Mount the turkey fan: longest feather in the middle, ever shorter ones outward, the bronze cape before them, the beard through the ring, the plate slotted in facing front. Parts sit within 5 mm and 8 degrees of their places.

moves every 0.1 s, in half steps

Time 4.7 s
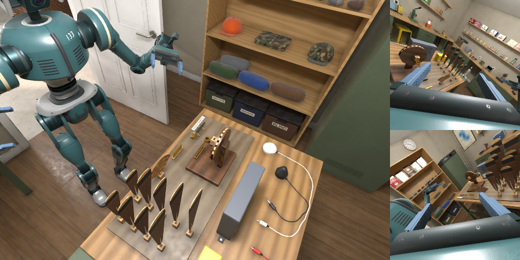C548 R366636369594507533527542414110e292687397 L478637454512507401407466487110e428686539

hold
R500494500 L500494500
R500482500e500482500 L500482500e500482500
R500470500e500466502 L500470500e498468500
R500468500e501464504 L500468500e496464501
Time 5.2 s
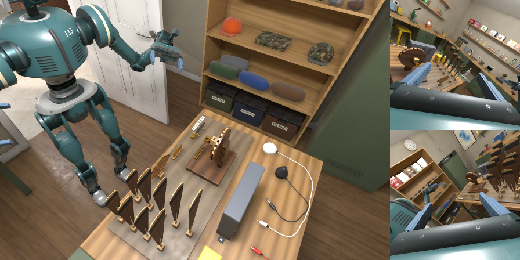C548 R366631369594507533527542414110e292684397 L478632454512507401407466487110e428682539

R500478500e500476502 L500478500e498476500
hold
hold
hold
hold
hold
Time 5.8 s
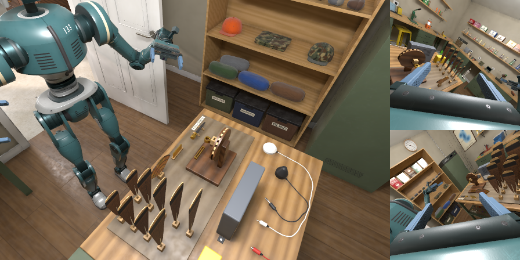C548 R366629369594507533527542414110e292681397 L478630454512507401407466487110e428679539

B502499499
B510495497
B523488494
B535481491
B545476488
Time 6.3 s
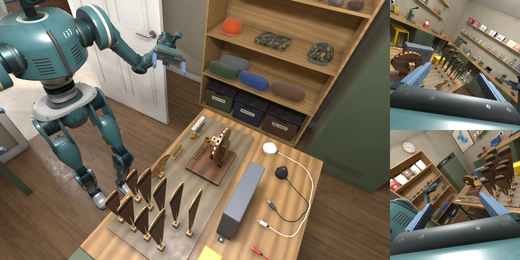C548 R368629357595507531525542413110e294681389 L483630440510507401407466489110e433679529

B550473487
B552472486
B549474487
B543477488
B534482491
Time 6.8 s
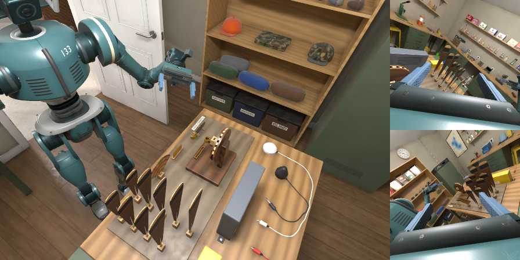C548 R373629329596507526521543412110e301681364 L492630405505507400406466493110e446679496

B522489494
B508496498
hold
hold
hold
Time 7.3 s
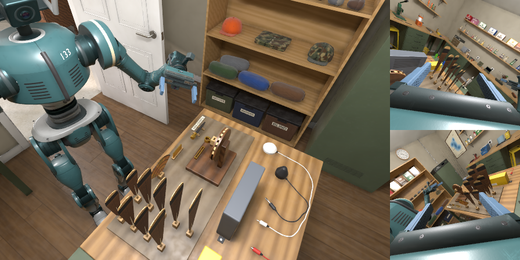C548 R374629326596507526520542412110e302681358 L492630402504507400406466494110e449679490

hold
hold
hold
L501500482504494501472
L503500459510488500500
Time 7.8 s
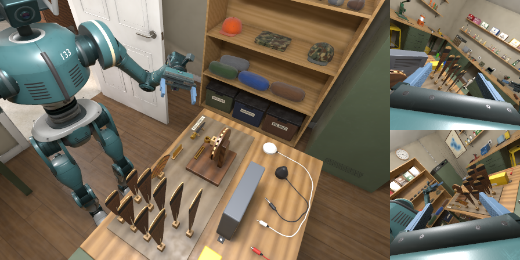C548 R374629325596507526520542412110e302681358 L493630399507509401407466490099e450679490

L503500435518484501500
L504500418523478502500e567472464
L505500412525474504500e572472437
L504500410525474504500e570470413
L504500410525474502500e562468394
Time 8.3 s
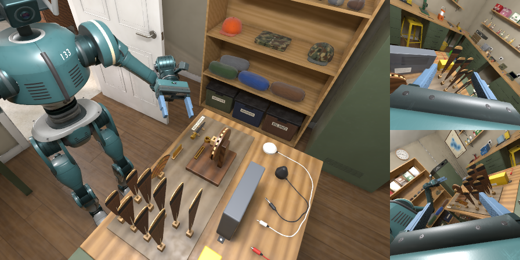C548 R374629325596507526520542412110e302681358 L494630376527531409412469464082e467671477

L504500410525474502500e550466380
L504500410525474504500e536460372
L502500410527474503500
L500500411527474503500e522440382
L499498411525474504500e527418402
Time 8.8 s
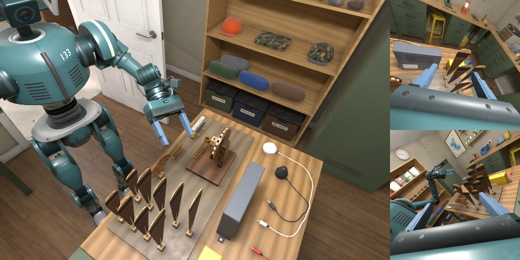C548 R374629325596507525520542412110e302681358 L495630351546552428425479437082e477659444

L501498413525474502500e527402414
L501498414525476502500e517394414
L501500413525476504500e500392411
L505504412525476504500e485392413
L516518420521480502500e477404427
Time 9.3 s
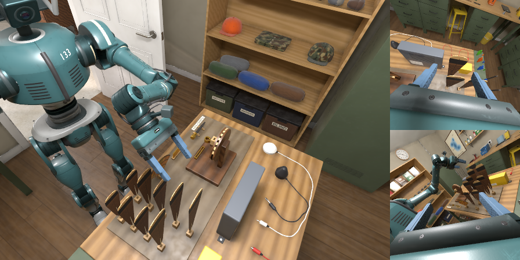C548 R374629325596507525520542412110e302681358 L496630328560566455443496418082e479631420

L528534430514486502500e474426444
L534538451509492503500e480454465
L527534471e492476487
L514522487
L505508495
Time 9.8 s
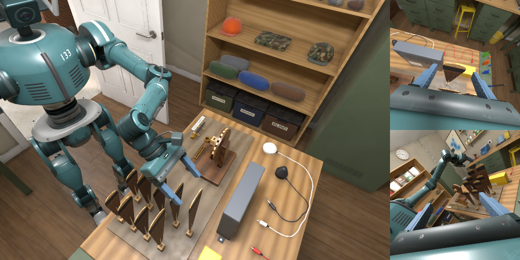C548 R374629325596507526520542412110e302681358 L503638319562569462448500415082e475619412

hold
hold
L498502500
hold
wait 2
L507512495e500494498
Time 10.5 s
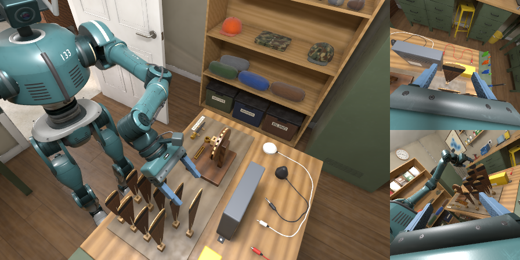C548 R374629325596507526520542412110e302681358 L503638318561569462448500415082e475620412

L516524489502500500500e497488496
L522528486
L524530486
L522528488
L518522489
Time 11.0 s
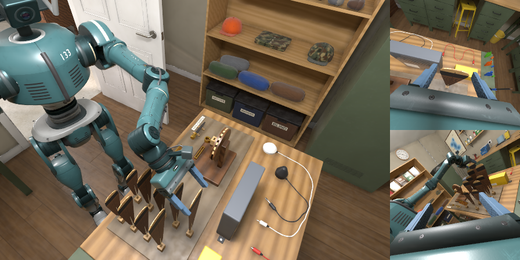C548 R374629325596507526520542412110e302681358 L509646315561569463448500415082e473619410

L509512492
L504504497
hold
L500500502500500500480
hold
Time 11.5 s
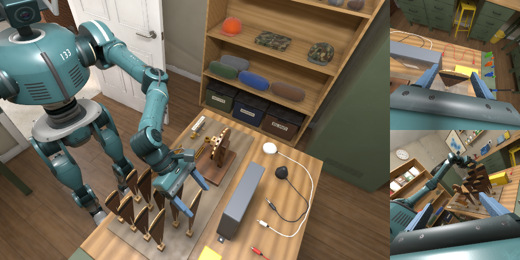C548 R374629325596507526520542412110e302681358 L510647314561569463448500415072e472620409

hold
hold
hold
hold
L498480500
L496456503500500498500
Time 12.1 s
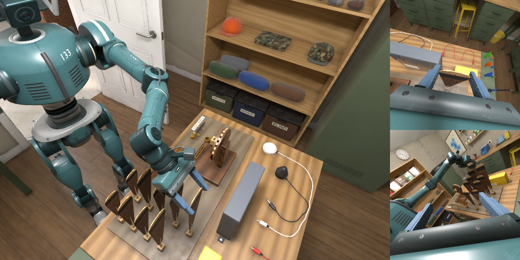C548 R374629325596507526520542412110e302681358 L510644314562569463448500415068e473619409

L493428507497500496500
L497410515
L503406530498500498500
L510412547498500498500
L522426565
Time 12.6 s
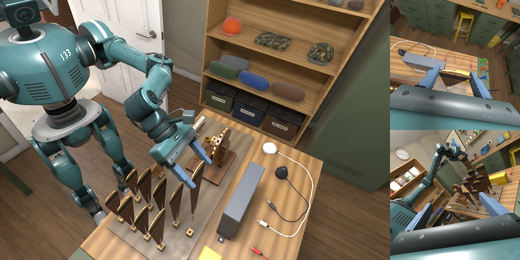C548 R374629325596507526520542412110e302681358 L511621323563567461448500415068e477610414

L528440576
L531446582
L531450584
L533452584500500498500
L533452584
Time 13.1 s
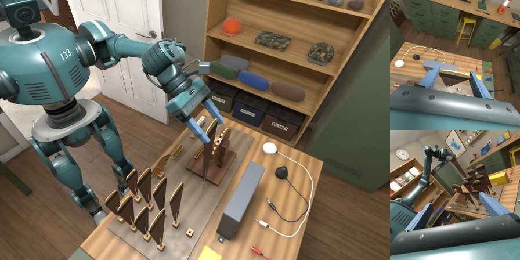C548 R374629325596507526520542412110e302681358 L519606345564566460447500415068e487605432

L533452584
L533452584
L531450586500498500500
L531450586
L531452584
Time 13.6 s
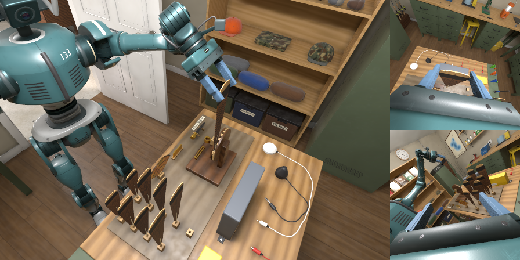C548 R374629325596507526520542412110e302681358 L528593369564566461448500415068e492602449

L533450584
L533452584
L531454584
L530470578500500498500
L526488568
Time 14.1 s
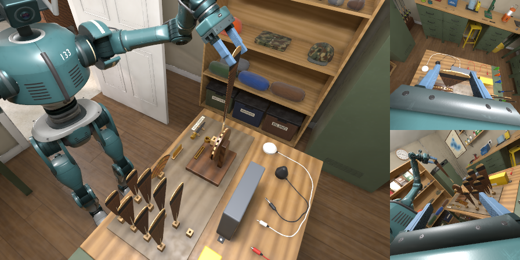C548 R374629325596507526520542412110e302681358 L536582391565565461448500415068e492599464

L515514540
L506530513
L502524500
hold
hold
hold
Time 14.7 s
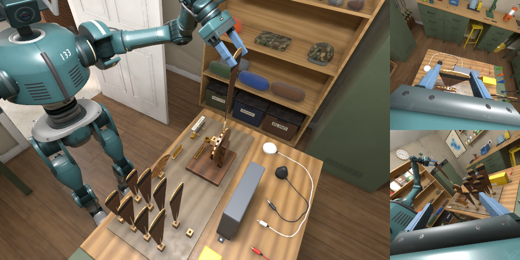C548 R374629325596507526520542412110e302681358 L538587394565566461448500415068e493602470

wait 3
L498500500
hold
L498504500
L500508502
L500512500
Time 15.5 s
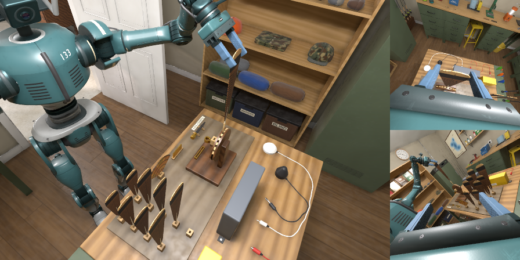C548 R374629325596507526520542412110e302681358 L537587394565566461448500415068e493603470

L500512500
L500512500
L500512500
L500512500
L500510500
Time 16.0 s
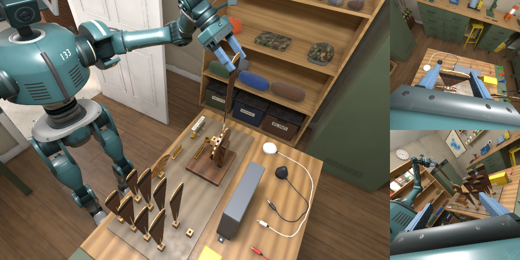C548 R374629325596507526520542412110e302681358 L537591394565566461448500415068e493605471

L500510500
L500512500
L500512500
L502512500
L502510500
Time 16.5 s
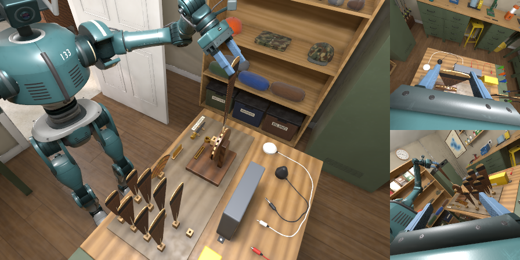C548 R374629325596507526520542412110e302681358 L537594394565566461448500415068e493606473

L500510500
L500512498
L500512500
L500512500
L500510500
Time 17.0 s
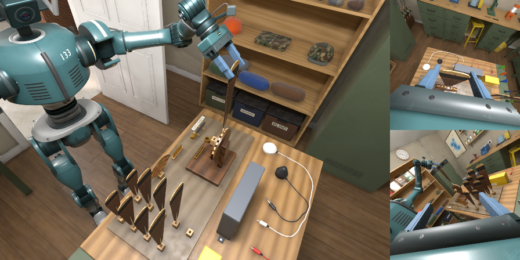C548 R374629325596507526520542412110e302681358 L537597394565566461448500415068e493608474

L500510500
hold
hold
L500500500500502502510
L500500500500500502504
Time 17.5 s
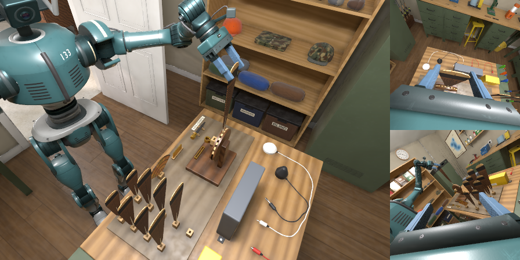C548 R374629325596507526520542412110e302681358 L537598394564566460447500415070e493608475

L500500500500500500500
L500492498
L500476500
L494462503
L487456508
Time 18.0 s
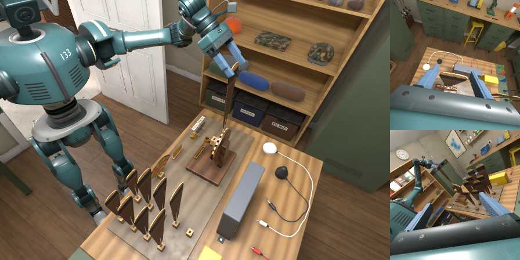C548 R374629325596507526520542412110e302681358 L537594394564566460447500415072e493606473

L462468517
L432488526500500500510
L422516506500500502500
L433540465
L449558432
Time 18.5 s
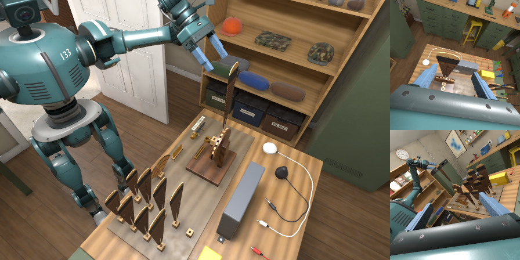C548 R374629325596507526520542412110e302681358 L521593395564566460447500415082e493606473

L459564420502500502500
L462562421
L462560421500500502500
L463560419
L463562419500500502500
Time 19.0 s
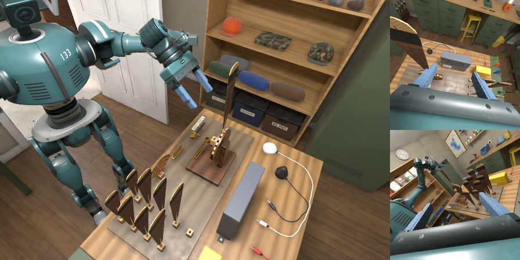C548 R374629325596507526520542412110e302681358 L511610373563567461448500415082e494611457

L464562421500500502500
L464562421500500502500
L464560421
L464560421500500502500
L464560421
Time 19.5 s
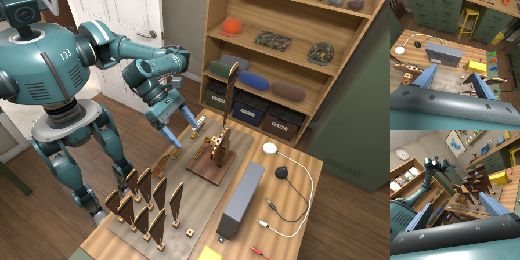C548 R374629325596507526520542412110e302681358 L501627351562569462448500415082e490617438

L464562421502502502500
L464560421
L464558423
L468550433
L475538450500500502500
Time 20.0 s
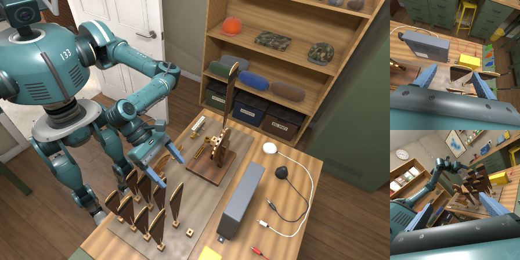C548 R374629325596507526520542412110e302681358 L491643331561570463447500415082e481622421

L487524472
L494508491
L500500498
L500498500
hold
hold
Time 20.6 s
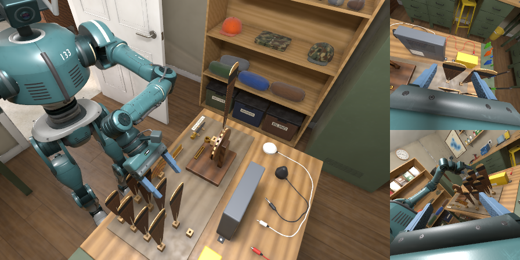C548 R374629325596507526520542412110e302681358 L490646327561570463448500415082e479623417

hold
hold
L509510494
L518518489500500498500
L524526486
L526528485
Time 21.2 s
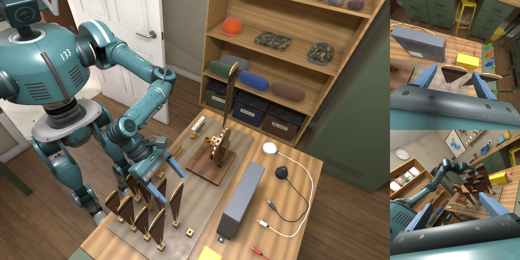C548 R374629325596507526520542412110e302681358 L494650324561570463448500415082e478624417

L524526486
L518520489
L509510494
hold
L500500500
L500500500500500500480
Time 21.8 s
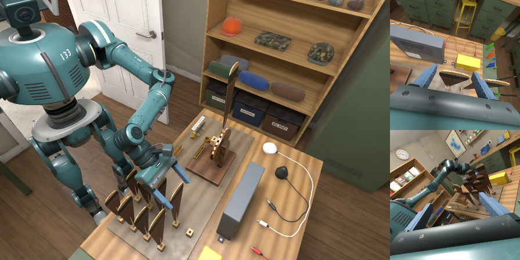C548 R374629325596507526520542412110e302681358 L497653322561570462448500415082e478626416

hold
hold
hold
hold
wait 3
L498478502500500498500
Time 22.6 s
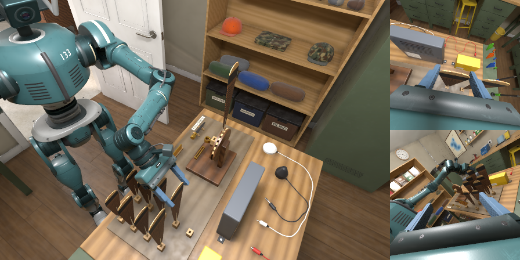C548 R374629325596507526520542412110e302681358 L497653322561570462448500415068e478626416

L497452505
L495424509498500498500
L497406519498500498500
L505402538498500498500
L514412556496500499500
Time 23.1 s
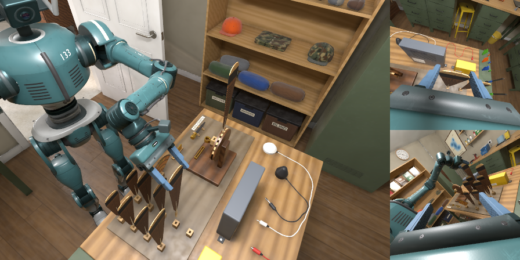C548 R374629325596507526520542412110e302681358 L496633327562568461447500415068e480617419

L523428573
L529442584498500500500
L530450590496500503500
L532450592
L532450592498498502500
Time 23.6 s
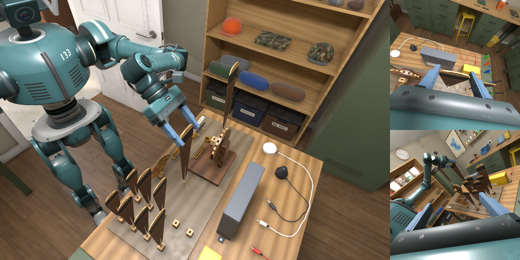C548 R374629325596507526520542412110e302681358 L504616350562567459447497415068e490612438

L532452592498498502500
L532454592498500502500
L534454589496500503500
L536458589496500503500
L540462590495500505500
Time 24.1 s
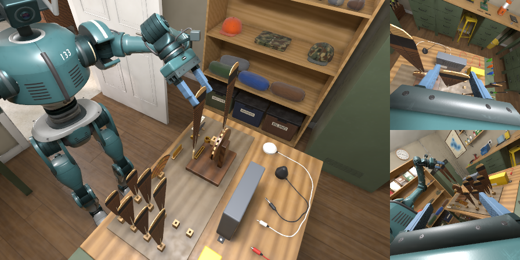C548 R374629325596507526520542412110e302681358 L513604375561567457447493415068e494610459

L544468588493500505500
L546474585493500505500
L547480583493500505500
L551482582493498505500e485500578
L553486582491498506500
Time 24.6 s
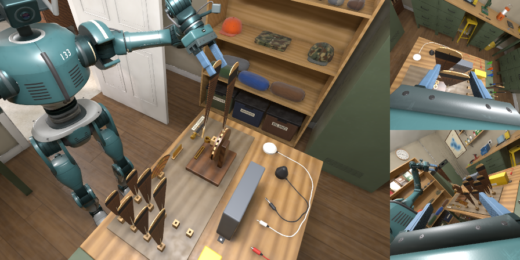C548 R374629325596507526520542412110e302681358 L525597398557567452448484416068e492610481

L553488580489500506500
L553490580491500506500
L554490576491500506500
L560490563490500504500
L565494543492498503500
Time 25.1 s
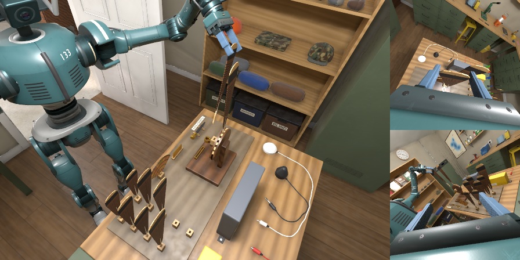C548 R374629325596507526520542412110e302681358 L540594419553565446449473418068e486612495

L563498509
L555502480498500500500
L535514467502500500500
L513522469
L501516484502500498500
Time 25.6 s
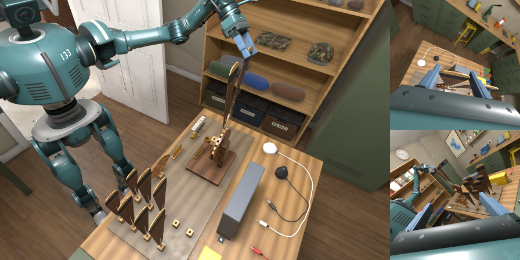C548 R374629325596507526520542412110e302681358 L552596416553565445450472418068e489612489

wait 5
L500500500
hold
hold
hold
L500502500
L500504498
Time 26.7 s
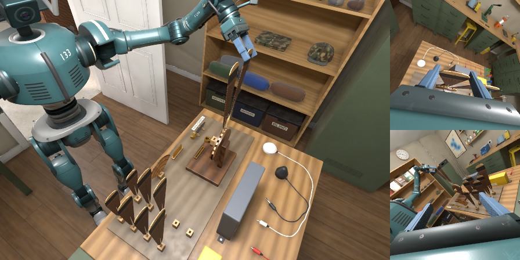C548 R374629325596507526520542412110e302681358 L552597415553565445449473418068e489612489

L500508498
L498510498
L498512498
L500512498
L499510496
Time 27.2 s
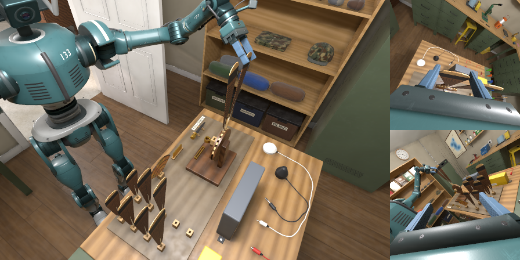C548 R374629325596507526520542412110e302681358 L552600415553565445449473418068e489613490

L497510496
L498512498
L500512498
L500510498
L497510496
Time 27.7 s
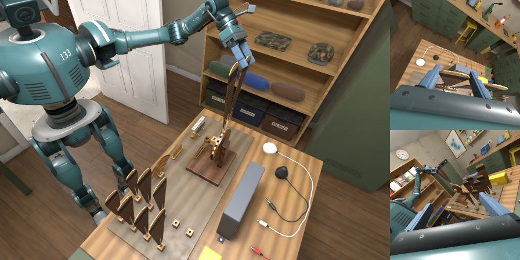C548 R374629325596507526520542412110e302681358 L551603414553565445449473418068e488614492

L497512496
L500512498
L500510498
L498510498
L498510498
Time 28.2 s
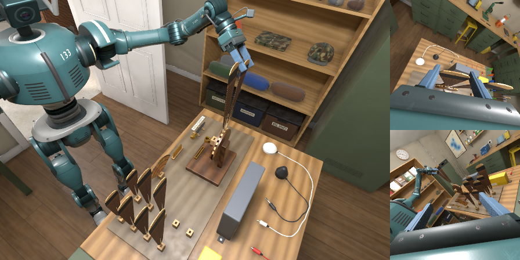C548 R374629325596507526520542412110e302681358 L551606413553565445450473418068e488615493

L499512496
L499512496
L500510498
hold
hold
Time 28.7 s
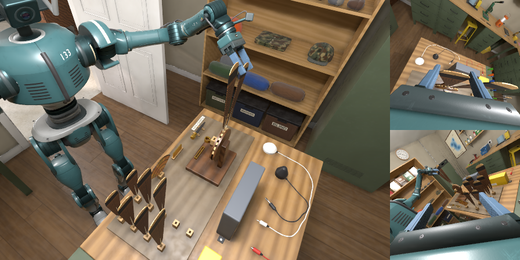C548 R374629325596507526520542412110e302681358 L551608413553565445449472418068e487616494

L500500500500500500510
L500500500500500500504
hold
L501492504
L506478511
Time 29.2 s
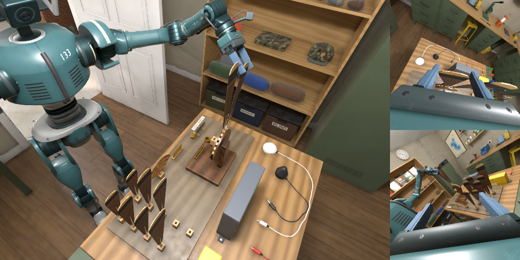C548 R374629325596507526520542412110e302681358 L551607413553565445449472418072e487616494

L505466519
L497460527
L469470532502500500500
L433486532506500497510
L417506502506500497500
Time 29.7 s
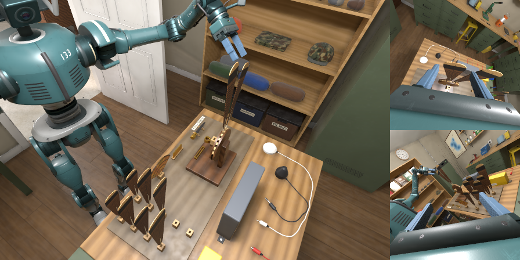C548 R374629325596507526520542412110e302681358 L542600420554565447449475418078e485614498

L427524456506500497500
L441536419506500499500
L449540405506500499500
L451538407506500497500e526504441
L451536409506500497500
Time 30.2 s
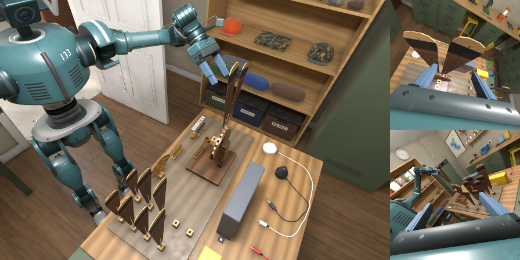C548 R374629325596507526520542412110e302681358 L526609399556566451449481416082e489615490

L451536407504500497500
L451538405504500499500
L451538407506500499500
L451536409506500497500
L451536409504502497500
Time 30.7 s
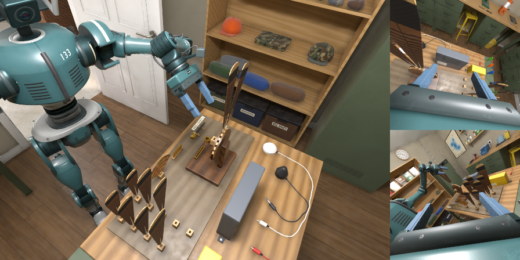C548 R374629325596507526520542412110e302681358 L513619373558567454449486415082e494618466

L451536409504502497500
L451538409506500497500
L451536407506500497500
L451536407506500497500
L451536409504500497500
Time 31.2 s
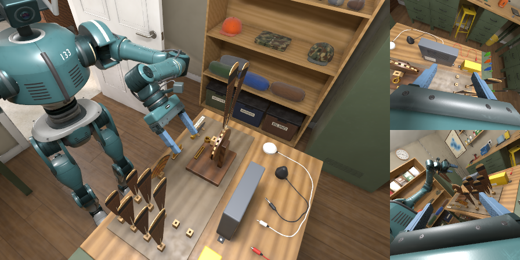C548 R374629325596507526520542412110e302681358 L500630348559568457448492415082e490620440

L451536409504500497500
L451536409504500497500
L451536407506500497500
L451536409506502497500
L450536409504502497500e439494419
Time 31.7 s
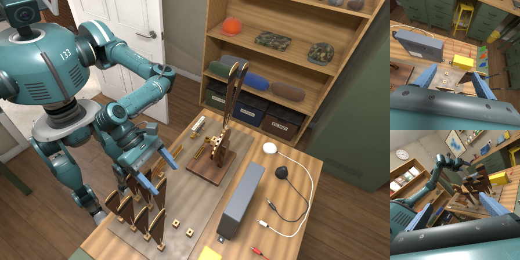C548 R374629325596507526520542412110e302681358 L486640323561569460448497415082e478621416

L451536409504500497500e434476424
L458530422504500497500
L470522442
L482514467
L494506487500502500500
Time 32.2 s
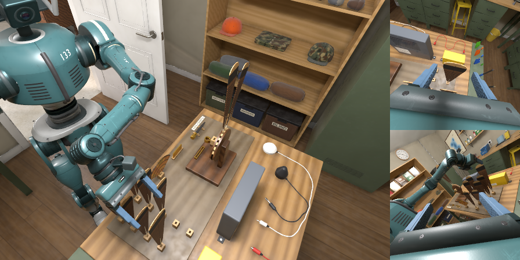C548 R374629325596507526520542412110e302681358 L478646307562568462448500414082e463618400

hold
hold
hold
L509510494
L518520489
L524526484502502500500
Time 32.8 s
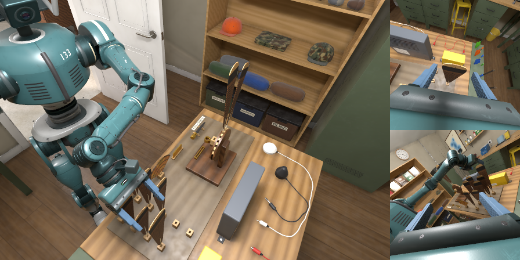C548 R374629325596507526520542412110e302681358 L480648306562568462448500415082e462619400

L524526484
L522524486e491500494
L518520489e493492495
hold
L502502498
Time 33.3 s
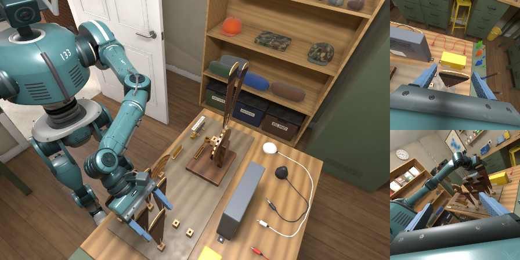C548 R374629325596507526520542412110e302681358 L485654302562569462447501415082e460618398

hold
L502500500500500500480
hold
hold
hold
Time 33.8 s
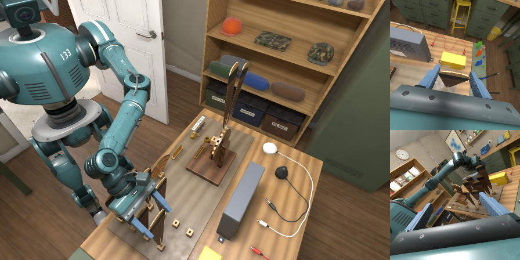C548 R374629325596507526520542412110e302681358 L485654302562569462447501415068e459618398

hold
hold
L498478502
L497454505498500498500
L495426509497498496500
L497408515
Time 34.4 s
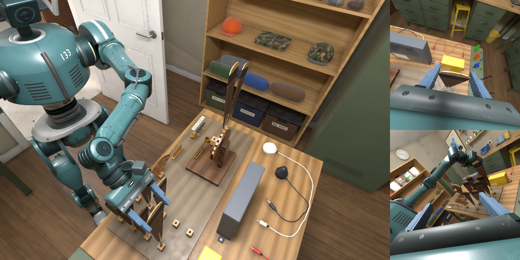C548 R374629325596507526520542412110e302681358 L484642304563567461448500415068e461614399

L507402529499500496500
L522408547501500496500
L537426562505498495500
L545440573507498495500
L548448579510500496500
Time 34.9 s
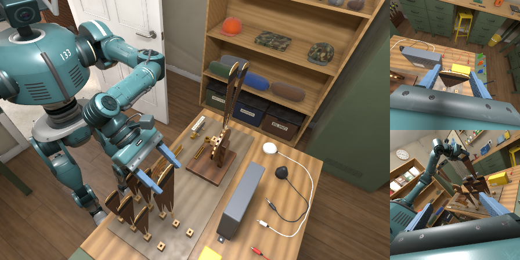C548 R374629325596507526520542412110e302681358 L492621319566565464448506415068e471603408

L551448580510500496500
L553448580509500494500
L551450580509500494500
L551450580509500494500
L551450580509500494500
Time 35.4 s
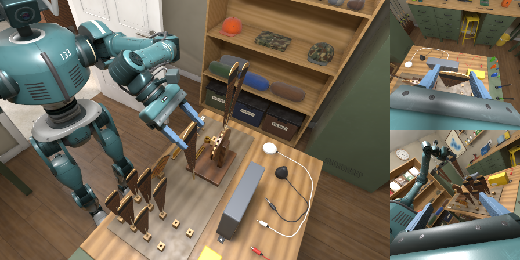C548 R374629325596507526520542412110e302681358 L506607341570565469448516416068e483597426

L551450580510498496500
L553450580510498496500
L553450580509500494500
L551456580509500494500
L546472577507500495500
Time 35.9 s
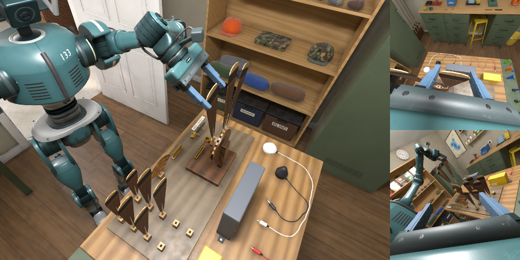C548 R374629325596507526520542412110e302681358 L520594364573564475449525417068e488592443

L542490566507500495500
L528514544
L514530520
L505524505
hold
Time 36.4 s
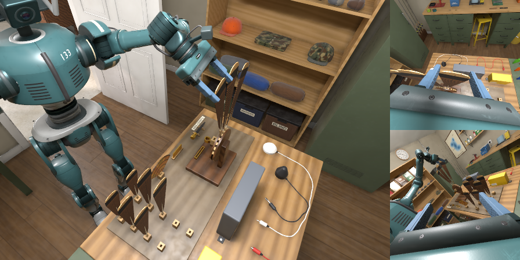C548 R374629325596507526520542412110e302681358 L526597372574563477450528418068e491595452

hold
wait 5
L502502502
L502504502
L503508504
L501510504
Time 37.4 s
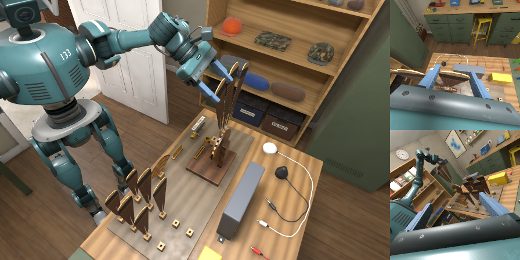C548 R374629325596507526520542412110e302681358 L526598372574563477450528418068e491596453

L500512502
L502512502
L502510502
L502510502
L500510502
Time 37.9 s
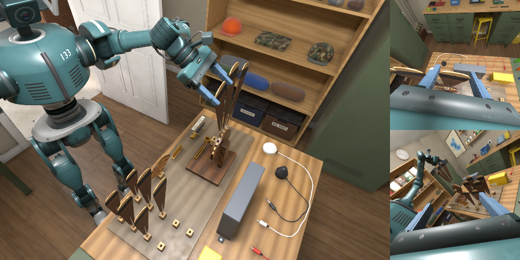C548 R374629325596507526520542412110e302681358 L526601373574563477450528418068e491597454

L502512502
L502512502
L502512502500500502500
L502510502
L502510502
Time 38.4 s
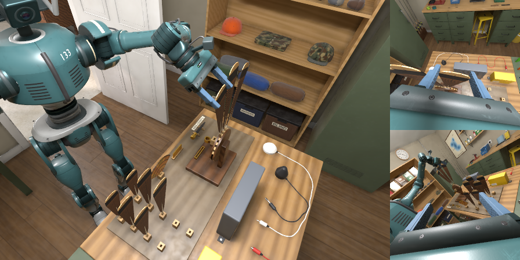C548 R374629325596507526520542412110e302681358 L527604373573564477450528418068e492599455

L500512502
L500512502
L502512502
L502510502
L502510502
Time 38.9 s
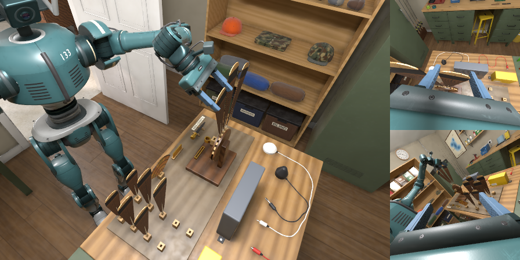C548 R374629325596507526520542412110e302681358 L527607374573564477450528418068e492600456

L500508502
hold
hold
L502504500500502502500
hold
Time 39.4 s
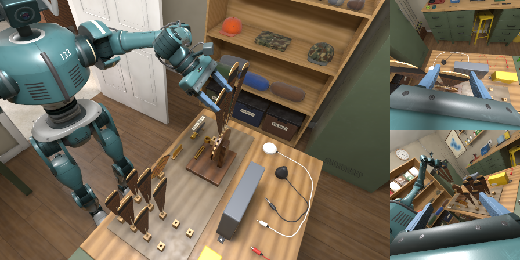C548 R374629325596507526520542412110e302681358 L527608374573564476449528419068e492601457

hold
L500500500
hold
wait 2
L500500500500500500510
L500500500500500500504
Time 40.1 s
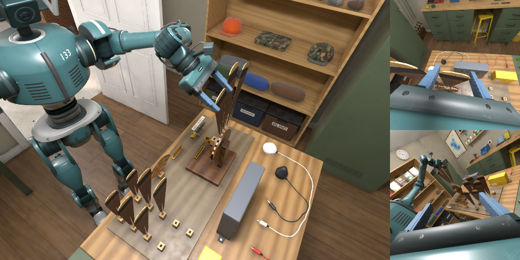C548 R374629325596507526520542412110e302681358 L527608374573564476449528419072e492601457

hold
hold
L500496498
L496484490
L487472486
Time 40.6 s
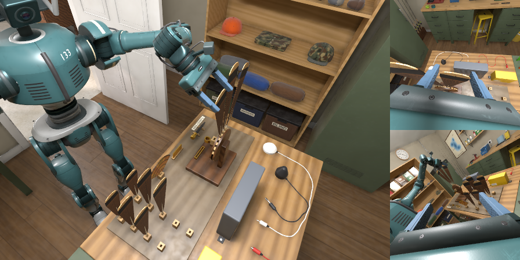C548 R374629325596507526520542412110e302681358 L527607373573564476449528419072e492600456

L478464488
L461468497
L431484514498498502500
L412508518495498505507e500492510
L413536499493500507500e498492502
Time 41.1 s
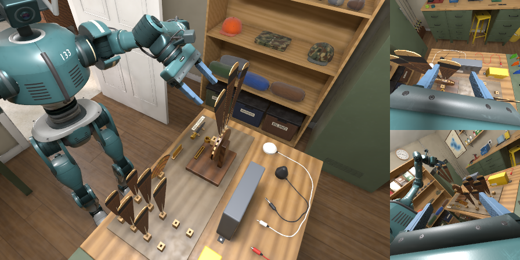C548 R374629325596507526520542412110e302681358 L513602374572565475449526418076e491596454

L421560475494500509500e496490487
L428574458494498509500e494496468
L431576451494498509500e494508452
L432578451494500509500
L434576451492500510500
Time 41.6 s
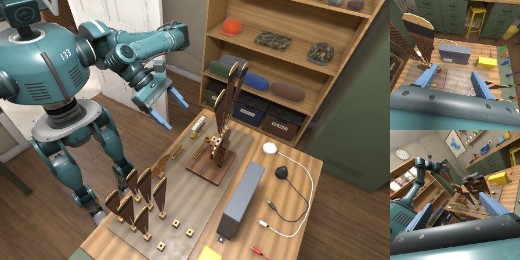C548 R374629325596507526520542412110e302681358 L493620364567569472448516416079e490597445

L434576451492500510500
L433576453494500509500
L433574453493500507500
L435574453493500507500
L434574451494500509500
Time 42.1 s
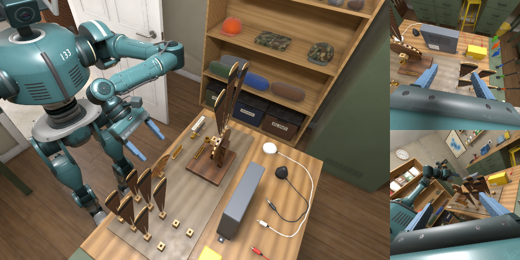C548 R374629325596507526520542412110e302681358 L475641351562571467448506415079e486607428

L439568456494500509500
L454552468495500505500
L470534479496500503500
L486516490
L495504497498500502500
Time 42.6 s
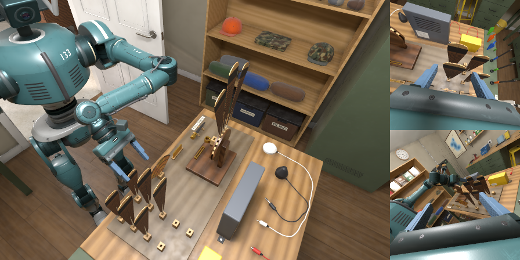C548 R374629325596507526520542412110e302681358 L464653343559573465448501415079e481614419

hold
hold
hold
L510508496
L519518493
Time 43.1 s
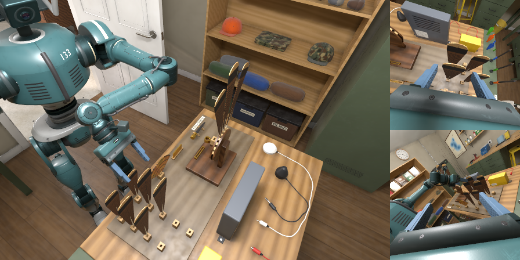C548 R374629325596507526520542412110e302681358 L465654342558573464448500415079e481615419

L523524490
L522526488
L520524488
L516520489
L511512494
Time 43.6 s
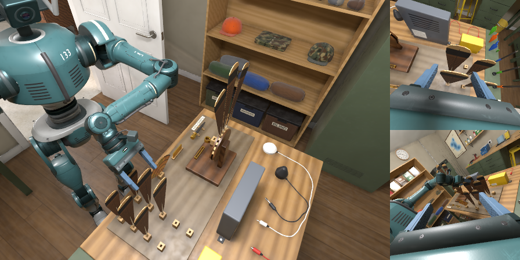C548 R374629325596507526520542412110e302681358 L470660339558573464448500415079e481618420

hold
hold
L500500500500502498480
L500500500
L500500500500500500500
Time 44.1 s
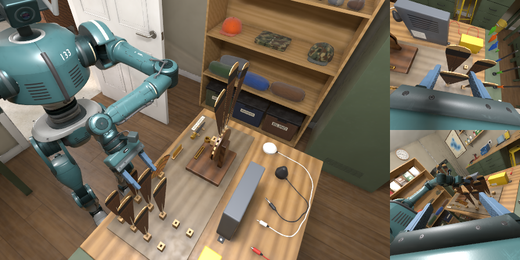C548 R374629325596507526520542412110e302681358 L470661339558573464447500415065e482618420

hold
hold
hold
L496476501
L494450503500500498500
L497424507497500496500
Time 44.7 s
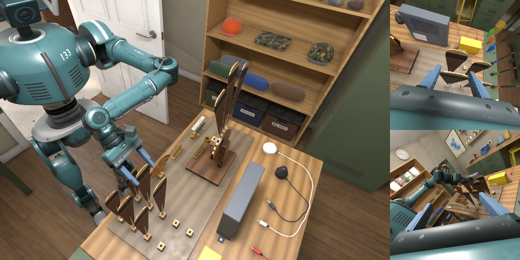C548 R374629325596507526520542412110e302681358 L470654339559572464447500415065e481616420

L502408514e506446513
L519404529496500499500
L536414542496500499500
L554430555496500501500
L566444564494500503500
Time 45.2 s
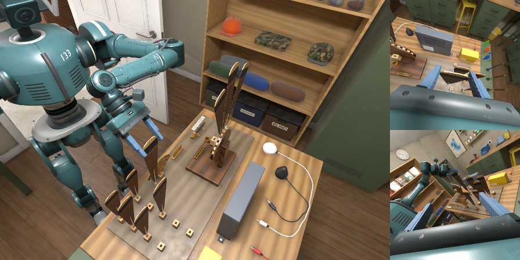C548 R374629325596507526520542412110e302681358 L479631350559570461447497415065e487604431

L571454567494498503500
L573456566494498503500
L573456566494500503500
L571456567496500503500
L571456567496500503500
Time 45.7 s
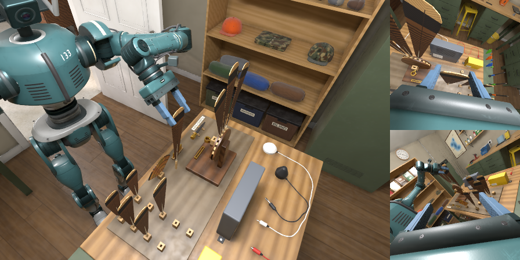C548 R374629325596507526520542412110e302681358 L498619368557570457448491415065e493603456

L571458567494500503500
L571462569492500503500e496502584
L569466571493500505500e492504583
L566470574491500506500e488508579
L564478576491500506500e484514580
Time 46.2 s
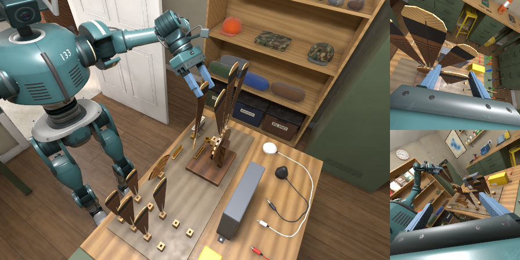C548 R374629325596507526520542412110e302681358 L517609388554569452448482416065e491605479

L561484579489498506500e479512577
L559490579487498506500
L557494579487500508500
L555498580487500508500
L552502578487500508500
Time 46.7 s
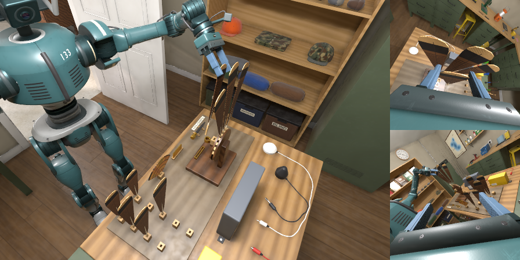C548 R374629325596507526520542412110e302681358 L532607410549567444450469419065e484609499

L550504578487500508500
L551506580487500508500
L550506578485500509500
L552508576485500509500
L554510574487498508500
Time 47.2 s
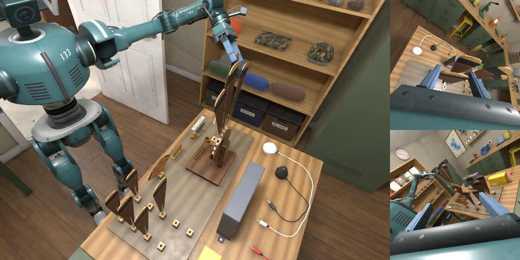C548 R374629325596507526520542412110e302681358 L546609431543563435453454425065e476612512

L557508561489498506500
L562508540491500506500
L562506505494500503500
L555506478
L533512466502500500500
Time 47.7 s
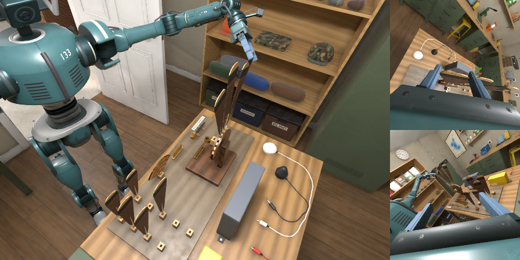C548 R374629325596507526520542412110e302681358 L562611435541560432455448427065e480612507

L512516465
L502512479502500500500
hold
hold
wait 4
L498498498
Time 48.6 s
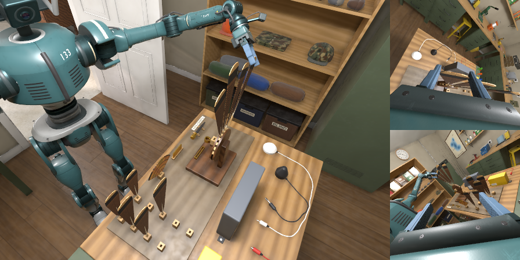C548 R374629325596507526520542412110e302681358 L562613431541561432455449427065e482612504

L493496495
L493498493
L495504495
L497510496
L497510496
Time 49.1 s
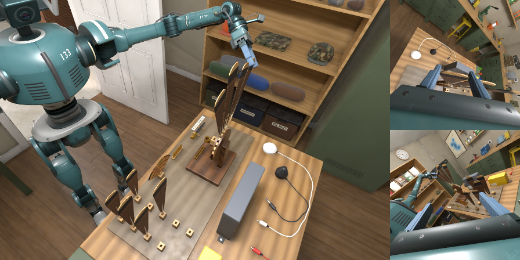C548 R374629325596507526520542412110e302681358 L561614430541561432455449427065e481612504

L495510495
L497510494
L497510494
L497510494
L497510496
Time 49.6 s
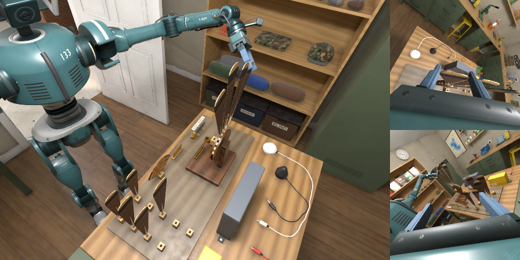C548 R374629325596507526520542412110e302681358 L560616428541561432455449427065e481613505

L499510496
L499512496498502502500
L499512496
L499510496
L499510496
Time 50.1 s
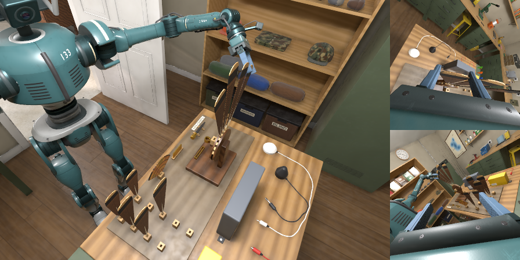C548 R374629325596507526520542412110e302681358 L560619427540561431455448428065e481613505

L499510496
L499510496498500500500
L497510496
L497510494
L497510494
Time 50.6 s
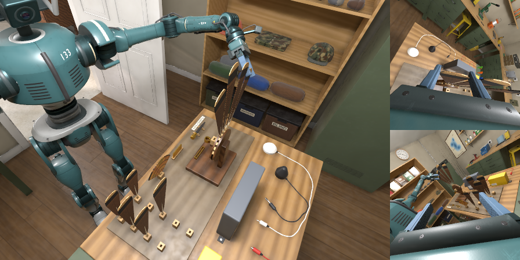C548 R374629325596507526520542412110e302681358 L559622426540561431455448428065e480614506

L497506496
hold
hold
L500500498500500500510
L500500498500500500504
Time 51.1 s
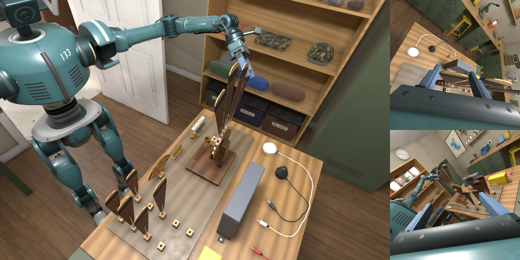C548 R374629325596507526520542412110e302681358 L559623426540560431455448428072e480614506

L500500500
L505490507
L511480518
L507472529
L498470537502500500500
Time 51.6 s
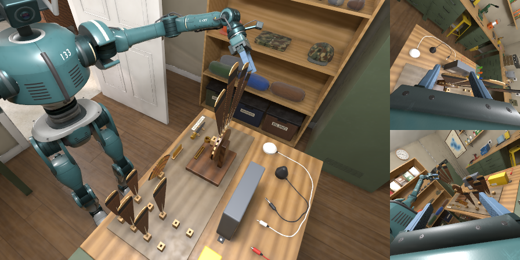C548 R374629325596507526520542412110e302681358 L561618430540560431455448428069e480613506

L467476542506500497500
L429488537507500495510
L413504503509500494500
L415516456511500494500
L426526426511500494500
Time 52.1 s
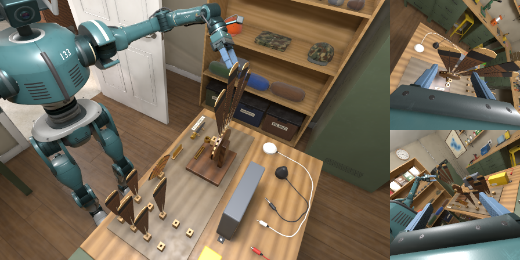C548 R374629325596507526520542412110e302681358 L542618430544564437452456424079e472612517

L431526417511502496500
L432524414509502494500
L434524416509500494500
Re500502500 L434526416511500494500e537500455
L432524414509500494500
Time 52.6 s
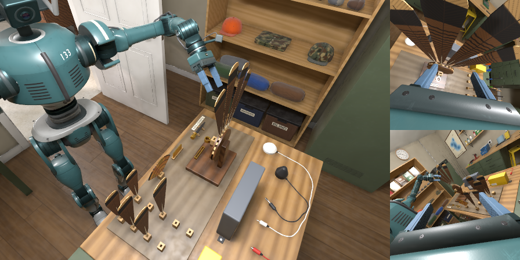C548 R374629325596507526520542412110e302681358 L523625407547567443450467420079e479613509

L432522416509500494500
L432526416511500496500
L434524416509500494500
L434524416509500494500
L432524416511500494500e534498392
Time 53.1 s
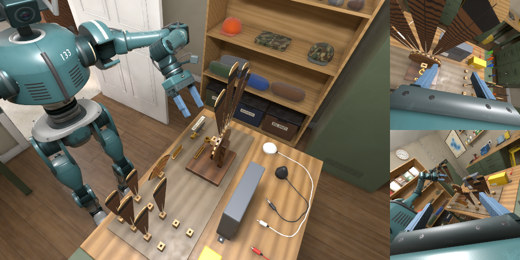C548 R374629325596507526520542412110e302681358 L505632384551570450449478417079e490613486

L432524416511500494500e525490388
L432524414509500494500
L432524416509500494500
L432524416509500494500
L432524416509500494500
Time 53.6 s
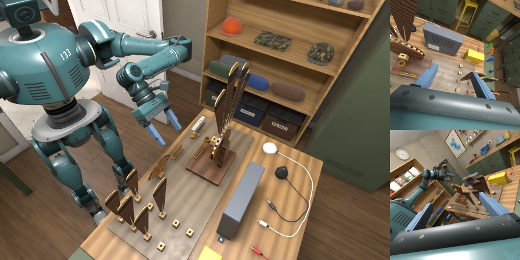C548 R374629325596507526520542412110e302681358 L487638361556571457448489415079e493612453

L432524416511502494500
L432526416511502494500
L447534416509500494500e457502396
L465546419507500495500e456508412
L493548436e470514446
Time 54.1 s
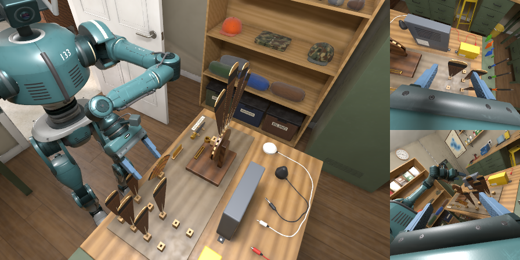C548 R374629325596507526520542412110e302681358 L473648339560571463448499415079e483613423

L515542461502502500500
L517526483
L510510496
L502502500
hold
hold
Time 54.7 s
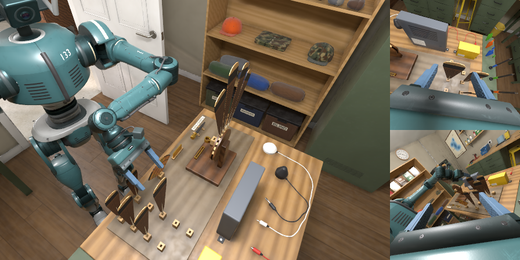C548 R374629325596507526520542412110e302681358 L476653335559572463447500415079e482615420

L510510496
L521520490500498498500
L526526487502498498500
L526528485
L524526486
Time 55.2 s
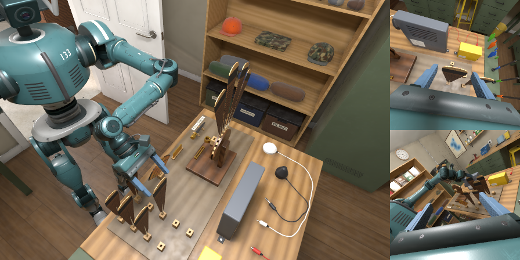C548 R374629325596507526520542412110e302681358 L481658333560571464448501415079e481618420

L518522489
L511514494
hold
hold
L500498500500500500480
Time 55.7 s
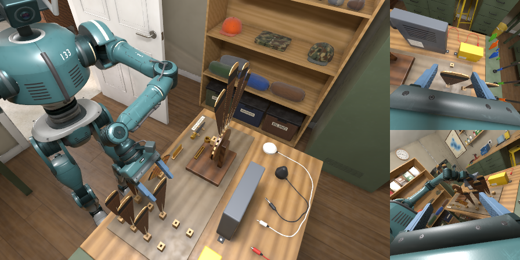C548 R374629325596507526520542412110e302681358 L484661331560571464448501415079e481619420

hold
L500500500
hold
hold
hold
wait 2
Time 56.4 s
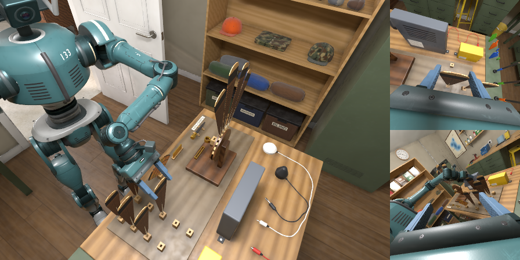C548 R374629325596507526520542412110e302681358 L484661331560571464448501415065e481619420

L498480502
L496456503498500498500
L497426505
L499406508499500496500
L509400515505500493500
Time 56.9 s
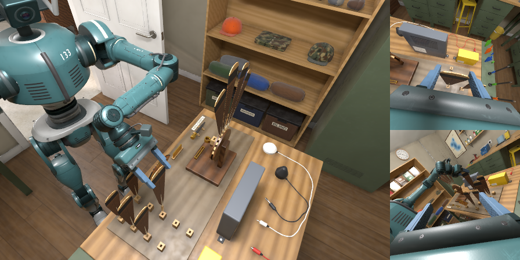C548 R374629325596507526520542412110e302681358 L483643332562570463448501415065e482612420

L522402521510498490500
L541410527518498489500
L557418535524500486500
L566424541527500483500
L571428544531500480500
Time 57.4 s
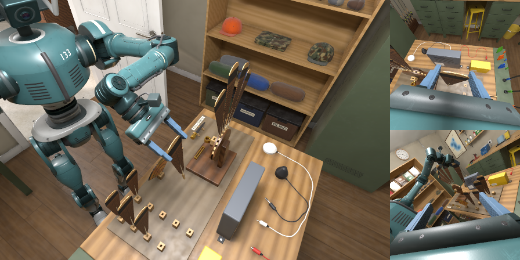C548 R374629325596507526520542412110e302681358 L497620342571567478450526418065e482598424

L571434544531500480500
L571440544529500481500
L567462547525500483500
L557486545520500488500
L538512534513500494500
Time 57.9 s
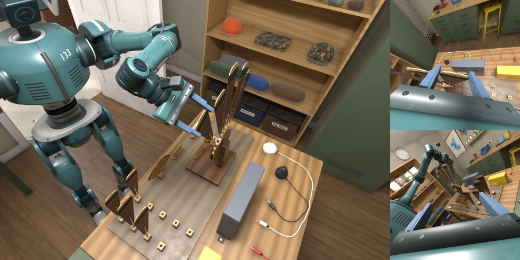C548 R374629325596507526520542412110e302681358 L514610354580560493455551427065e483591430

L520526523
L506520511
hold
hold
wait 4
L502500500
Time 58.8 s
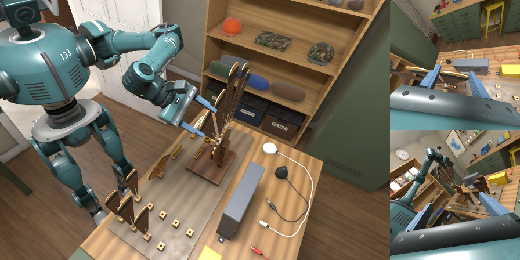C548 R374629325596507526520542412110e302681358 L516613356580559493455552427065e485592433

L504500499
L504504501
L505508503
L505510505500500498500
L503510506
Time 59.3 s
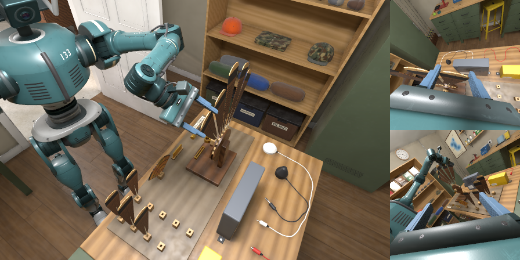C548 R374629325596507526520542412110e302681358 L517615356581559493456552427065e485593434

L503510506
L503512506
L502500500
hold
hold
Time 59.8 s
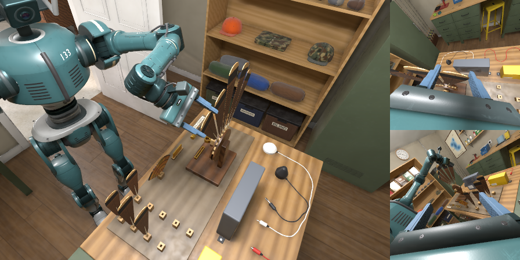C548 R374629325596507526520542412110e302681358 L517615357581559493456552427065e485593434

hold
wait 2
L498494498
L493488495
L491484494
L493488493
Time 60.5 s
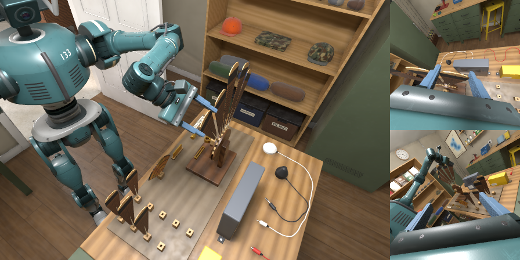C548 R374629325596507526520542412110e302681358 L516613356581559493456552427065e485592433

L500500498500500502500
L504510501502500502500
L504510501
L502504500
hold
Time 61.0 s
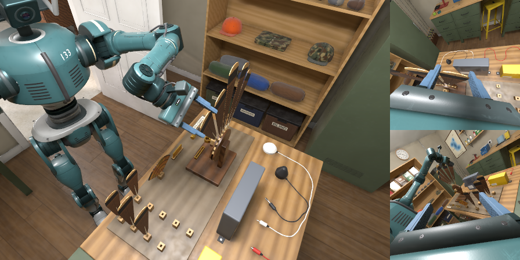C548 R374629325596507526520542412110e302681358 L516614356580559494455553428065e484592432

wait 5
L502498500
L502500500
L502506502
L503510504
L503510506
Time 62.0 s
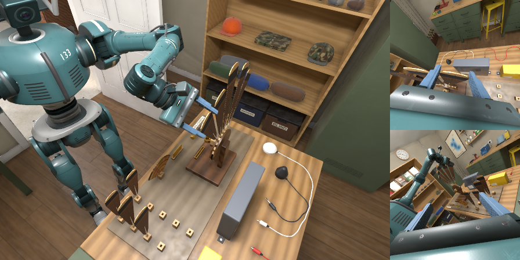C548 R374629325596507526520542412110e302681358 L517615356580559494455553428065e485593433

L503510506
L503510506
L503510506
L503510506
L503510506
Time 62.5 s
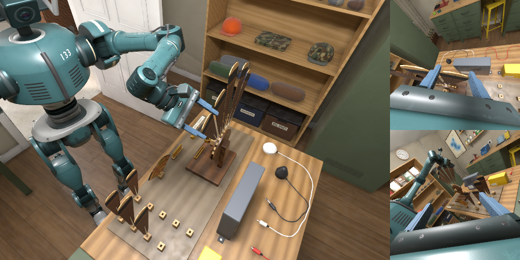C548 R374629325596507526520542412110e302681358 L518617357580559494455553428065e486594435

L503510506
L503510506
L503510506
L503510506
L501510506
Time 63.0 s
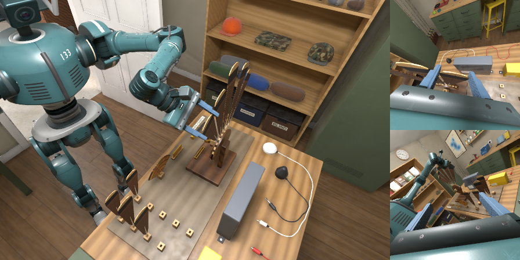C548 R374629325596507526520542412110e302681358 L518620359580559494455553428065e487596436

L501510506
L503510504
L505510503
L503506504
hold
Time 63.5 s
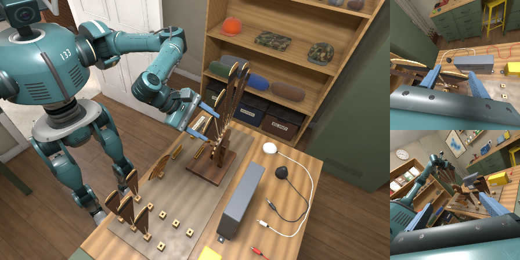C548 R374629325596507526520542412110e302681358 L519623360580559494455553428065e488597437

hold
L500500500500500498510
L500500500500500498504
L500500500500500500500
hold
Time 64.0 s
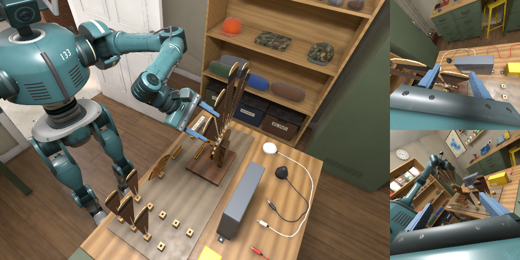C548 R374629325596507526520542412110e302681358 L519623360581559494456553428069e488597438

hold
L495492493
L489482484
L480472479
L470468481
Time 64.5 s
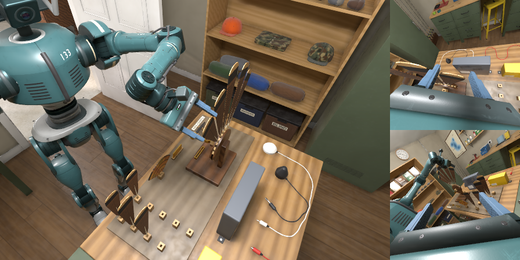C548 R374629325596507526520542412110e302681358 L516618357580559494456553428069e486595434

L445478498496500503500e490478492
L417494515491500506504e494468509
L404516509487500508500e487458504
L406538484486500511500e477460484
L410554461484498513500e475482462
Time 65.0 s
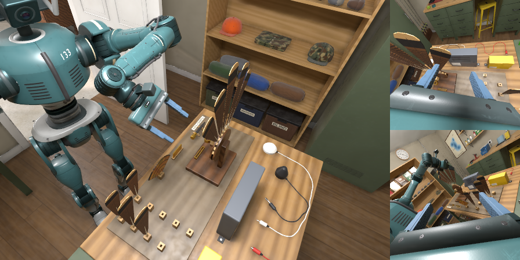C548 R374629325596507526520542412110e302681358 L493622355577563487452542423073e482586433

L416560452482498513500e479510449
L420562449482500513500e480526447
L422562447482500513500
L419560445482500511500
L419558445482500511500
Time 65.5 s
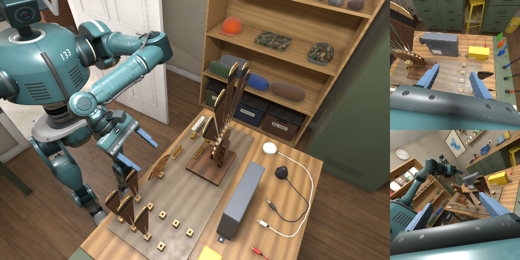C548 R374629325596507526520542412110e302681358 L471638341569568476449523417073e476592418

L420558447482500513500
L422560447480500514500
L424562446482502511500
L430562447484502511500
L456556455487500508500
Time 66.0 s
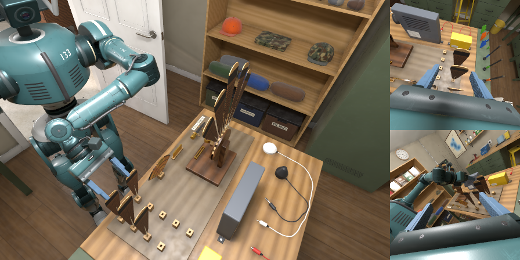C548 R374629325596507526520542412110e302681358 L451655327561571465448503415073e466604404

L490546467493500505500
L509530480496500503500
L507512493
hold
hold
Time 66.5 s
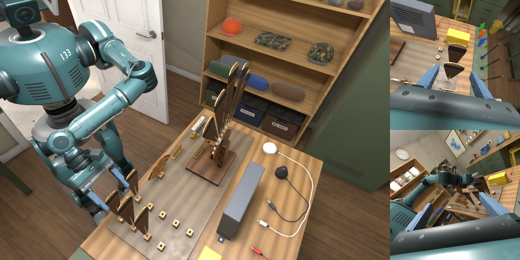C548 R374629325596507526520542412110e302681358 L451660323560571463448500415073e464609401

hold
hold
L510508496
L517518491
L522524488502502500500
L522526488
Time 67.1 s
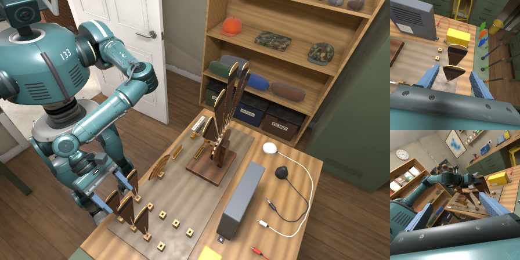C548 R374629325596507526520542412110e302681358 L454663321560571463447500415073e465610402

L522526488
L517520491
L509510494
hold
hold
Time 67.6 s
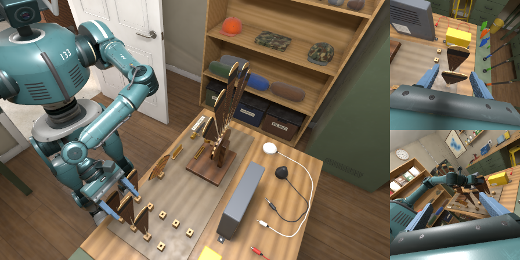C548 R374629325596507526520542412110e302681358 L458667319560571463447501415073e465613402

L500500500500500498480
hold
hold
hold
hold
hold
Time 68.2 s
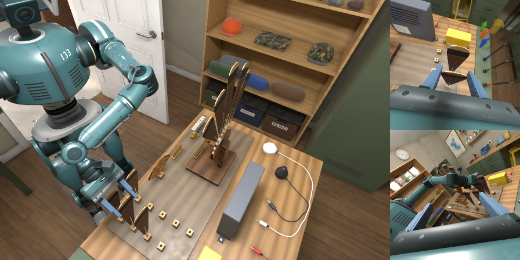C548 R374629325596507526520542412110e302681358 L458667319561571463447501415059e465613401

L498478502
L497452505498500500500
L499426508496500499500
L505408515
L520408531496498499500
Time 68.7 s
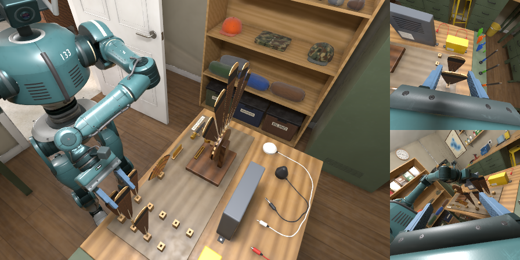C548 R374629325596507526520542412110e302681358 L458653321561569462447500415059e467605404

L539420548494498501500e544450553
L555438561494500503500
L565454570494500503500
L568466575494500503500
L568468575494500503500
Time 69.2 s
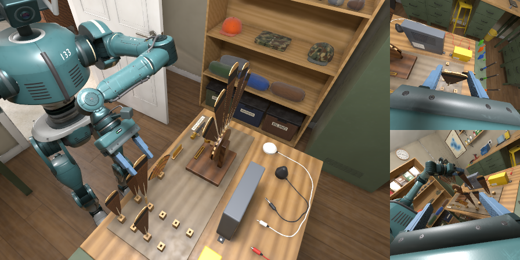C548 R374629325596507526520542412110e303681358 L473637338560568458447494415059e482597424

L568466573494498503500
L568468573495498505500
L570468573495500505500e531500604
L570468575494500503500e523500608
L568468575494500503500e514504605
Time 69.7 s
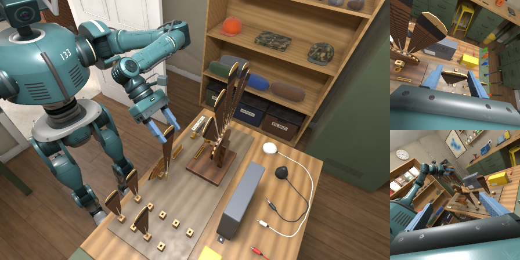C548 R374629325596507526520542412110e302681358 L491628359557568454448487416059e491596452

L568468575494500503500e508510604
L570470575494500503500e500510602
L570470575492500503500
L568474575493500505500
L566478578491498506500
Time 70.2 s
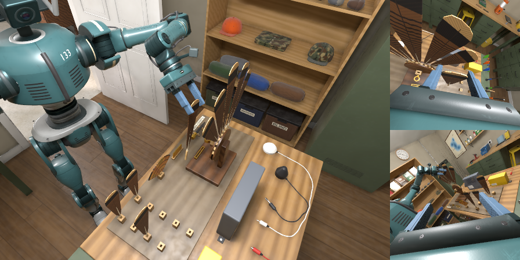C548 R374629325596507526520542412110e302681358 L510619379554567449448479417059e490600480

L563486578491498506500
L561490579489500506500
L559496579487500508500
L557502579485500509500
L557506579483500509500
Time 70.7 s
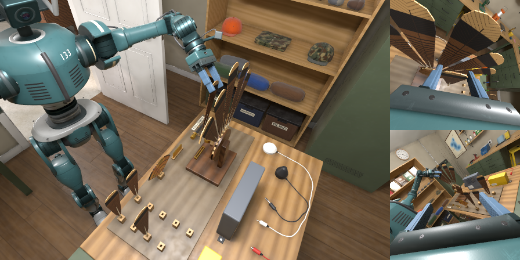C548 R374629325596507526520542412110e302681358 L526617401550564442450466420059e483608502

L552512578484500511500
L550516578484498511500
L550518576484498511500
L550520576483500509500
L550522576483500509500
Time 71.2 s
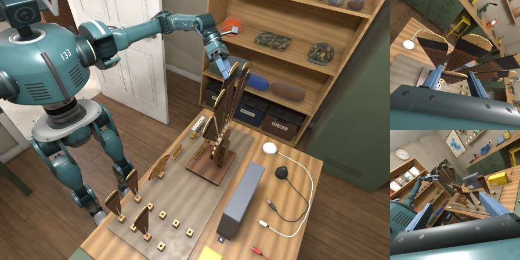C548 R374629325596507526520542412110e302681358 L540621422544559432455449427059e472613516

L548524577484500511500
L548524575484500511500
L548526575484500511500
L549526571484500511500
L554526562483500509500
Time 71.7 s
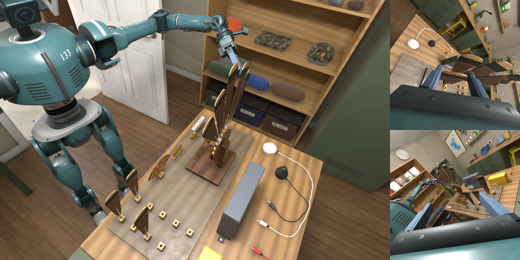C548 R374629325596507526520542412110e302681358 L554628443538551423461433436059e468615520

L559524545485500509500
L561516514491500506500
L556508484
L537506467
L516504467502498498500
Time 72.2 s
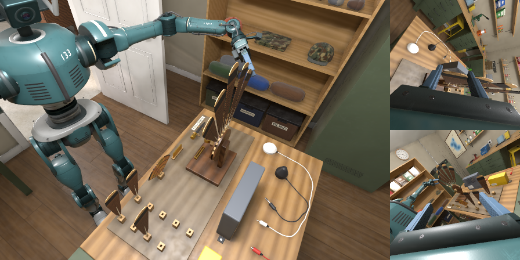C548 R374629325596507526520542412110e302681358 L568632445535547419464427442059e477614511

L505502481
L501500492502500500500
L500502498
L500500500
hold
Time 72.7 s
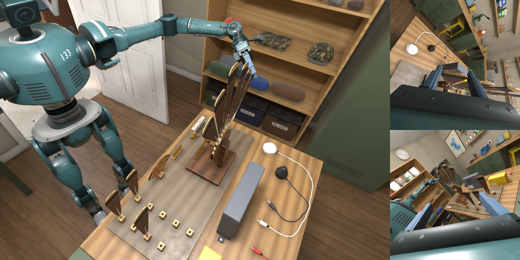C548 R374629325596507526520542412110e302681358 L569633442536548420464428441059e478614510

hold
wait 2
L498498498
L493498497
L493502495
L495506495
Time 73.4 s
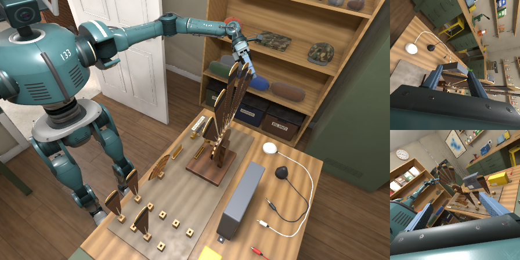C548 R374629325596507526520542412110e302681358 L568633442536548420464428441059e477614510

L497508492
L497508492
L495508493
L495508493
L497508492
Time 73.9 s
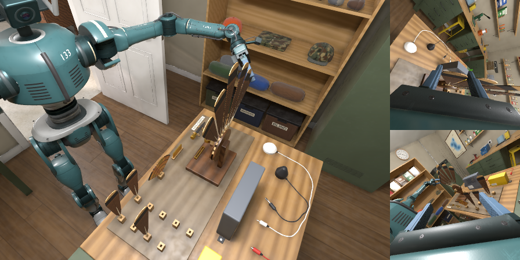C548 R374629325596507526520542412110e302681358 L567635440536548420464428441059e477614511

L497508492
L497508492498502500500
L497508494
L497508492
L497508492
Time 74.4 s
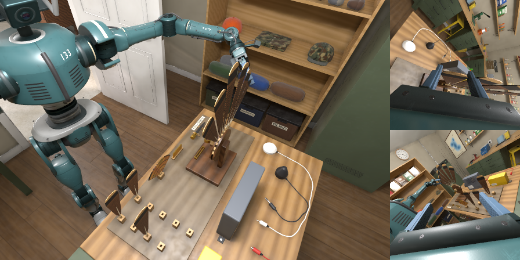C548 R374629325596507526520542412110e302681358 L566637438536547419463428441059e477614511

L497508492
L495508493500502500500
L495508493
L497508492
L497508492
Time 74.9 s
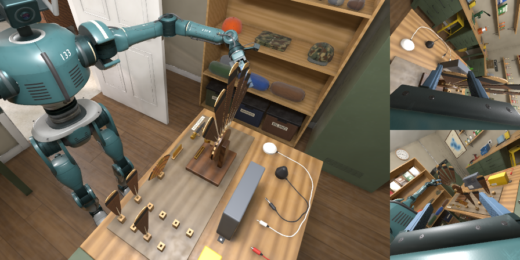C548 R374629325596507526520542412110e302681358 L565639436535547419463428442059e477614511

hold
L498502498
hold
hold
L500502498500500500510
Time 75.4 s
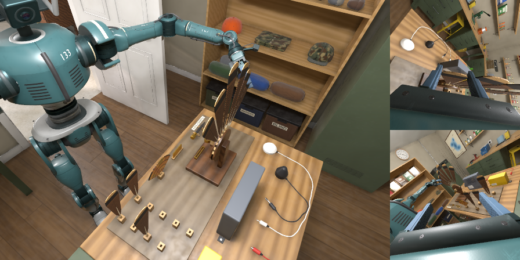C548 R374629325596507526520542412110e302681358 L564640435535547419463428442059e477614511

L500502498500500500504
L500500500
L506494509
L512486522
L512480532
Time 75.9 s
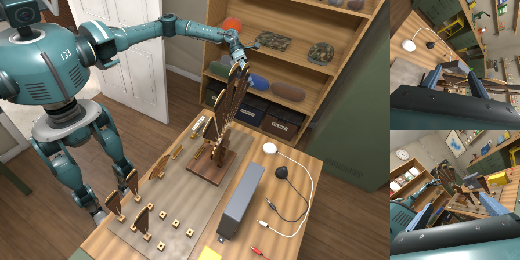C548 R374629325596507526520542412110e302681358 L566638438535547419463428442063e477614511

L505476542502500500500
L474482547506500497500
L432492542511500494510
L412500507513500492500
L414506460513500492500
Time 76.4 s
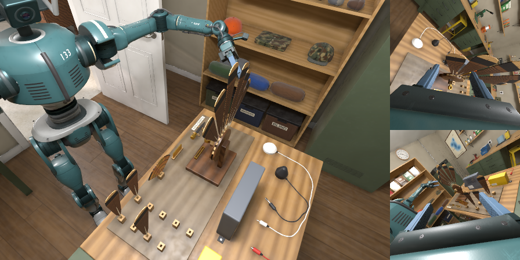C548 R374629325596507526520542412110e302681358 L552635445538552423460435436073e466614521

L424508426513500492500
L430510415513500494500
L432508413513500494500e509500494
L432508413511500494500e518502487
L432508413511500492500e528500477
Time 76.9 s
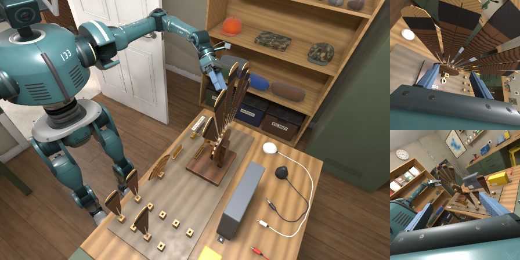C548 R374629325596507526520542412110e302681358 L533638422542558430456446428073e466614522

L432508413511502494500e535502469
L432508414511500494500
L434508414511500494500
L434510414511500494500
L434510414513500494500
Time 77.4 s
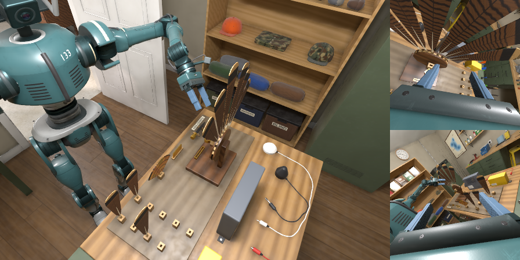C548 R374629325596507526520542412110e302681358 L514640398546563437452457423073e478615509

L432508414513500492500e559498408
L432508414511500492500e557496397
L432508414511500494500e547498384
L432510414511500494500e539498373
L432508414511500494500e528494369
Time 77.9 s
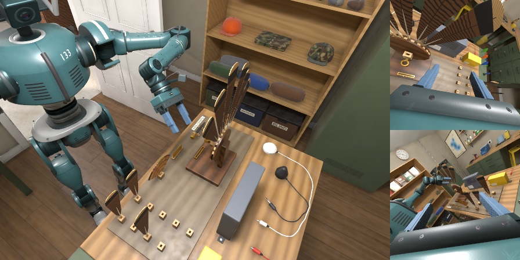C548 R374629325596507526520542412110e302681358 L496643375550566444450470419073e492614480

L430508415511500494500e514492359
L430510413513500494500e501488358
L432510413513500494500
L432508414511500492500
L430506415511500492500
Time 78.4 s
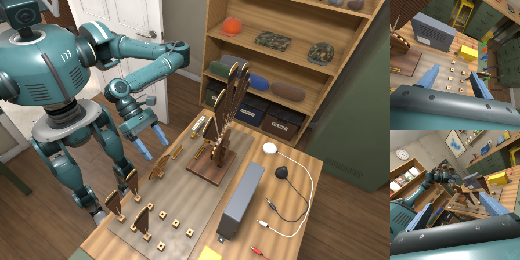C548 R374629325596507526520542412110e302681357 L477645351555568452449483416073e491612443

L430508415513502494500
L430508415513502494500
L434512414511500494500
L440518413511500494500
L464534413509502494500
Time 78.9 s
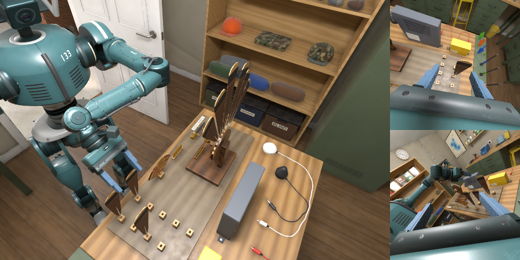C548 R374629325596507526520542412110e302681357 L460649328560570461448497415073e475611411

L493552416507502495500
L517556436
L528548461
L523530482
L511512494500500500500
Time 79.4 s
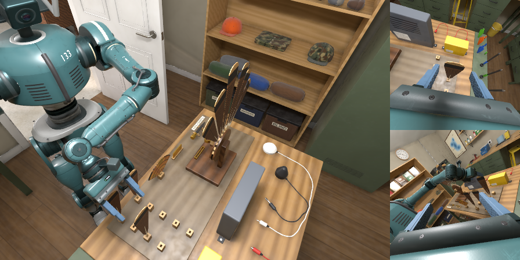C548 R374629325596507526520542412110e302681357 L464660315561570463448500415073e466617402

hold
hold
hold
L510508496
L518518489500500498500
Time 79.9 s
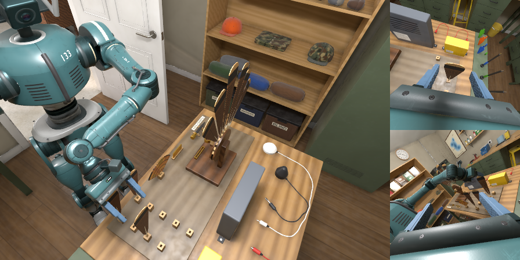C548 R374629325596507526520542412110e302681357 L465661315561570463448500415073e466617402

L524526486
L526528485502502498500
L524526488
L518520489500500500500
L509512494
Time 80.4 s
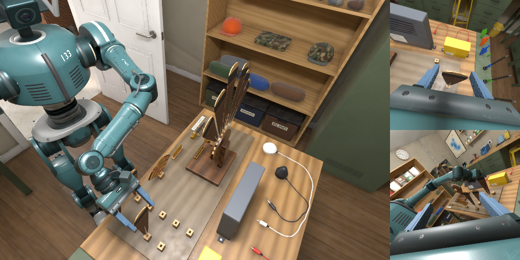C548 R374629325596507526520542412110e302681357 L471667311562569463448501415073e464621401

L502504498
hold
L500500500500500500480
hold
hold
hold
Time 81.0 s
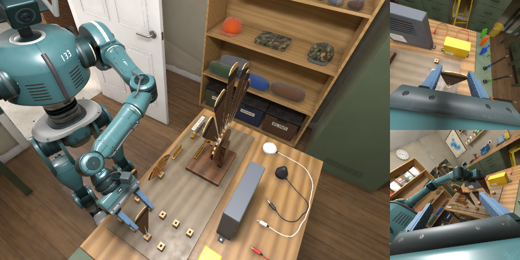C548 R374629325596507526520542412110e302681357 L471668311562569463448501415059e464621401

hold
hold
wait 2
L498480502
L498456502498500498500e507470505
L497430505
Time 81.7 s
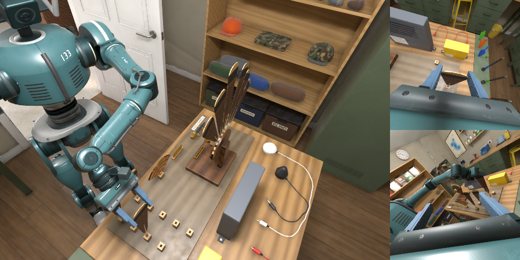C548 R374629325596507526520542412110e302681358 L471661311562569462448501415059e465618402

L499412508500500498500
L509404517505500493500
L522408522512500490500
L535426528522500486500
L546444532527500483500
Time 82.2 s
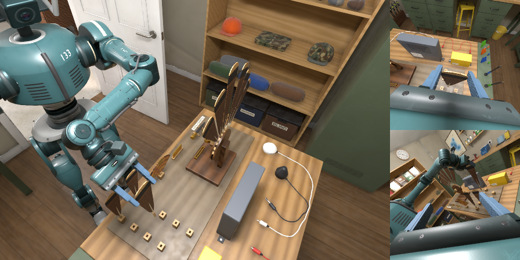C548 R374629325596507526520542412110e302681358 L477638317568567470448515416059e466605404

L551458536529500481500
L551464536529500481500
L551470538529500481500
L554474539529498483500
L554478539529498483500
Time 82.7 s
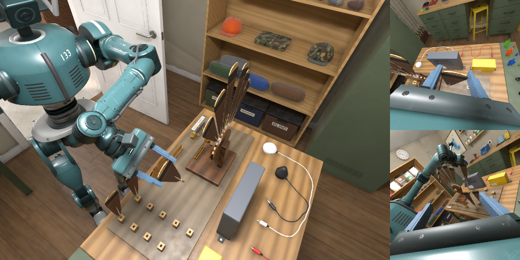C548 R374629325596507526520542412110e302681358 L491629328579560488454546425059e467597406

L554482541529500483500
L557484545529500481500
L557490547529500483500
L551504548524500486500
L544516545518500489500
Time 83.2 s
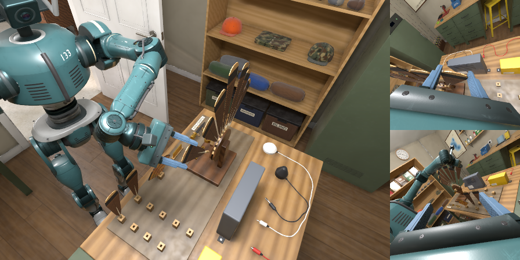C548 R374629325596507526520542412110e302681358 L505628340588548501462570440059e472595412

L533524539
L519526527
L509516515
hold
hold
hold
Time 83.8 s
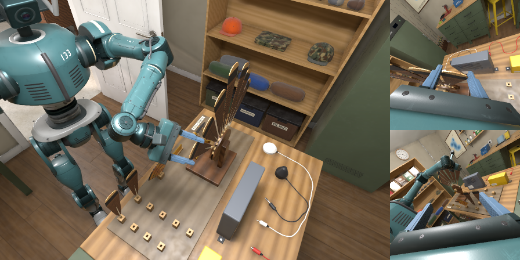C548 R374629325596507526520542412110e302681358 L509632345588547503463572441059e476596417

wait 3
L502500500
L504498501
L505500503
L505504505
L505508507
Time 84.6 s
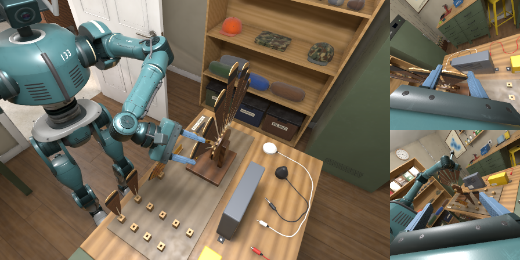C548 R374629325596507526520542412110e302681358 L510632346588547503463572441059e477596417

L505508507
L503508508
L503508508502500500500
L503510506
L503510506
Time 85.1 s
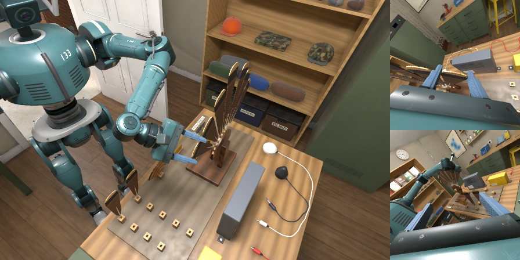C548 R374629325596507526520542412110e302681358 L511635348588547503463573442059e478597419

L503508506500500498500
L503508506
L503508506
L503508506
L503510506502500500500
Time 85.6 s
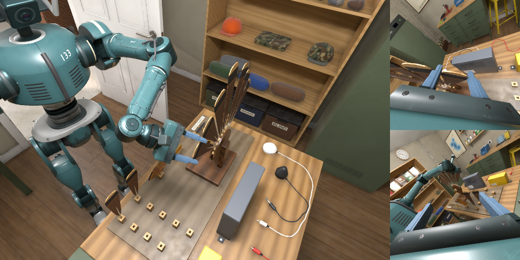C548 R374629325596507526520542412110e302681358 L512637349589546503464573442059e479598420

L503510508
L505508507
L505508507
L503508508
L503506506
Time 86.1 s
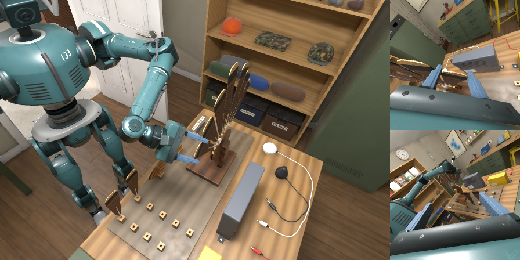C548 R374629325596507526520542412110e302681358 L513639351589546503464573442059e480599421

hold
hold
hold
L500500500500500498510
L500500500500500498504
hold
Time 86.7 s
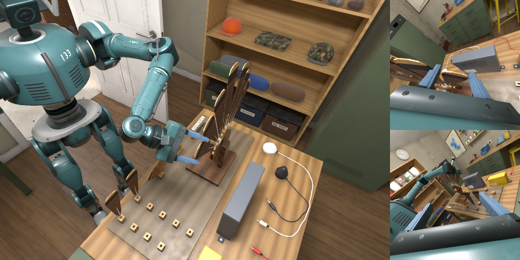C548 R374629325596507526520542412110e302681358 L513640351589545503465574442069e480599421

hold
hold
hold
hold
hold
L495496493
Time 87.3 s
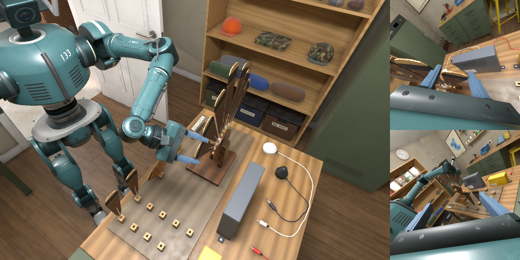C548 R374629325596507526520542412110e302681358 L513640351589545503465574442063e480599421

L489488482
L479480475
L467478475498500502500
L446484491495500505500
L420494516489500508500e492466501
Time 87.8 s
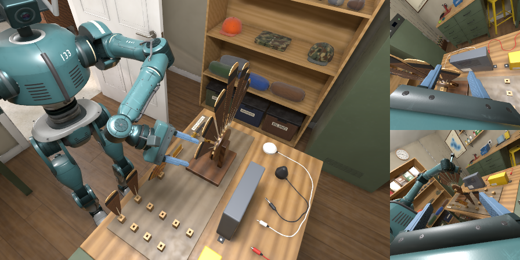C548 R374629325596507526520542412110e302681358 L503635347588548502463571440063e477597417

L403512527482500511503e489450508
L403530525476498516500e485452505
L407544516473498521500e490474502
L412548509470498524500e500500498
L414552505468498524500
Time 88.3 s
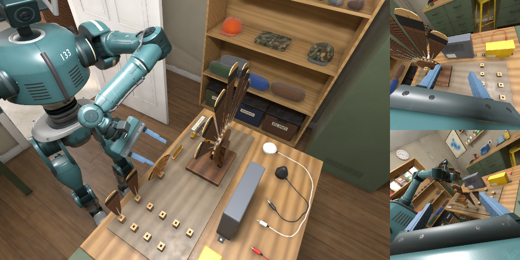C548 R374629325596507526520542412110e302681358 L478645352579561489453547425066e475589418

L416552505470498524500
L416550505470498524500
L416548505470498524500
L417548502470500524500
L419550500469500522500
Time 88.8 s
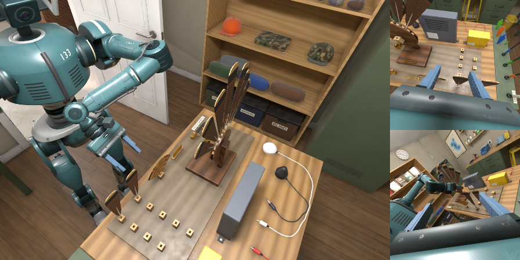C548 R374629325596507526520542412110e302681358 L455658353565570470448513416066e476598415

L440550496475498519500
L478548490486498511500
L504536489493500505500
L507518495
hold
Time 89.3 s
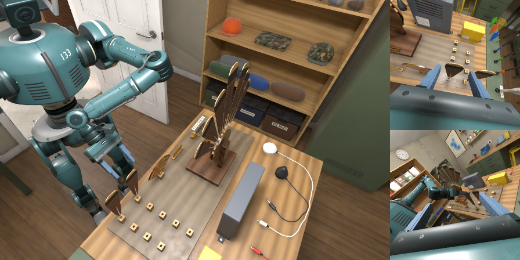C548 R374629325596507526520542412110e302681358 L450667351560571463448500415066e476606413

hold
hold
hold
L509508494
L516516489502500500500
L522524488
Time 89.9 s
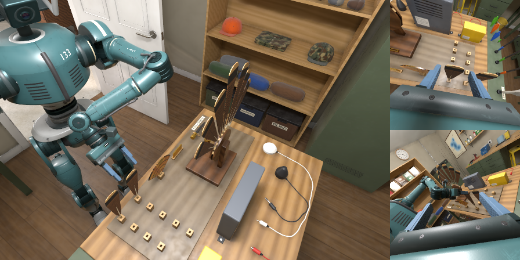C548 R374629325596507526520542412110e302681358 L453669350560572464448501415066e476607414

L522526488502500500500
L522524488
L516520489e500504500
L509512494
hold
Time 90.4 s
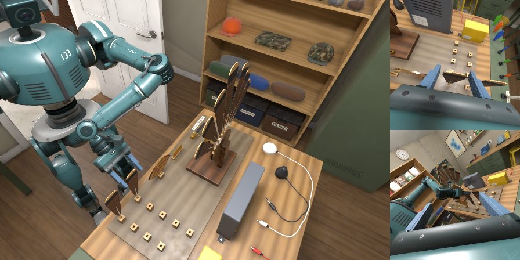C548 R374629325596507526520542412110e302681358 L457675347560572464448501415066e477609414

hold
L500500500500500500481
hold
L500500500
hold
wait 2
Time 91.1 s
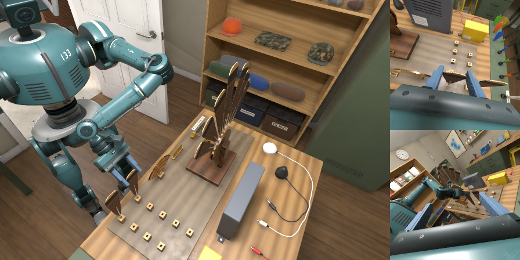C548 R374629325596507526520542412110e302681358 L457675347560572464448501415052e477609414

L500478502500500498493
L498452502498500498504
L498424502498500498500
L502404502501500496500
L517404493510500490500
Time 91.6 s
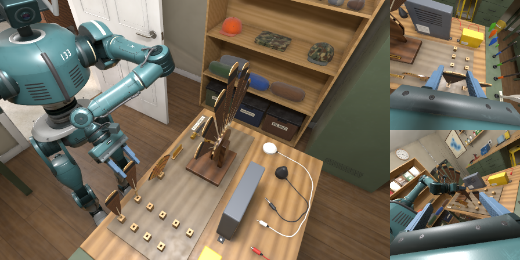C548 R374629325596507526520542412110e302681358 L457659348561570464448502415052e477601416

L532418484522500484500e481444495
L543444476527500481500e473454484
L548466473529500481500e472474477
L550480473531500480500
L550486475531500480500
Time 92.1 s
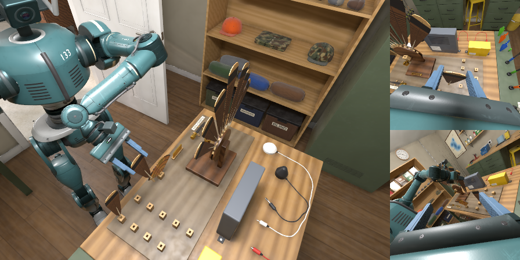C548 R374629325596507526520542412110e302681358 L468645342573566481451531419052e471592412

L553490477531500480500
L553494478531500480500
L555498480531500480500
L556502482531502480500
L556504484531502480500
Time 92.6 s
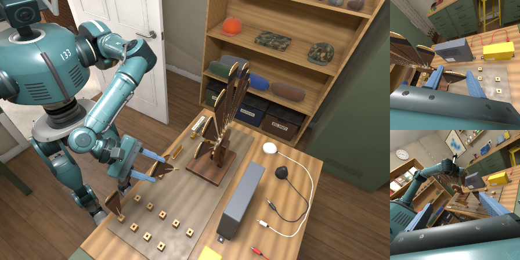C548 R374629325596507526520542412110e302681358 L483644336584555500459562433052e463593404

L558508486531500480500
L559512490531500480500
L560516494531500480500
L560522506527500483500
L556526519520502486500
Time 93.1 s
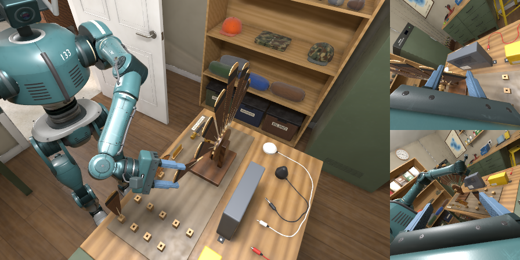C548 R374629325596507526520542412110e302681358 L499647334592537514473585455052e457602397

L543526527511502492500
L527522528
L511512518502500500500
hold
hold
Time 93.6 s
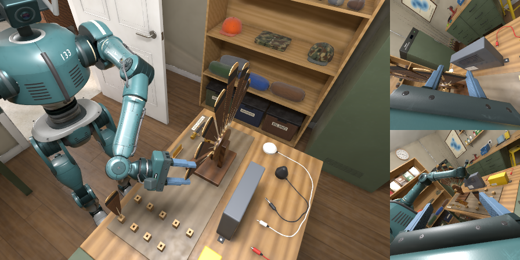C548 R374629325596507526520542412110e302681358 L506652340593533515475588460052e461604400

hold
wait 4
L502500500
L504502501
L505504505
L503506508
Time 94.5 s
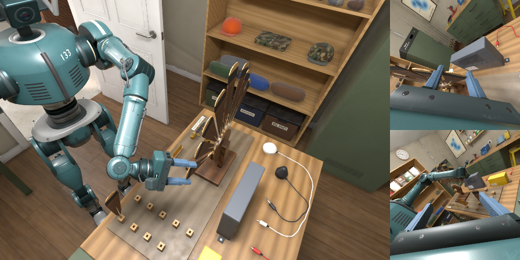C548 R374629325596507526520542412110e302681358 L507653340593533515475588460052e462604400

L506506509
L506506509
L505506507
L505506507
L506506509
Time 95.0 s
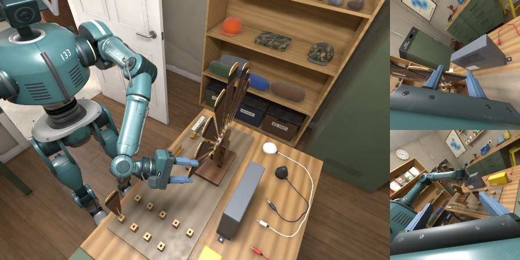C548 R374629325596507526520542412110e302681358 L508654342593533515476588460052e464604402

L504506510
L504504510
L505504507
L505506507
L506508509
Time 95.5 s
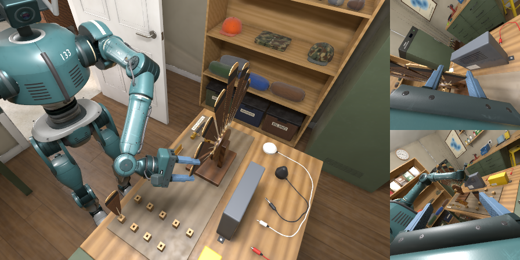C548 R374629325596507526520542412110e302681358 L510656345593533515475588460052e465604403

L506506509
L506506509
L505504507
L503506508
L503504506
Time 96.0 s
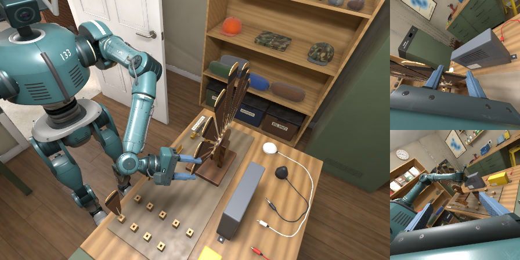C548 R374629325596507526520542412110e302681358 L511657347593533515475588460052e467603405

hold
hold
L500500500498500500510
L500500500498500500504
hold
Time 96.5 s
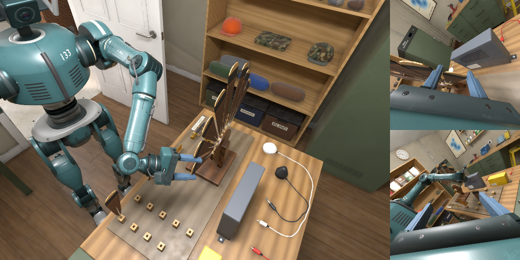C548 R374629325596507526520542412110e302681358 L511657347593533515475588459056e467603405

L494496491
L486492478
L472490470
L461490472498500502500
L440494492493500505500
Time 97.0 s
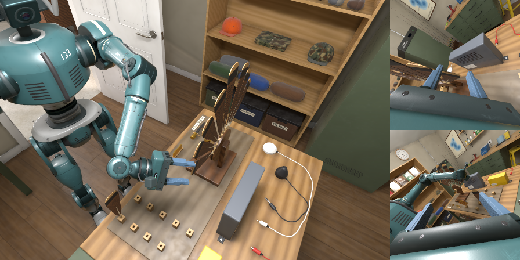C548 R374629325596507526520542412110e302681358 L504655342593534514474587458056e463604401

L416496517485500509510
L402498521478500514500
L403500513473498519500
L407502502469498520500e499482504
L411502493467498522500e487472498
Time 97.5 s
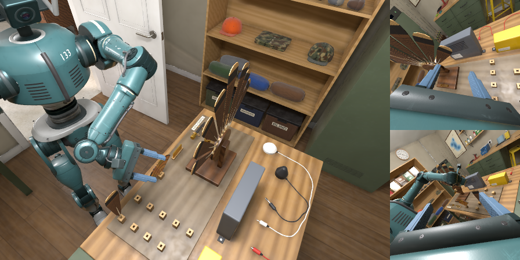C548 R374629325596507526520542412110e302681358 L479655345587550504463570439066e464598403

L413500491467498522500e485474497
L413498491469498522500
L415500489469500522500
L417500488469500522500
L415498489469498522500
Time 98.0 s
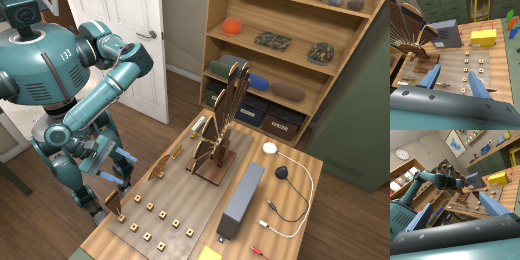C548 R374629325596507526520542412110e302681358 L455655342575565488452540422066e461595402

L415498489469498522500
L417500488467500520500
L420502486467500520500
L441522476471500519500
L469548465475500519500
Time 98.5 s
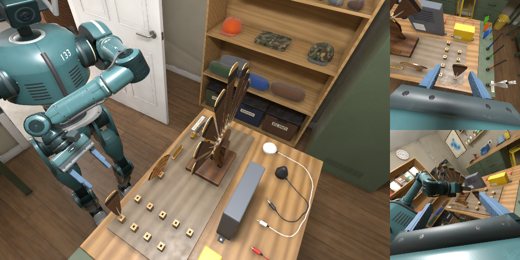C548 R374629325596507526520542412110e302681358 L435658337562572468448507415066e459598399

L500556464482500513500
L519546472
L520528484498500500500
hold
hold
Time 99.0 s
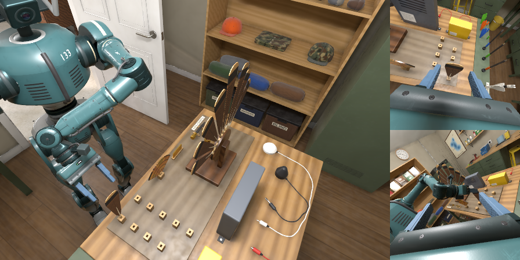C548 R374629325596507526520542412110e302681358 L438666332559572464448499415066e460605399

hold
hold
L510510496
L517522491502500500500
L522528488
L524530486
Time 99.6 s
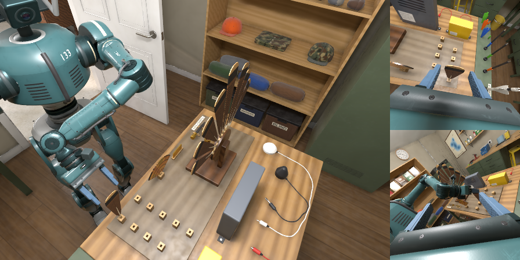C548 R374629325596507526520542412110e302681358 L441670330559572464448500415066e460607399

L522528486
L519522491
L509512494
hold
hold
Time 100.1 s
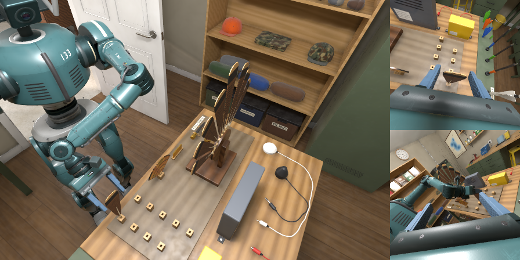C548 R374629325596507526520542412110e302681358 L445675328559572464448500415066e461610399

L500500500500500500480
hold
hold
hold
hold
L500500500500500500493
L500500500500500500504
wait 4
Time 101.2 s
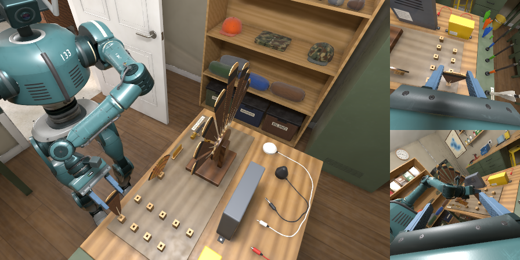C548 R374629325596507526520542412110e302681358 L445675328559572464448500415053e461610399

L498476502
L499450504500500498500
L501422508498500498500
L508408513496500499500e514444520
L527408528494500499500e531440539
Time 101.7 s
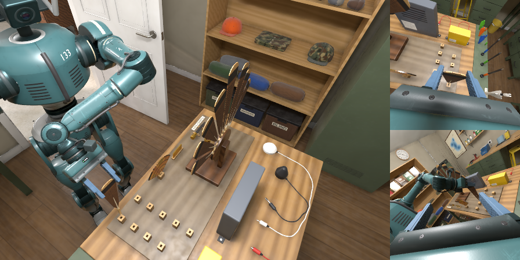C548 R374629325596507526520542412110e302681358 L446657330560571462448499415053e463601402

L548420544494500501500
L567440555492500503500
L576456562492500503500
L578466563493500505500
L580468563493498505500
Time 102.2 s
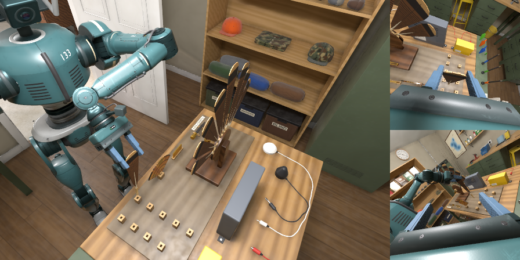C548 R374629325596507526520542412110e302681358 L465643346557570457448491415053e480592424

L580470565492498503500e549492607
L580470565492500503500e542494614
L580468565493500505500e532500614
L580470565493500505500
L580470565493500505500
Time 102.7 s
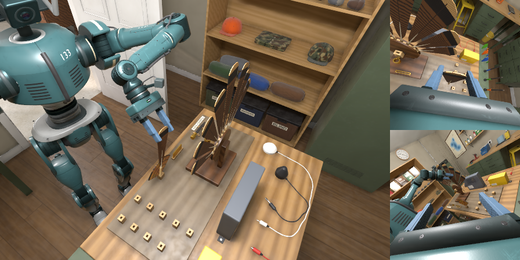C548 R374629325596507526520542412110e302681358 L487635364554569452448482416053e490592454

L580470565493500505500
L582470565490500504500
L580472565490500504500e489520601
L579472567493498505500
L579476569491498506500
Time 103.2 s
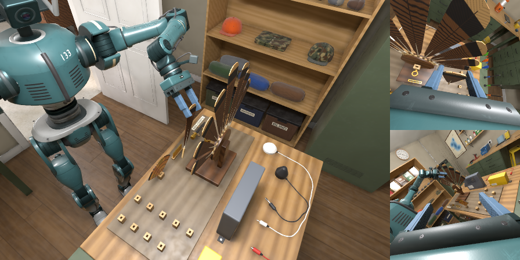C548 R374629325596507526520542412110e302681358 L508627382550568447450473418053e489598483

L575484570489500506500
L572492575487500508500
L566498576485500509500
L562506576483500509500
L558514577482500511500
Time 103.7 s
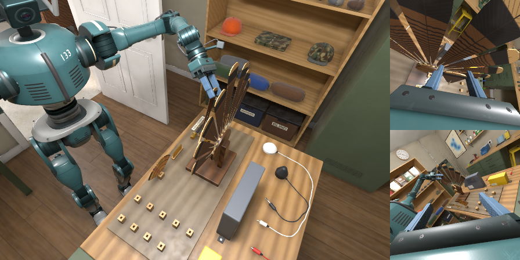C548 R374629325596507526520542412110e302681358 L527626402545563437452457423053e481609505

L554520578480500512500
L552524576480500512500
L550526575480500514500
L548530575482500513500
L548532575482500511500
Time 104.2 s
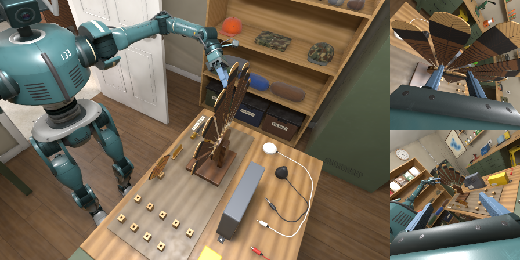C548 R374629325596507526520542412110e302681358 L541633423537555426459438433053e471615518

L547534573480500512500
L545536573480500514500
Re500500502 L545538571480500514500e493514505
L545538569478500512500
L545538569478500512500
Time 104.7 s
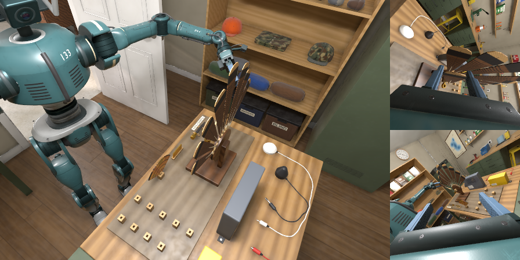C548 R374629325596507526520542412110e302681358 L553643443532543415468421448053e467618521

L546544567480500514500
L552540554480500514500
L558532539482500511500
L561518510489500506500
L560506481
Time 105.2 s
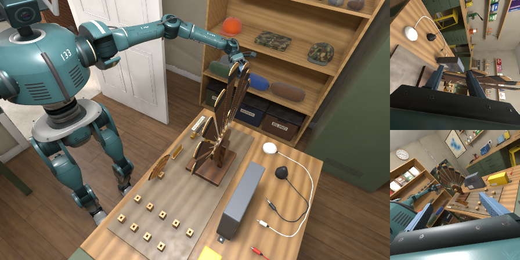C548 R374629325596507526520542412110e302681358 L568651453527533410476412460053e479615508

L538502465
L514502465502498498500
L502500479
hold
hold
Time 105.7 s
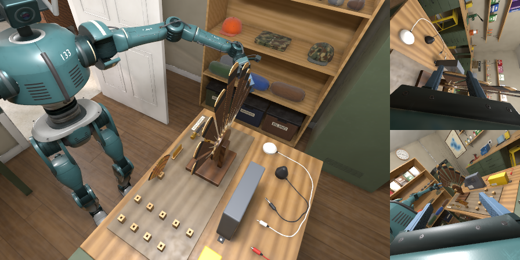C548 R374629325596507526520542412110e302681358 L572652447528534410475412459053e484614501

hold
hold
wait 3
L500504500
L500506498
L497506494
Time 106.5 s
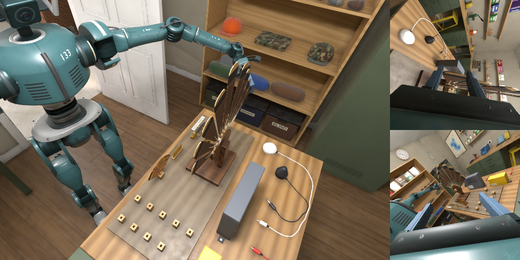C548 R374629325596507526520542412110e302681358 L572653446528534410475412459053e484614501

L495506493
L495504493
L495504493
L494506491
L494506491
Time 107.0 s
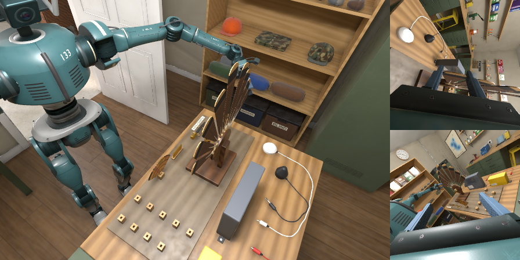C548 R374629325596507526520542412110e302681358 L570654444528534410475412459053e483614502

L495506493
L495504493
L494504491
L494504491
L494506491
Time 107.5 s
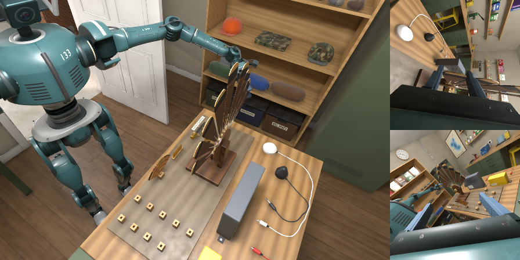C548 R374629325596507526520542412110e302681358 L568656442528534410475412459053e482615503

L494506491
L495506493
L495504493
L494504491
L494506491
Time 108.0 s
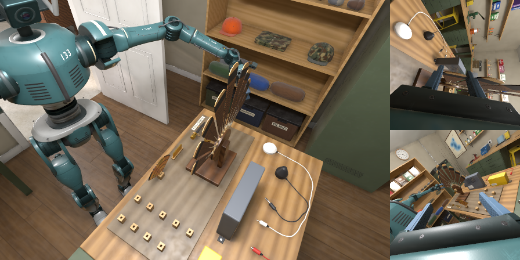C548 R374629325596507526520542412110e302681358 L567657440528534410475412459053e482615504

L497506492
L497504494
hold
L500500500
hold
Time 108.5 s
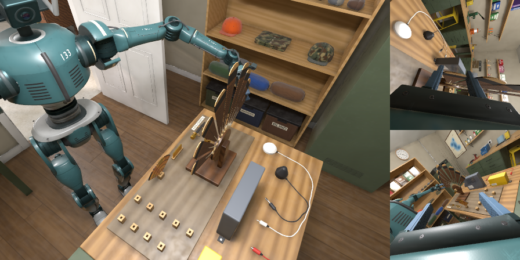C548 R374629325596507526520542412110e302681358 L567658439528534410475412459053e482615504

hold
hold
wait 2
L500500500500500500510
L500500500500500500504
hold
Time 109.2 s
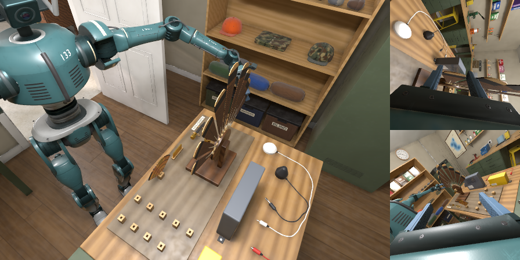C548 R374629325596507526520542412110e302681358 L567658439528534410475412459056e482615504

L506496511
L514492524
L516490536
L510488543
L476492551
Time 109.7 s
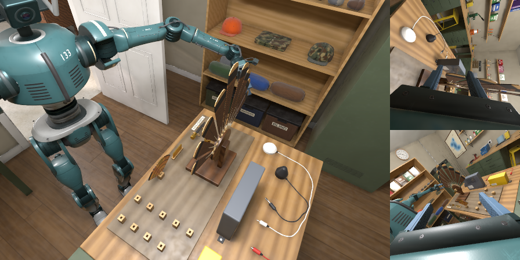C548 R374629325596507526520542412110e302681358 L569655447528534410475412459056e482615503

L438496550500498500540
L413500527500492498540
L408502496497488496540
L411502469495484497535
L411504455495482497500
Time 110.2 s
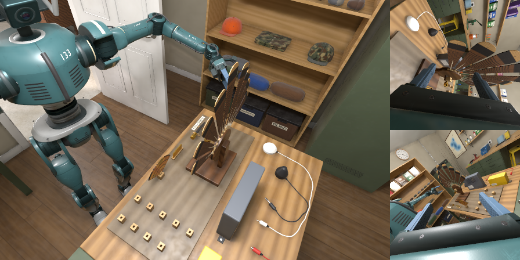C548 R374629325596507526520542412110e302681358 L546656449539531413478412458093e461620526

L410502449497482494500
L412504449497482496500
L413510446498484498500
L417518444500486500500
L423528441507488503500
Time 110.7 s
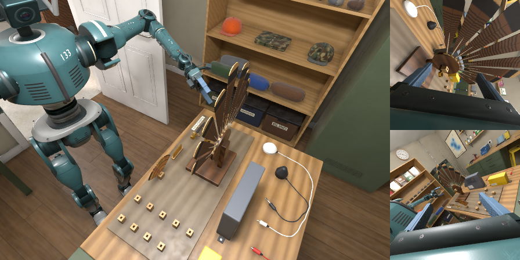C548 R374629325596507526520542412110e302681358 L523659434553530421483412455106e448619533

L430540437513492506500
L438550434518498509500
L443560433522500512500
L443566433525500514500
L443568433522500512500
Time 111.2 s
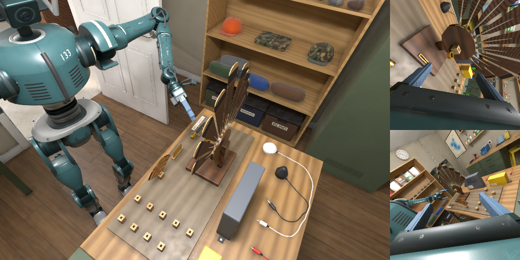C548 R374629325596507526520542412110e302681358 L506674416551550430493421439106e464613523

L442564437516502507500
L441558439508502501500
L437554440501500492500
L433552441491500485500
L431548441484502480500
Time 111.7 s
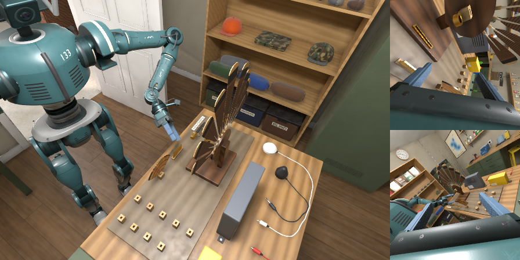C548 R374629325596507526520542412110e302681358 L489690400553548430488423438106e481626503

L431546443482502479500
L431546445480502479500
L430544447482502479500e497594411
L441536455485500482500e488578423
L458524467490500488500
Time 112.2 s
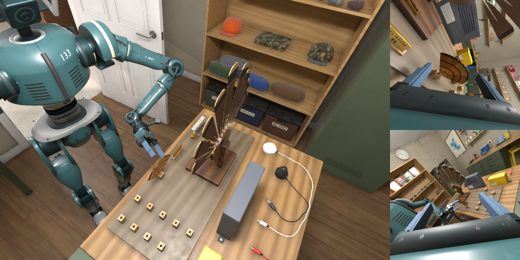C548 R374629325596507526520542412110e302681358 L471701386559526423472417451106e483650480

L476514482495502493500
hold
L500502500500500500500
hold
L500500500
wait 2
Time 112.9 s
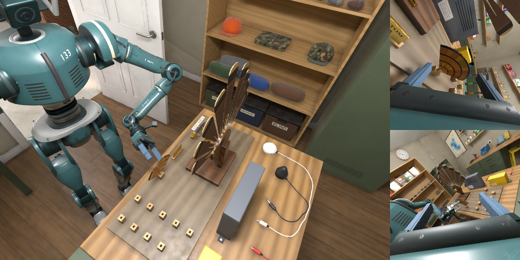C548 R374629325596507526520542412110e302681358 L469702385559523423470417452106e481654477

L508502488
L516504477500500502500
L521506470
L521506470
L519506472
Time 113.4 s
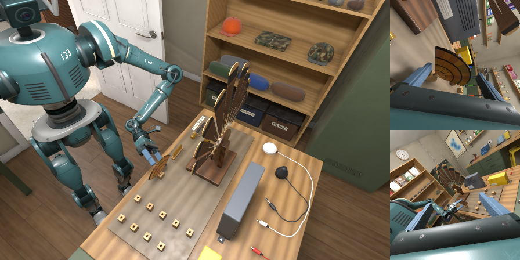C548 R374629325596507526520542412110e302681358 L474703378559524423471417452106e482654474

L516506477
L510504488
hold
L500500500
L500500500500500500474
hold
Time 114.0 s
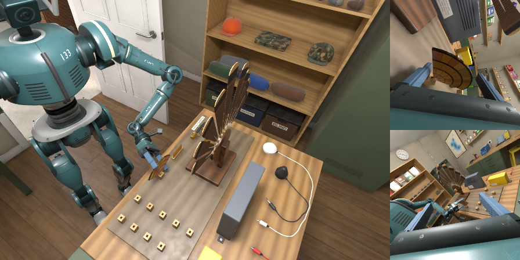C548 R374629325596507526520542412110e302681358 L476704376559524423471417452105e482655472

hold
hold
hold
hold
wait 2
L498480500
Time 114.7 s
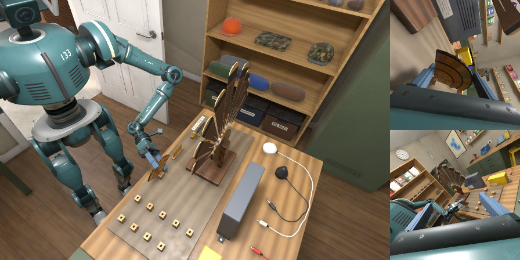C548 R374629325596507526520542412110e302681358 L476704376559524423471417452087e482655472

L500456500e513476506
L507434503e519464513
L516422507e519456525
L535422516e516448544
L555430527e512438559
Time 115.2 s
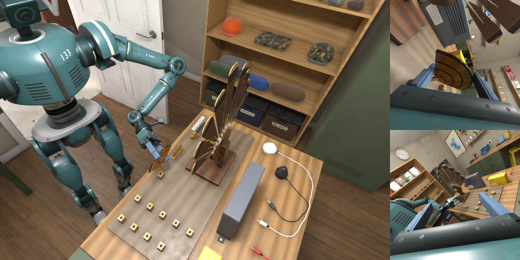C548 R374629325596507526520542412110e302681358 L480687378559524423471417452087e486645478

L569436535e506432570
L576438537
L578440537
L578442537
L578442537
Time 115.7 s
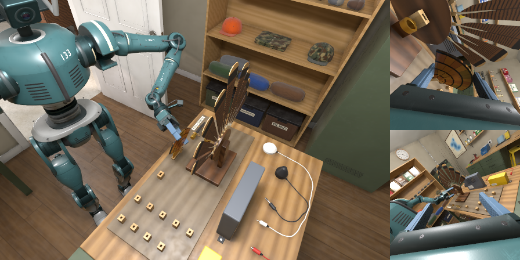C548 R374629325596507526520542412110e302681358 L500670387559524423471417452087e484628497

L578442539
L578444537
L577446533500500498500
L575458523
L571474514
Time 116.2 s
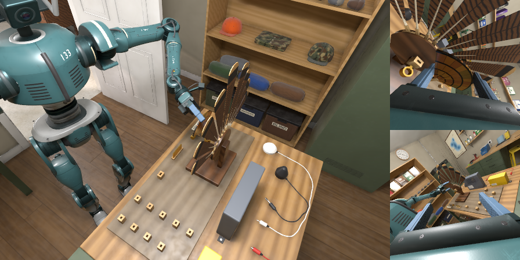C548 R374629325596507526520542412110e302681358 L521656396559524422470417452087e478619510

L566490505
L557502500
L534520498
L512530500
L500522500
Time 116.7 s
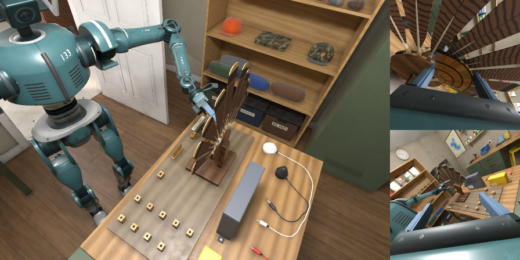C548 R374629325596507526520542412110e302681358 L533658397559523422470417453087e479620507

hold
hold
L500500500
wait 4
L496500499
L494504499
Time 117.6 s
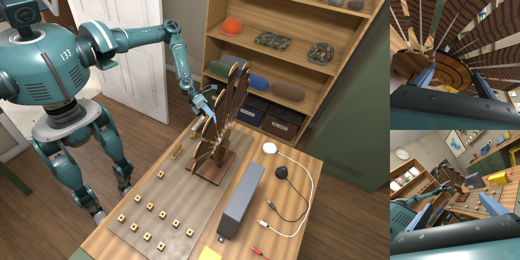C548 R374629325596507526520542412110e302681358 L532659397559523423470417452087e479620507

L496510501
L500512500
L502510500
L500510500
L500510500500500502500
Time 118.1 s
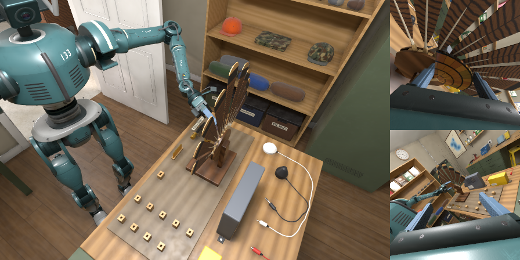C548 R374629325596507526520542412110e302681358 L532662397559524423471417452087e480621506

L502512502
L502512502498500502500
L502512502496498503500
L502510502498498502500
L500510502498500502500
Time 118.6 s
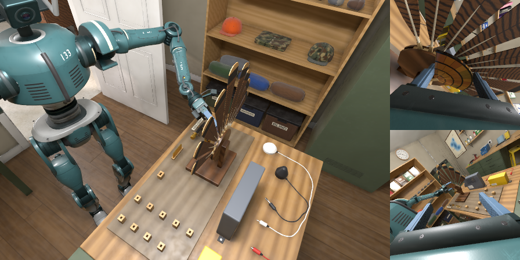C548 R374629325596507526520542412110e302681358 L532665397559524423473416454087e480622506

L500512502
L502512502498500502500
L502512502
L500512502
hold
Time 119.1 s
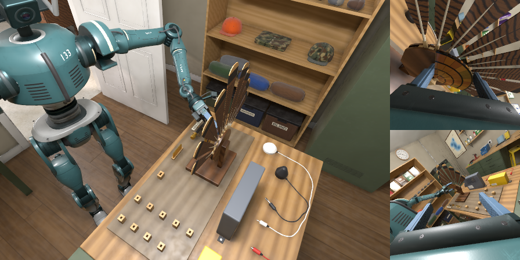C548 R374629325596507526520542412110e302681358 L533668397558523422474415455087e480623505

hold
L500500502500500502500
hold
hold
L500500500500500500512
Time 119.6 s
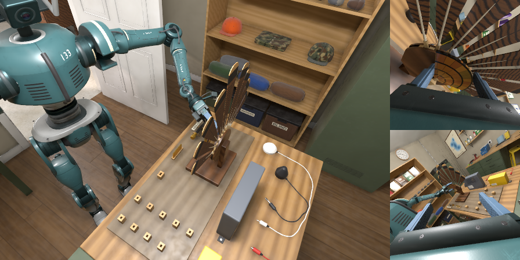C548 R374629325596507526520542412110e302681358 L533668397558524422475414455087e480623505

hold
hold
hold
L498500502
L489496516
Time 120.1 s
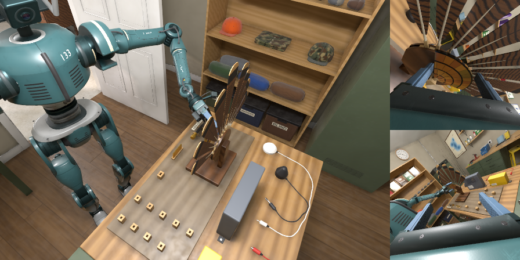C548 R374629325596507526520542412110e302681358 L532668398558524422475414455099e480623505

L477492530
L464492547502496502500
L457498556507490507460
L467514544512484512460
L482530524517478515460
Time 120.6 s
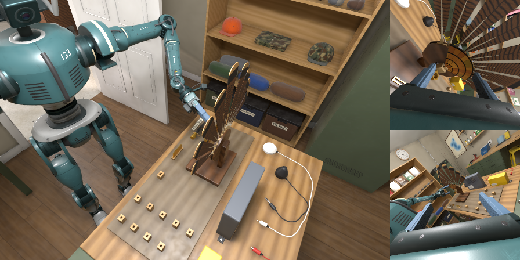C548 R374629325596507526520542412110e302681358 L524669410563533430485416447084e474617514

L488538514521476517460
L488540512521476517465
L488538514519476517500
L488538514520476519500
L488538514520474519500
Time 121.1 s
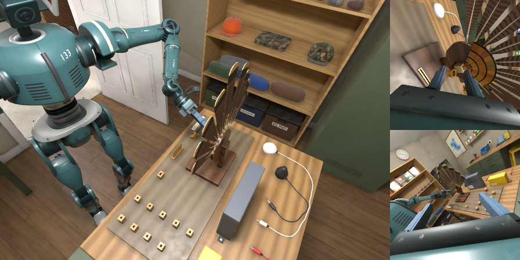C548 R374629325596507526520542412110e302681358 L520679414569555454512428432044e477620510

L486538515519474517500e524510465
L484536515521476517500
L486536515521476517500
L484538515520474519500
L485536517519474517500
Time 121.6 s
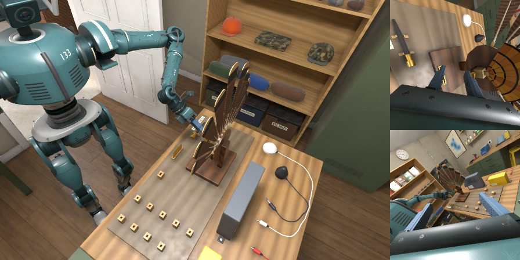C548 R374629325596507526520542412110e302681358 L516689418566573482539446425044e484624500

L484534515519476517500
L484536515519476517500
L482534515519474517500
L480534516522474519500
L482534515520476519500
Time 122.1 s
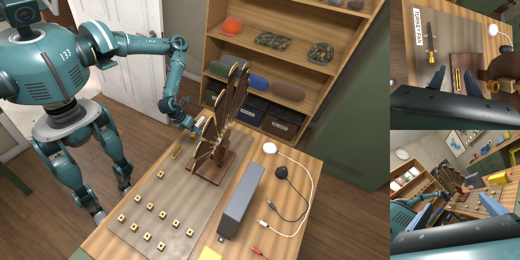C548 R374629325596507526520542412110e302681358 L511699422554583512563469429044e488629488

L482534515519476517500
L480534516519476517500
L480532514519476517500
L480530514519476517500e507514456
L480532514519476517500
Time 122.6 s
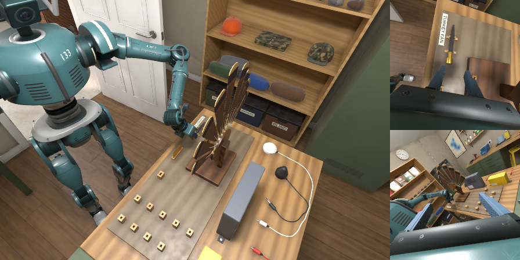C548 R374629325596507526520542412110e302681358 L506708426535586538581492442044e490634477

L491532516514482512500
L499534518509490506500
L502522512
L501508504
hold
L500500500
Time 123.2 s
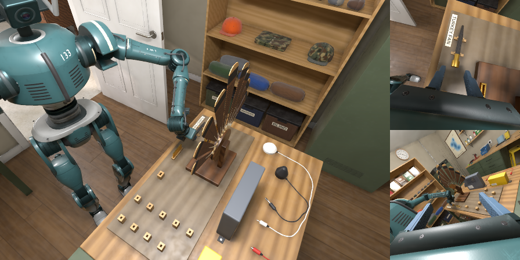C548 R374629325596507526520542412110e302681358 L506713429528585545585499448044e490637473

hold
hold
L505510505500500502500
L508522511
L511530516
L511532518498498500500
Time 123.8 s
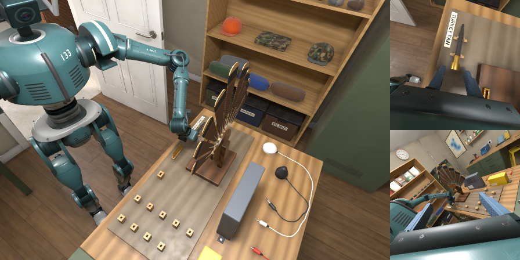C548 R374629325596507526520542412110e302681358 L508718432527585545585500448044e489638474

L509528517
L508522513500500500500
L505514505
hold
L500500500
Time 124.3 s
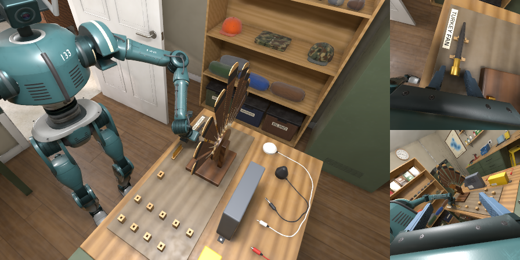C548 R374629325596507526520542412110e302681358 L509722434527585545586500448044e489639475

L500498500500500500470
hold
L500500500
hold
hold
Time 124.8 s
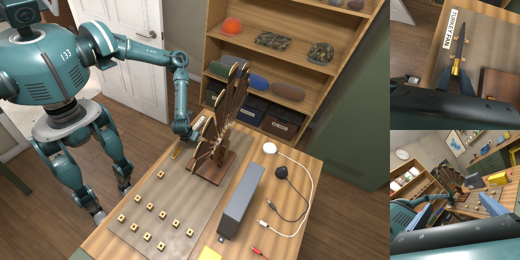C548 R374629325596507526520542412110e302681358 L509722434527585545586500448021e489639475

hold
hold
L500500500500500500492
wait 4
L500478500
L500452498498500500500
L503428491494496499500
L505416485487490498500
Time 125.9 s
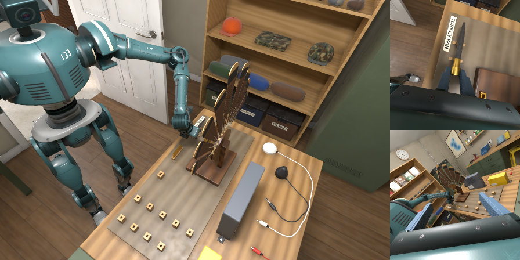C548 R374629325596507526520542412110e302681358 L509713433527586543586499449021e489636478

L510424474479486498500
L510438466473482497500
L512446465469480495500e501470518
L514446467469478495500e500472520
L513446469469478495500
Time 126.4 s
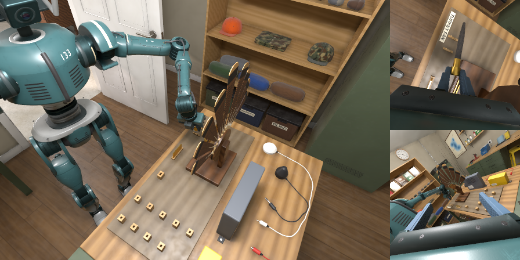C548 R374629325596507526520542412110e302681358 L512695425524594525593485467021e490628484

L513446471469480495500
L512446474469480495500
L512446478469478495500
L513446479466478494500
L511446482466480494500
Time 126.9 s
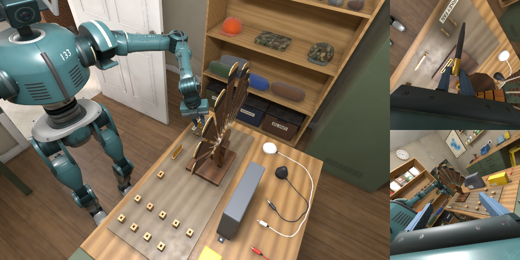C548 R374629325596507526520542412110e302681358 L516680418526596501596474493021e488623491

L509448484469480495500
L510448486469480495500
L508450488469480495500
L507450493469480495500
L505450493469478495500
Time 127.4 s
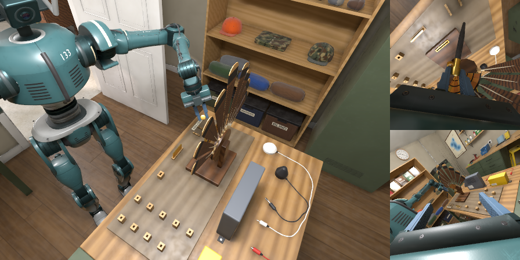C548 R374629325596507526520542412110e302681358 L518666414533592478594471520021e484620500

L505452495469480495500
L504456497469480495500
L504458497469480495500
L503462495471480495500
L505468491471482495500
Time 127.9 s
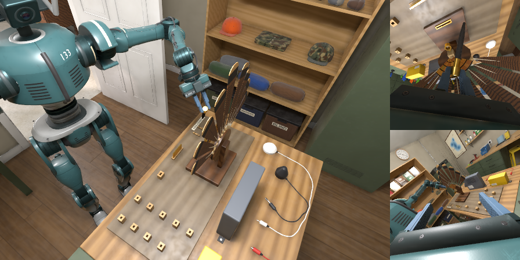C548 R374629325596507526520542412110e302681358 L519654413543581460586477545021e479616508

L508476488473484497500
L508482486477486496500
L509488484479486496500
L509492482479486496500
L509492482481488497500
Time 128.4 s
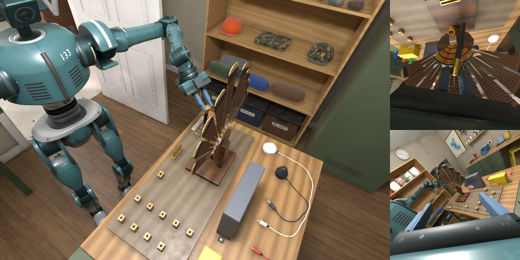C548 R374629325596507526520542412110e302681358 L521649409552569450578486562021e477616510

L509492482481488497500
L509494482481488497500
L507496483481488497500
L507498483479488496500
L507502484481488497500
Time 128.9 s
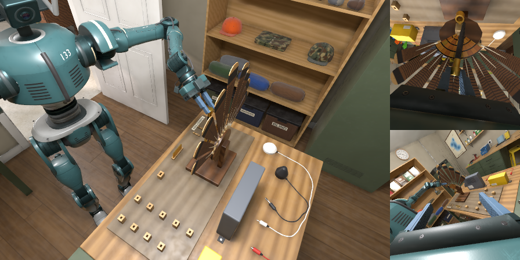C548 R374629325596507526520542412110e302681358 L523648404560558445569496572021e478617509

L504516489487492498500
L503530493494494499500
L499524496496498499500
hold
hold
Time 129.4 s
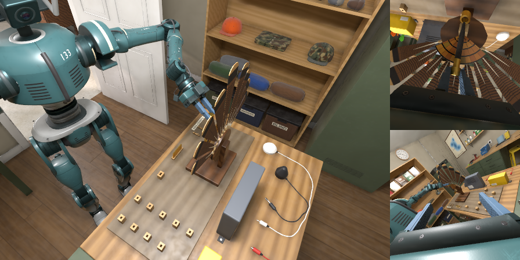C548 R374629325596507526520542412110e302681358 L524652402563553444566501575021e479619508

hold
hold
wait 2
L502516500502500500500
L504534497504500501500
L501550496
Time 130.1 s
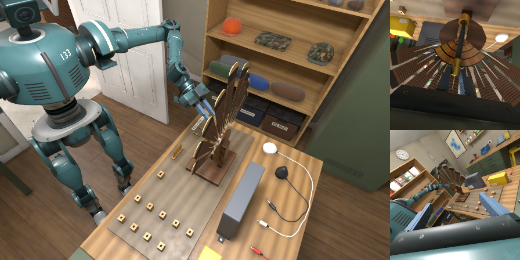C548 R374629325596507526520542412110e302681358 L524656402563554444566500575021e479620507

L500560498
L498564502
L498562500
L500562500
L500562500e506512489
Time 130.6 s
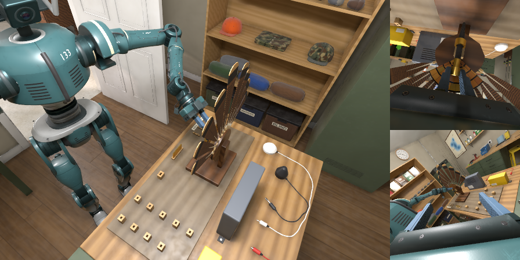C548 R374629325596507526520542412110e302681358 L524673402563554445566500575021e480624505

L498554500
L500542500
L500534502502500500500
L500522502
L500510500
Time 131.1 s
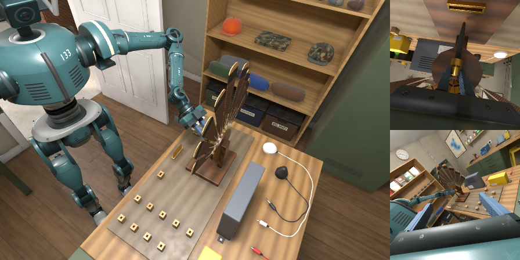C548 R374629325596507526520542412110e302681358 L524684402563554445566499575021e481627503

hold
L500500500
hold
L500500500500500500511
hold
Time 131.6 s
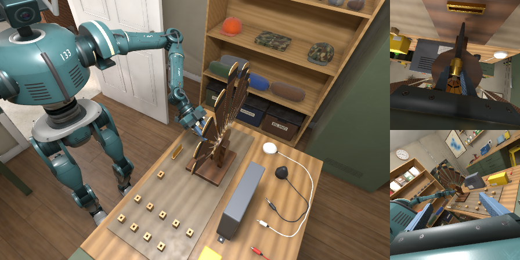C548 R374629325596507526520542412110e302681358 L524684402563554445566499575031e481627502

hold
hold
L498498502
L486488513
L470482524
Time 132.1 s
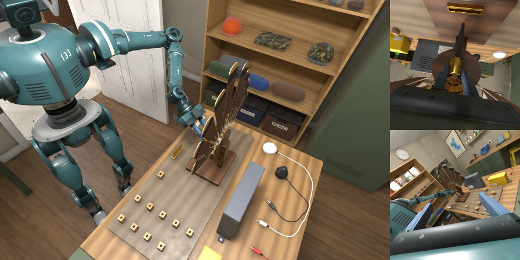C548 R374629325596507526520542412110e302681358 L522682404563554445566499575032e481626504

L447492532503498504500
L429512535503494508540
L422538528506490509540
L420562518508488511540
L421572514508488511539
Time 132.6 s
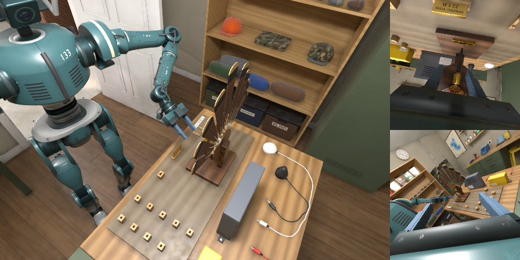C548 R374629325596507526520542412110e302681358 L502691411563562453560500580058e479627506

L421574514506488511500
L421572514506490513500
L427570513508490513500e504550467
L454560504506492509500e504540467
L483546497503496504500
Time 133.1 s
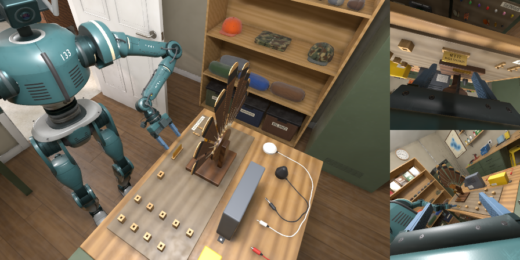C548 R374629325596507526520542412110e302681358 L485709414560570462553501585083e480640498

L497526496502498502500
L500510498
hold
hold
hold
L507510495
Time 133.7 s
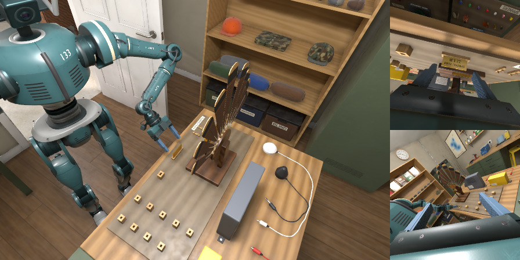C548 R374629325596507526520542412110e302681358 L485711413560571463552500585083e480642497

L514522489
L520528486
L522528486
L520526486
L516522489
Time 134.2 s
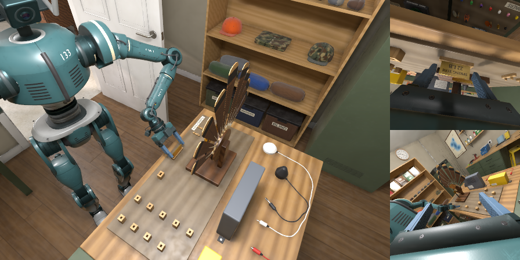C548 R374629325596507526520542412110e302681358 L491719409560571463552500585083e480645493

L511512494
L504504497
hold
L500500500500500500478
hold
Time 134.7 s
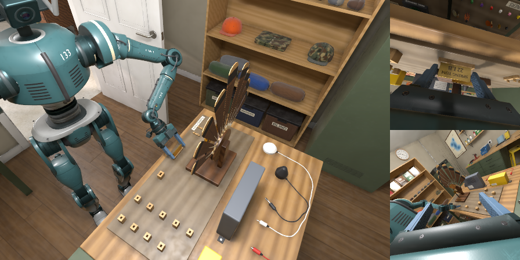C548 R374629325596507526520542412110e302681358 L492720409560571463552500585075e480646493

hold
hold
hold
hold
L500480500500500500492
L502460500
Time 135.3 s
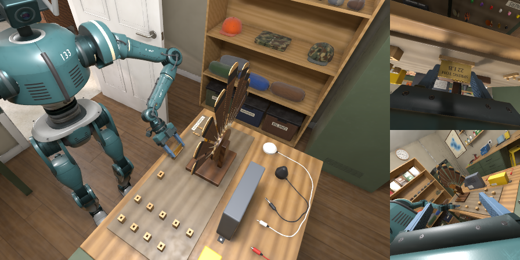C548 R374629325596507526520542412110e302681358 L492717409560571463552501585069e480645493

L512446498503500504500
L526442497504498510500
L548456496507498517500
L564476495508500523500
L570488494508500525500
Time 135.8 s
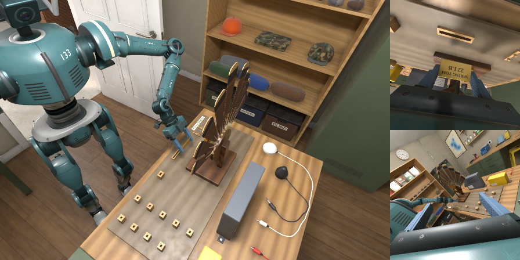C548 R374629325596507526520542412110e302681358 L503706408550580467552503586069e483636496

L570494492509500527500
L568500492508500525500e516482475
L559508492508498521500
L541518491504498513500
L523524492503500506500
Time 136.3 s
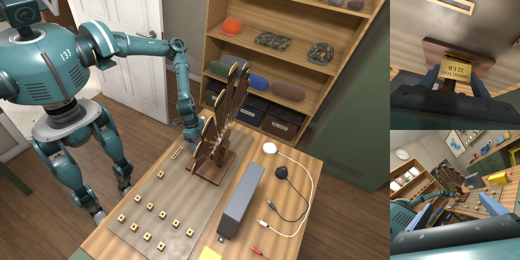C548 R374629325596507526520542412110e302681358 L519708405534590473550507586069e486633490

L510518496
L502508500500500500500
hold
hold
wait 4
L500502500498500498500
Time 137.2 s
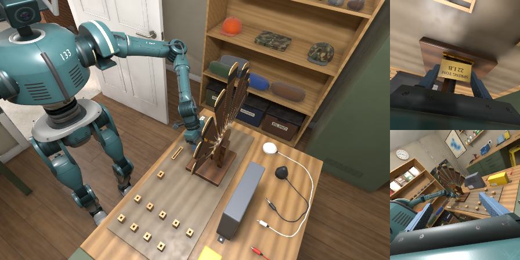C548 R374629325596507526520542412110e302681358 L519710405534590473550507586069e486634489

L500506498
L500510500500500498500
L500510500
hold
L502502500
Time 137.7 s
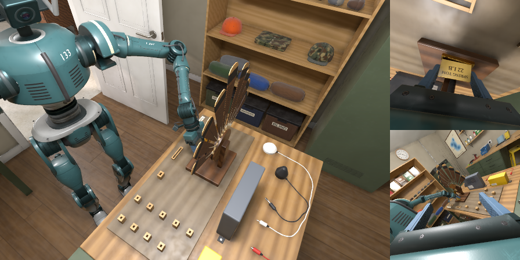C548 R374629325596507526520542412110e302681358 L519712405535589472550507586069e486635489

L506502501
L509502503500500498500
L505502503496500490500
L501502504492500479500
L499502504492502475500
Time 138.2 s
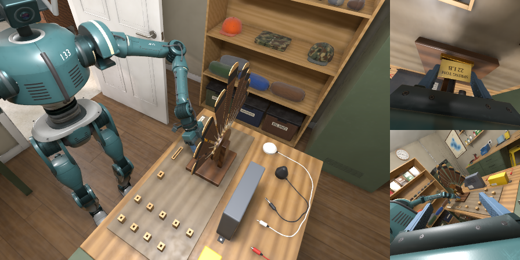C548 R374629325596507526520542412110e302681358 L520712405544584469551505586069e485635490

L499502504494502477500
L499500504494502477500
L497502505492500477500
L496504503493500481500
L496506503496500489500
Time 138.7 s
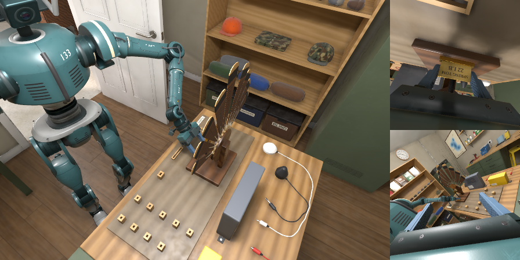C548 R374629325596507526520542412110e302681358 L519713406559572463553501585069e483639493

L496508501497498492500
hold
L498504500
hold
hold
L498500502500500500513
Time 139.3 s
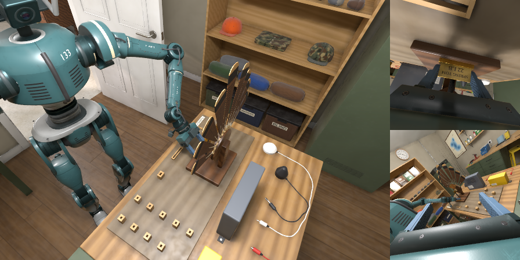C548 R374629325596507526520542412110e302681358 L519714406561570462552500585069e483640493

hold
hold
hold
L498496500
L489486506
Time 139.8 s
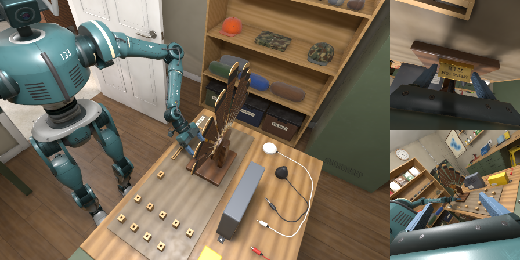C548 R374629325596507526520542412110e302681358 L518714406561570462553500585082e483640493

L480476512
L473466517
L469456520
L471446517
L476438514
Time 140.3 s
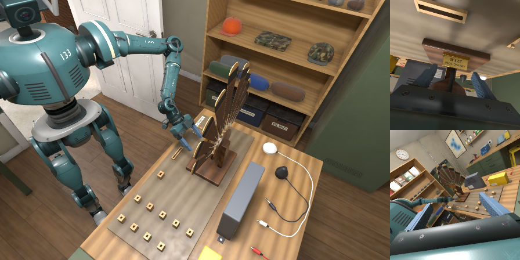C548 R374629325596507526520542412110e302681358 L511703411561570462552500585082e481634500

L480434514
L482434511
L485448509
L491464506
L496482503
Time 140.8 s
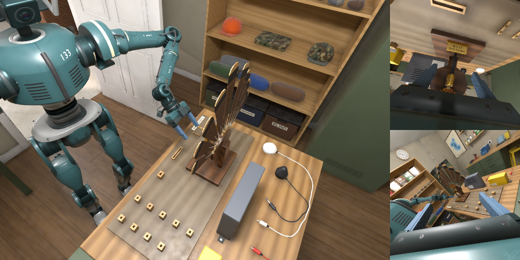C548 R374629325596507526520542412110e302681358 L506688414561570462553500585082e479626506

hold
hold
hold
hold
hold
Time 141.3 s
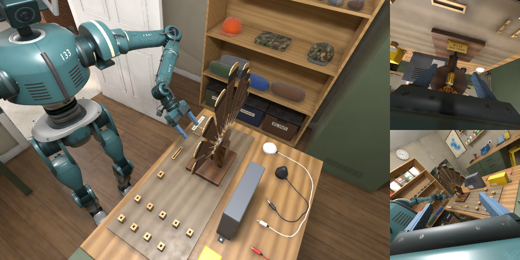C548 R374629325596507526520542412110e302681358 L506687414561570462552500585082e479626506

hold
hold
hold
hold
hold
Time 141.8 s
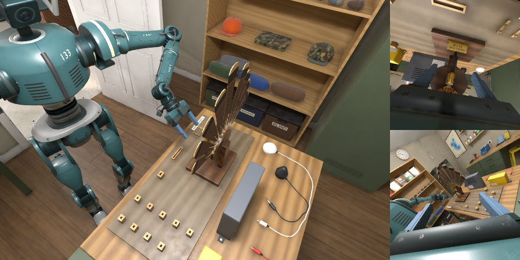C548 R374629325596507526520542412110e302681358 L506687414561570462552500585082e479626506

done
